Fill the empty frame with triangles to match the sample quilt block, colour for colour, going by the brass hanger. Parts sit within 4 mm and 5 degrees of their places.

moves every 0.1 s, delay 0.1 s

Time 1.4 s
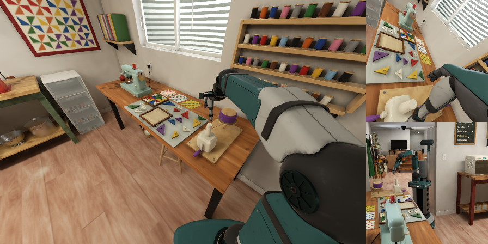C539 R534591383499600500497500600096t515488623i521606624m504606625e543537266

hold
R500499500
R500495500e500495500
R500489500e500489500
R500484500e500483500
R500480500e500480500
R500475500e500478500
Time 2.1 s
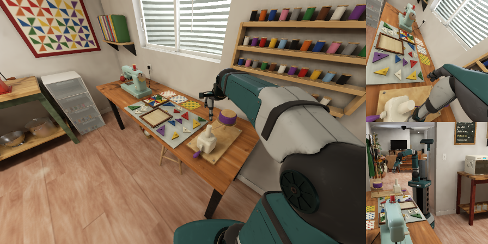C539 R534591383499600500497500600096t515488623i521606624m504606625e543537265

R500473500e500478500
R500475500e500478500
R500477500e500478500
R500478500e500478500
R501478500e500478500
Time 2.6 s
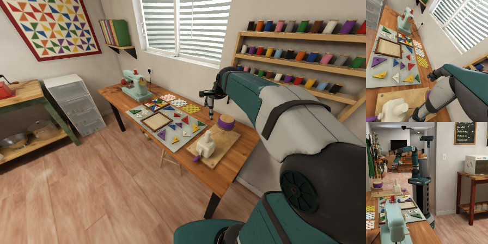C539 R534589383499600500497500600096t515488623i521606624m504606625e543537265

R500479500e500478500
R500479500e500478500
R500478500e500478500
R500478500e500478500
R500478500e500478500
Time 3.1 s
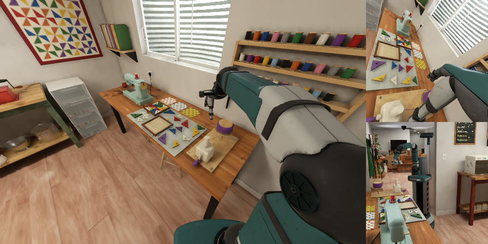C539 R534589383499600500497500600096t515488623i521606624m504606625e543537266

R500478500e500478500
R500478500e500478500
R500479500e500478500
R500479500e500478500
R500479500e500478500
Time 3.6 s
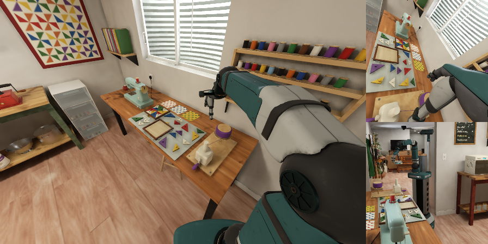C539 R534590383499600500497500600096t515488623i521606624m504606625e543536266

R500478500e500478500
R500478500e500478500
R501478500e500478500
R501480500e500478500
R500484500e500478500
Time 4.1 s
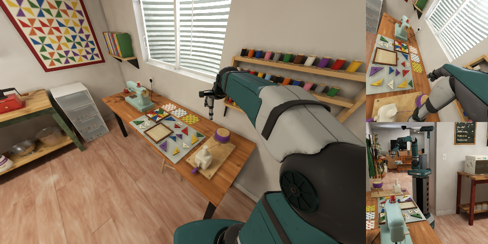C539 R534590383499600500497500600096t515488623i521606624m504606625e543537266

R500489500e500484500
Re500492500
hold
hold
R515502490501503500500
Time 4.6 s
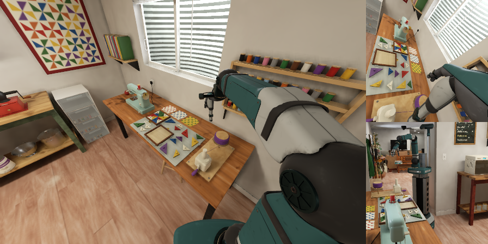C539 R534592383499600500497500600096t515488623i521606624m504606625e543537266

R531507480502507500500
R547516470502511500500
R556527466502514500500
R558537465502515499500
R555542466502515499500
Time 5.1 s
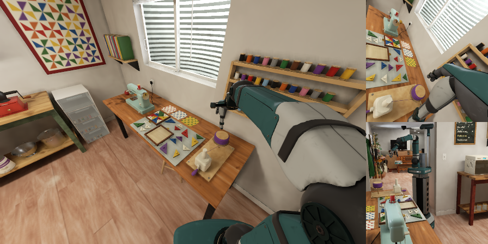C539 R554600371499600504514497599096t515488623i521606624m504606625e542537251

R547539470501513499500
R536531476500510499500
R521517486
R510506494500502499500
hold
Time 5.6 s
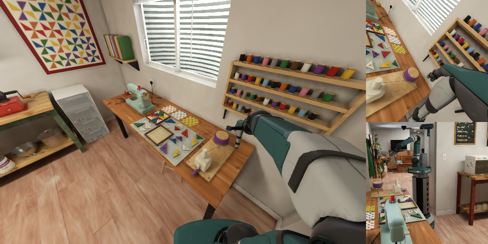C539 R570615359501600505531495595096t515488623i521606624m504606625e539538247

hold
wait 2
R501500500
R501500501
hold
hold
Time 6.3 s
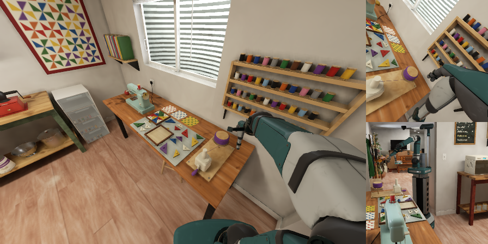C539 R571615359501600505531495595096t515488623i521606624m504606625e539538248

hold
B500500502
B500500508
B500500516
B500500526
B501500534
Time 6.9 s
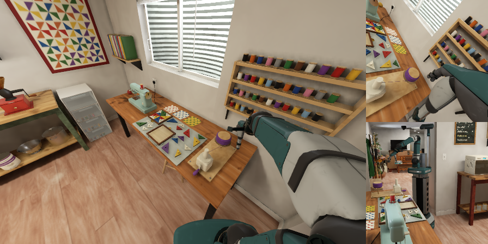C539 R571615359501600505531495595096t515488623i521606624m504606625e539538248

B501500543
B501500550
B500500557
R499499499 B500500563
B500500569
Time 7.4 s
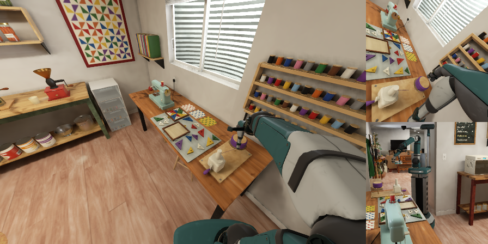C539 R571615359501600505531495595096t515488623i521606624m504606625e539538248

R499500500 B501500575
B501500579
B501500582
B501500584
B501500586
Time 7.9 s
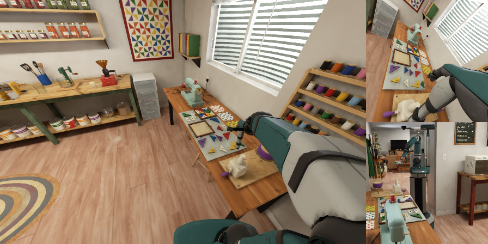C539 R571615359501600505531495595096t515488623i521606624m504606625e539538248

B501500587
B501500587
B501500585
B501500583
B501500581
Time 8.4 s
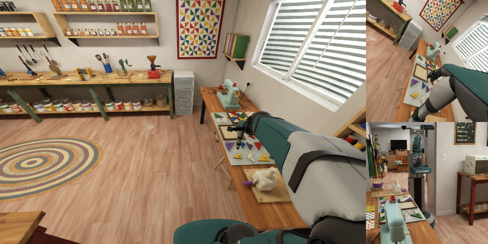C539 R571615359501600505531495595096t515488623i521606624m504606625e539538248

B501500576
B501500571
B501500565
B500500559
B500500552
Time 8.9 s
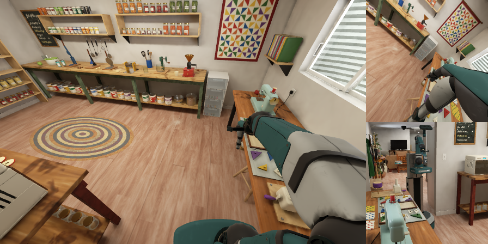C539 R571615359501600505531495595096t515488623i521606624m504606625e539538248

R500500500 B500500545
R501500500 B501500537
B501500528
B500500519
B500500510
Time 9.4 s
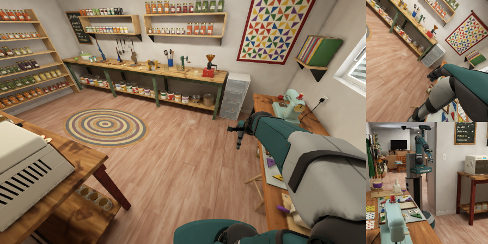C539 R571615359502600505531495595096t515488623i521606624m504606625e539538247

B502500503
R501500500 B507500499
B515500497
B523500496
B531500495
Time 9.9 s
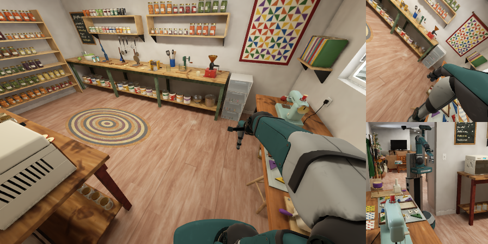C539 R571615359502600505531494595096t515488623i521606624m504606625e539538248

B539500494
R500500501 B546500493
B552500492
B558499491
B563499491
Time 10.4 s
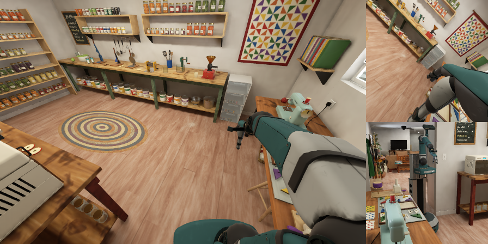C539 R571615359502600505531494595096t515488623i521606624m504606625e539538248

B567499491
B570500491
B573499490
B575499489
B575499489
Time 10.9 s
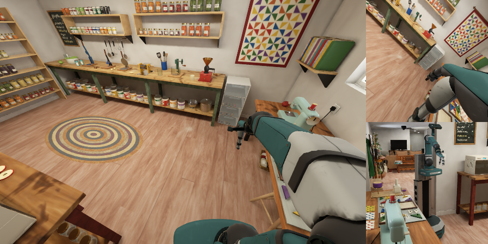C539 R571615359502600505531495595096t515488623i521606624m504606625e539538244

B575499490
B574499490
B572499490
B568500491
B564500491
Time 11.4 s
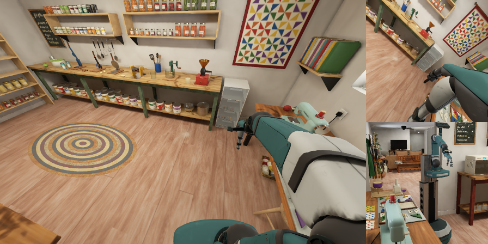C539 R571615359502600505531495595096t515488623i521606624m504606625e539538247

B559500491
B554499491
B548500493
B541500495
B534500495
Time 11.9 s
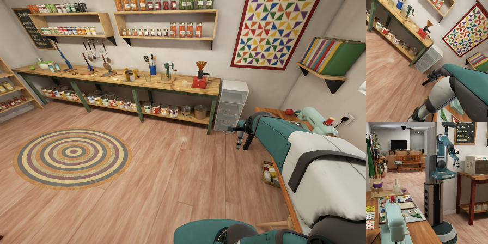C539 R571615359502600505531495595096t515488623i521606624m504606625e539538246

B526500495
B518500497
B510500498
B504500498
B502500494
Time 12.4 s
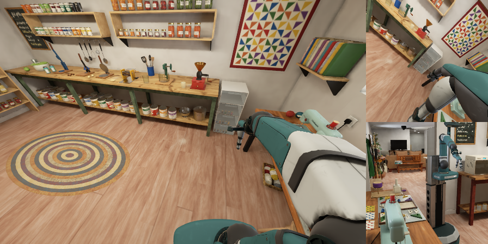C539 R571615359502600505531495595096t515488623i521606624m504606625e539538248

B503500486
B506500478
B508500471
B510500464
R501500500 B512499456
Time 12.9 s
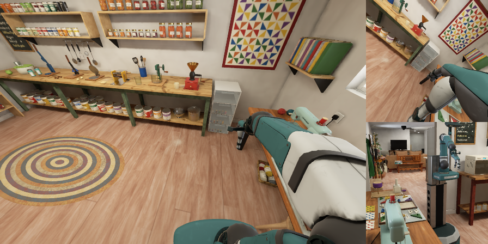C539 R571615359502600505531495595096t515488623i521606624m504606625e539538247

B514499450
B515499445
B517499440
R501500499500500500500 B518499434
B520498429
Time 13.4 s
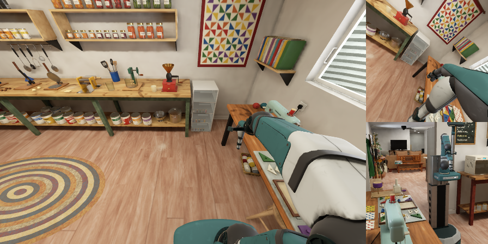C539 R572615359502600505531495595096t515488623i521606624m504606625e539538248

B521498424
B523498421
B523498420
B524498416
B524498414
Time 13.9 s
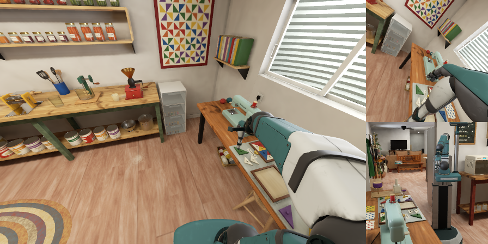C539 R572615359502600505531495595096t515488623i521606624m504606625e539538248

R501500500 B524498413
B524498413
B525498412
B525498413
B524498414
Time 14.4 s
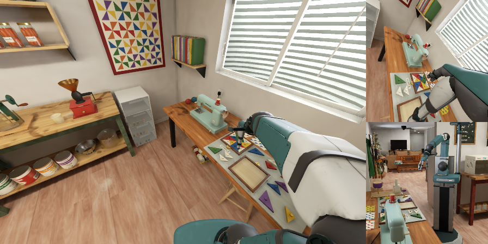C539 R572615359502600505531495595096t515488623i521606624m504606625e539538246

B523498417
B522498419
B522498423
B521498427
B520498431
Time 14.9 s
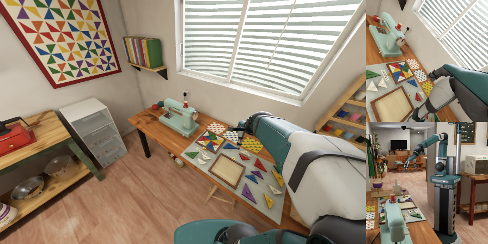C539 R572615359502600505531495595096t515488623i521606624m504606625e539538246

B518498436
B516498441
R500500500 B514498448
B513498454
B511499461
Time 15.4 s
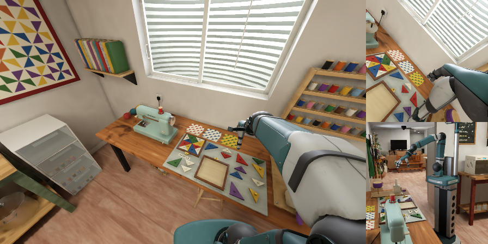C539 R572615359502600505531495595096t515488623i521606624m504606625e539538248

B509499467
B507499474
R500499499 B505499480
B503499488
R499500500
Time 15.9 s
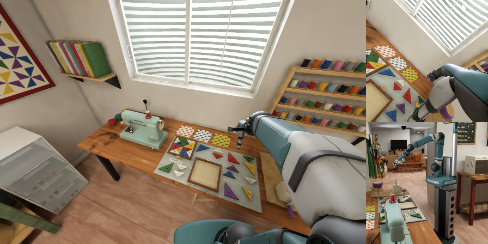C539 R571615359502600505531495595096t515488623i521606624m504606625e539538247

hold
hold
hold
R503511502506501498500 B500500500
R506526503511501496500
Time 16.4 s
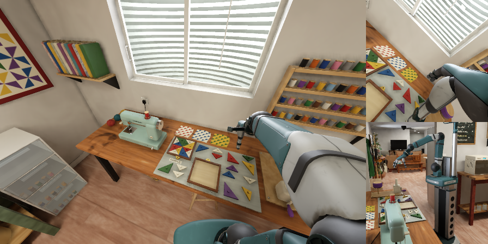C539 R572617360502600508531492595096t515488623i521606624m504606625e539538248

R507547499513502495500
R506564497513502495500
R509572508512501496500
R512573522510501497500
R512577523508501497500
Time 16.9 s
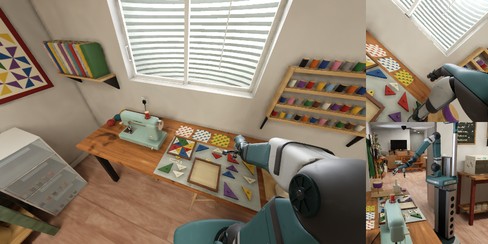C539 R577651366510595530532469589096t515488623i521606624m504606625e547537270

R509576514507501497500
R504563503506501498500
R502546498505501498500
R500525497
R500509498
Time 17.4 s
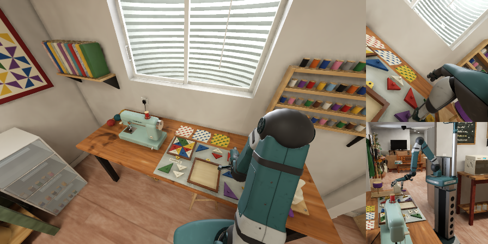C539 R579675368514592537532461586096t515488623i521606624m504606625e560551305

hold
R500500499500500500500
Rt513505501m500493500
Rt517510501i501495501m500482501
Rt516524503i501482505m500482501
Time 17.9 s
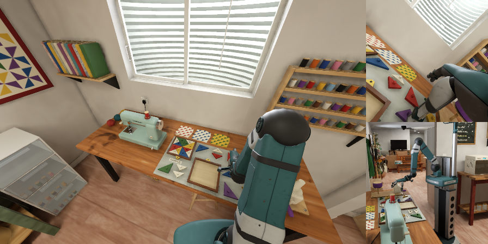C539 R579675367514592537532461586088t528495624i522602625m504594626e560552306

Rt510531502i503482504m498488502
Rt506532500i502482503m499483498
Rt506532496i500482501m500483497
Rt506527494i499482500m501483497
Rt505520494i499486499m501484495
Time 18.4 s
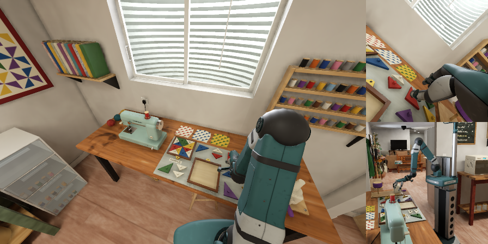C539 R579675367514592537532461586019t539538623i523571629m504572624e560552306

Rt505511495m501485494
Rt505505497i499495499m501485493
Rt505502498i499495499m501486492
Rt504500498i499495498m501487491
Rt504500498i500495498m500488491
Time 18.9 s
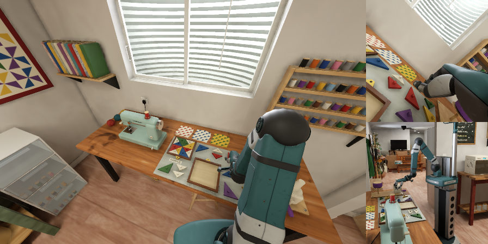C539 R579675367514592537532461586000t547549617i521558627m506547611e560552306

Rt504500498i500496498m500489492
Rt504500499i500494497m499493495
R500500501t504500499i499494497m501496498
R499500501i499494497
Ri499496498
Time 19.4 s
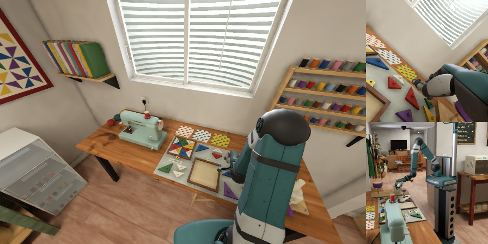C539 R579675368514592537532461586000t552549616i521550623m505538605e560552306

Ri500497498
hold
hold
R500503505494500503500
R499506512486500507500
R498510519477500511500
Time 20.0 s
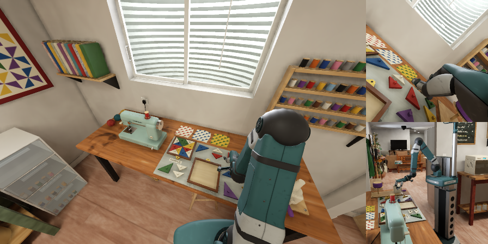C539 R578677370509595529533470589000t553549615i521547621m506538606e559551305

R496512524470501514500
R496513527467501515500
R495514528465502514500
R494516527465502513500
R493516525466502512500
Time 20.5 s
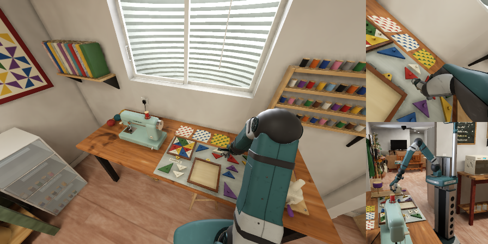C539 R575684381485595472535531588000t553549615i521547621m506538605e560558315

R494512520472502509500
R496508514480502506500
R498504506489501503500
R499502502
hold
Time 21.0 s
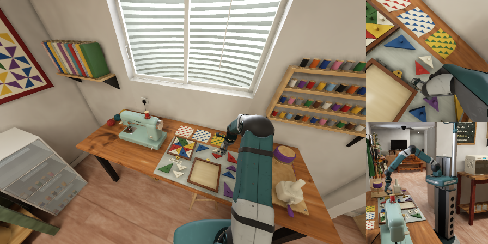C539 R573688386475580445533561573000t553549615i521547621m506538605e562572327

hold
hold
R501502502500507500500
R501505504500515500500
R501508508500527500500
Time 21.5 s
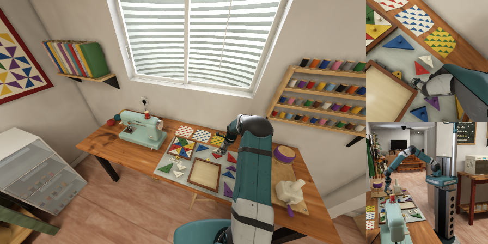C539 R573689388468580449543560567000t553549615i521547621m506538605e562573328

R501510512500536500500
R501511515500543500500
R501513516500547500500
R500513518501548500500
R498513519501548500500
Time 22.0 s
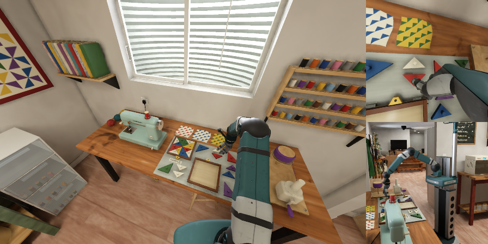C539 R572695396442580482576560523000t553549615i521547621m506538605e563578331

R497513521500548500500
R497513522500548500500
R497512523500545500500
R498511521501542500500
R499507517501533500500
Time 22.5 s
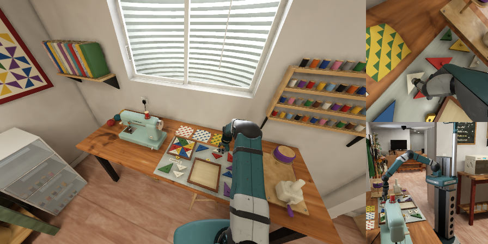C539 R571701409448580530569560459000t553549615i521547621m506538605e561585336

R499503512500522500500
R499502506500511500500
R500502502
hold
R501501500
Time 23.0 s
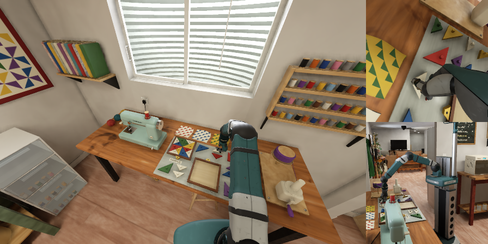C539 R571703413455580540559560446000t553549615i521547621m506538605e560588337

hold
hold
hold
R498505499
R497511499
R498515499
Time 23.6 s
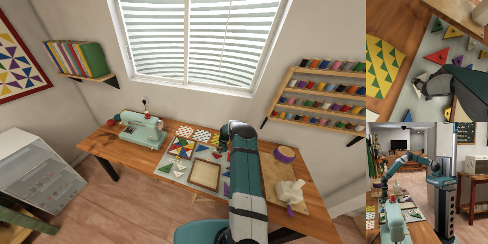C539 R570706413455580540559560447000t553549615i521547621m506538605e560589338

R500514500
R500510500
R500506500
hold
R500501500
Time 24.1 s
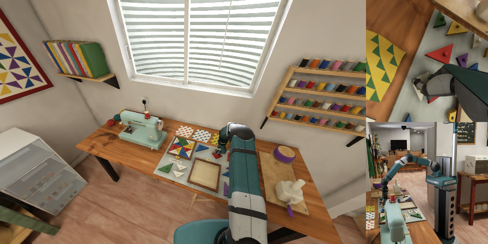C539 R570710413455580540559560447000t553549615i521547621m506538605e560592339

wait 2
Rt495504499
hold
Rt495504500
Rt496502501
Rt496502501
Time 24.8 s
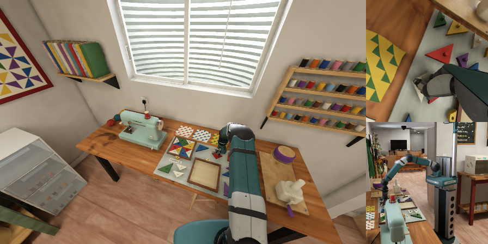C539 R570710413455580540559560447000t548552616i521547621m506538605e560592339

Rt496502501
Rt495502500
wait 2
R500494500
R500487500
R500479500
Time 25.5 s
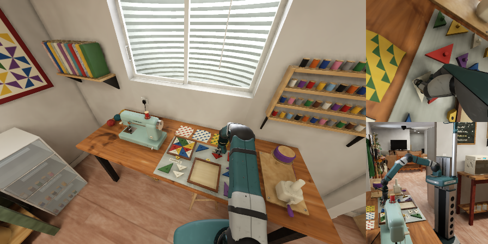C539 R570707413455580540559560447000t547552616i521548621m506538605e560591338

R499477498
R494479492
R486485483
R475492470
R466497458
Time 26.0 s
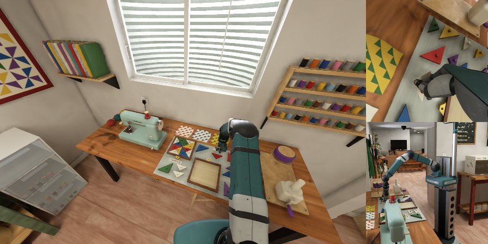C539 R565699406455580541559560447000t546552616i521548621m506538605e557579333

R460499449
R457500446
R456500445
R455500445
R456500445
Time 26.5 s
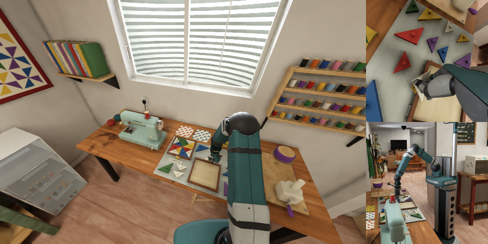C539 R545698381455580541559561447000t546552616i521548622m506538605e545564323

R456500445
R458502447
R461504452
R470504463
R480504475
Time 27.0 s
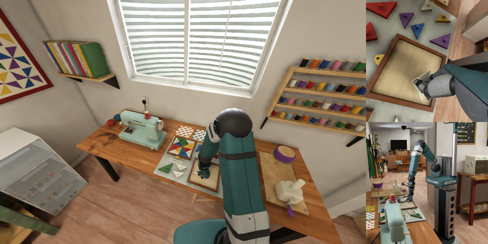C539 R523700353455580541559560447000t546552616i521548622m506538605e533557315

R491503488
R497503496
hold
R500501501
hold
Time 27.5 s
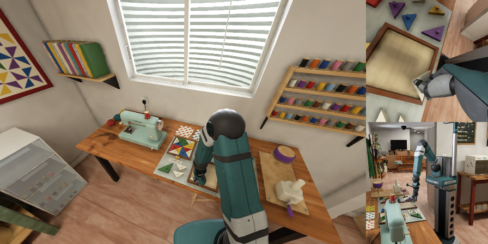C539 R520701350455580540559560447000t546552616i521548622m506538605e530558315

hold
R500506501500503500500
R500512501500505500500
R500514501500504500500
R500511501
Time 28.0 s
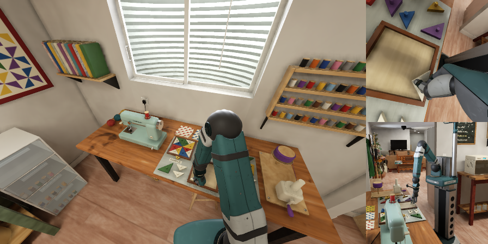C539 R520705350457580542557560444000t546552616i521548622m506538605e529561318

R500509500
R499507499
R499506498500501500500
R499504498
R500503498500501500500
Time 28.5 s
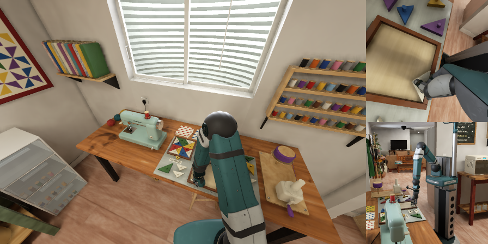C539 R520708350458580543556560443000t547552616i521548621m506538605e528563320

R500503499
hold
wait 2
Rt503497501
Rt503495502
Rt503494502
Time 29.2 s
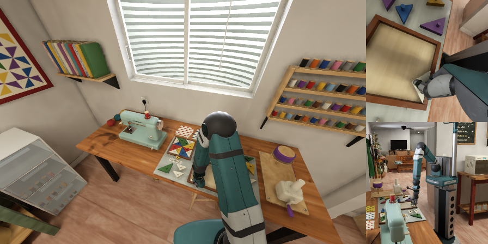C539 R520709350458580543556560443000t550548617i520546621m506538605e528564321

R500501500t502497500
Rt502500499
Rt503503498
Rt503504498
Rt503503498
Rt503502498
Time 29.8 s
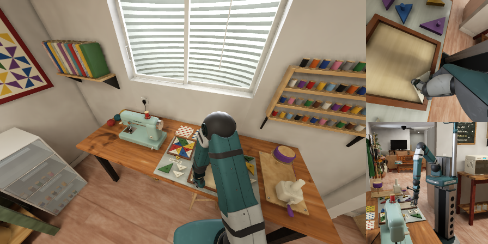C539 R520709350458580543556560443000t554549616i520546620m506538605e528564321

Rt503501498
Rt503501498
Rt503500499
R500500500t503500499
R499496500t502500499
R499490499
R499485499t499500500
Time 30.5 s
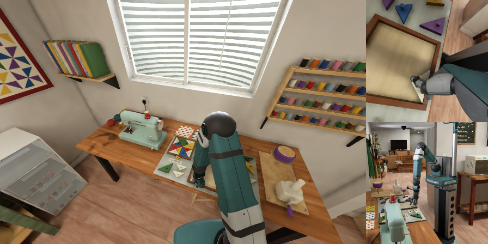C539 R520708349458580543556560443000t560550612i521547621m506538605e528562319

R498483501500499500500t496499502
R489485504500492500500t495499503
R476489509500482500500
R460494516500470500500t497500501
R449498521500461500500
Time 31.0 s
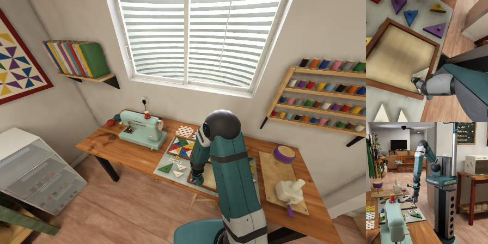C539 R512701352451580535565560453000t555549615i521547621m506538605e525559315

R443500524500456500500
R442500526500455500500
R442500527500455500500
R444501527500457500500
R454503523501465500500
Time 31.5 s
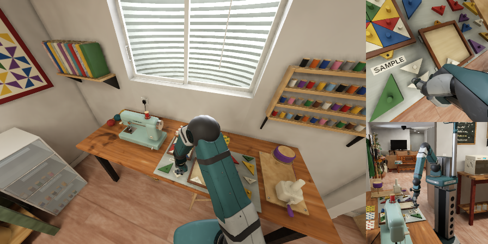C539 R480701364442580485578560518000t553550615i521547621m506538605e512568319

R467504517501475501500
R483504509501486501500
R494503503
R500502500
R501501500500501500500
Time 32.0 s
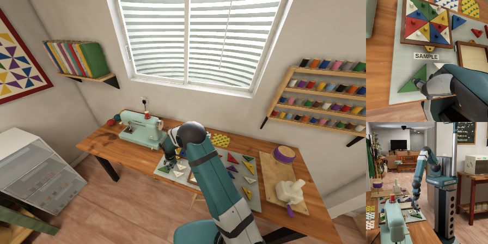C539 R471702368447580472571560537000t553550615i521547621m506538605e508574321

hold
hold
hold
R502506500
R503512500
R502515500
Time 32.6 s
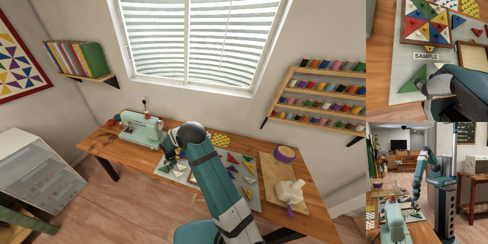C539 R472704368447580472571560536000t553550615i521547621m506538605e508575322

R501514500
R500510499
R500506500
hold
hold
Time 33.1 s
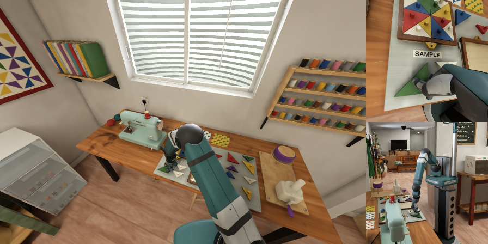C539 R472710368447580472571560536000t553550615i521547621m506538605e507578324

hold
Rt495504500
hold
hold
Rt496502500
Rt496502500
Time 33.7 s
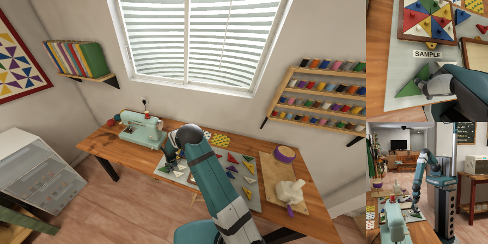C539 R472710368446580473571560536000t548553615i521547621m506538605e507578324

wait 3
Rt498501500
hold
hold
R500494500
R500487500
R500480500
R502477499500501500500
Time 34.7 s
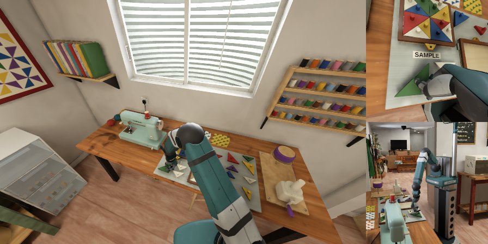C539 R472704368446580473571560536000t547553615i521547621m506538605e508575322

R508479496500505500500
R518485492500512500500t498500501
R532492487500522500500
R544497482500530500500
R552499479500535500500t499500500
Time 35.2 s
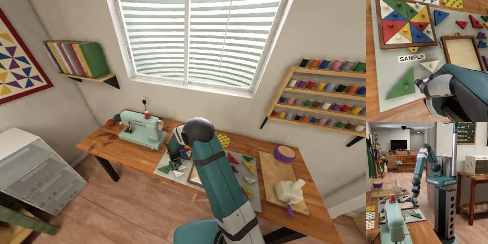C539 R484698363441580490578560515000t544553616i521547621m506538605e515565317

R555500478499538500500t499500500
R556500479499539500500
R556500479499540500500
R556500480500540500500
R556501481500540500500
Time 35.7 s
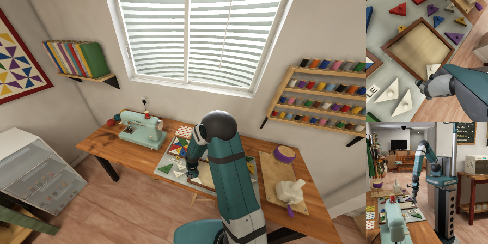C539 R516698353450580534566561456000t543553616i521547621m506538605e528557314

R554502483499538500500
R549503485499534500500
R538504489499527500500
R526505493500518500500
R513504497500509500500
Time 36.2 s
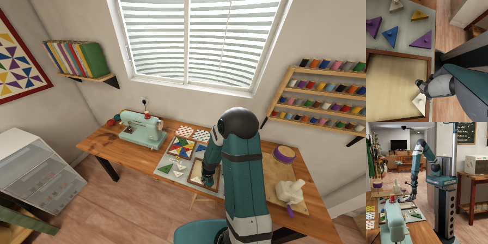C539 R536700348470580553539560431000t543553616i521547621m506538605e539556314

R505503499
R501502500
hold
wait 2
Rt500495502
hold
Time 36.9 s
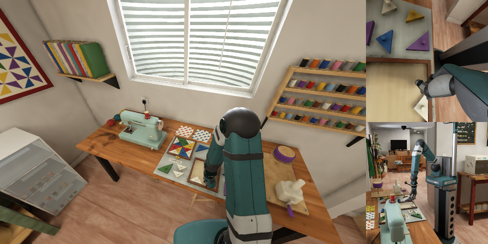C539 R537701348472580553537560430000t543553617i521547621m506538605e540556315

hold
hold
hold
hold
hold
hold
hold
Rt500498501
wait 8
R491500503500495500500t505500499
R481500505500488500500
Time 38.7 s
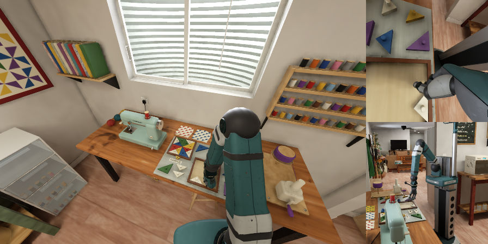C539 R535701349469580552541560431000t546547619i521547621m506538605e539557315

R466500509500477500500t505500499
R455500513500469500500t504500499
R447500516500464500500t504500498
R444500518500461500500t504500498
R443500519500460500500
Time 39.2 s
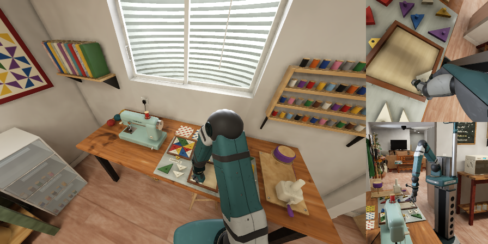C539 R509701355446580526572560466000t553547616i521547621m506538605e527559316

R443499520500460500500
R443499521500460500500
R444500521501460500500
R446501522501462501500
R450502521501465500500
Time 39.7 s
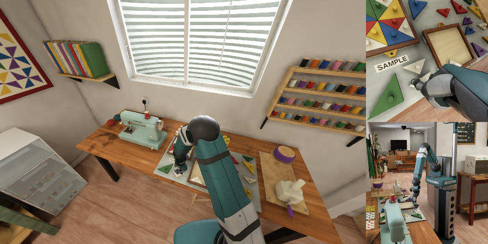C539 R482701363441580488578560515000t554547616i521547621m506538605e513567319

R461503517500473500500
R474503511500482500500
R488502506501491501500
R496502502
hold
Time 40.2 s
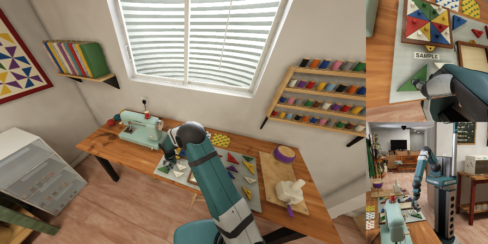C539 R470702368447580471570560538000t554547616i521547621m506538605e508574321

R501501500
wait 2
R500500500
hold
R500501500
R501506500
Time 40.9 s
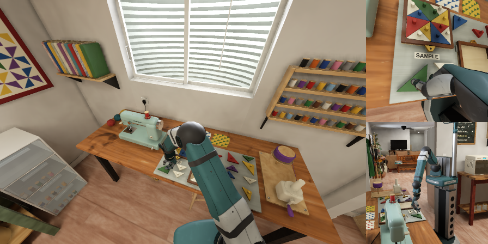C539 R471703368447580472570560538000t554547616i521547621m506538605e508574321

R502512500
R502515500
R501514500500500500500
R500510499
R500506500
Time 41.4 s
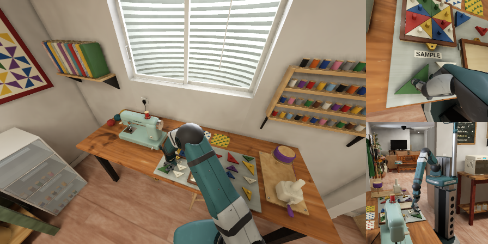C539 R471709367447580472571560537000t554547616i521547621m506538605e506578324

R500503500
hold
hold
hold
Rt495505500
hold
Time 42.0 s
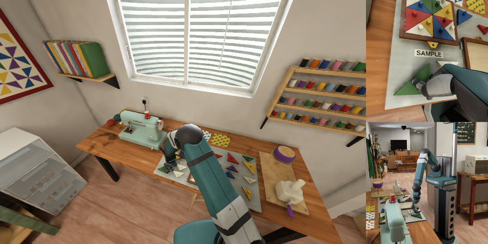C539 R471710367447580472570560538000t553548616i521547621m506538605e506579324

Rt495505499
Rt495504499
Rt495505499
hold
Rt496503500
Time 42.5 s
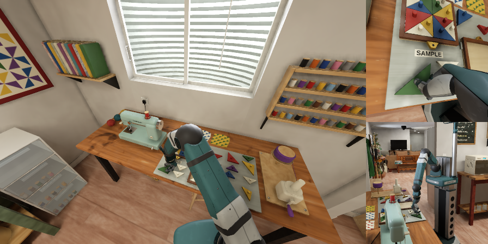C539 R471710368447580472570560538000t547552616i521548622m506538605e506579324

Rt496503500i500499500
Rt497503500
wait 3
R500494500
R500487500
R500479500
R501476499500501500500
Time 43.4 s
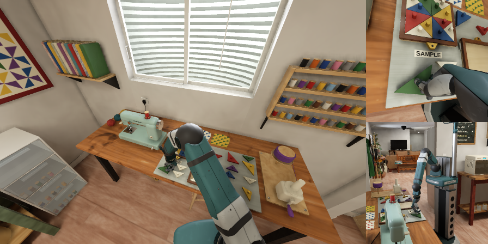C539 R471706367447580472570560538000t547553616i521548622m506538605e507575322

R508479497500505500500
R518485493500511500500
R533492487500521500500
R545497482500529500500
R552499480499534500500
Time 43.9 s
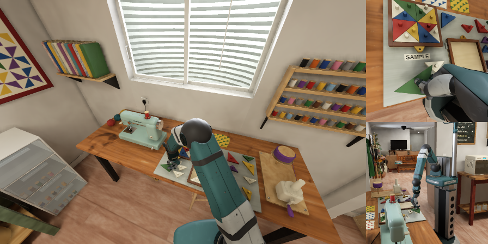C539 R481698364442580484577560522000t547554616i521548622m506538605e515565317

R555500479499536500500
R557500479499537500500
R557500480500538500500
R557500481500538500500
R557501482499537500500
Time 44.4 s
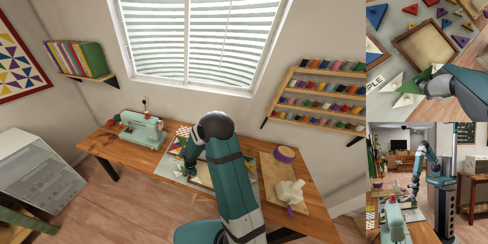C539 R512698354446580527572561465000t547554616i521548622m506538605e528558314

R555502483499535500500
R550503485500533500500
R539504489500526500500
R526505493499517500500
R513504497499509500500
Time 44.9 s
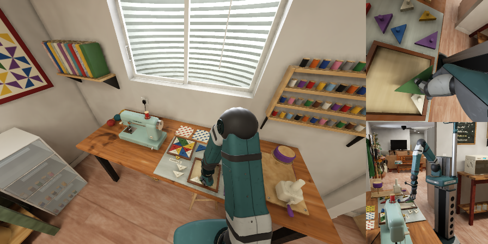C539 R535700349465580549547561436000t547554616i521548622m506538605e539556314

R504503499
R501502500
hold
R500501500
hold
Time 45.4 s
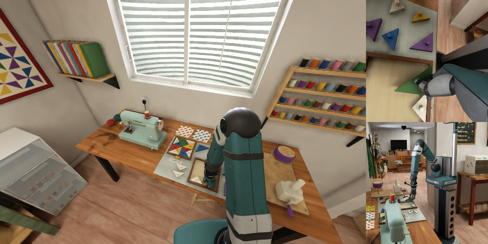C539 R537701348467580550544560433000t547554616i521548622m506538605e540557315

hold
hold
R501502500500493500500
R502505499500487500500
R502506499500490500500
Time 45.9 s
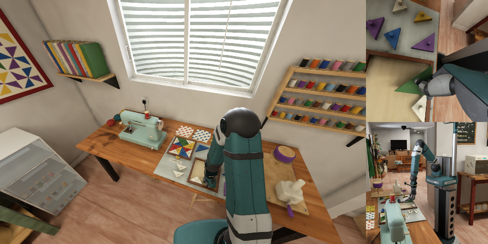C539 R537702348463580547550560437000t547554616i521548622m506538605e541557316

R501506500
R500508500
R500510500
R500509500
R499507499
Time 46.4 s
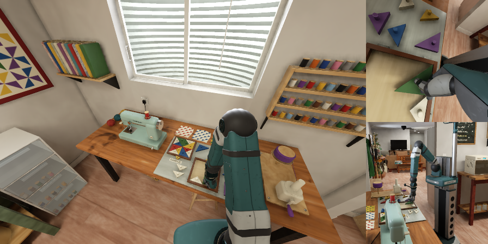C539 R537707347461580546552560439000t547554616i521548622m506538605e541561320

R499504497
R499502496
R499502496500501500500
R499502496
R499503497
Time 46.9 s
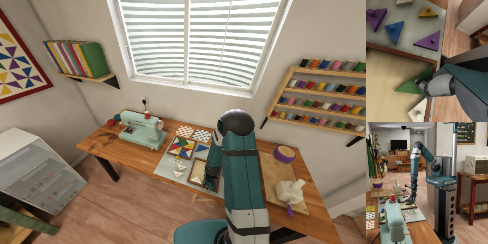C539 R537708346462580546551560438000t547554616i521548622m506538605e540562321

R499503498
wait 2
R500501499
hold
Rt502497501i500501500
Rt503496501
Rt503495501
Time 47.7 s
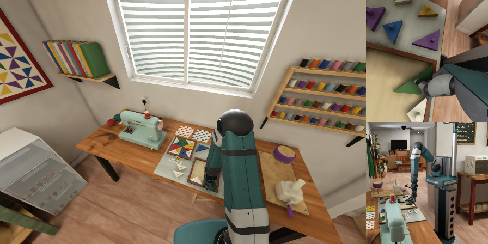C539 R537709345462580546551560438000t550551616i520547621m506538605e540562321

Rt503496501i500502501
Rt503497500
Rt503499500
Rt504500499
hold
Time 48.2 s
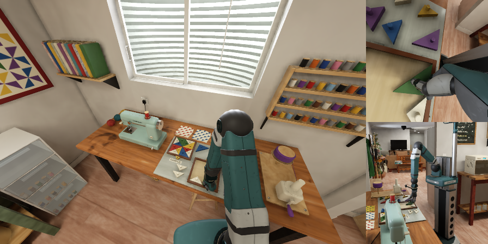C539 R537709345462580546551560438000t555547616i520547621m506538605e540562321

Rt504500499
Rt504500498
Rt504501498
hold
hold
R499496500i501502501
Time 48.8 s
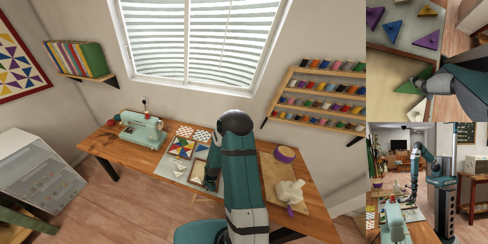C539 R537709345462580546551560438000t561548614i520547621m506538605e540562321

R499490499
R499485499
R501483500i500499500
R507485504500502500500i499499499
R515489509500504500500
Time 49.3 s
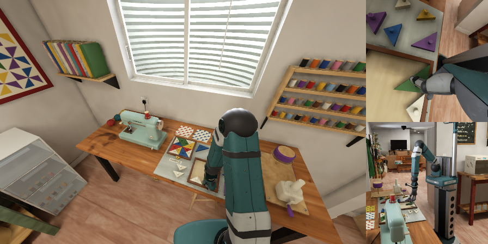C539 R537702345462580546551560438000t561548614i521548622m506538605e541557316

R528494517500507500500
R541498524500510500500
R551501529500513500500
R557501533500514500500
R560500534500515500500
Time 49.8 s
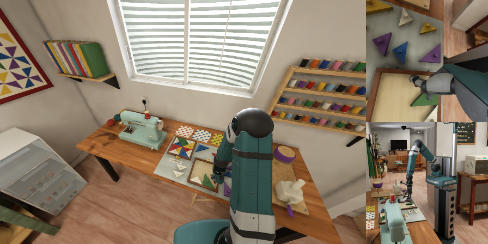C539 R559700358471580552538560430000t561548614i520548621m506538605e554559317

R561500535501515500500
R561500535501515500500
R561500536500516500500
R562500536500516500500
R562500536501515500500
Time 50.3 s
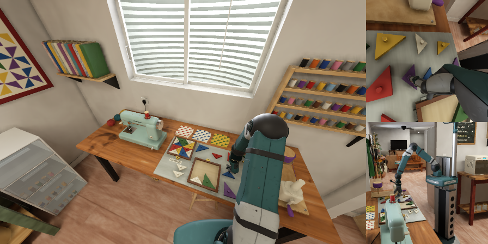C539 R588700375485580558520560422000t561548614i520548621m506538605e570569322

R561500535501515499500
R559500534501515500500
R555502532501514500500
R548503528501512500500
R535503520501509499500
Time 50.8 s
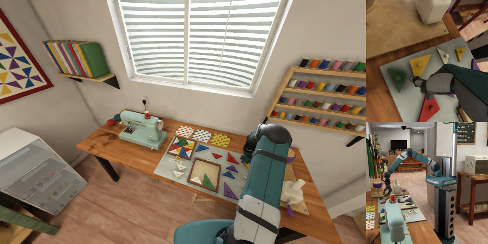C539 R621701394501580560498560420000t561548614i520548621m506538605e583585327

R523502513501506499500
R511502507
R503502502
R500502500
R500501500
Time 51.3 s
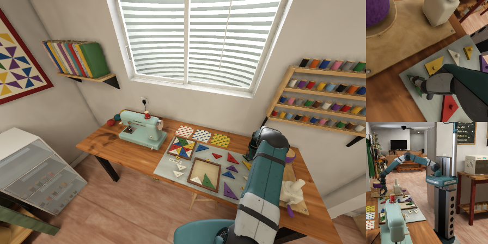C539 R628702397504580560494560420000t561548614i520548621m506538605e585591328

R500501500500500500500
hold
hold
R499507500
R498513500
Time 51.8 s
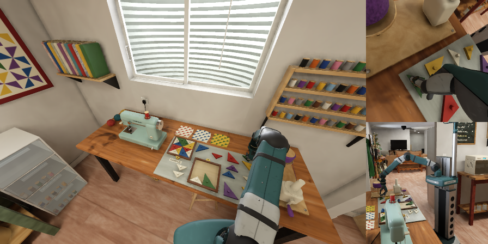C539 R627704397504580560494560420000t561548614i520548621m506538605e586592328

R498516500
R499514500
R500511500
R500506500
R500503500
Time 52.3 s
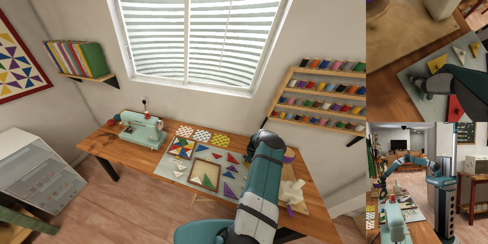C539 R627709397504580560494560420000t561548614i520548621m506538605e586596330

hold
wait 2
Rt495502501
hold
Rt495502500
Rt495502500
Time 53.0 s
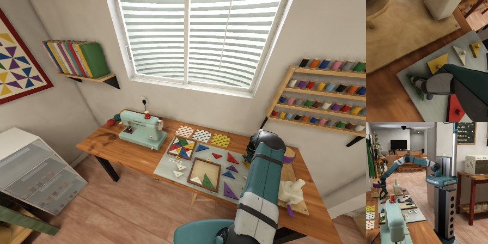C539 R627710397504580560494560420000t556550615i520548621m506538605e586596330

Rt495502500
Rt495503500
Rt496502500
Rt496502500
Rt496501501
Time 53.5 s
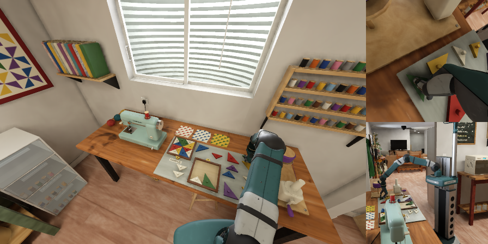C539 R627710397504580560494560420000t549553615i520548621m506538605e586596330

Rt496501501i500499500
Rt496500501
Rt496500501i500498500
R500499500
R500494500t496500501
R500487500
R500480500
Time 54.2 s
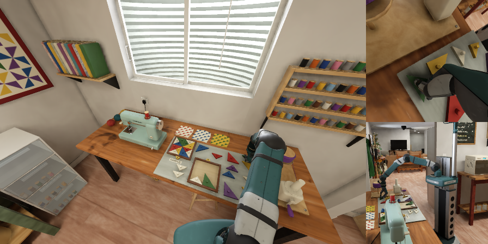C539 R627706397504580560494560420000t547552616i520547622m506538605e586594329

R499476500
R497479498500497500500
R495485497500492500500
R490492494500485500500
R485497491499478500500
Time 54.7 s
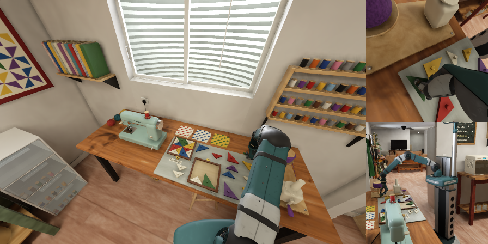C539 R624698395495580560506560421000t547552616i520547622m506538605e584586327

R480499487500471500500
R477500485500465500500
R473500483500459500500
R471500483499454500500
R470500482499451500500
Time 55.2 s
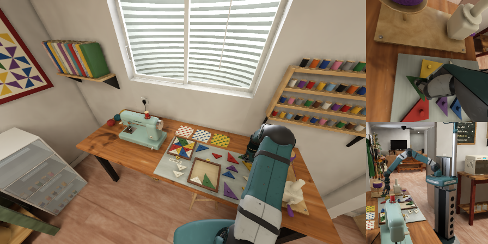C539 R609698387458580543556560443000t547552616i520547622m506538605e581578323

R470500482500449500500
R471500483500448500500
R470500485500448500500
R470500487499447500500
R470499488499447500500
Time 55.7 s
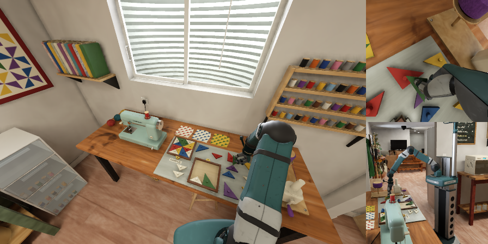C539 R594699377440580497580560504000t547552616i520547622m506538605e576573322

R470499490500448500500
R468500491500448500500
R467500492500448500500
R466500493500447500500
R465500494500448500500
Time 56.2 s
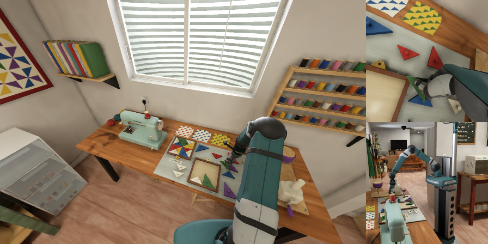C539 R579698371467580450544560567000t547552616i520547622m506538605e567570324

R463500493499448500500
R461500494499448500500
R460500494500448500500
R459499493500448500500
R458499492500449500500
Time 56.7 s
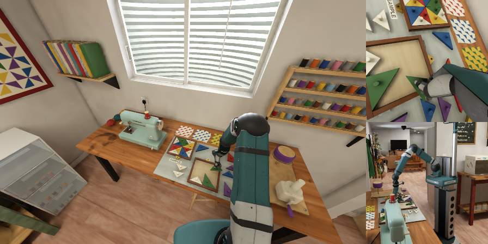C539 R558698367527580446465560572000t547552616i520547622m506538605e553567325

R458500492500450500500
R460500492499453500500
R462501491499457500500
R465502491500461500500
R471504492500467500500
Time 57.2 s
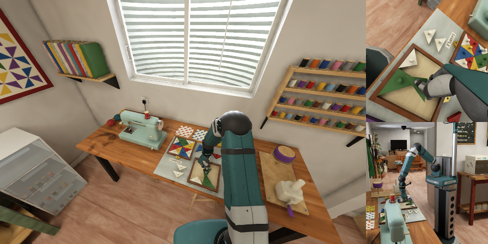C539 R540699364557580481424560525000t547552616i520547622m506538605e539565324

R477505493500474500500
R485504495500482500500
R491502497500489500500
R495501498500495500500
R498501500
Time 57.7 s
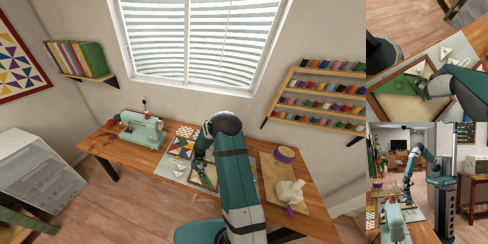C539 R534700363560580495420560507000t547552616i520547622m506538605e533565323

R500502500
hold
hold
hold
R502505500500503500500
R504511500500507500500
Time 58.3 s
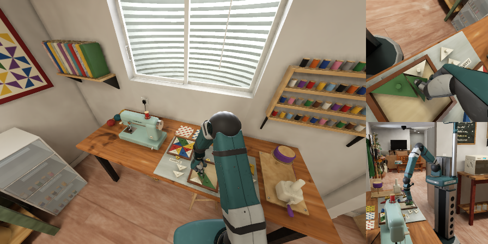C539 R534701363560580495420560507000t547551616i520547622m506538605e533566324

R504513500
R502511500
R500509500
R499507499
R499504498500501500500
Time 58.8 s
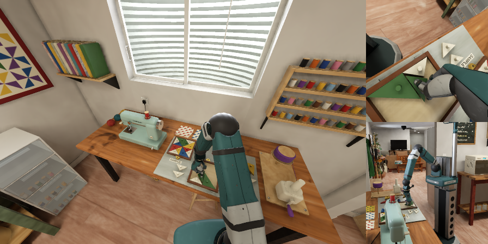C539 R535707363560580491421560512000t547551616i520547622m506538605e533570327

R500502495
R500502494
R500502495
R500503497500501500500
R500503499
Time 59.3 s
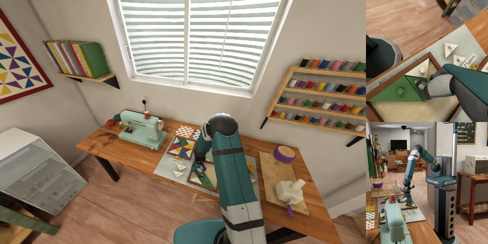C539 R535708360559580490421560513000t547551616i520547622m506538605e533570327

hold
hold
hold
Rt503497501i500502500
Rt503495501
Rt503494502
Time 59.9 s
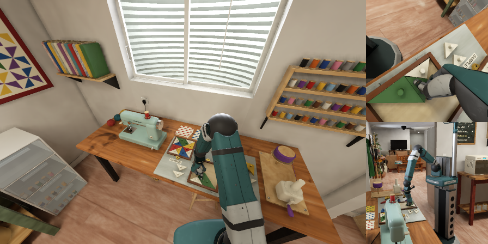C539 R535709360559580490421560513000t550548617i520547621m506538605e533570327

Rt502496501
Rt502501499
Rt503503498
Rt503504498
Rt503503498
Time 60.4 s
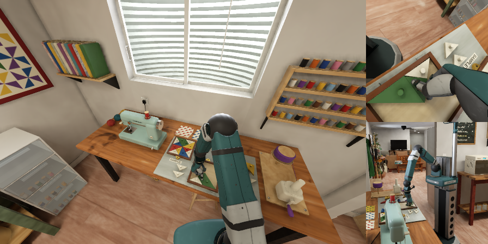C539 R535709360559580490421560513000t553548616i520547621m506538605e533570327

Rt503502498
Rt503501498
Rt503500498
Rt503500498
R500499500t503500498
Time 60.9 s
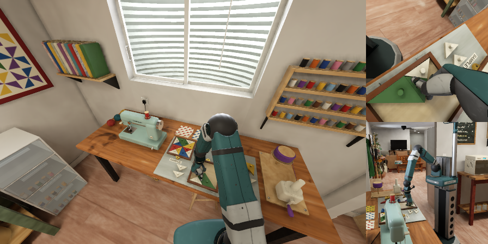C539 R535709360559580490421560513000t558550613i520547621m506538605e533570327

R500495501t502500499
R500491501
R500486501t499500501
R501483501t496500502
R508485502t495500503
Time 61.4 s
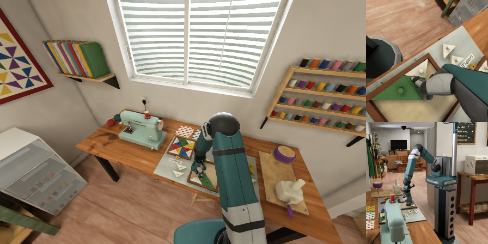C539 R535703361559580490421560513000t557550613i520548621m506538605e534566324

R517489504
R531494507t497500501
R544497510500501500500
R555500512
R562500514500502500500
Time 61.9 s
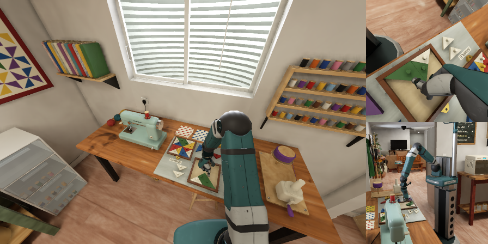C539 R553700365559580490421560514000t553550615i520548621m506538605e544565324

R565500515
R566500515500502500500
R566500515
R567500515500501500500
R567500515500501500500
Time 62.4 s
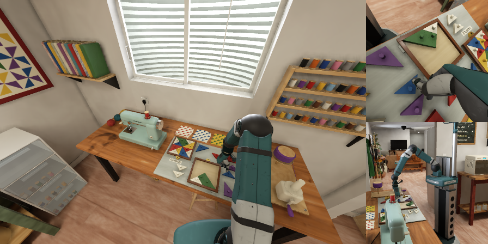C539 R587700372559580488422560516000t553550615i520548621m506538605e563571326

R567500515501502500500
R565500515
R564500515501501500500
R559502513500501500500
R552504511
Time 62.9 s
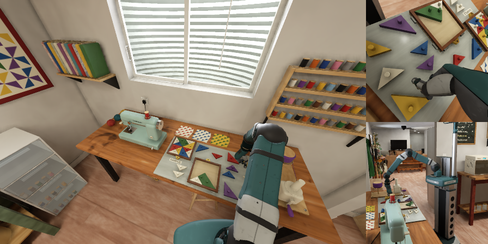C539 R623701380558580486422560518000t553550615i520548621m506538605e580583327

R538503509501501500500
R524502506
R511502503
R504502501
R500502500
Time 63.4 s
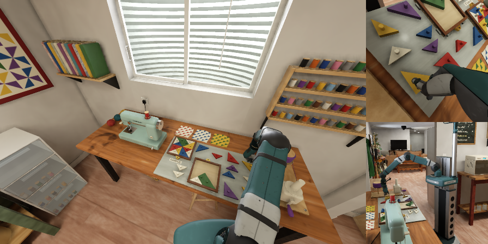C539 R632702382558580486422560519000t553550615i520548621m506538605e586591327

R499501500500500500500
hold
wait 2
R499507500t500499500
R499514500
R499517500
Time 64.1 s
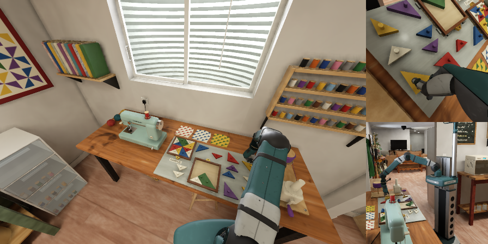C539 R631705382558580486422560519000t553549615i520548621m506538605e586593328

R500514500
R500510500
R500506500
R500503500
hold
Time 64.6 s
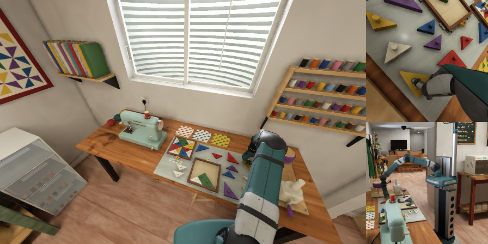C539 R631710382558580486422560519000t553549615i520548621m506538605e587596329

hold
Rt495504500
hold
Rt495504500
Rt496503500
Rt496503500
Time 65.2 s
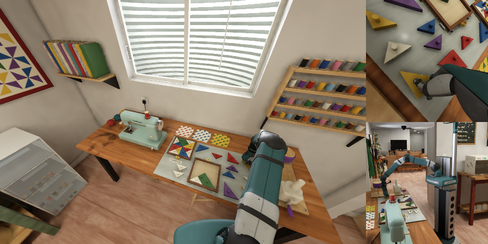C539 R631710382558580486422560519000t548553615i520548621m506538605e587596329

Rt496503500i500501500
Rt496503500
hold
Rt496502500
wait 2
R500494501
R500487500
R500480500
R499477500
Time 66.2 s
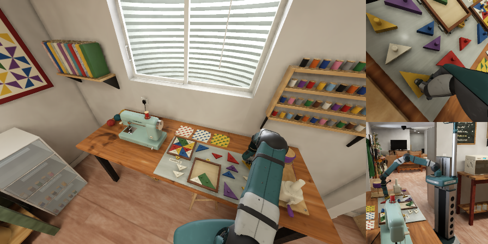C539 R631704382559580486422560519000t546554616i520550622m506538605e586592328

R491480499500496500500
R481485498500492500500
R464491496500485500500
R449496494500478500500
R436499491500472500500
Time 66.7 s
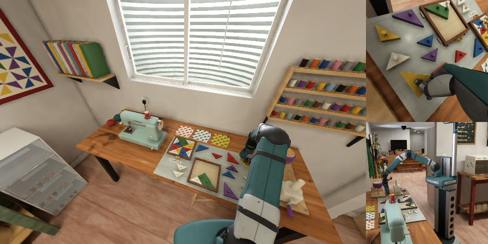C539 R617699381560580499420560503000t546554616i520550622m506538605e578581326

R429500490499469500500
R426500489499467500500
R425500489499467500500
R425500488499467500500
R426500488499467500500
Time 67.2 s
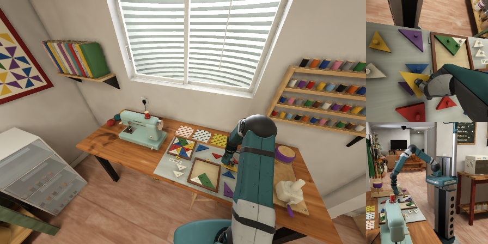C539 R575699376549580535435560454000t546554616i520550622m506538605e558568325

R426500487500467500500
R427500487500467500500
R428500487499467500500
R429501487499467500500
R436503488500470500500
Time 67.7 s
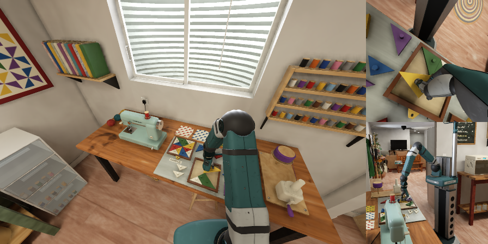C539 R537699370522580556471560425000t546554616i520550622m506538605e538563321

R444504490500474500500
R459504493500481500500
R474504496500487500500
R488503498
R496502500500498500500
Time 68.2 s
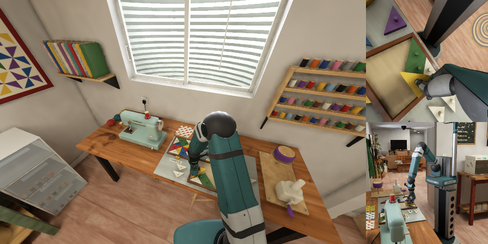C539 R521701367507580560491560421000t546554616i520550622m506538605e527563320

hold
R500501500
hold
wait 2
R500506501500502500500
R499511502500504500500
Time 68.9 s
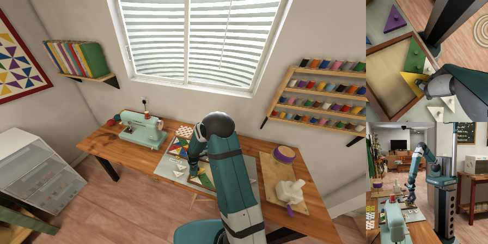C539 R521703368508580560490560421000t546554616i520550622m506538605e527564321

R499512501
R499510500
R500509499
R499507499
R498505498500501500500
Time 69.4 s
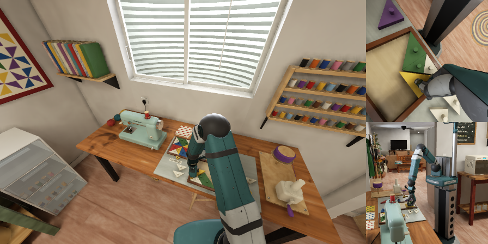C539 R520707368509580559488560421000t546554616i520550622m506538605e525568324

R497502497
R498502496500501500500
R498502496
R498503497
R499503499
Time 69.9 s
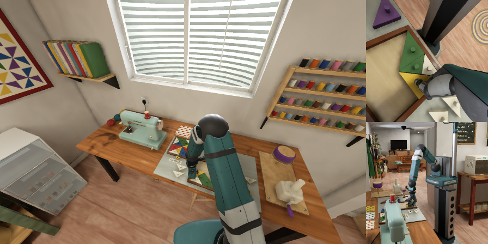C539 R519708366510580559487560421000t547553616i520548621m506538605e524568324

hold
R499502500
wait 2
Rt503495502i500498500
Rt503494502
Rt503494502
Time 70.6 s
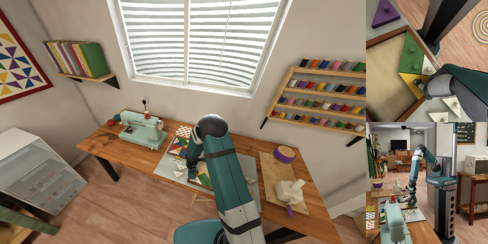C539 R519709366510580559487560421000t550549617i520546620m506538605e524569324

Rt503496501i500501501
Rt504499499i501503502
Rt503502498
Rt503502498i500502501
Rt503503498
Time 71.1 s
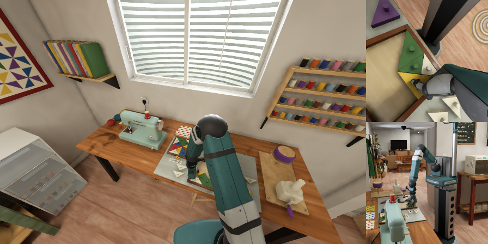C539 R519709366510580559487560421000t555547616i520545621m506538605e524569324

Rt503502498
Rt503502498
Rt503501498
Rt503500498
R500499500t502500499
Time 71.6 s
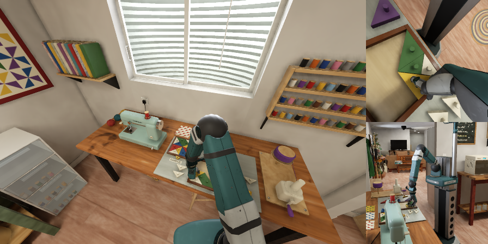C539 R519709366510580559487560421000t560550613i520545621m506538605e524569324

R500495500
R499491500
R499486500
R501483500500501500500t496500502
R509485501500506500500t495500502
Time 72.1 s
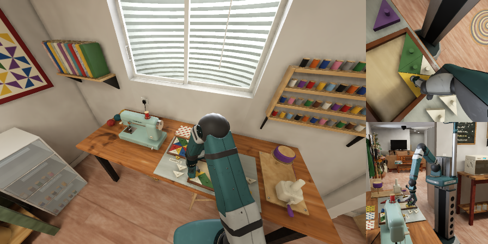C539 R519703366510580559486560421000t558549614i520547622m506538605e525565321

R520489500500513500500t495500502
R537494500500524500500t497500501
R553498499500533500500
R565500498500540500500t499500500
R572500498500544500500t499500500
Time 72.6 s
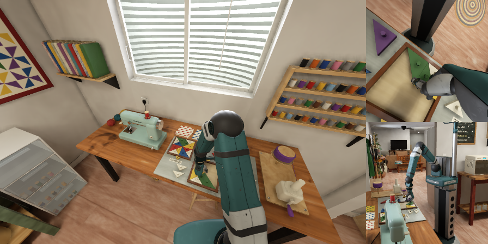C539 R541701365535580549453560435000t554549615i520547622m506538605e537562321

R576500497500546500500
R578500496500546500500
R579500494500546500500
R579499493500547500500
R579500492500547500500
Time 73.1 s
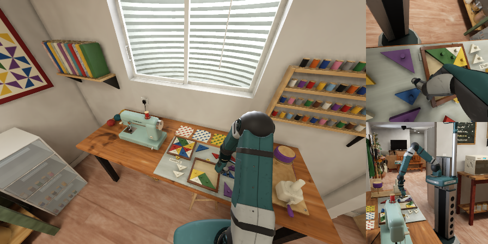C539 R582701361560580507421560491000t553549615i520547622m506538605e561565321

R579500492500546500500
R574501491500542500500
R566502491500538500500
R550503493501529500500
R532503495501519499500
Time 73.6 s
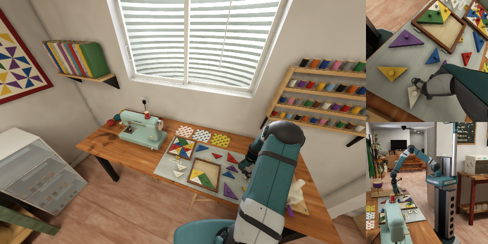C539 R618702355549580465435560547000t553549615i520547622m506538605e582572318

R515503497501509500500
R505502499
R500502500500500500500
R500501501
hold
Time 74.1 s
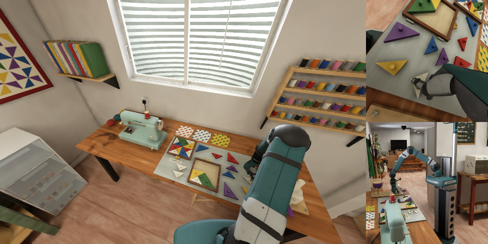C539 R621702354547580462438560550000t553549615i520547622m506538605e584574318

hold
hold
R499507500
R499513500
R499516501
R500514501
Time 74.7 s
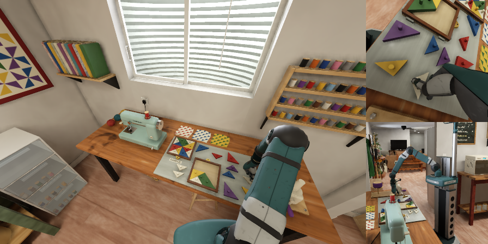C539 R620706354547580462438560550000t553549615i520547622m506538605e585577319

R500511500
R500506500
R500503500
hold
hold
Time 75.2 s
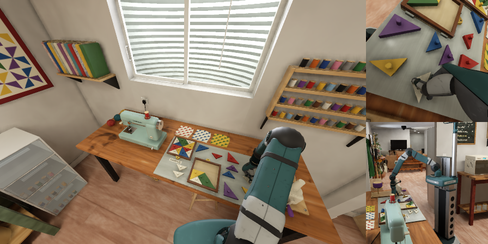C539 R620710355547580462438560550000t553549615i520547622m506538605e586579321

hold
Rt495504500
hold
hold
Rt496502500
Rt496502500
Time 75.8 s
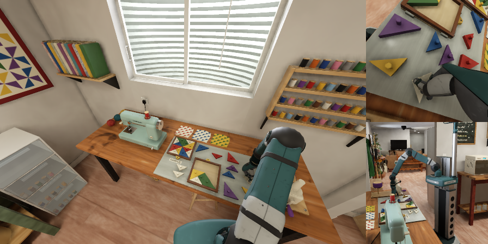C539 R620710355547580462438560550000t548553615i520547622m506538605e586579321

hold
Ri500501500
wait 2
R500494500t498501499
R500486500
R500480500
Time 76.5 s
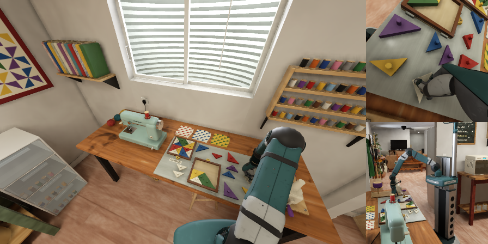C539 R620707354547580462438560550000t547553615i520549622m506538605e585577319

R498477499500501500500
R490480499500508500500
R479485498500516500500
R464492496500527500500
R451497494500537500500
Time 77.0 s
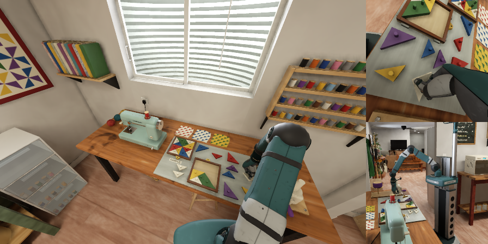C539 R614699354541580456446560559000t547553614i520549622m506538605e580569317

R443499493500543500500
R440500492500545500500
R438500491499545500500
R437500490499545500500
R438501490500544500500
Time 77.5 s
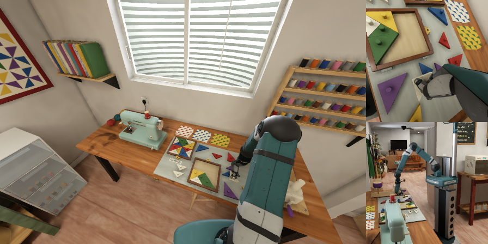C539 R582698349498580440502560580000t547553614i520549622m506538605e567562317

R441502491500542500500
R452504493500534500500
R467505495500524500500
R483504498500513500500
R494503500
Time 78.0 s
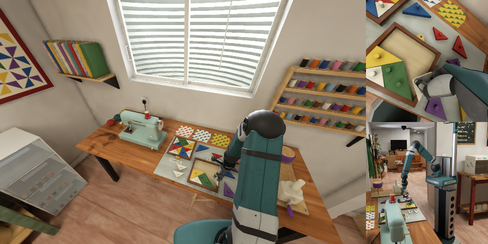C539 R557700346465580451546560565000t547553614i520549622m506538605e557560317

hold
R501502500
hold
hold
hold
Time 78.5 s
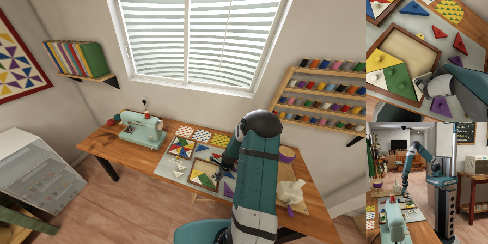C539 R556701346464580452547560565000t547553614i520549622m506538605e557560318

R501502498
R502504496
R501506497
R500507499
R500508500
R500509500
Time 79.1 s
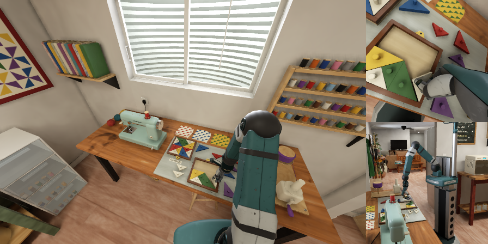C539 R557704345465580452547560565000t547553614i520549622m506538605e558562320

R500509500
R500508500
R501506498500501500500
R501504497
R501503498500501500500
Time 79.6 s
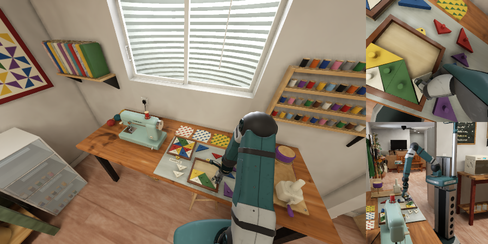C539 R557708344464580452548560564000t547553614i520549622m506538605e558565322

R500503499
hold
hold
hold
Rt500499501i501500500
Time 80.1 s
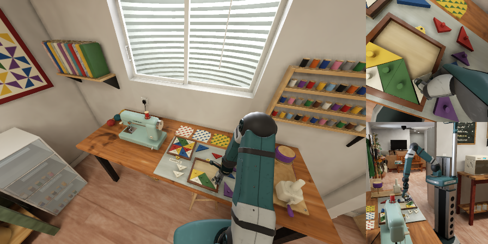C539 R557709344464580452548560564000t548553615i520547621m506538605e559565322

hold
hold
Rt500499500
hold
hold
Rt500500501i500501501
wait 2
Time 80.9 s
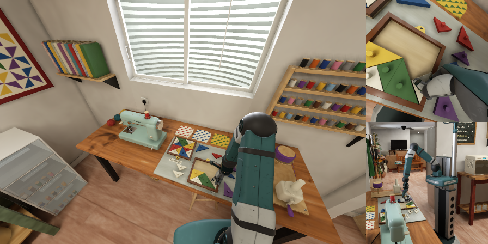C539 R557709344464580452548560564000t551551616i521547621m506538605e559565322

hold
Rt502500500i500501500
Ri500502500
R500500500t509501496
R501496500t509502496
R501490499t506501497i500502501
R501485499t501500499
R498483500500501500500t499500500i500499500
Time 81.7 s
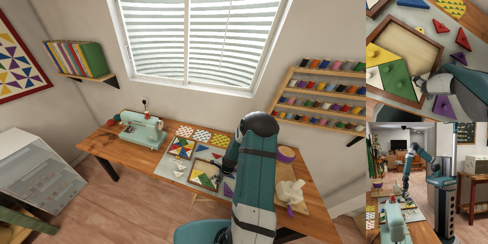C539 R557705344464580452548560564000t559552612i521549622m506538605e558563320

R489485502500508500500
R476489503500517500500
R457494505499530500500
R442498507499541500500
R433500509500547500500
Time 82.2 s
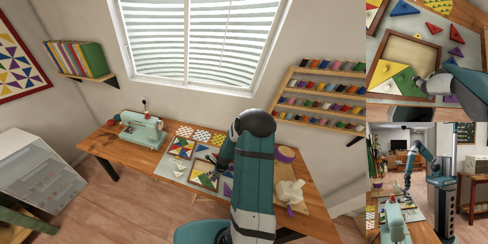C539 R540700346448580469569560540000t558552612i521548621m506538605e547558317

R429500510500549500500
R428500512500550500500
R428501514500550500500
R429501515500549500500
R433501515500546500500
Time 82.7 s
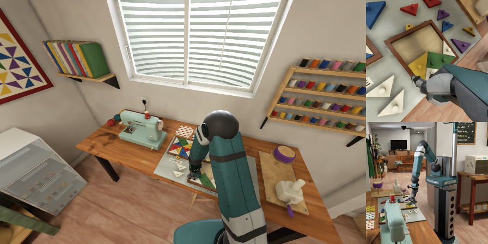C539 R503701355444580520575560472000t558552612i521548621m506538605e522560316

R448502513500537500500
R464504510501526500500
R482504507501514500500
R494503503
hold
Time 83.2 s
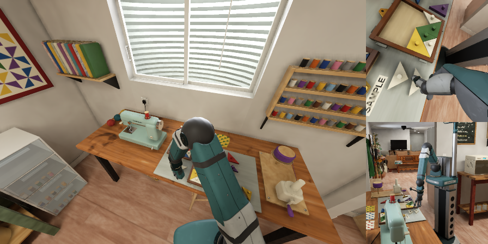C539 R487702360457580541558560445000t558552612i521548621m506538605e512565315

R501501500
hold
hold
hold
R500506501500500500500
R501512501
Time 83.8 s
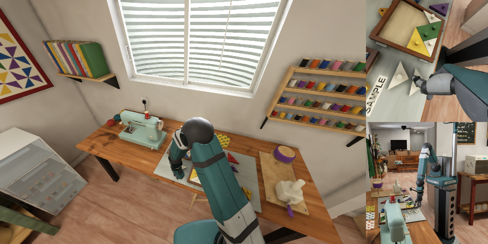C539 R487703360456580541558560445000t558552612i521548621m506538605e511566316

R501515501
R501514500
R500511499
R500506500
R500503500
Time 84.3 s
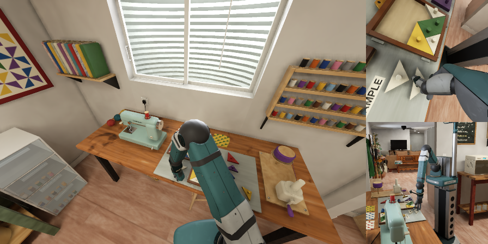C539 R487710360456580541558560445000t558552612i521548621m506538605e510570319

hold
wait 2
Rt496502501
hold
Rt496502501
Rt496501501
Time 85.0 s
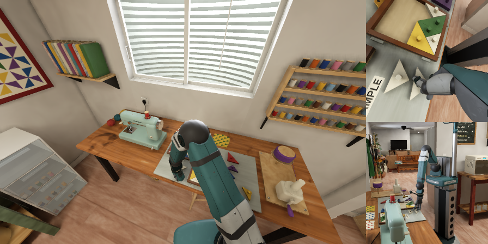C539 R487710360456580541558560445000t555554613i521548621m506538605e509570319

Rt496500501
Rt496500501
Rt496500501
Rt496499501
Rt496499502
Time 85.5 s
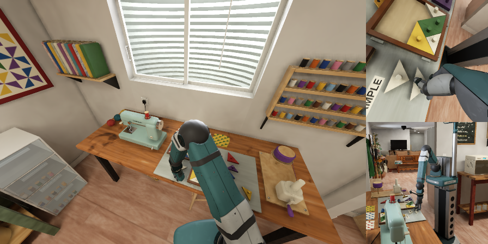C539 R487710360456580541558560445000t550554615i521548621m506538605e509570319

Rt496498502i500499500
hold
Rt496499502
R500499500t496500501
R500493500t496502500i500502500
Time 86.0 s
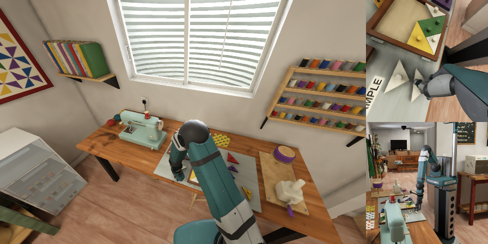C539 R487710360456580541558560445000t547551617i521547621m506538605e509570319

R500486500
R500480500
R502478500500498500500
R510480504500490500500
R522485508500480500500
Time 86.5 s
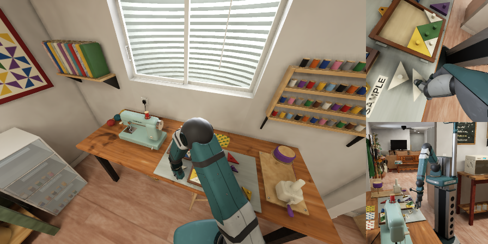C539 R488701360455580540560560447000t546552616i521550622m506538605e513564315

R536492514500466500500
R547497519500456500500
R552500523500451500500
R554500524500449500500
R553501525500449500500
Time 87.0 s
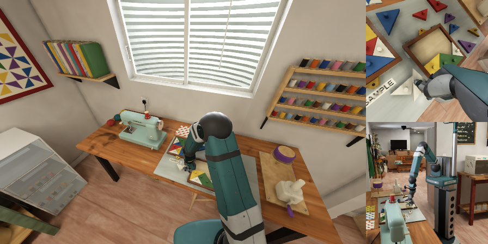C539 R511698369440580496580560504000t546552616i521550622m506538605e530563321

R550502525500451500500
R540505521500460500500
R529505516501471500500
R515504508501484500500
R505503503
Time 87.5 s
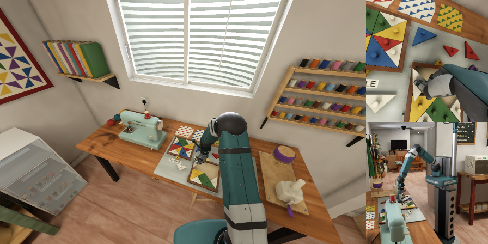C539 R530700376453580463563560549000t546552616i521550622m506538605e541569327

R500502500500499500500
hold
R500501500
hold
hold
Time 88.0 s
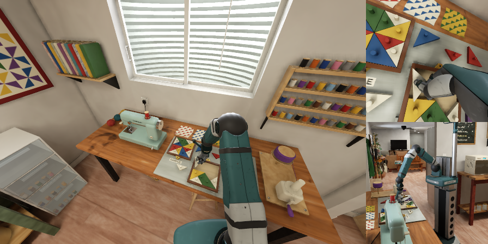C539 R530701377454580461562560551000t546552616i521550622m506538605e541570328

hold
R498502496500515500500
R497505494500528500500
R498507495500522500500
R499507498500509500500
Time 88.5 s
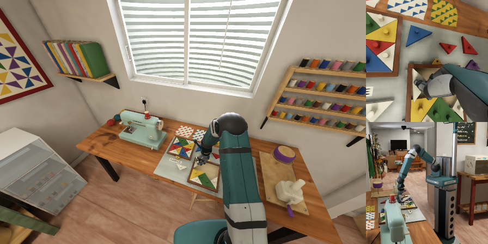C539 R529703376445580475573560533000t546552616i521550622m506538605e540569328

R500507500
R500506500
R500505500
R500505500
R500506500
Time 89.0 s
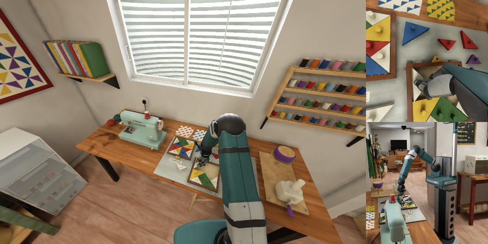C539 R529706376445580475573560532000t546552616i521550622m506538605e540572329

R500506501
R499505501500501500500
R498504502
R499503501500501500500
R499504500
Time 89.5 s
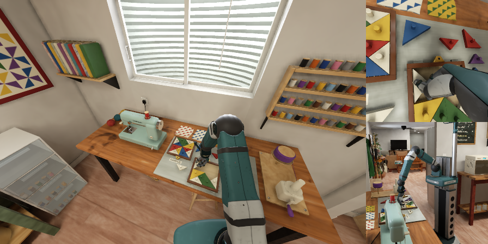C539 R529708376445580476573560531000t547551616i521549621m506538605e540573330

R500503499
hold
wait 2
Rt503494502i500499500
hold
Rt503494502
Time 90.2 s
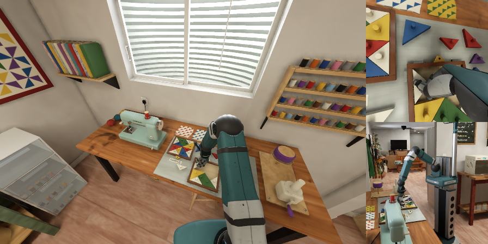C539 R528709376445580476573560531000t550547618i520547621m506538605e540574331

Rt503496501
Rt503500499
Rt503502498i500499500
Rt503503498
Rt503502498
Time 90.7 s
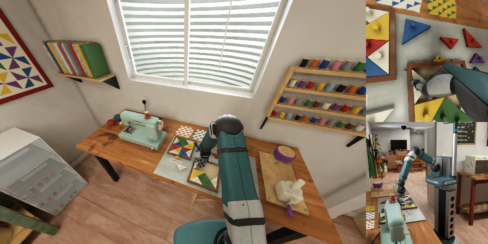C539 R528709376445580476573560531000t554547617i520546621m506538605e540574331

Rt503502498
hold
Rt502501499
Rt502501499
Rt502500499
R500499500
R500495499
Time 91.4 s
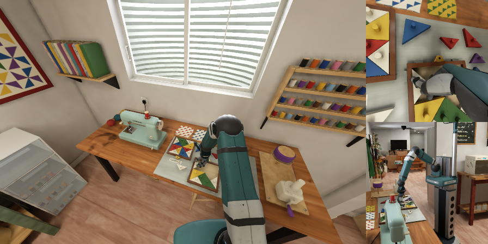C539 R528709376445580476573560531000t559549614i520545621m506538605e540574331

R500490499
R501485499t498501501
R503483499500502500500t496501501
R513485495500509500500t496501501
R526489489500518500500t497500501
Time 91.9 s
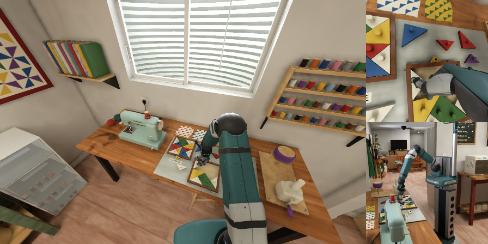C539 R531702375444580479575560527000t556549615i520545621m506538605e541568327

R543494482500530500500
R554498478500538500500t499500500
R559500476500542500500t499500500
R560500477500543500500
R561501478500543500500
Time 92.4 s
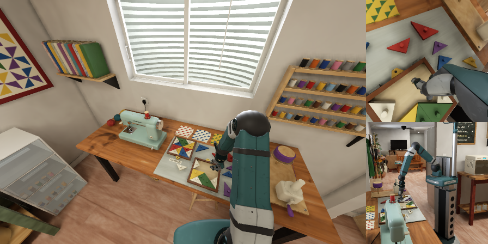C539 R557700366443580518576560477000t554549615i520545621m506538605e556562320

R558502481500541500500
R546504485499534500500
R533504490499524500500
R517504495500512500500
R506503499
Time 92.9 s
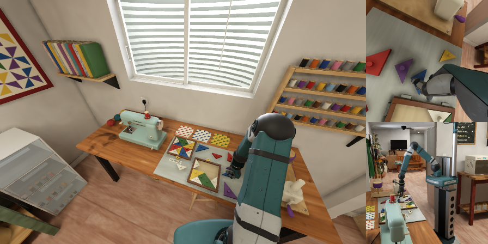C539 R579702360459580544554560442000t553549615i520545621m506538605e567563317

hold
R500501501500500500500
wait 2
R499501500
R499507500
R500513501
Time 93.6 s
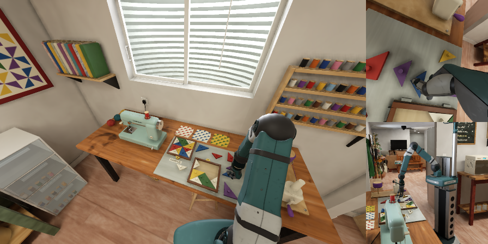C539 R579703360459580544554560442000t553549615i520545621m506538605e567564318

R500516501
R500514500
R500510500
R500506500
hold
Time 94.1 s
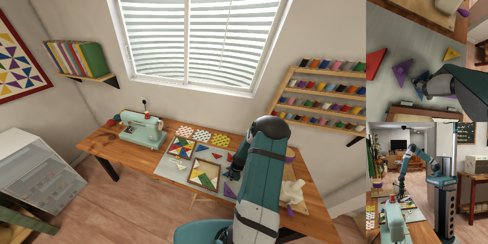C539 R579710361459580544554560442000t553549615i520545621m506538605e569568322

R500501500
hold
hold
Rt495504500
hold
Rt495504500
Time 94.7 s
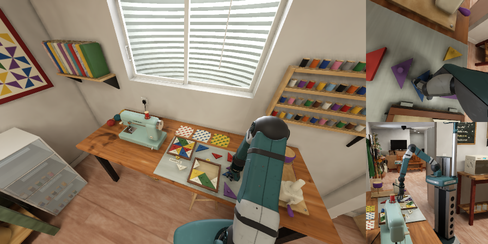C539 R579710361459580544554560442000t550551615i520545621m506538605e569569322

Rt496503500
Rt496503500
Rt496503499
Rt496502500
Ri500499500
Rt496501500
Rt497501500
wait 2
R500494500
R500486500
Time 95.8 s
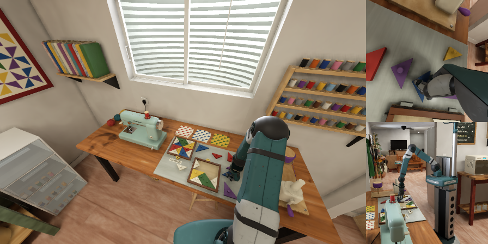C539 R579709361459580544554560442000t547552616i520545621m506538605e569568321

R500480500
R500477500
R499480499500495500500
R497485498500489500500
R495492497500480500500
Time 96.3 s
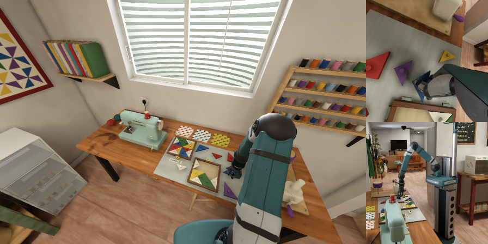C539 R578699360456580541558560446000t547552616i520545621m506538605e566561315

R493497497500471500500
R492500497500462500500
R491500497500456500500
R490500497500452500500
R490500498500450500500
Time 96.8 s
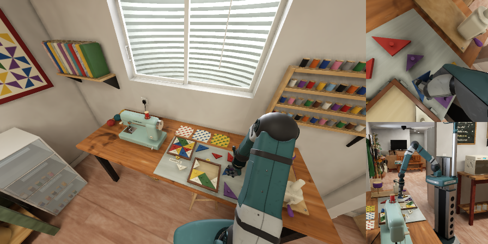C539 R573698357440580504580560495000t547552616i520545621m506538605e566561315

R489500500500449500500
R488500501500449500500
R488500502500448500500
R487500503500448500500
R485500504500449500500
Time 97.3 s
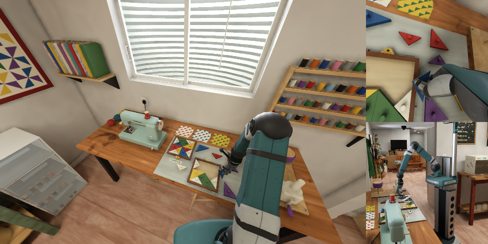C539 R568699356457580458557560556000t547552616i520545621m506538605e562562318

R484499505500449500500
R482499505500449500500
R482500506500449500500
R480501505500450500500
R480502504500453500500
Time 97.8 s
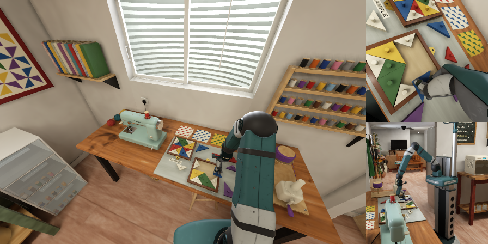C539 R561698358507580440491560579000t547552616i520545621m506538605e554564322

R482504503500459500500
R485505502500465500500
R489503501500475500500
R492501501500484500500
R496501501500493500500
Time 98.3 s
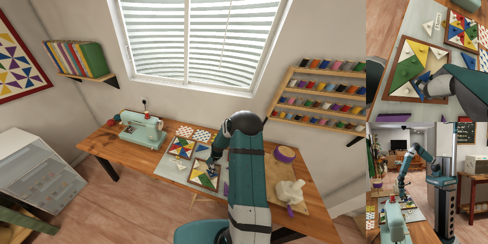C539 R554700360542580457445560558000t547552616i520545621m506538605e548565324

R499502500
R500502500500500500500
hold
R500501500
hold
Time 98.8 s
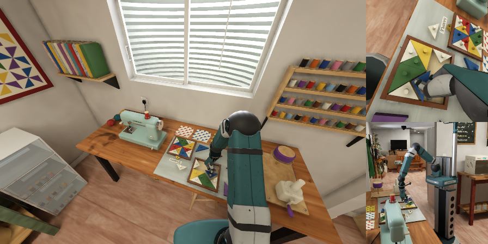C539 R554701360542580457444560557000t547552616i520545621m506538605e548565324

hold
hold
R501505499
R502510499500501500500
R502512499
R501510500
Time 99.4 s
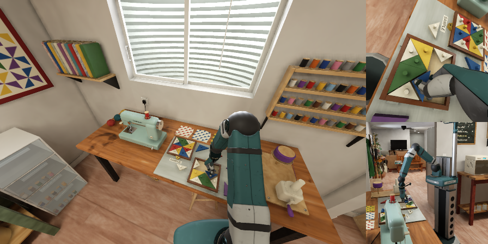C539 R554704359542580457444560557000t547552616i520545621m506538605e548567326

R500509499
R499508499
R500506498500501500500
R500504497
R500503497
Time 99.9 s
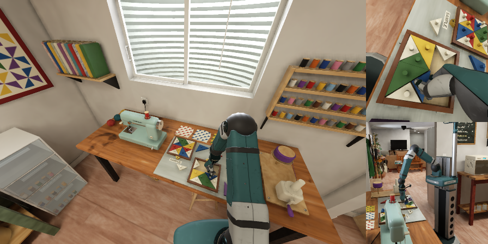C539 R554708359542580456445560558000t547552616i520545621m506538605e548570328

R500503499
hold
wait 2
Rt503497501i500502500
Rt503495501
Rt503494502
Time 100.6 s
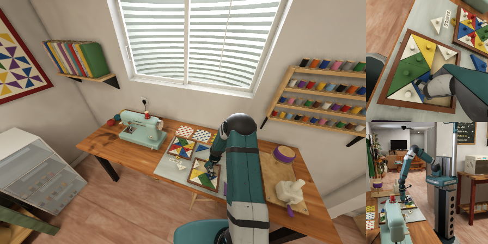C539 R554709359542580457445560558000t549550616i520545620m506538605e548570328

Rt502496501
Rt502501499
Rt502503497
Rt502504497
Rt503503498
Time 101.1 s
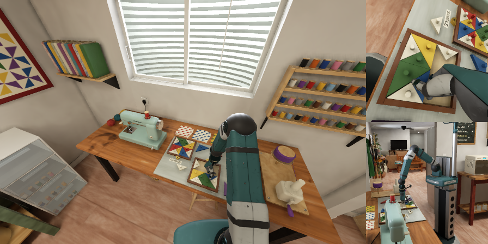C539 R554709358542580456445560558000t553549615i520547621m506538605e548570328

hold
Rt503501499
Rt503500499
Rt503500499
Rt503500498
R500496500t502500499
R501490501
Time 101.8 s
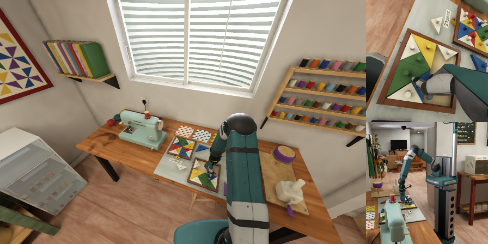C539 R554708358542580456445560558000t559551612i520547621m506538605e548570328

R501485501t499500501
R501483502t497499502
R505485511500499500500t496499502
R510489523500497500500t496499502
R516494538499495500500
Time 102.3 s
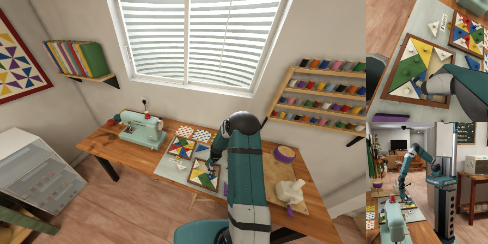C539 R556701362542580457444560557000t556550614i520547621m506538605e549567325

R520498549500494500500t498500501
R523500555500493500500
R524501556500492500500
R524502556500492500500
R522503554501493500500
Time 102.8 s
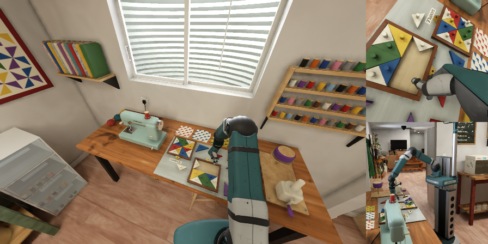C539 R568701391547580462437561549000t553549615i520547621m506538605e554582335

R518503544501494500500
R513503531501496500500
R507502517
R502502506501499500500
R500502501
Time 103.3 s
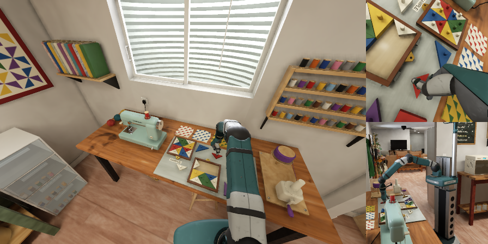C539 R574702405549580465434560545000t553550615i520547621m506538605e557594340

hold
hold
hold
R501507499t500499500
R501513499
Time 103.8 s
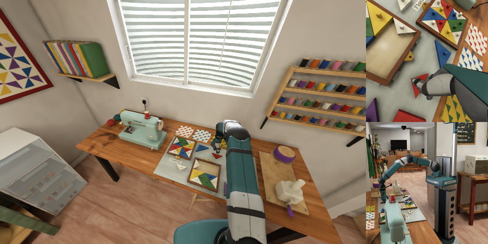C539 R574704405550580466434560545000t553549615i520547621m506538605e557595340

R501516499
R501515499
R500511499
R500506500
hold
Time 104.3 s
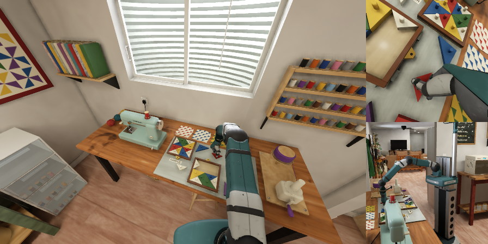C539 R574710405550580466434560545000t554549615i520547621m506538605e557599341

R500501500
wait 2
Rt495505499
hold
Rt495504500
Rt496502500
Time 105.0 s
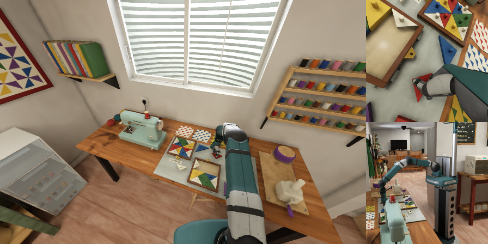C539 R574710405550580466434560545000t549552615i520547621m506538605e557599342

Rt496502501
Rt496502501
Ri500501500
Rt496502500
Rt496502500
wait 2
R500494501
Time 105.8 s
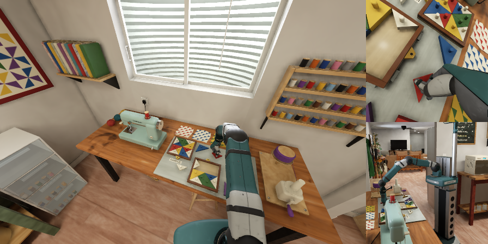C539 R574710405550580466434560545000t547553616i520548621m506538605e557599342

R500487501
R500480500
R500477499500501500500
R499479498500505500500
R497484496500510500500
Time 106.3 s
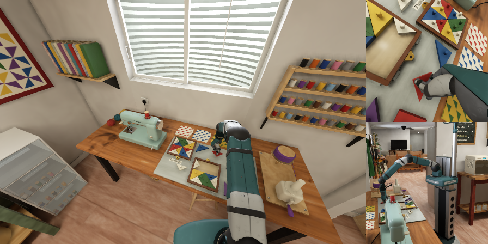C539 R574700404549580465435560547000t546553616i520549621m506538605e557592339

R494492492499519500500
R492497488499528500500
R489500484500537500500
R486500481500543500500
R483500478500547500500
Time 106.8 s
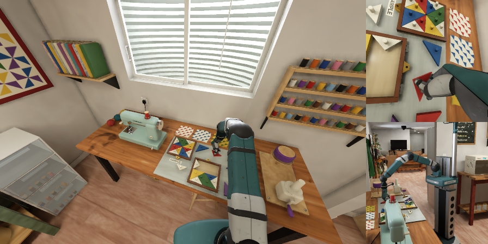C539 R568698397524580445469560573000t546553616i520549621m506538605e556586337

R482500477500549500500
R481499477500550500500
R479499476500550500500
R478500476500550500500
R477500477500550500500
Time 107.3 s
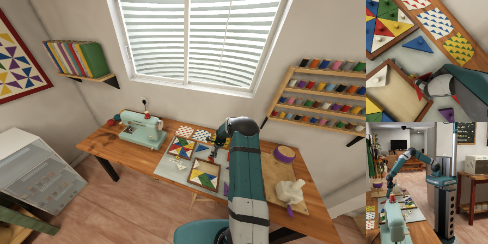C539 R555699384467580450543560567000t546553616i520549621m506538605e554575331

R476500478500550500500
R474499479500550500500
R473500479499550500500
R473500480499550500500
R474501482499548500500
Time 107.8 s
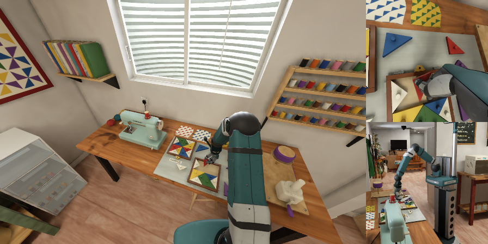C539 R540698374440580494579560508000t546553616i520549621m506538605e547566324

R474501484500546500500
R477503487500541500500
R481505490500535500500
R487504493499525500500
R491502496499516500500
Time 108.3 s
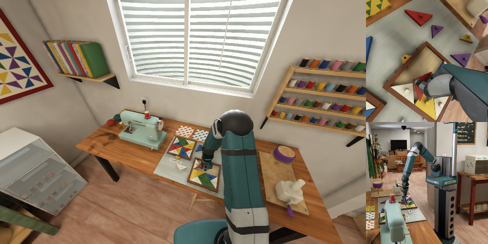C539 R530700370447580529570560461000t546553616i520549621m506538605e539563322

R496501498500507500500
R499502500
R500502500500500500500
hold
hold
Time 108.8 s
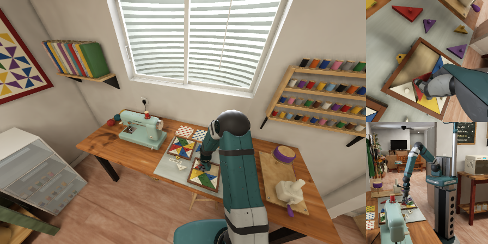C539 R530701370449580531568560458000t546553616i520549621m506538605e538563322

R498503499500506500500
R496506500500510500500
R497507500500508500500
R499507500
R501508500
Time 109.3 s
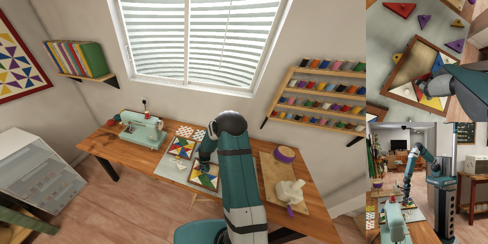C539 R529704370452580536564560452000t546553616i520549621m506538605e537565324

R500509500
R500509500
R499507500
R497505500500501500500
R495504499500502500500
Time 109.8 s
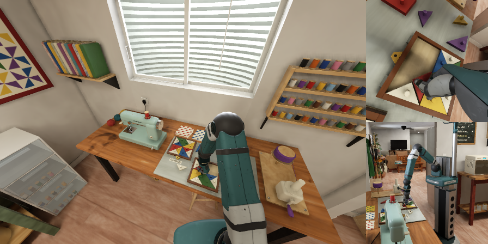C539 R528708370452580536564560451000t546553616i520549621m506538605e536568326

R496504499
R498503500
R499502500
hold
hold
Rt503496501i500499500
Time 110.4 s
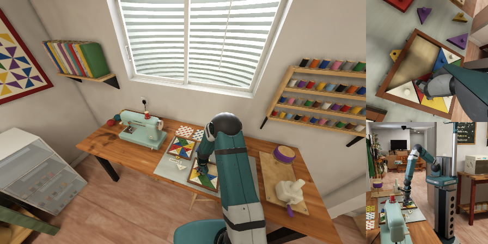C539 R527708370453580537563560451000t547552616i520547621m506538605e536569327

Rt503495502
Rt503494502
R500501500t502497501
Rt502501499
Rt503503497i501500500
Rt503503497i500499500
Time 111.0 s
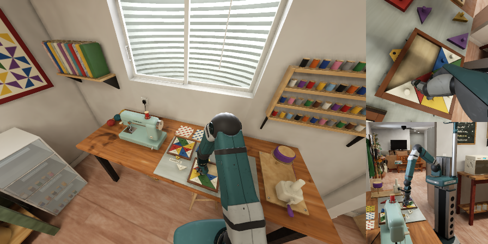C539 R527709370453580537563560451000t552548617i520546620m506538605e536569327

Rt503503498
Rt503502498
Rt501501500
Rt500499500
Rt500498500
R500499500t499499501
R500495500
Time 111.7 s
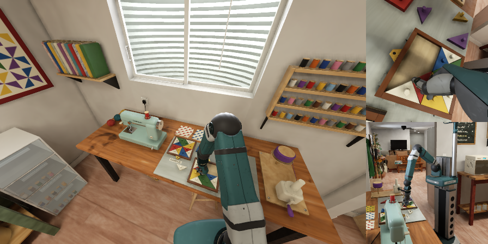C539 R527709370453580537563560451000t555550614i520545620m506538605e536569327

R499490499t498499501
R499486499
R501484500
R511485504500504500500
R523489509500510500500
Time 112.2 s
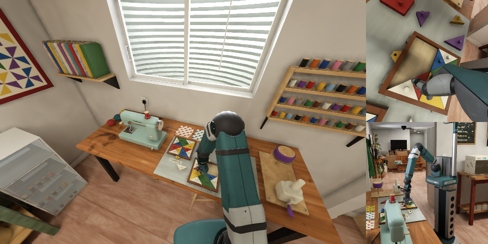C539 R527703370453580537563560450000t553549615i520545620m506538605e537564323

R539494516500517500500
R552498521500523500500
R561500525500527500500
R564500526500528500500
R565500526500529500500
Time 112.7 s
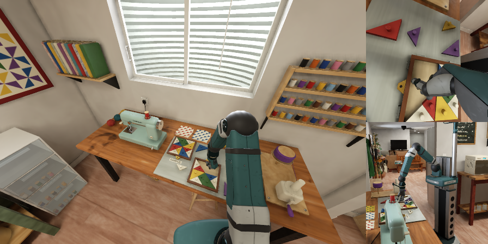C539 R556701382472580553537560429000t553549615i520545620m506538605e551567325

R565500527500529500500
R564501526500528500500
R561502525501526500500
R549503520501521500500
R534504514501514500500
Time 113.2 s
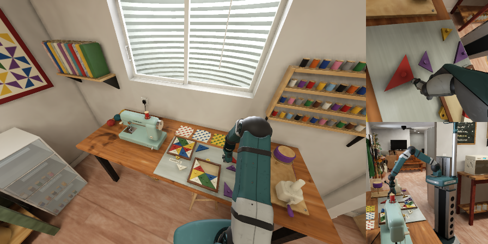C539 R588701395499580560501560420000t553549615i520545620m506538605e566577329

R516503507501507500500
R505502502
R500502500
R500502500500500500500
hold
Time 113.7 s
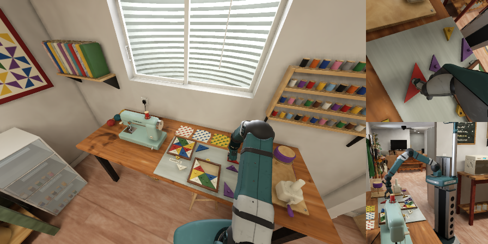C539 R592703397503580560496560420000t553549615i520545620m506538605e568580330

hold
hold
R499506500
R499512501
R499515501
R500514500
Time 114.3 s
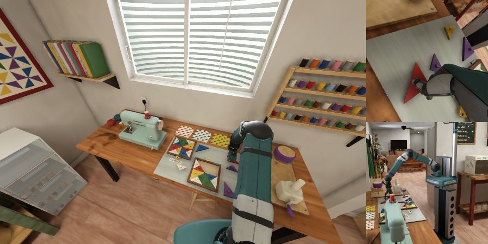C539 R592707397503580560496560420000t553549615i520545620m506538605e568582332

R500510500
R500506500
R500503500
hold
hold
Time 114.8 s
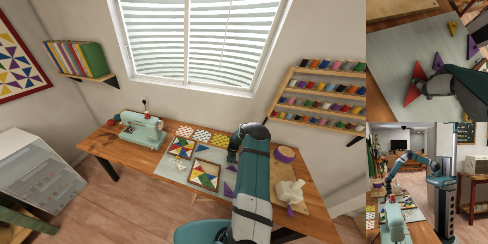C539 R592710397503580560496560420000t553549615i520545620m506538605e569585333

hold
Rt495504500
hold
Rt495504500
Rt496503500
Rt496503500
Rt496503499
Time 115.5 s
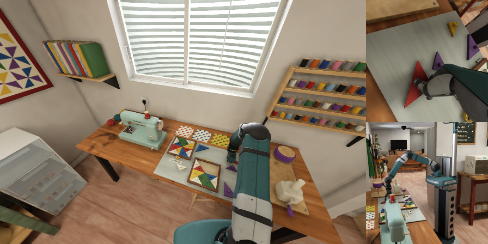C539 R592710397503580560496560420000t547552616i520545621m506538605e569585333

Rt496502500i500499500
Rt496501500
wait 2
R500493500
R500486500
R500479500
R499477499500499500500
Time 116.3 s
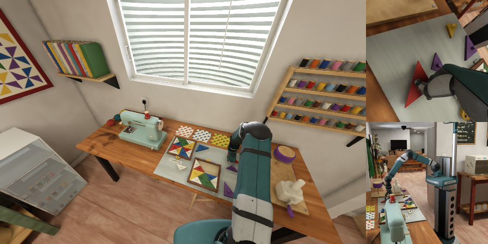C539 R592705397503580560496560420000t547552616i520545621m506538605e568581331

R493480494500493500500
R486485487500484500500
R477492478500472500500
R469497471500462500500
R465500466499456500500
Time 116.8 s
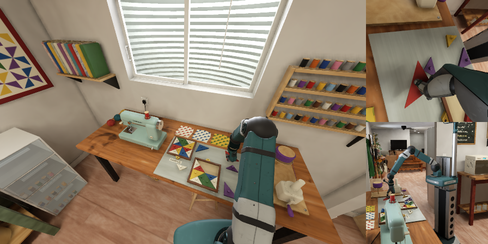C539 R582698388481580557526561425000t547552616i520545621m506538605e564571325

R465500465499454500500
R466500465499454500500
R466500466500454500500
R467501468500455500500
R469503471500457500500
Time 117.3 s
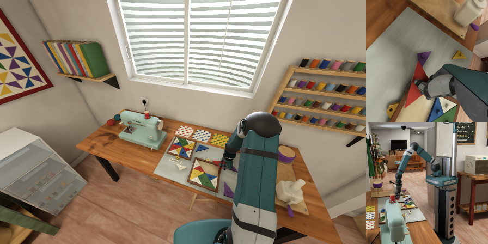C539 R563698369445580525573560467000t547552616i520545621m506538605e558563320

R476504478499466500500
R484504485499476500500
R492503492500488500500
R497503497500496500500
R500502500
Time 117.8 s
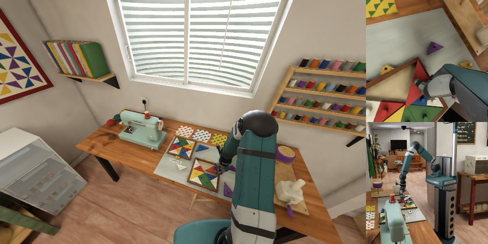C539 R555700361440580503580560496000t547552616i520545621m506538605e556562320

hold
hold
R500500500
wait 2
R500506500
R500511499500499500500
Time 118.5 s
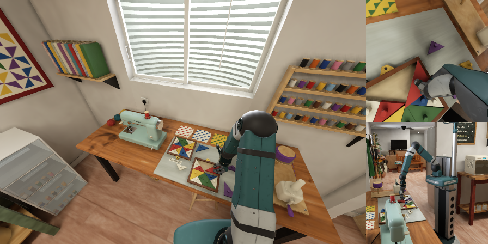C539 R555701362440580503580560495000t547552616i520545621m506538605e556563320

R501511499
R501508500
R500506500
R500506500
R500506500
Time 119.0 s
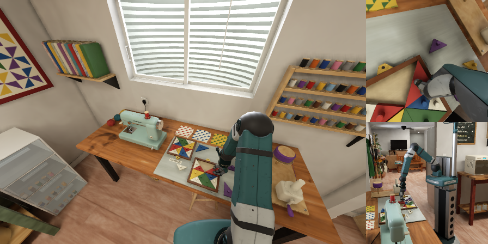C539 R555706361440580503580560496000t547552616i520545621m506538605e557566323

R501506499
R502505498501501500500
R503504497
R502503498500501500500
R501503499
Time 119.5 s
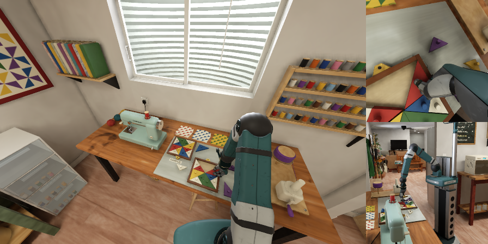C539 R556708361440580504580560496000t547551616i520544620m506538605e557567324

hold
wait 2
Rt503497501i500502500
Rt503495501
Rt503494502
Rt502496501i500503501
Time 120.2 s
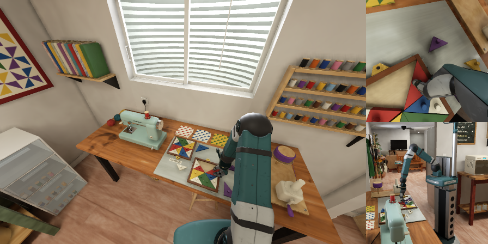C539 R556709361440580504580560495000t550546618i520545620m506538605e558568325

Rt502500499i501503502
Rt503503498
Rt503504498i501503502
Rt503503498
Rt503502498i500503501
Rt503501498
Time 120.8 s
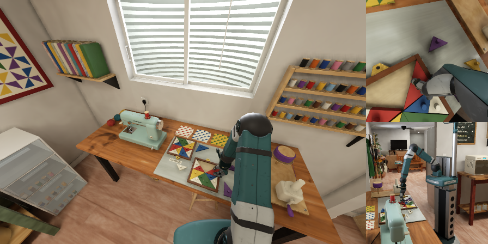C539 R556709361440580504580560495000t555549615i521546621m506538605e558568325

Rt503501498
Rt503500498
R500500500t503500498
R500496499t502500499
R500490499
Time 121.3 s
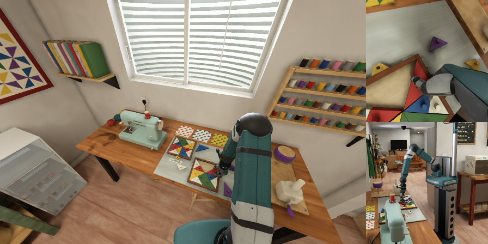C539 R556708360440580504580560495000t559550612i521548621m506538605e557567324

R500485499
R498483500t497500502
R489485502500499500500t496500502
R478489504500498500500t495500502
R462494507500497500500
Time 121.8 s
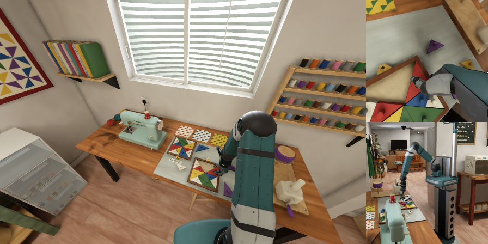C539 R552701361440580503580560496000t556550614i521549622m506538605e554562320

R449498509499496500500t498500501
R441500511499495500500
R439501511500495500500
R439500511501495500500t499500500
R438500511500495500500
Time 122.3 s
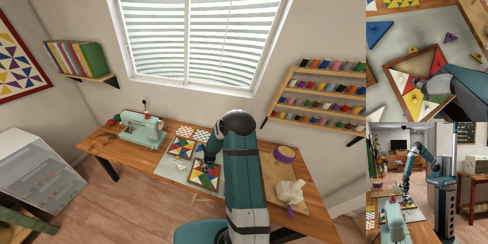C539 R523701366440580498580560503000t554550615i521549622m506538605e536563322

R439501511500495500500
R443503511500495500500
R456503509
R469503506500498500500
R484502503
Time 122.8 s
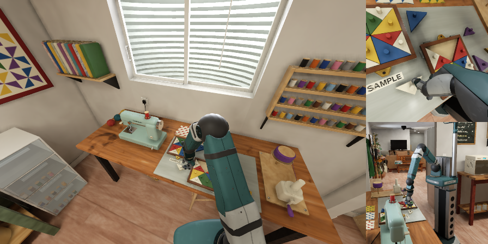C539 R497702370440580493580560508000t553550615i521549622m506538605e522568323

R495502501501499500500
hold
R501501500
R501501500500500500500
hold
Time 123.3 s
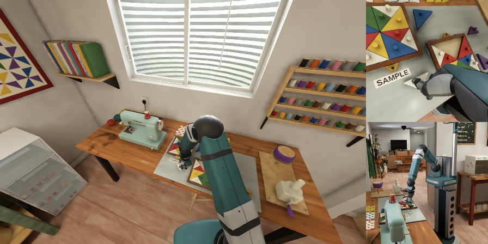C539 R496703371440580493579560509000t553550615i521549622m506538605e521569323

hold
hold
R500505500
R500511500
R500515500
R500514499
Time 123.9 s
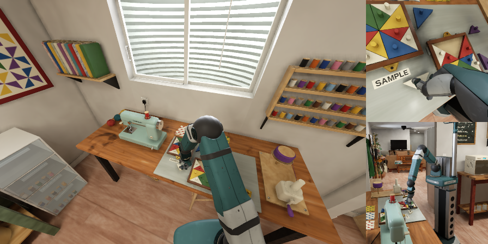C539 R496706371440580493579560509000t553550615i521549622m506538605e520572325

R500510499
R500507500
hold
hold
hold
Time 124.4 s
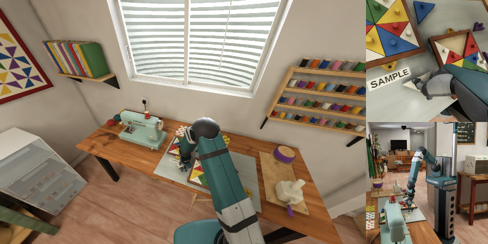C539 R496710371440580493579560509000t553550615i521549622m506538605e520574327

hold
Rt495504500
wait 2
Rt496502500i500501500
Rt496502500
Ri500502501
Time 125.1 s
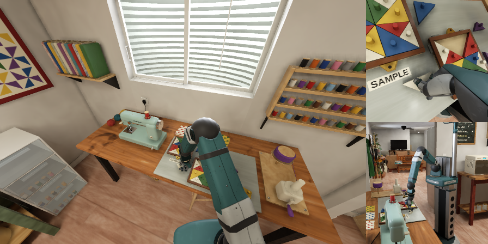C539 R496710371440580493579560509000t548553615i521549622m506538605e520574327

Rt497502500
Rt498502500
hold
hold
R501494499
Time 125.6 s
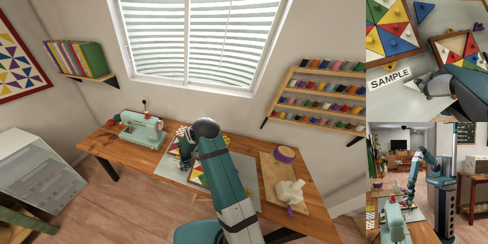C539 R496709371440580493579560509000t548553615i520550622m506538605e520574327

R501487499
R500480500
R502477500
R513479501
R529484502
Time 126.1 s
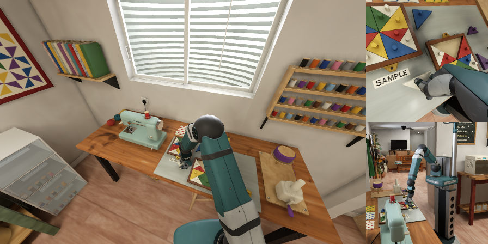C539 R500700371440580493579560509000t547554615i521551623m506538605e523567322

R549492502
R563497503500499500500
R571500503
R572500503
R572502502t497499501
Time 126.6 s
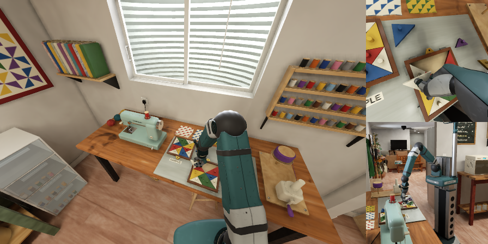C539 R533698372440580493579560510000t547554615i521551623m506538605e540564323

R569503502500499500500t497498501
R557505502
R541505502
R522504501t498501500
R507503500t498503500
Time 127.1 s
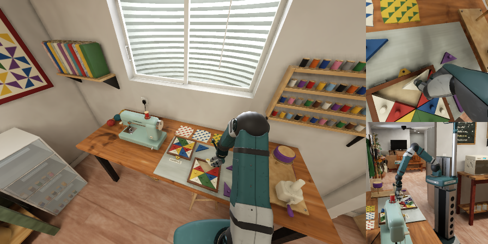C539 R555700373440580492579560510000t546551616i521552623m506538605e555566324

R501502500
hold
R500501500
hold
hold
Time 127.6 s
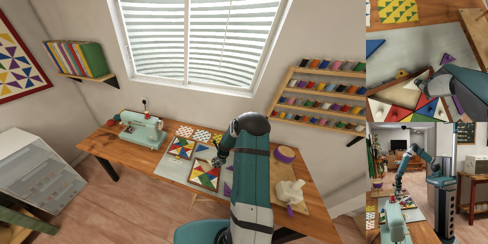C539 R555701373440580492579560510000t546552616i521552623m506538605e555566324

hold
R499503499500508500500
R498505497500515500500
R498507497500512500500
R499507499500505500500
R500508500
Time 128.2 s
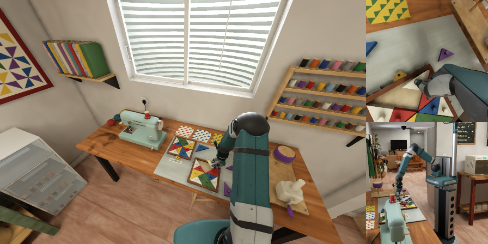C539 R554703372440580501580560498000t546552616i521552623m506538605e555567325

R500509500
R500509500
R501508501
R503506501500501500500
R505504501
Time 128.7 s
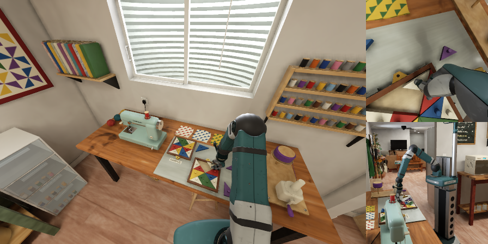C539 R555707373440580501580560498000t547553616i521551623m506538605e556570327

R503504501500501500500
R502504501
Ri500502501
hold
Ri500504502
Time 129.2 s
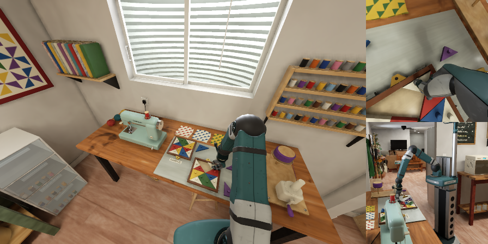C539 R556709373440580502580560497000t549548617i520547621m506538605e556571328

hold
Rt501497501i501502501
hold
Ri500502501
Rt500498500
Rt501498500
hold
Ri500501500
Rt501499500i500501500
Ri500501500
Ri500501500
Rt501500500
Rt501500500
hold
R500499500t507500497
R499495499
R499490499
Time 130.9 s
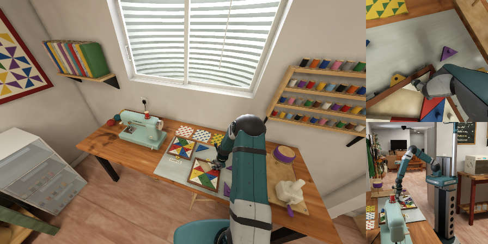C539 R555708373440580502580560497000t556547615i520548621m506538605e556571328

R500486499
R502484498500501500500
R507486491500507500500
R514489483500516500500
R525494471500528500500
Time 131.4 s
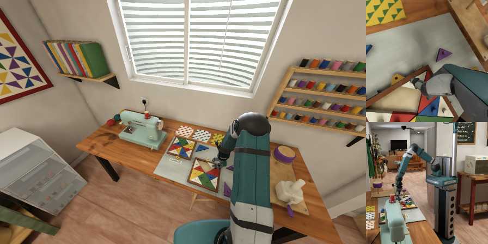C539 R557701370440580506580560492000t558547614i520548621m506538605e557565322

R535497462500538500500
R540500457500543500500
R541500456499545500500
R542500457499546500500
R544501458500547500500
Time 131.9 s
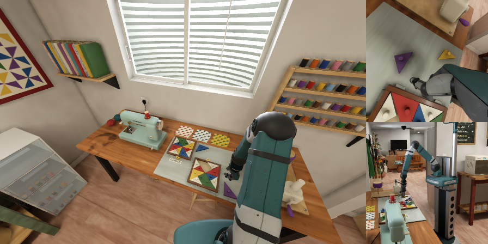C539 R579700350462580547550560438000t558547614i520548621m506538605e568559312

R544501460500546500500
R542502463500543500500
R534503471500534500500
R524504480500524500500
R513504491500512500500
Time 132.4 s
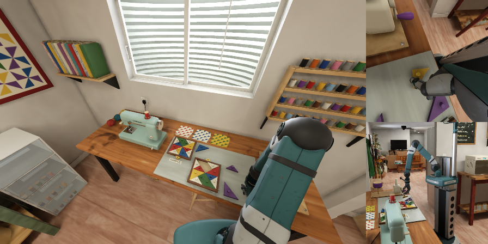C539 R599701334499580561501561420000t558547614i520548621m506538605e579558304

R505503497
R500502500
hold
R500501500
hold
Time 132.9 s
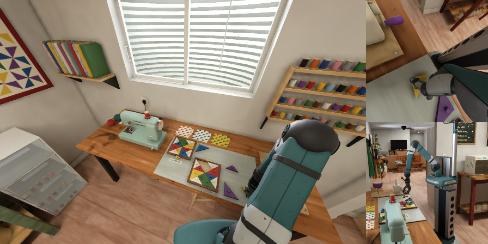C539 R600702333501580561499561420000t558547614i520548621m506538605e580559304

hold
hold
R500506501
R500513502
R500516501
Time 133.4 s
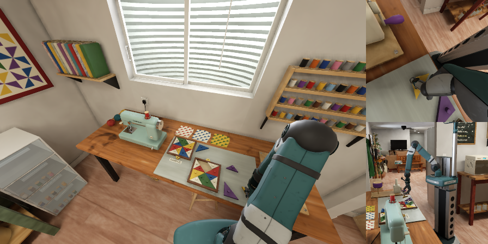C539 R600706333501580560499560420000t558547614i520548621m506538605e581561306

R500514500500501500500
R500510500
R500506500
R499503500
hold
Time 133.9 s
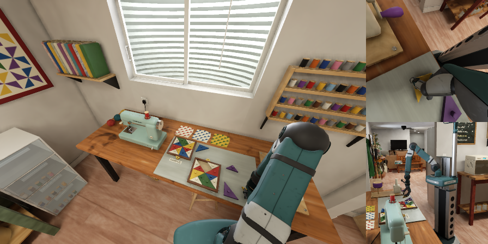C539 R600710333502580560498560420000t558547614i520548621m506538605e583565309

R500500500
hold
Rt495504500
hold
Rt495504500
Rt496503500
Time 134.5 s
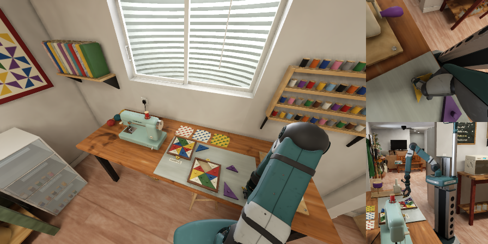C539 R600710333502580560498560420000t553550614i520548621m506538605e583565309

Rt496503501
Rt496503501
Rt496502501
Rt496501501
Rt496501501
Rt496500500
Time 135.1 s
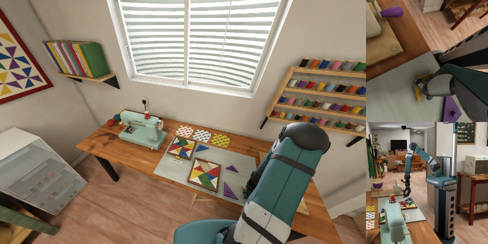C539 R601710333502580560498560420000t548553616i520548621m506538605e583565309

Rt496499501
Rt496499501
Rt496500501
R500499500
R500494500
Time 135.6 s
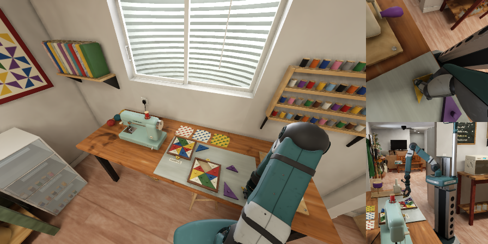C539 R600710333502580560498560420000t546552616i520548621m506538605e583564309

R500487500
R500480500
R500477500500499500500
R499480501500497500500
R498485501500494500500
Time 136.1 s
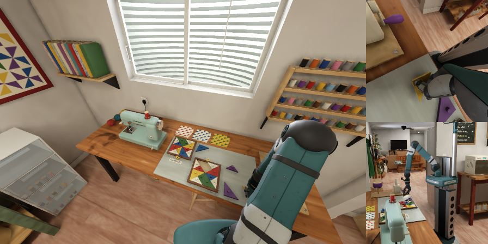C539 R600700333501580561499561420000t546551616i520549622m506538605e579557304

R497492502500488500500
R495497502499483500500
R493500503500477500500
R492500504500471500500
R491500504500465500500
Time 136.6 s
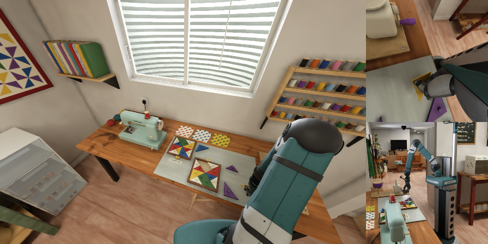C539 R597698334484580558522560423000t546551616i520549622m506538605e577556302

R491500505500462500500
R491500507500458500500
R491500508500454500500
R490500509500452500500
R490500511500451500500
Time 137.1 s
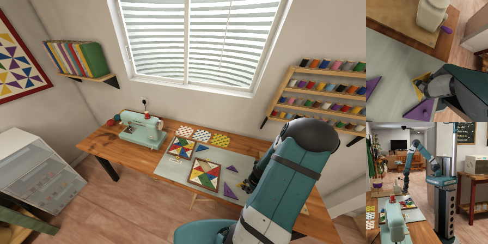C539 R590698337446580527571560464000t546551616i520549622m506538605e577557304

R490500513500449500500
R490500514500449500500
R490500515500449500500
R490500517500449500500
R489499518501449500500
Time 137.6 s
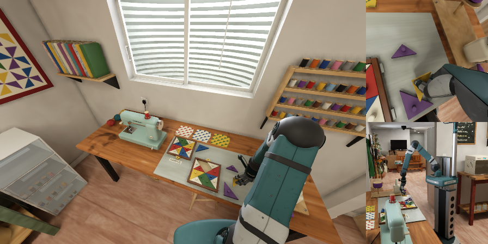C539 R585698343446580473572560535000t546551616i520549622m506538605e574560310

R488500518500449500500
R486500519500449500500
R485500520500450500500
R483500520500449500500
R482500520500449500500
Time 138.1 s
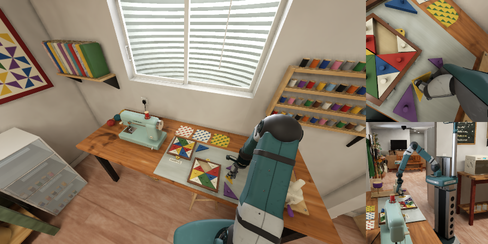C539 R580698350483580442523560576000t546551616i520549622m506538605e567563317

R481500520500449500500
R480500520500449500500
R479500519501450500500
R478500518500450500500
R477500517500449500500
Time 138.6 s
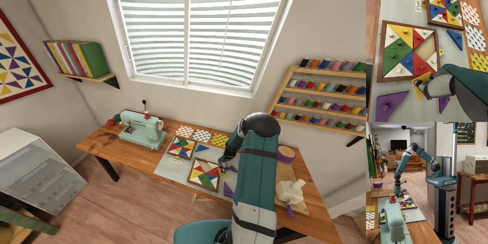C539 R571698362540580455447560560000t546551616i520549622m506538605e557566323

R476500516500449500500
R476500514500450500500
R476500513500450500500
R476500512500451500500
R477500510500453500500
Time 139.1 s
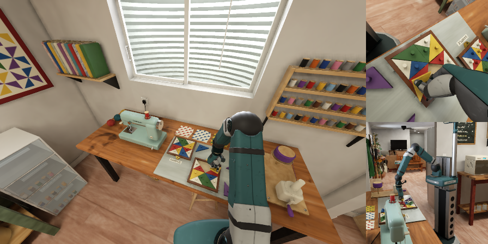C539 R560698371560580498420560503000t546551616i520549622m506538605e547566325

R480500508500456500500
R482500507500459500500
R484502505500463500500
R486504504500467500500
R489504503500473500500
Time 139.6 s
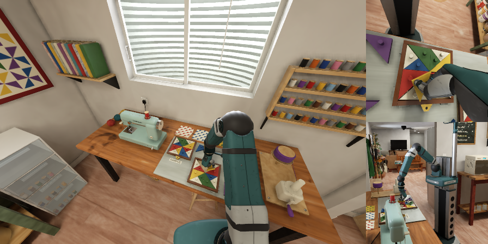C539 R549699376543580542442560445000t546551616i520549622m506538605e542566325

R491503503500479500500
R494501502500486500500
R496501501500491500500
hold
R500502500
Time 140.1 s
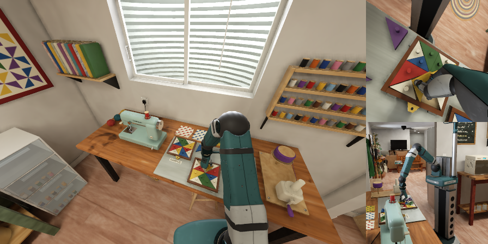C539 R545700377532580551457560432000t546551616i520549622m506538605e540566325

R500502500500500500500
hold
hold
hold
R501503502500507500500
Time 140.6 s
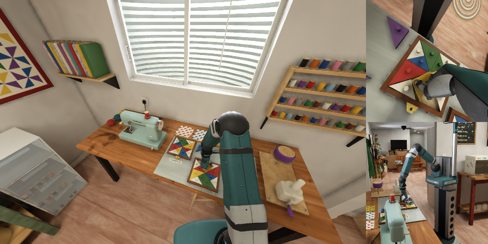C539 R545701377533580551457560433000t546551616i520549622m506538605e540567325

R501505504500513500500
R500507503500511500500
R500507501
R500506500
R500506500
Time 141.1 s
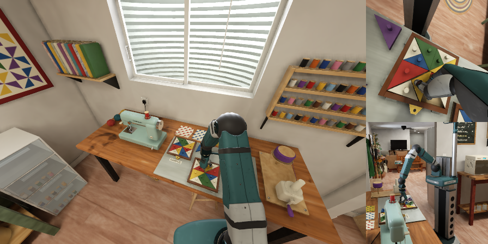C539 R546704378539580546449560439000t546551616i520549622m506538605e540570328

R500506500
R500506500
R500506499
R501505499
R502505499500501500500
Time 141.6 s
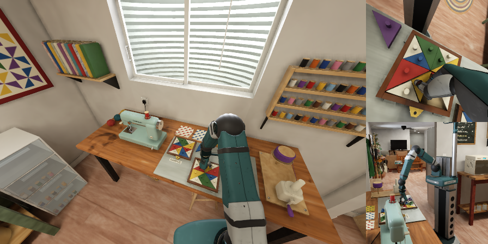C539 R546707378539580546449560439000t546551616i520549622m506538605e540572329

R503504500
R502504500
R501503500
hold
hold
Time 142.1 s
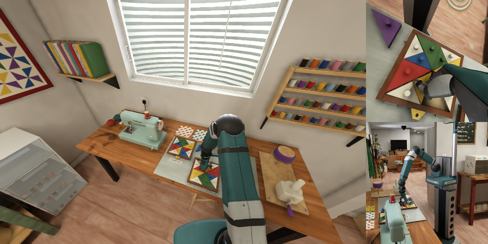C539 R547708378539580546448560439000t547550617i520547621m506538605e540573330

Rt503497501
Rt503495501
Rt503494502
Rt502496501
Rt502501499i500500501
Rt503503498
Rt503504497
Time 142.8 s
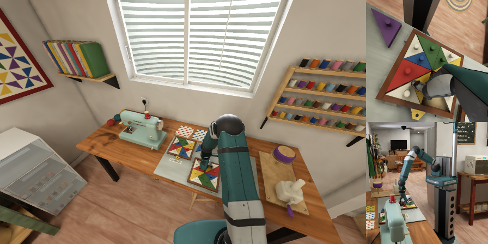C539 R547709378539580546448560439000t551546617i520547621m506538605e540573330

Rt503503498
Rt503502498
Rt503501499
Rt503500499
Rt503500499
Rt504501498
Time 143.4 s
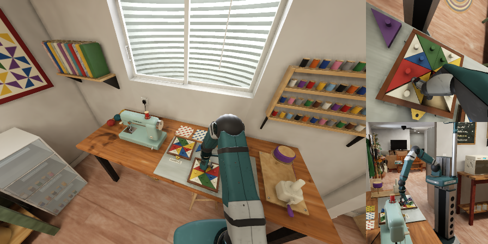C539 R547709378539580546448560439000t558549614i520547621m506538605e540573330

R500496500
R499491501
R499485501t499500500
R499483502t496500502
R498485511500498500500t495499502
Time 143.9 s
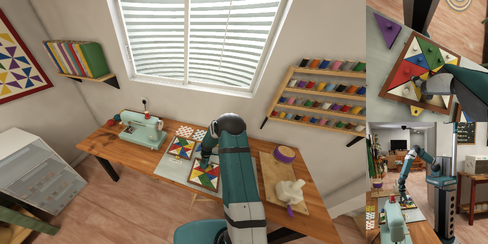C539 R546703378539580546448560439000t559550613i520547622m506538605e540569328

R496490524500494500500t495499502
R492495540500490500500
R489498552500488500500
R488500558500487500500
R489501559500486500500
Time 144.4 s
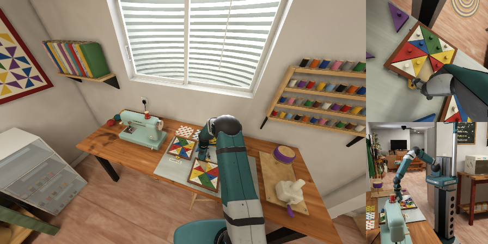C539 R541701403529580552461560430000t554549615i520547622m506538605e539578333

R489501558501485500500
R490502556501486500500
R491503546501489500500
R494503533501492500500
R497502518
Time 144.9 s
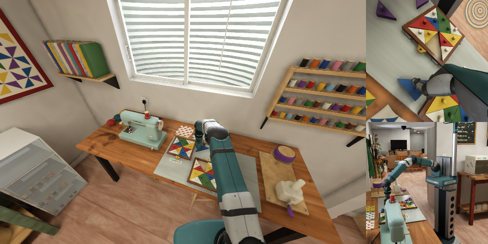C539 R537702425519580556475559424000t554549615i520547622m506538605e537598342

R499502506
R500502501
hold
R500501500
hold
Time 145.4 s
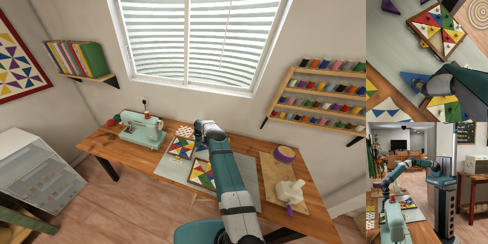C539 R536703427518580557476560424000t554549615i520547622m506538605e537600343

hold
R500506500
R500512500
R500515499
R500514499
R500510499
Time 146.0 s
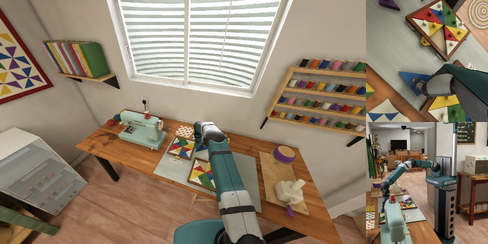C539 R536709427518580557476560424000t554549615i520547622m506538605e537604344

R500507500
hold
hold
hold
Rt495504500
hold
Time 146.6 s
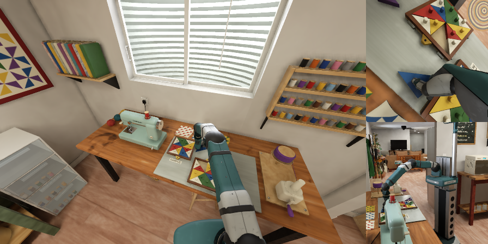C539 R536710427518580557476560424000t553550615i520547622m506538605e536605344

hold
Rt496502500
Rt496502500
Rt496503500
Rt496503500
Rt496502500
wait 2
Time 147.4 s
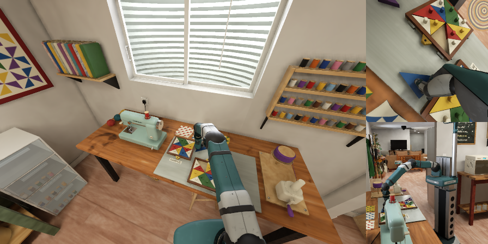C539 R536710427518580557476560424000t547553615i520547622m506538605e536605344

R500494500
R500487500
R500479500
R500477498500501500500
R500479492500509500500
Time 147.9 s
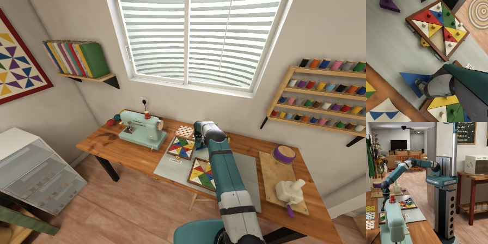C539 R536701426519580557474560425000t546553615i520548622m506538605e537599343

R501485482499520500500
R502492470499534500500
R503497461500544500500
R504500456500549500500
R506500454500551500500
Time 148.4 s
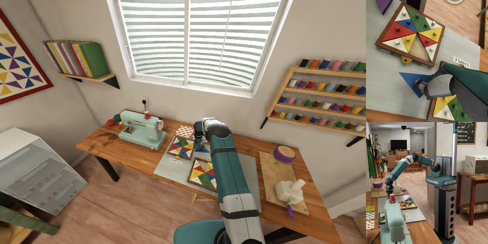C539 R539698410548580537436560453000t546553615i520548622m506538605e536586337

R507501453499550500500
R507502454499548500500
R506504462499540500500
R504504472499529500500
R502504485499516500500
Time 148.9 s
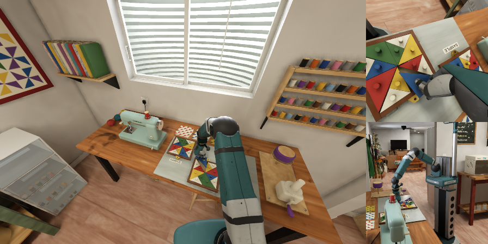C539 R542700388560580493421560509000t546553615i520548622m506538605e538576332

R501503494
R500502499
R500501500500500500500
hold
hold
R502506500
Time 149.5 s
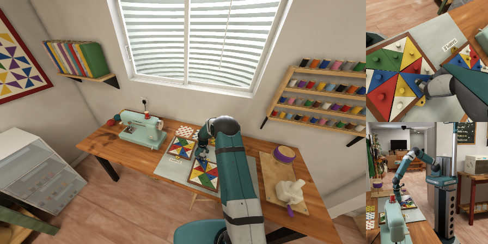C539 R542701386559580490421560513000t546553615i520548622m506538605e539576332

R503511500500501500500
R502512501
R501508501
R500506500
R500506500
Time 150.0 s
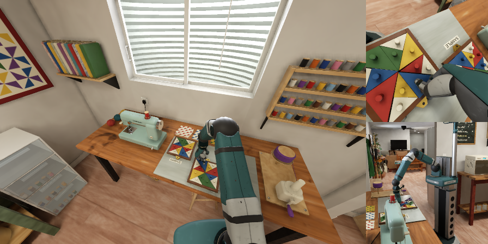C539 R543705386559580489421560514000t546553615i520548622m506538605e539579334

R500506500
R500505500
R499504501500502500500
R499504501
R499504501500502500500
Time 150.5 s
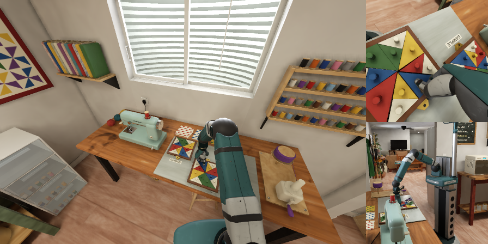C539 R543708386559580488422560515000t547553615i520547622m506538605e539581335

R500503501
hold
hold
Rt503494502i500502500
hold
Rt503494502
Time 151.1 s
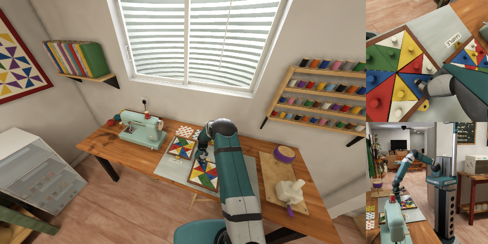C539 R543709387559580488422560516000t549549617i520547621m506538605e539582336

Rt502496501
Rt503500499
R500501500t503502498
Rt503503498
Rt503503498
Rt503502498
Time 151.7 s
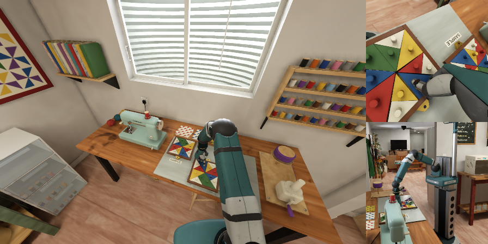C539 R543709387559580488422560516000t554548616i520546620m506538605e539582336

Rt503501499
Rt503500499
Rt503500499
R500500500t503501498
R501495501
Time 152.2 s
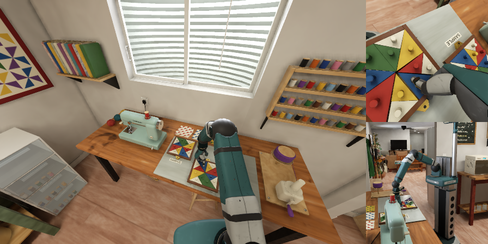C539 R543709387559580488422560516000t559550614i520546620m506538605e539582336

R501489501t501500499
R500481501t499500500
R499474500t496499502
R498466499t495499503
R496460496t496499502
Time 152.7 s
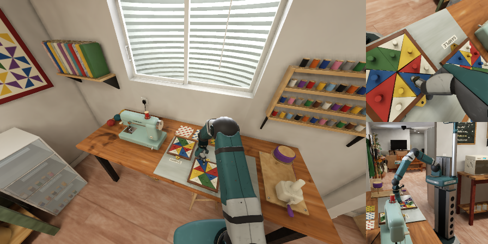C539 R542698387559580488422560516000t557549614i520548621m506538605e539575331

R493459495t497500501
R492463494
R493472495
R496482496
R498491498
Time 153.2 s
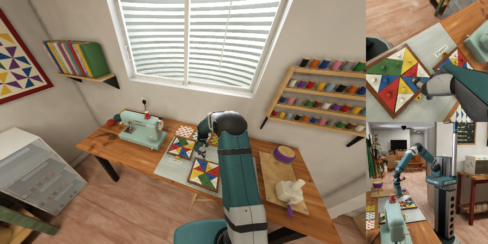C539 R539682384559580488422560516000t554549615i520548621m506538605e538564323

R499496500
hold
hold
R501500500
hold
hold
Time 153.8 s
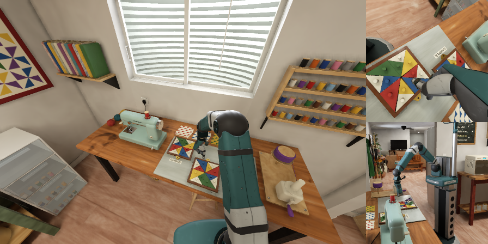C539 R539680384559580488422560516000t554549615i520548621m506538605e538564322

hold
R508496495502504500500t475484509i501521504m498532520
R518491488504509500500t463468509i501533504m498541519
R531483476507517501500t468459508i501540503m499542513
R541478466510523501500t486457502i500536501m500537504
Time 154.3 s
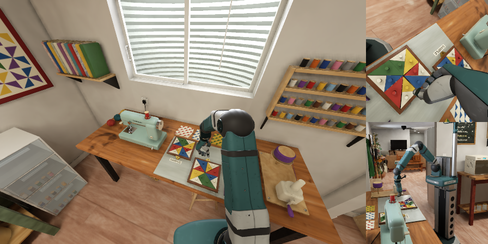C539 R546677379557581485424559529040t522522625i521579626m504575624e542558316

R547476457512528501500t493469499i500524499m500527502
R549476451513531502500t496480497m500521500
R546477447514533502500i500505498
R544479443515534502500
R540482438515535502500
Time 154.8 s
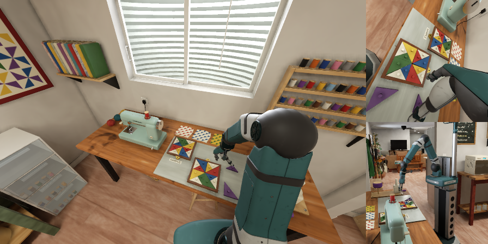C539 R570665350541588478458540581096t515488623i521601626m504606626e549541287

R539484439516536502500
R548488459517538502500
R557491482518538501500
R553495496514530501500
R540498499510519500500
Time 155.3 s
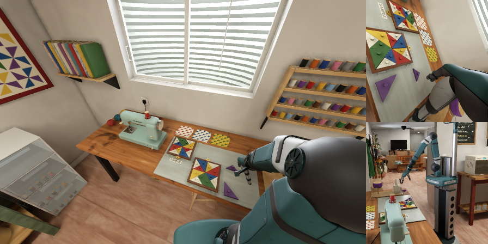C539 R589660337526595483510515598096t515488623i521601626m504606626e548537268

R522499498505509499500
R510499498
hold
hold
R501500500500500500500
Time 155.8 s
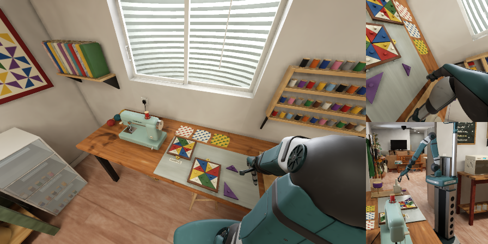C539 R595660337526596485518510598096t515488623i521601626m504606626e549537269

hold
hold
hold
hold
hold
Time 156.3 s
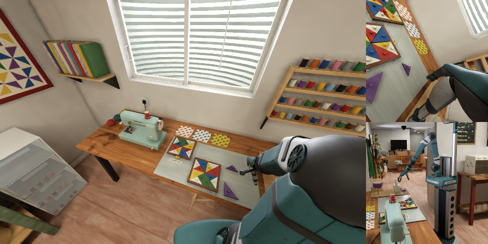C539 R595660337525596485518510598096t515488623i521601626m504606626e549538269

hold
hold
hold
hold
hold
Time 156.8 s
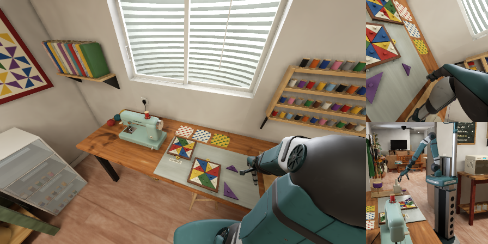C539 R595660337525596485518510598096t515488623i521601626m504606626e549538269

done
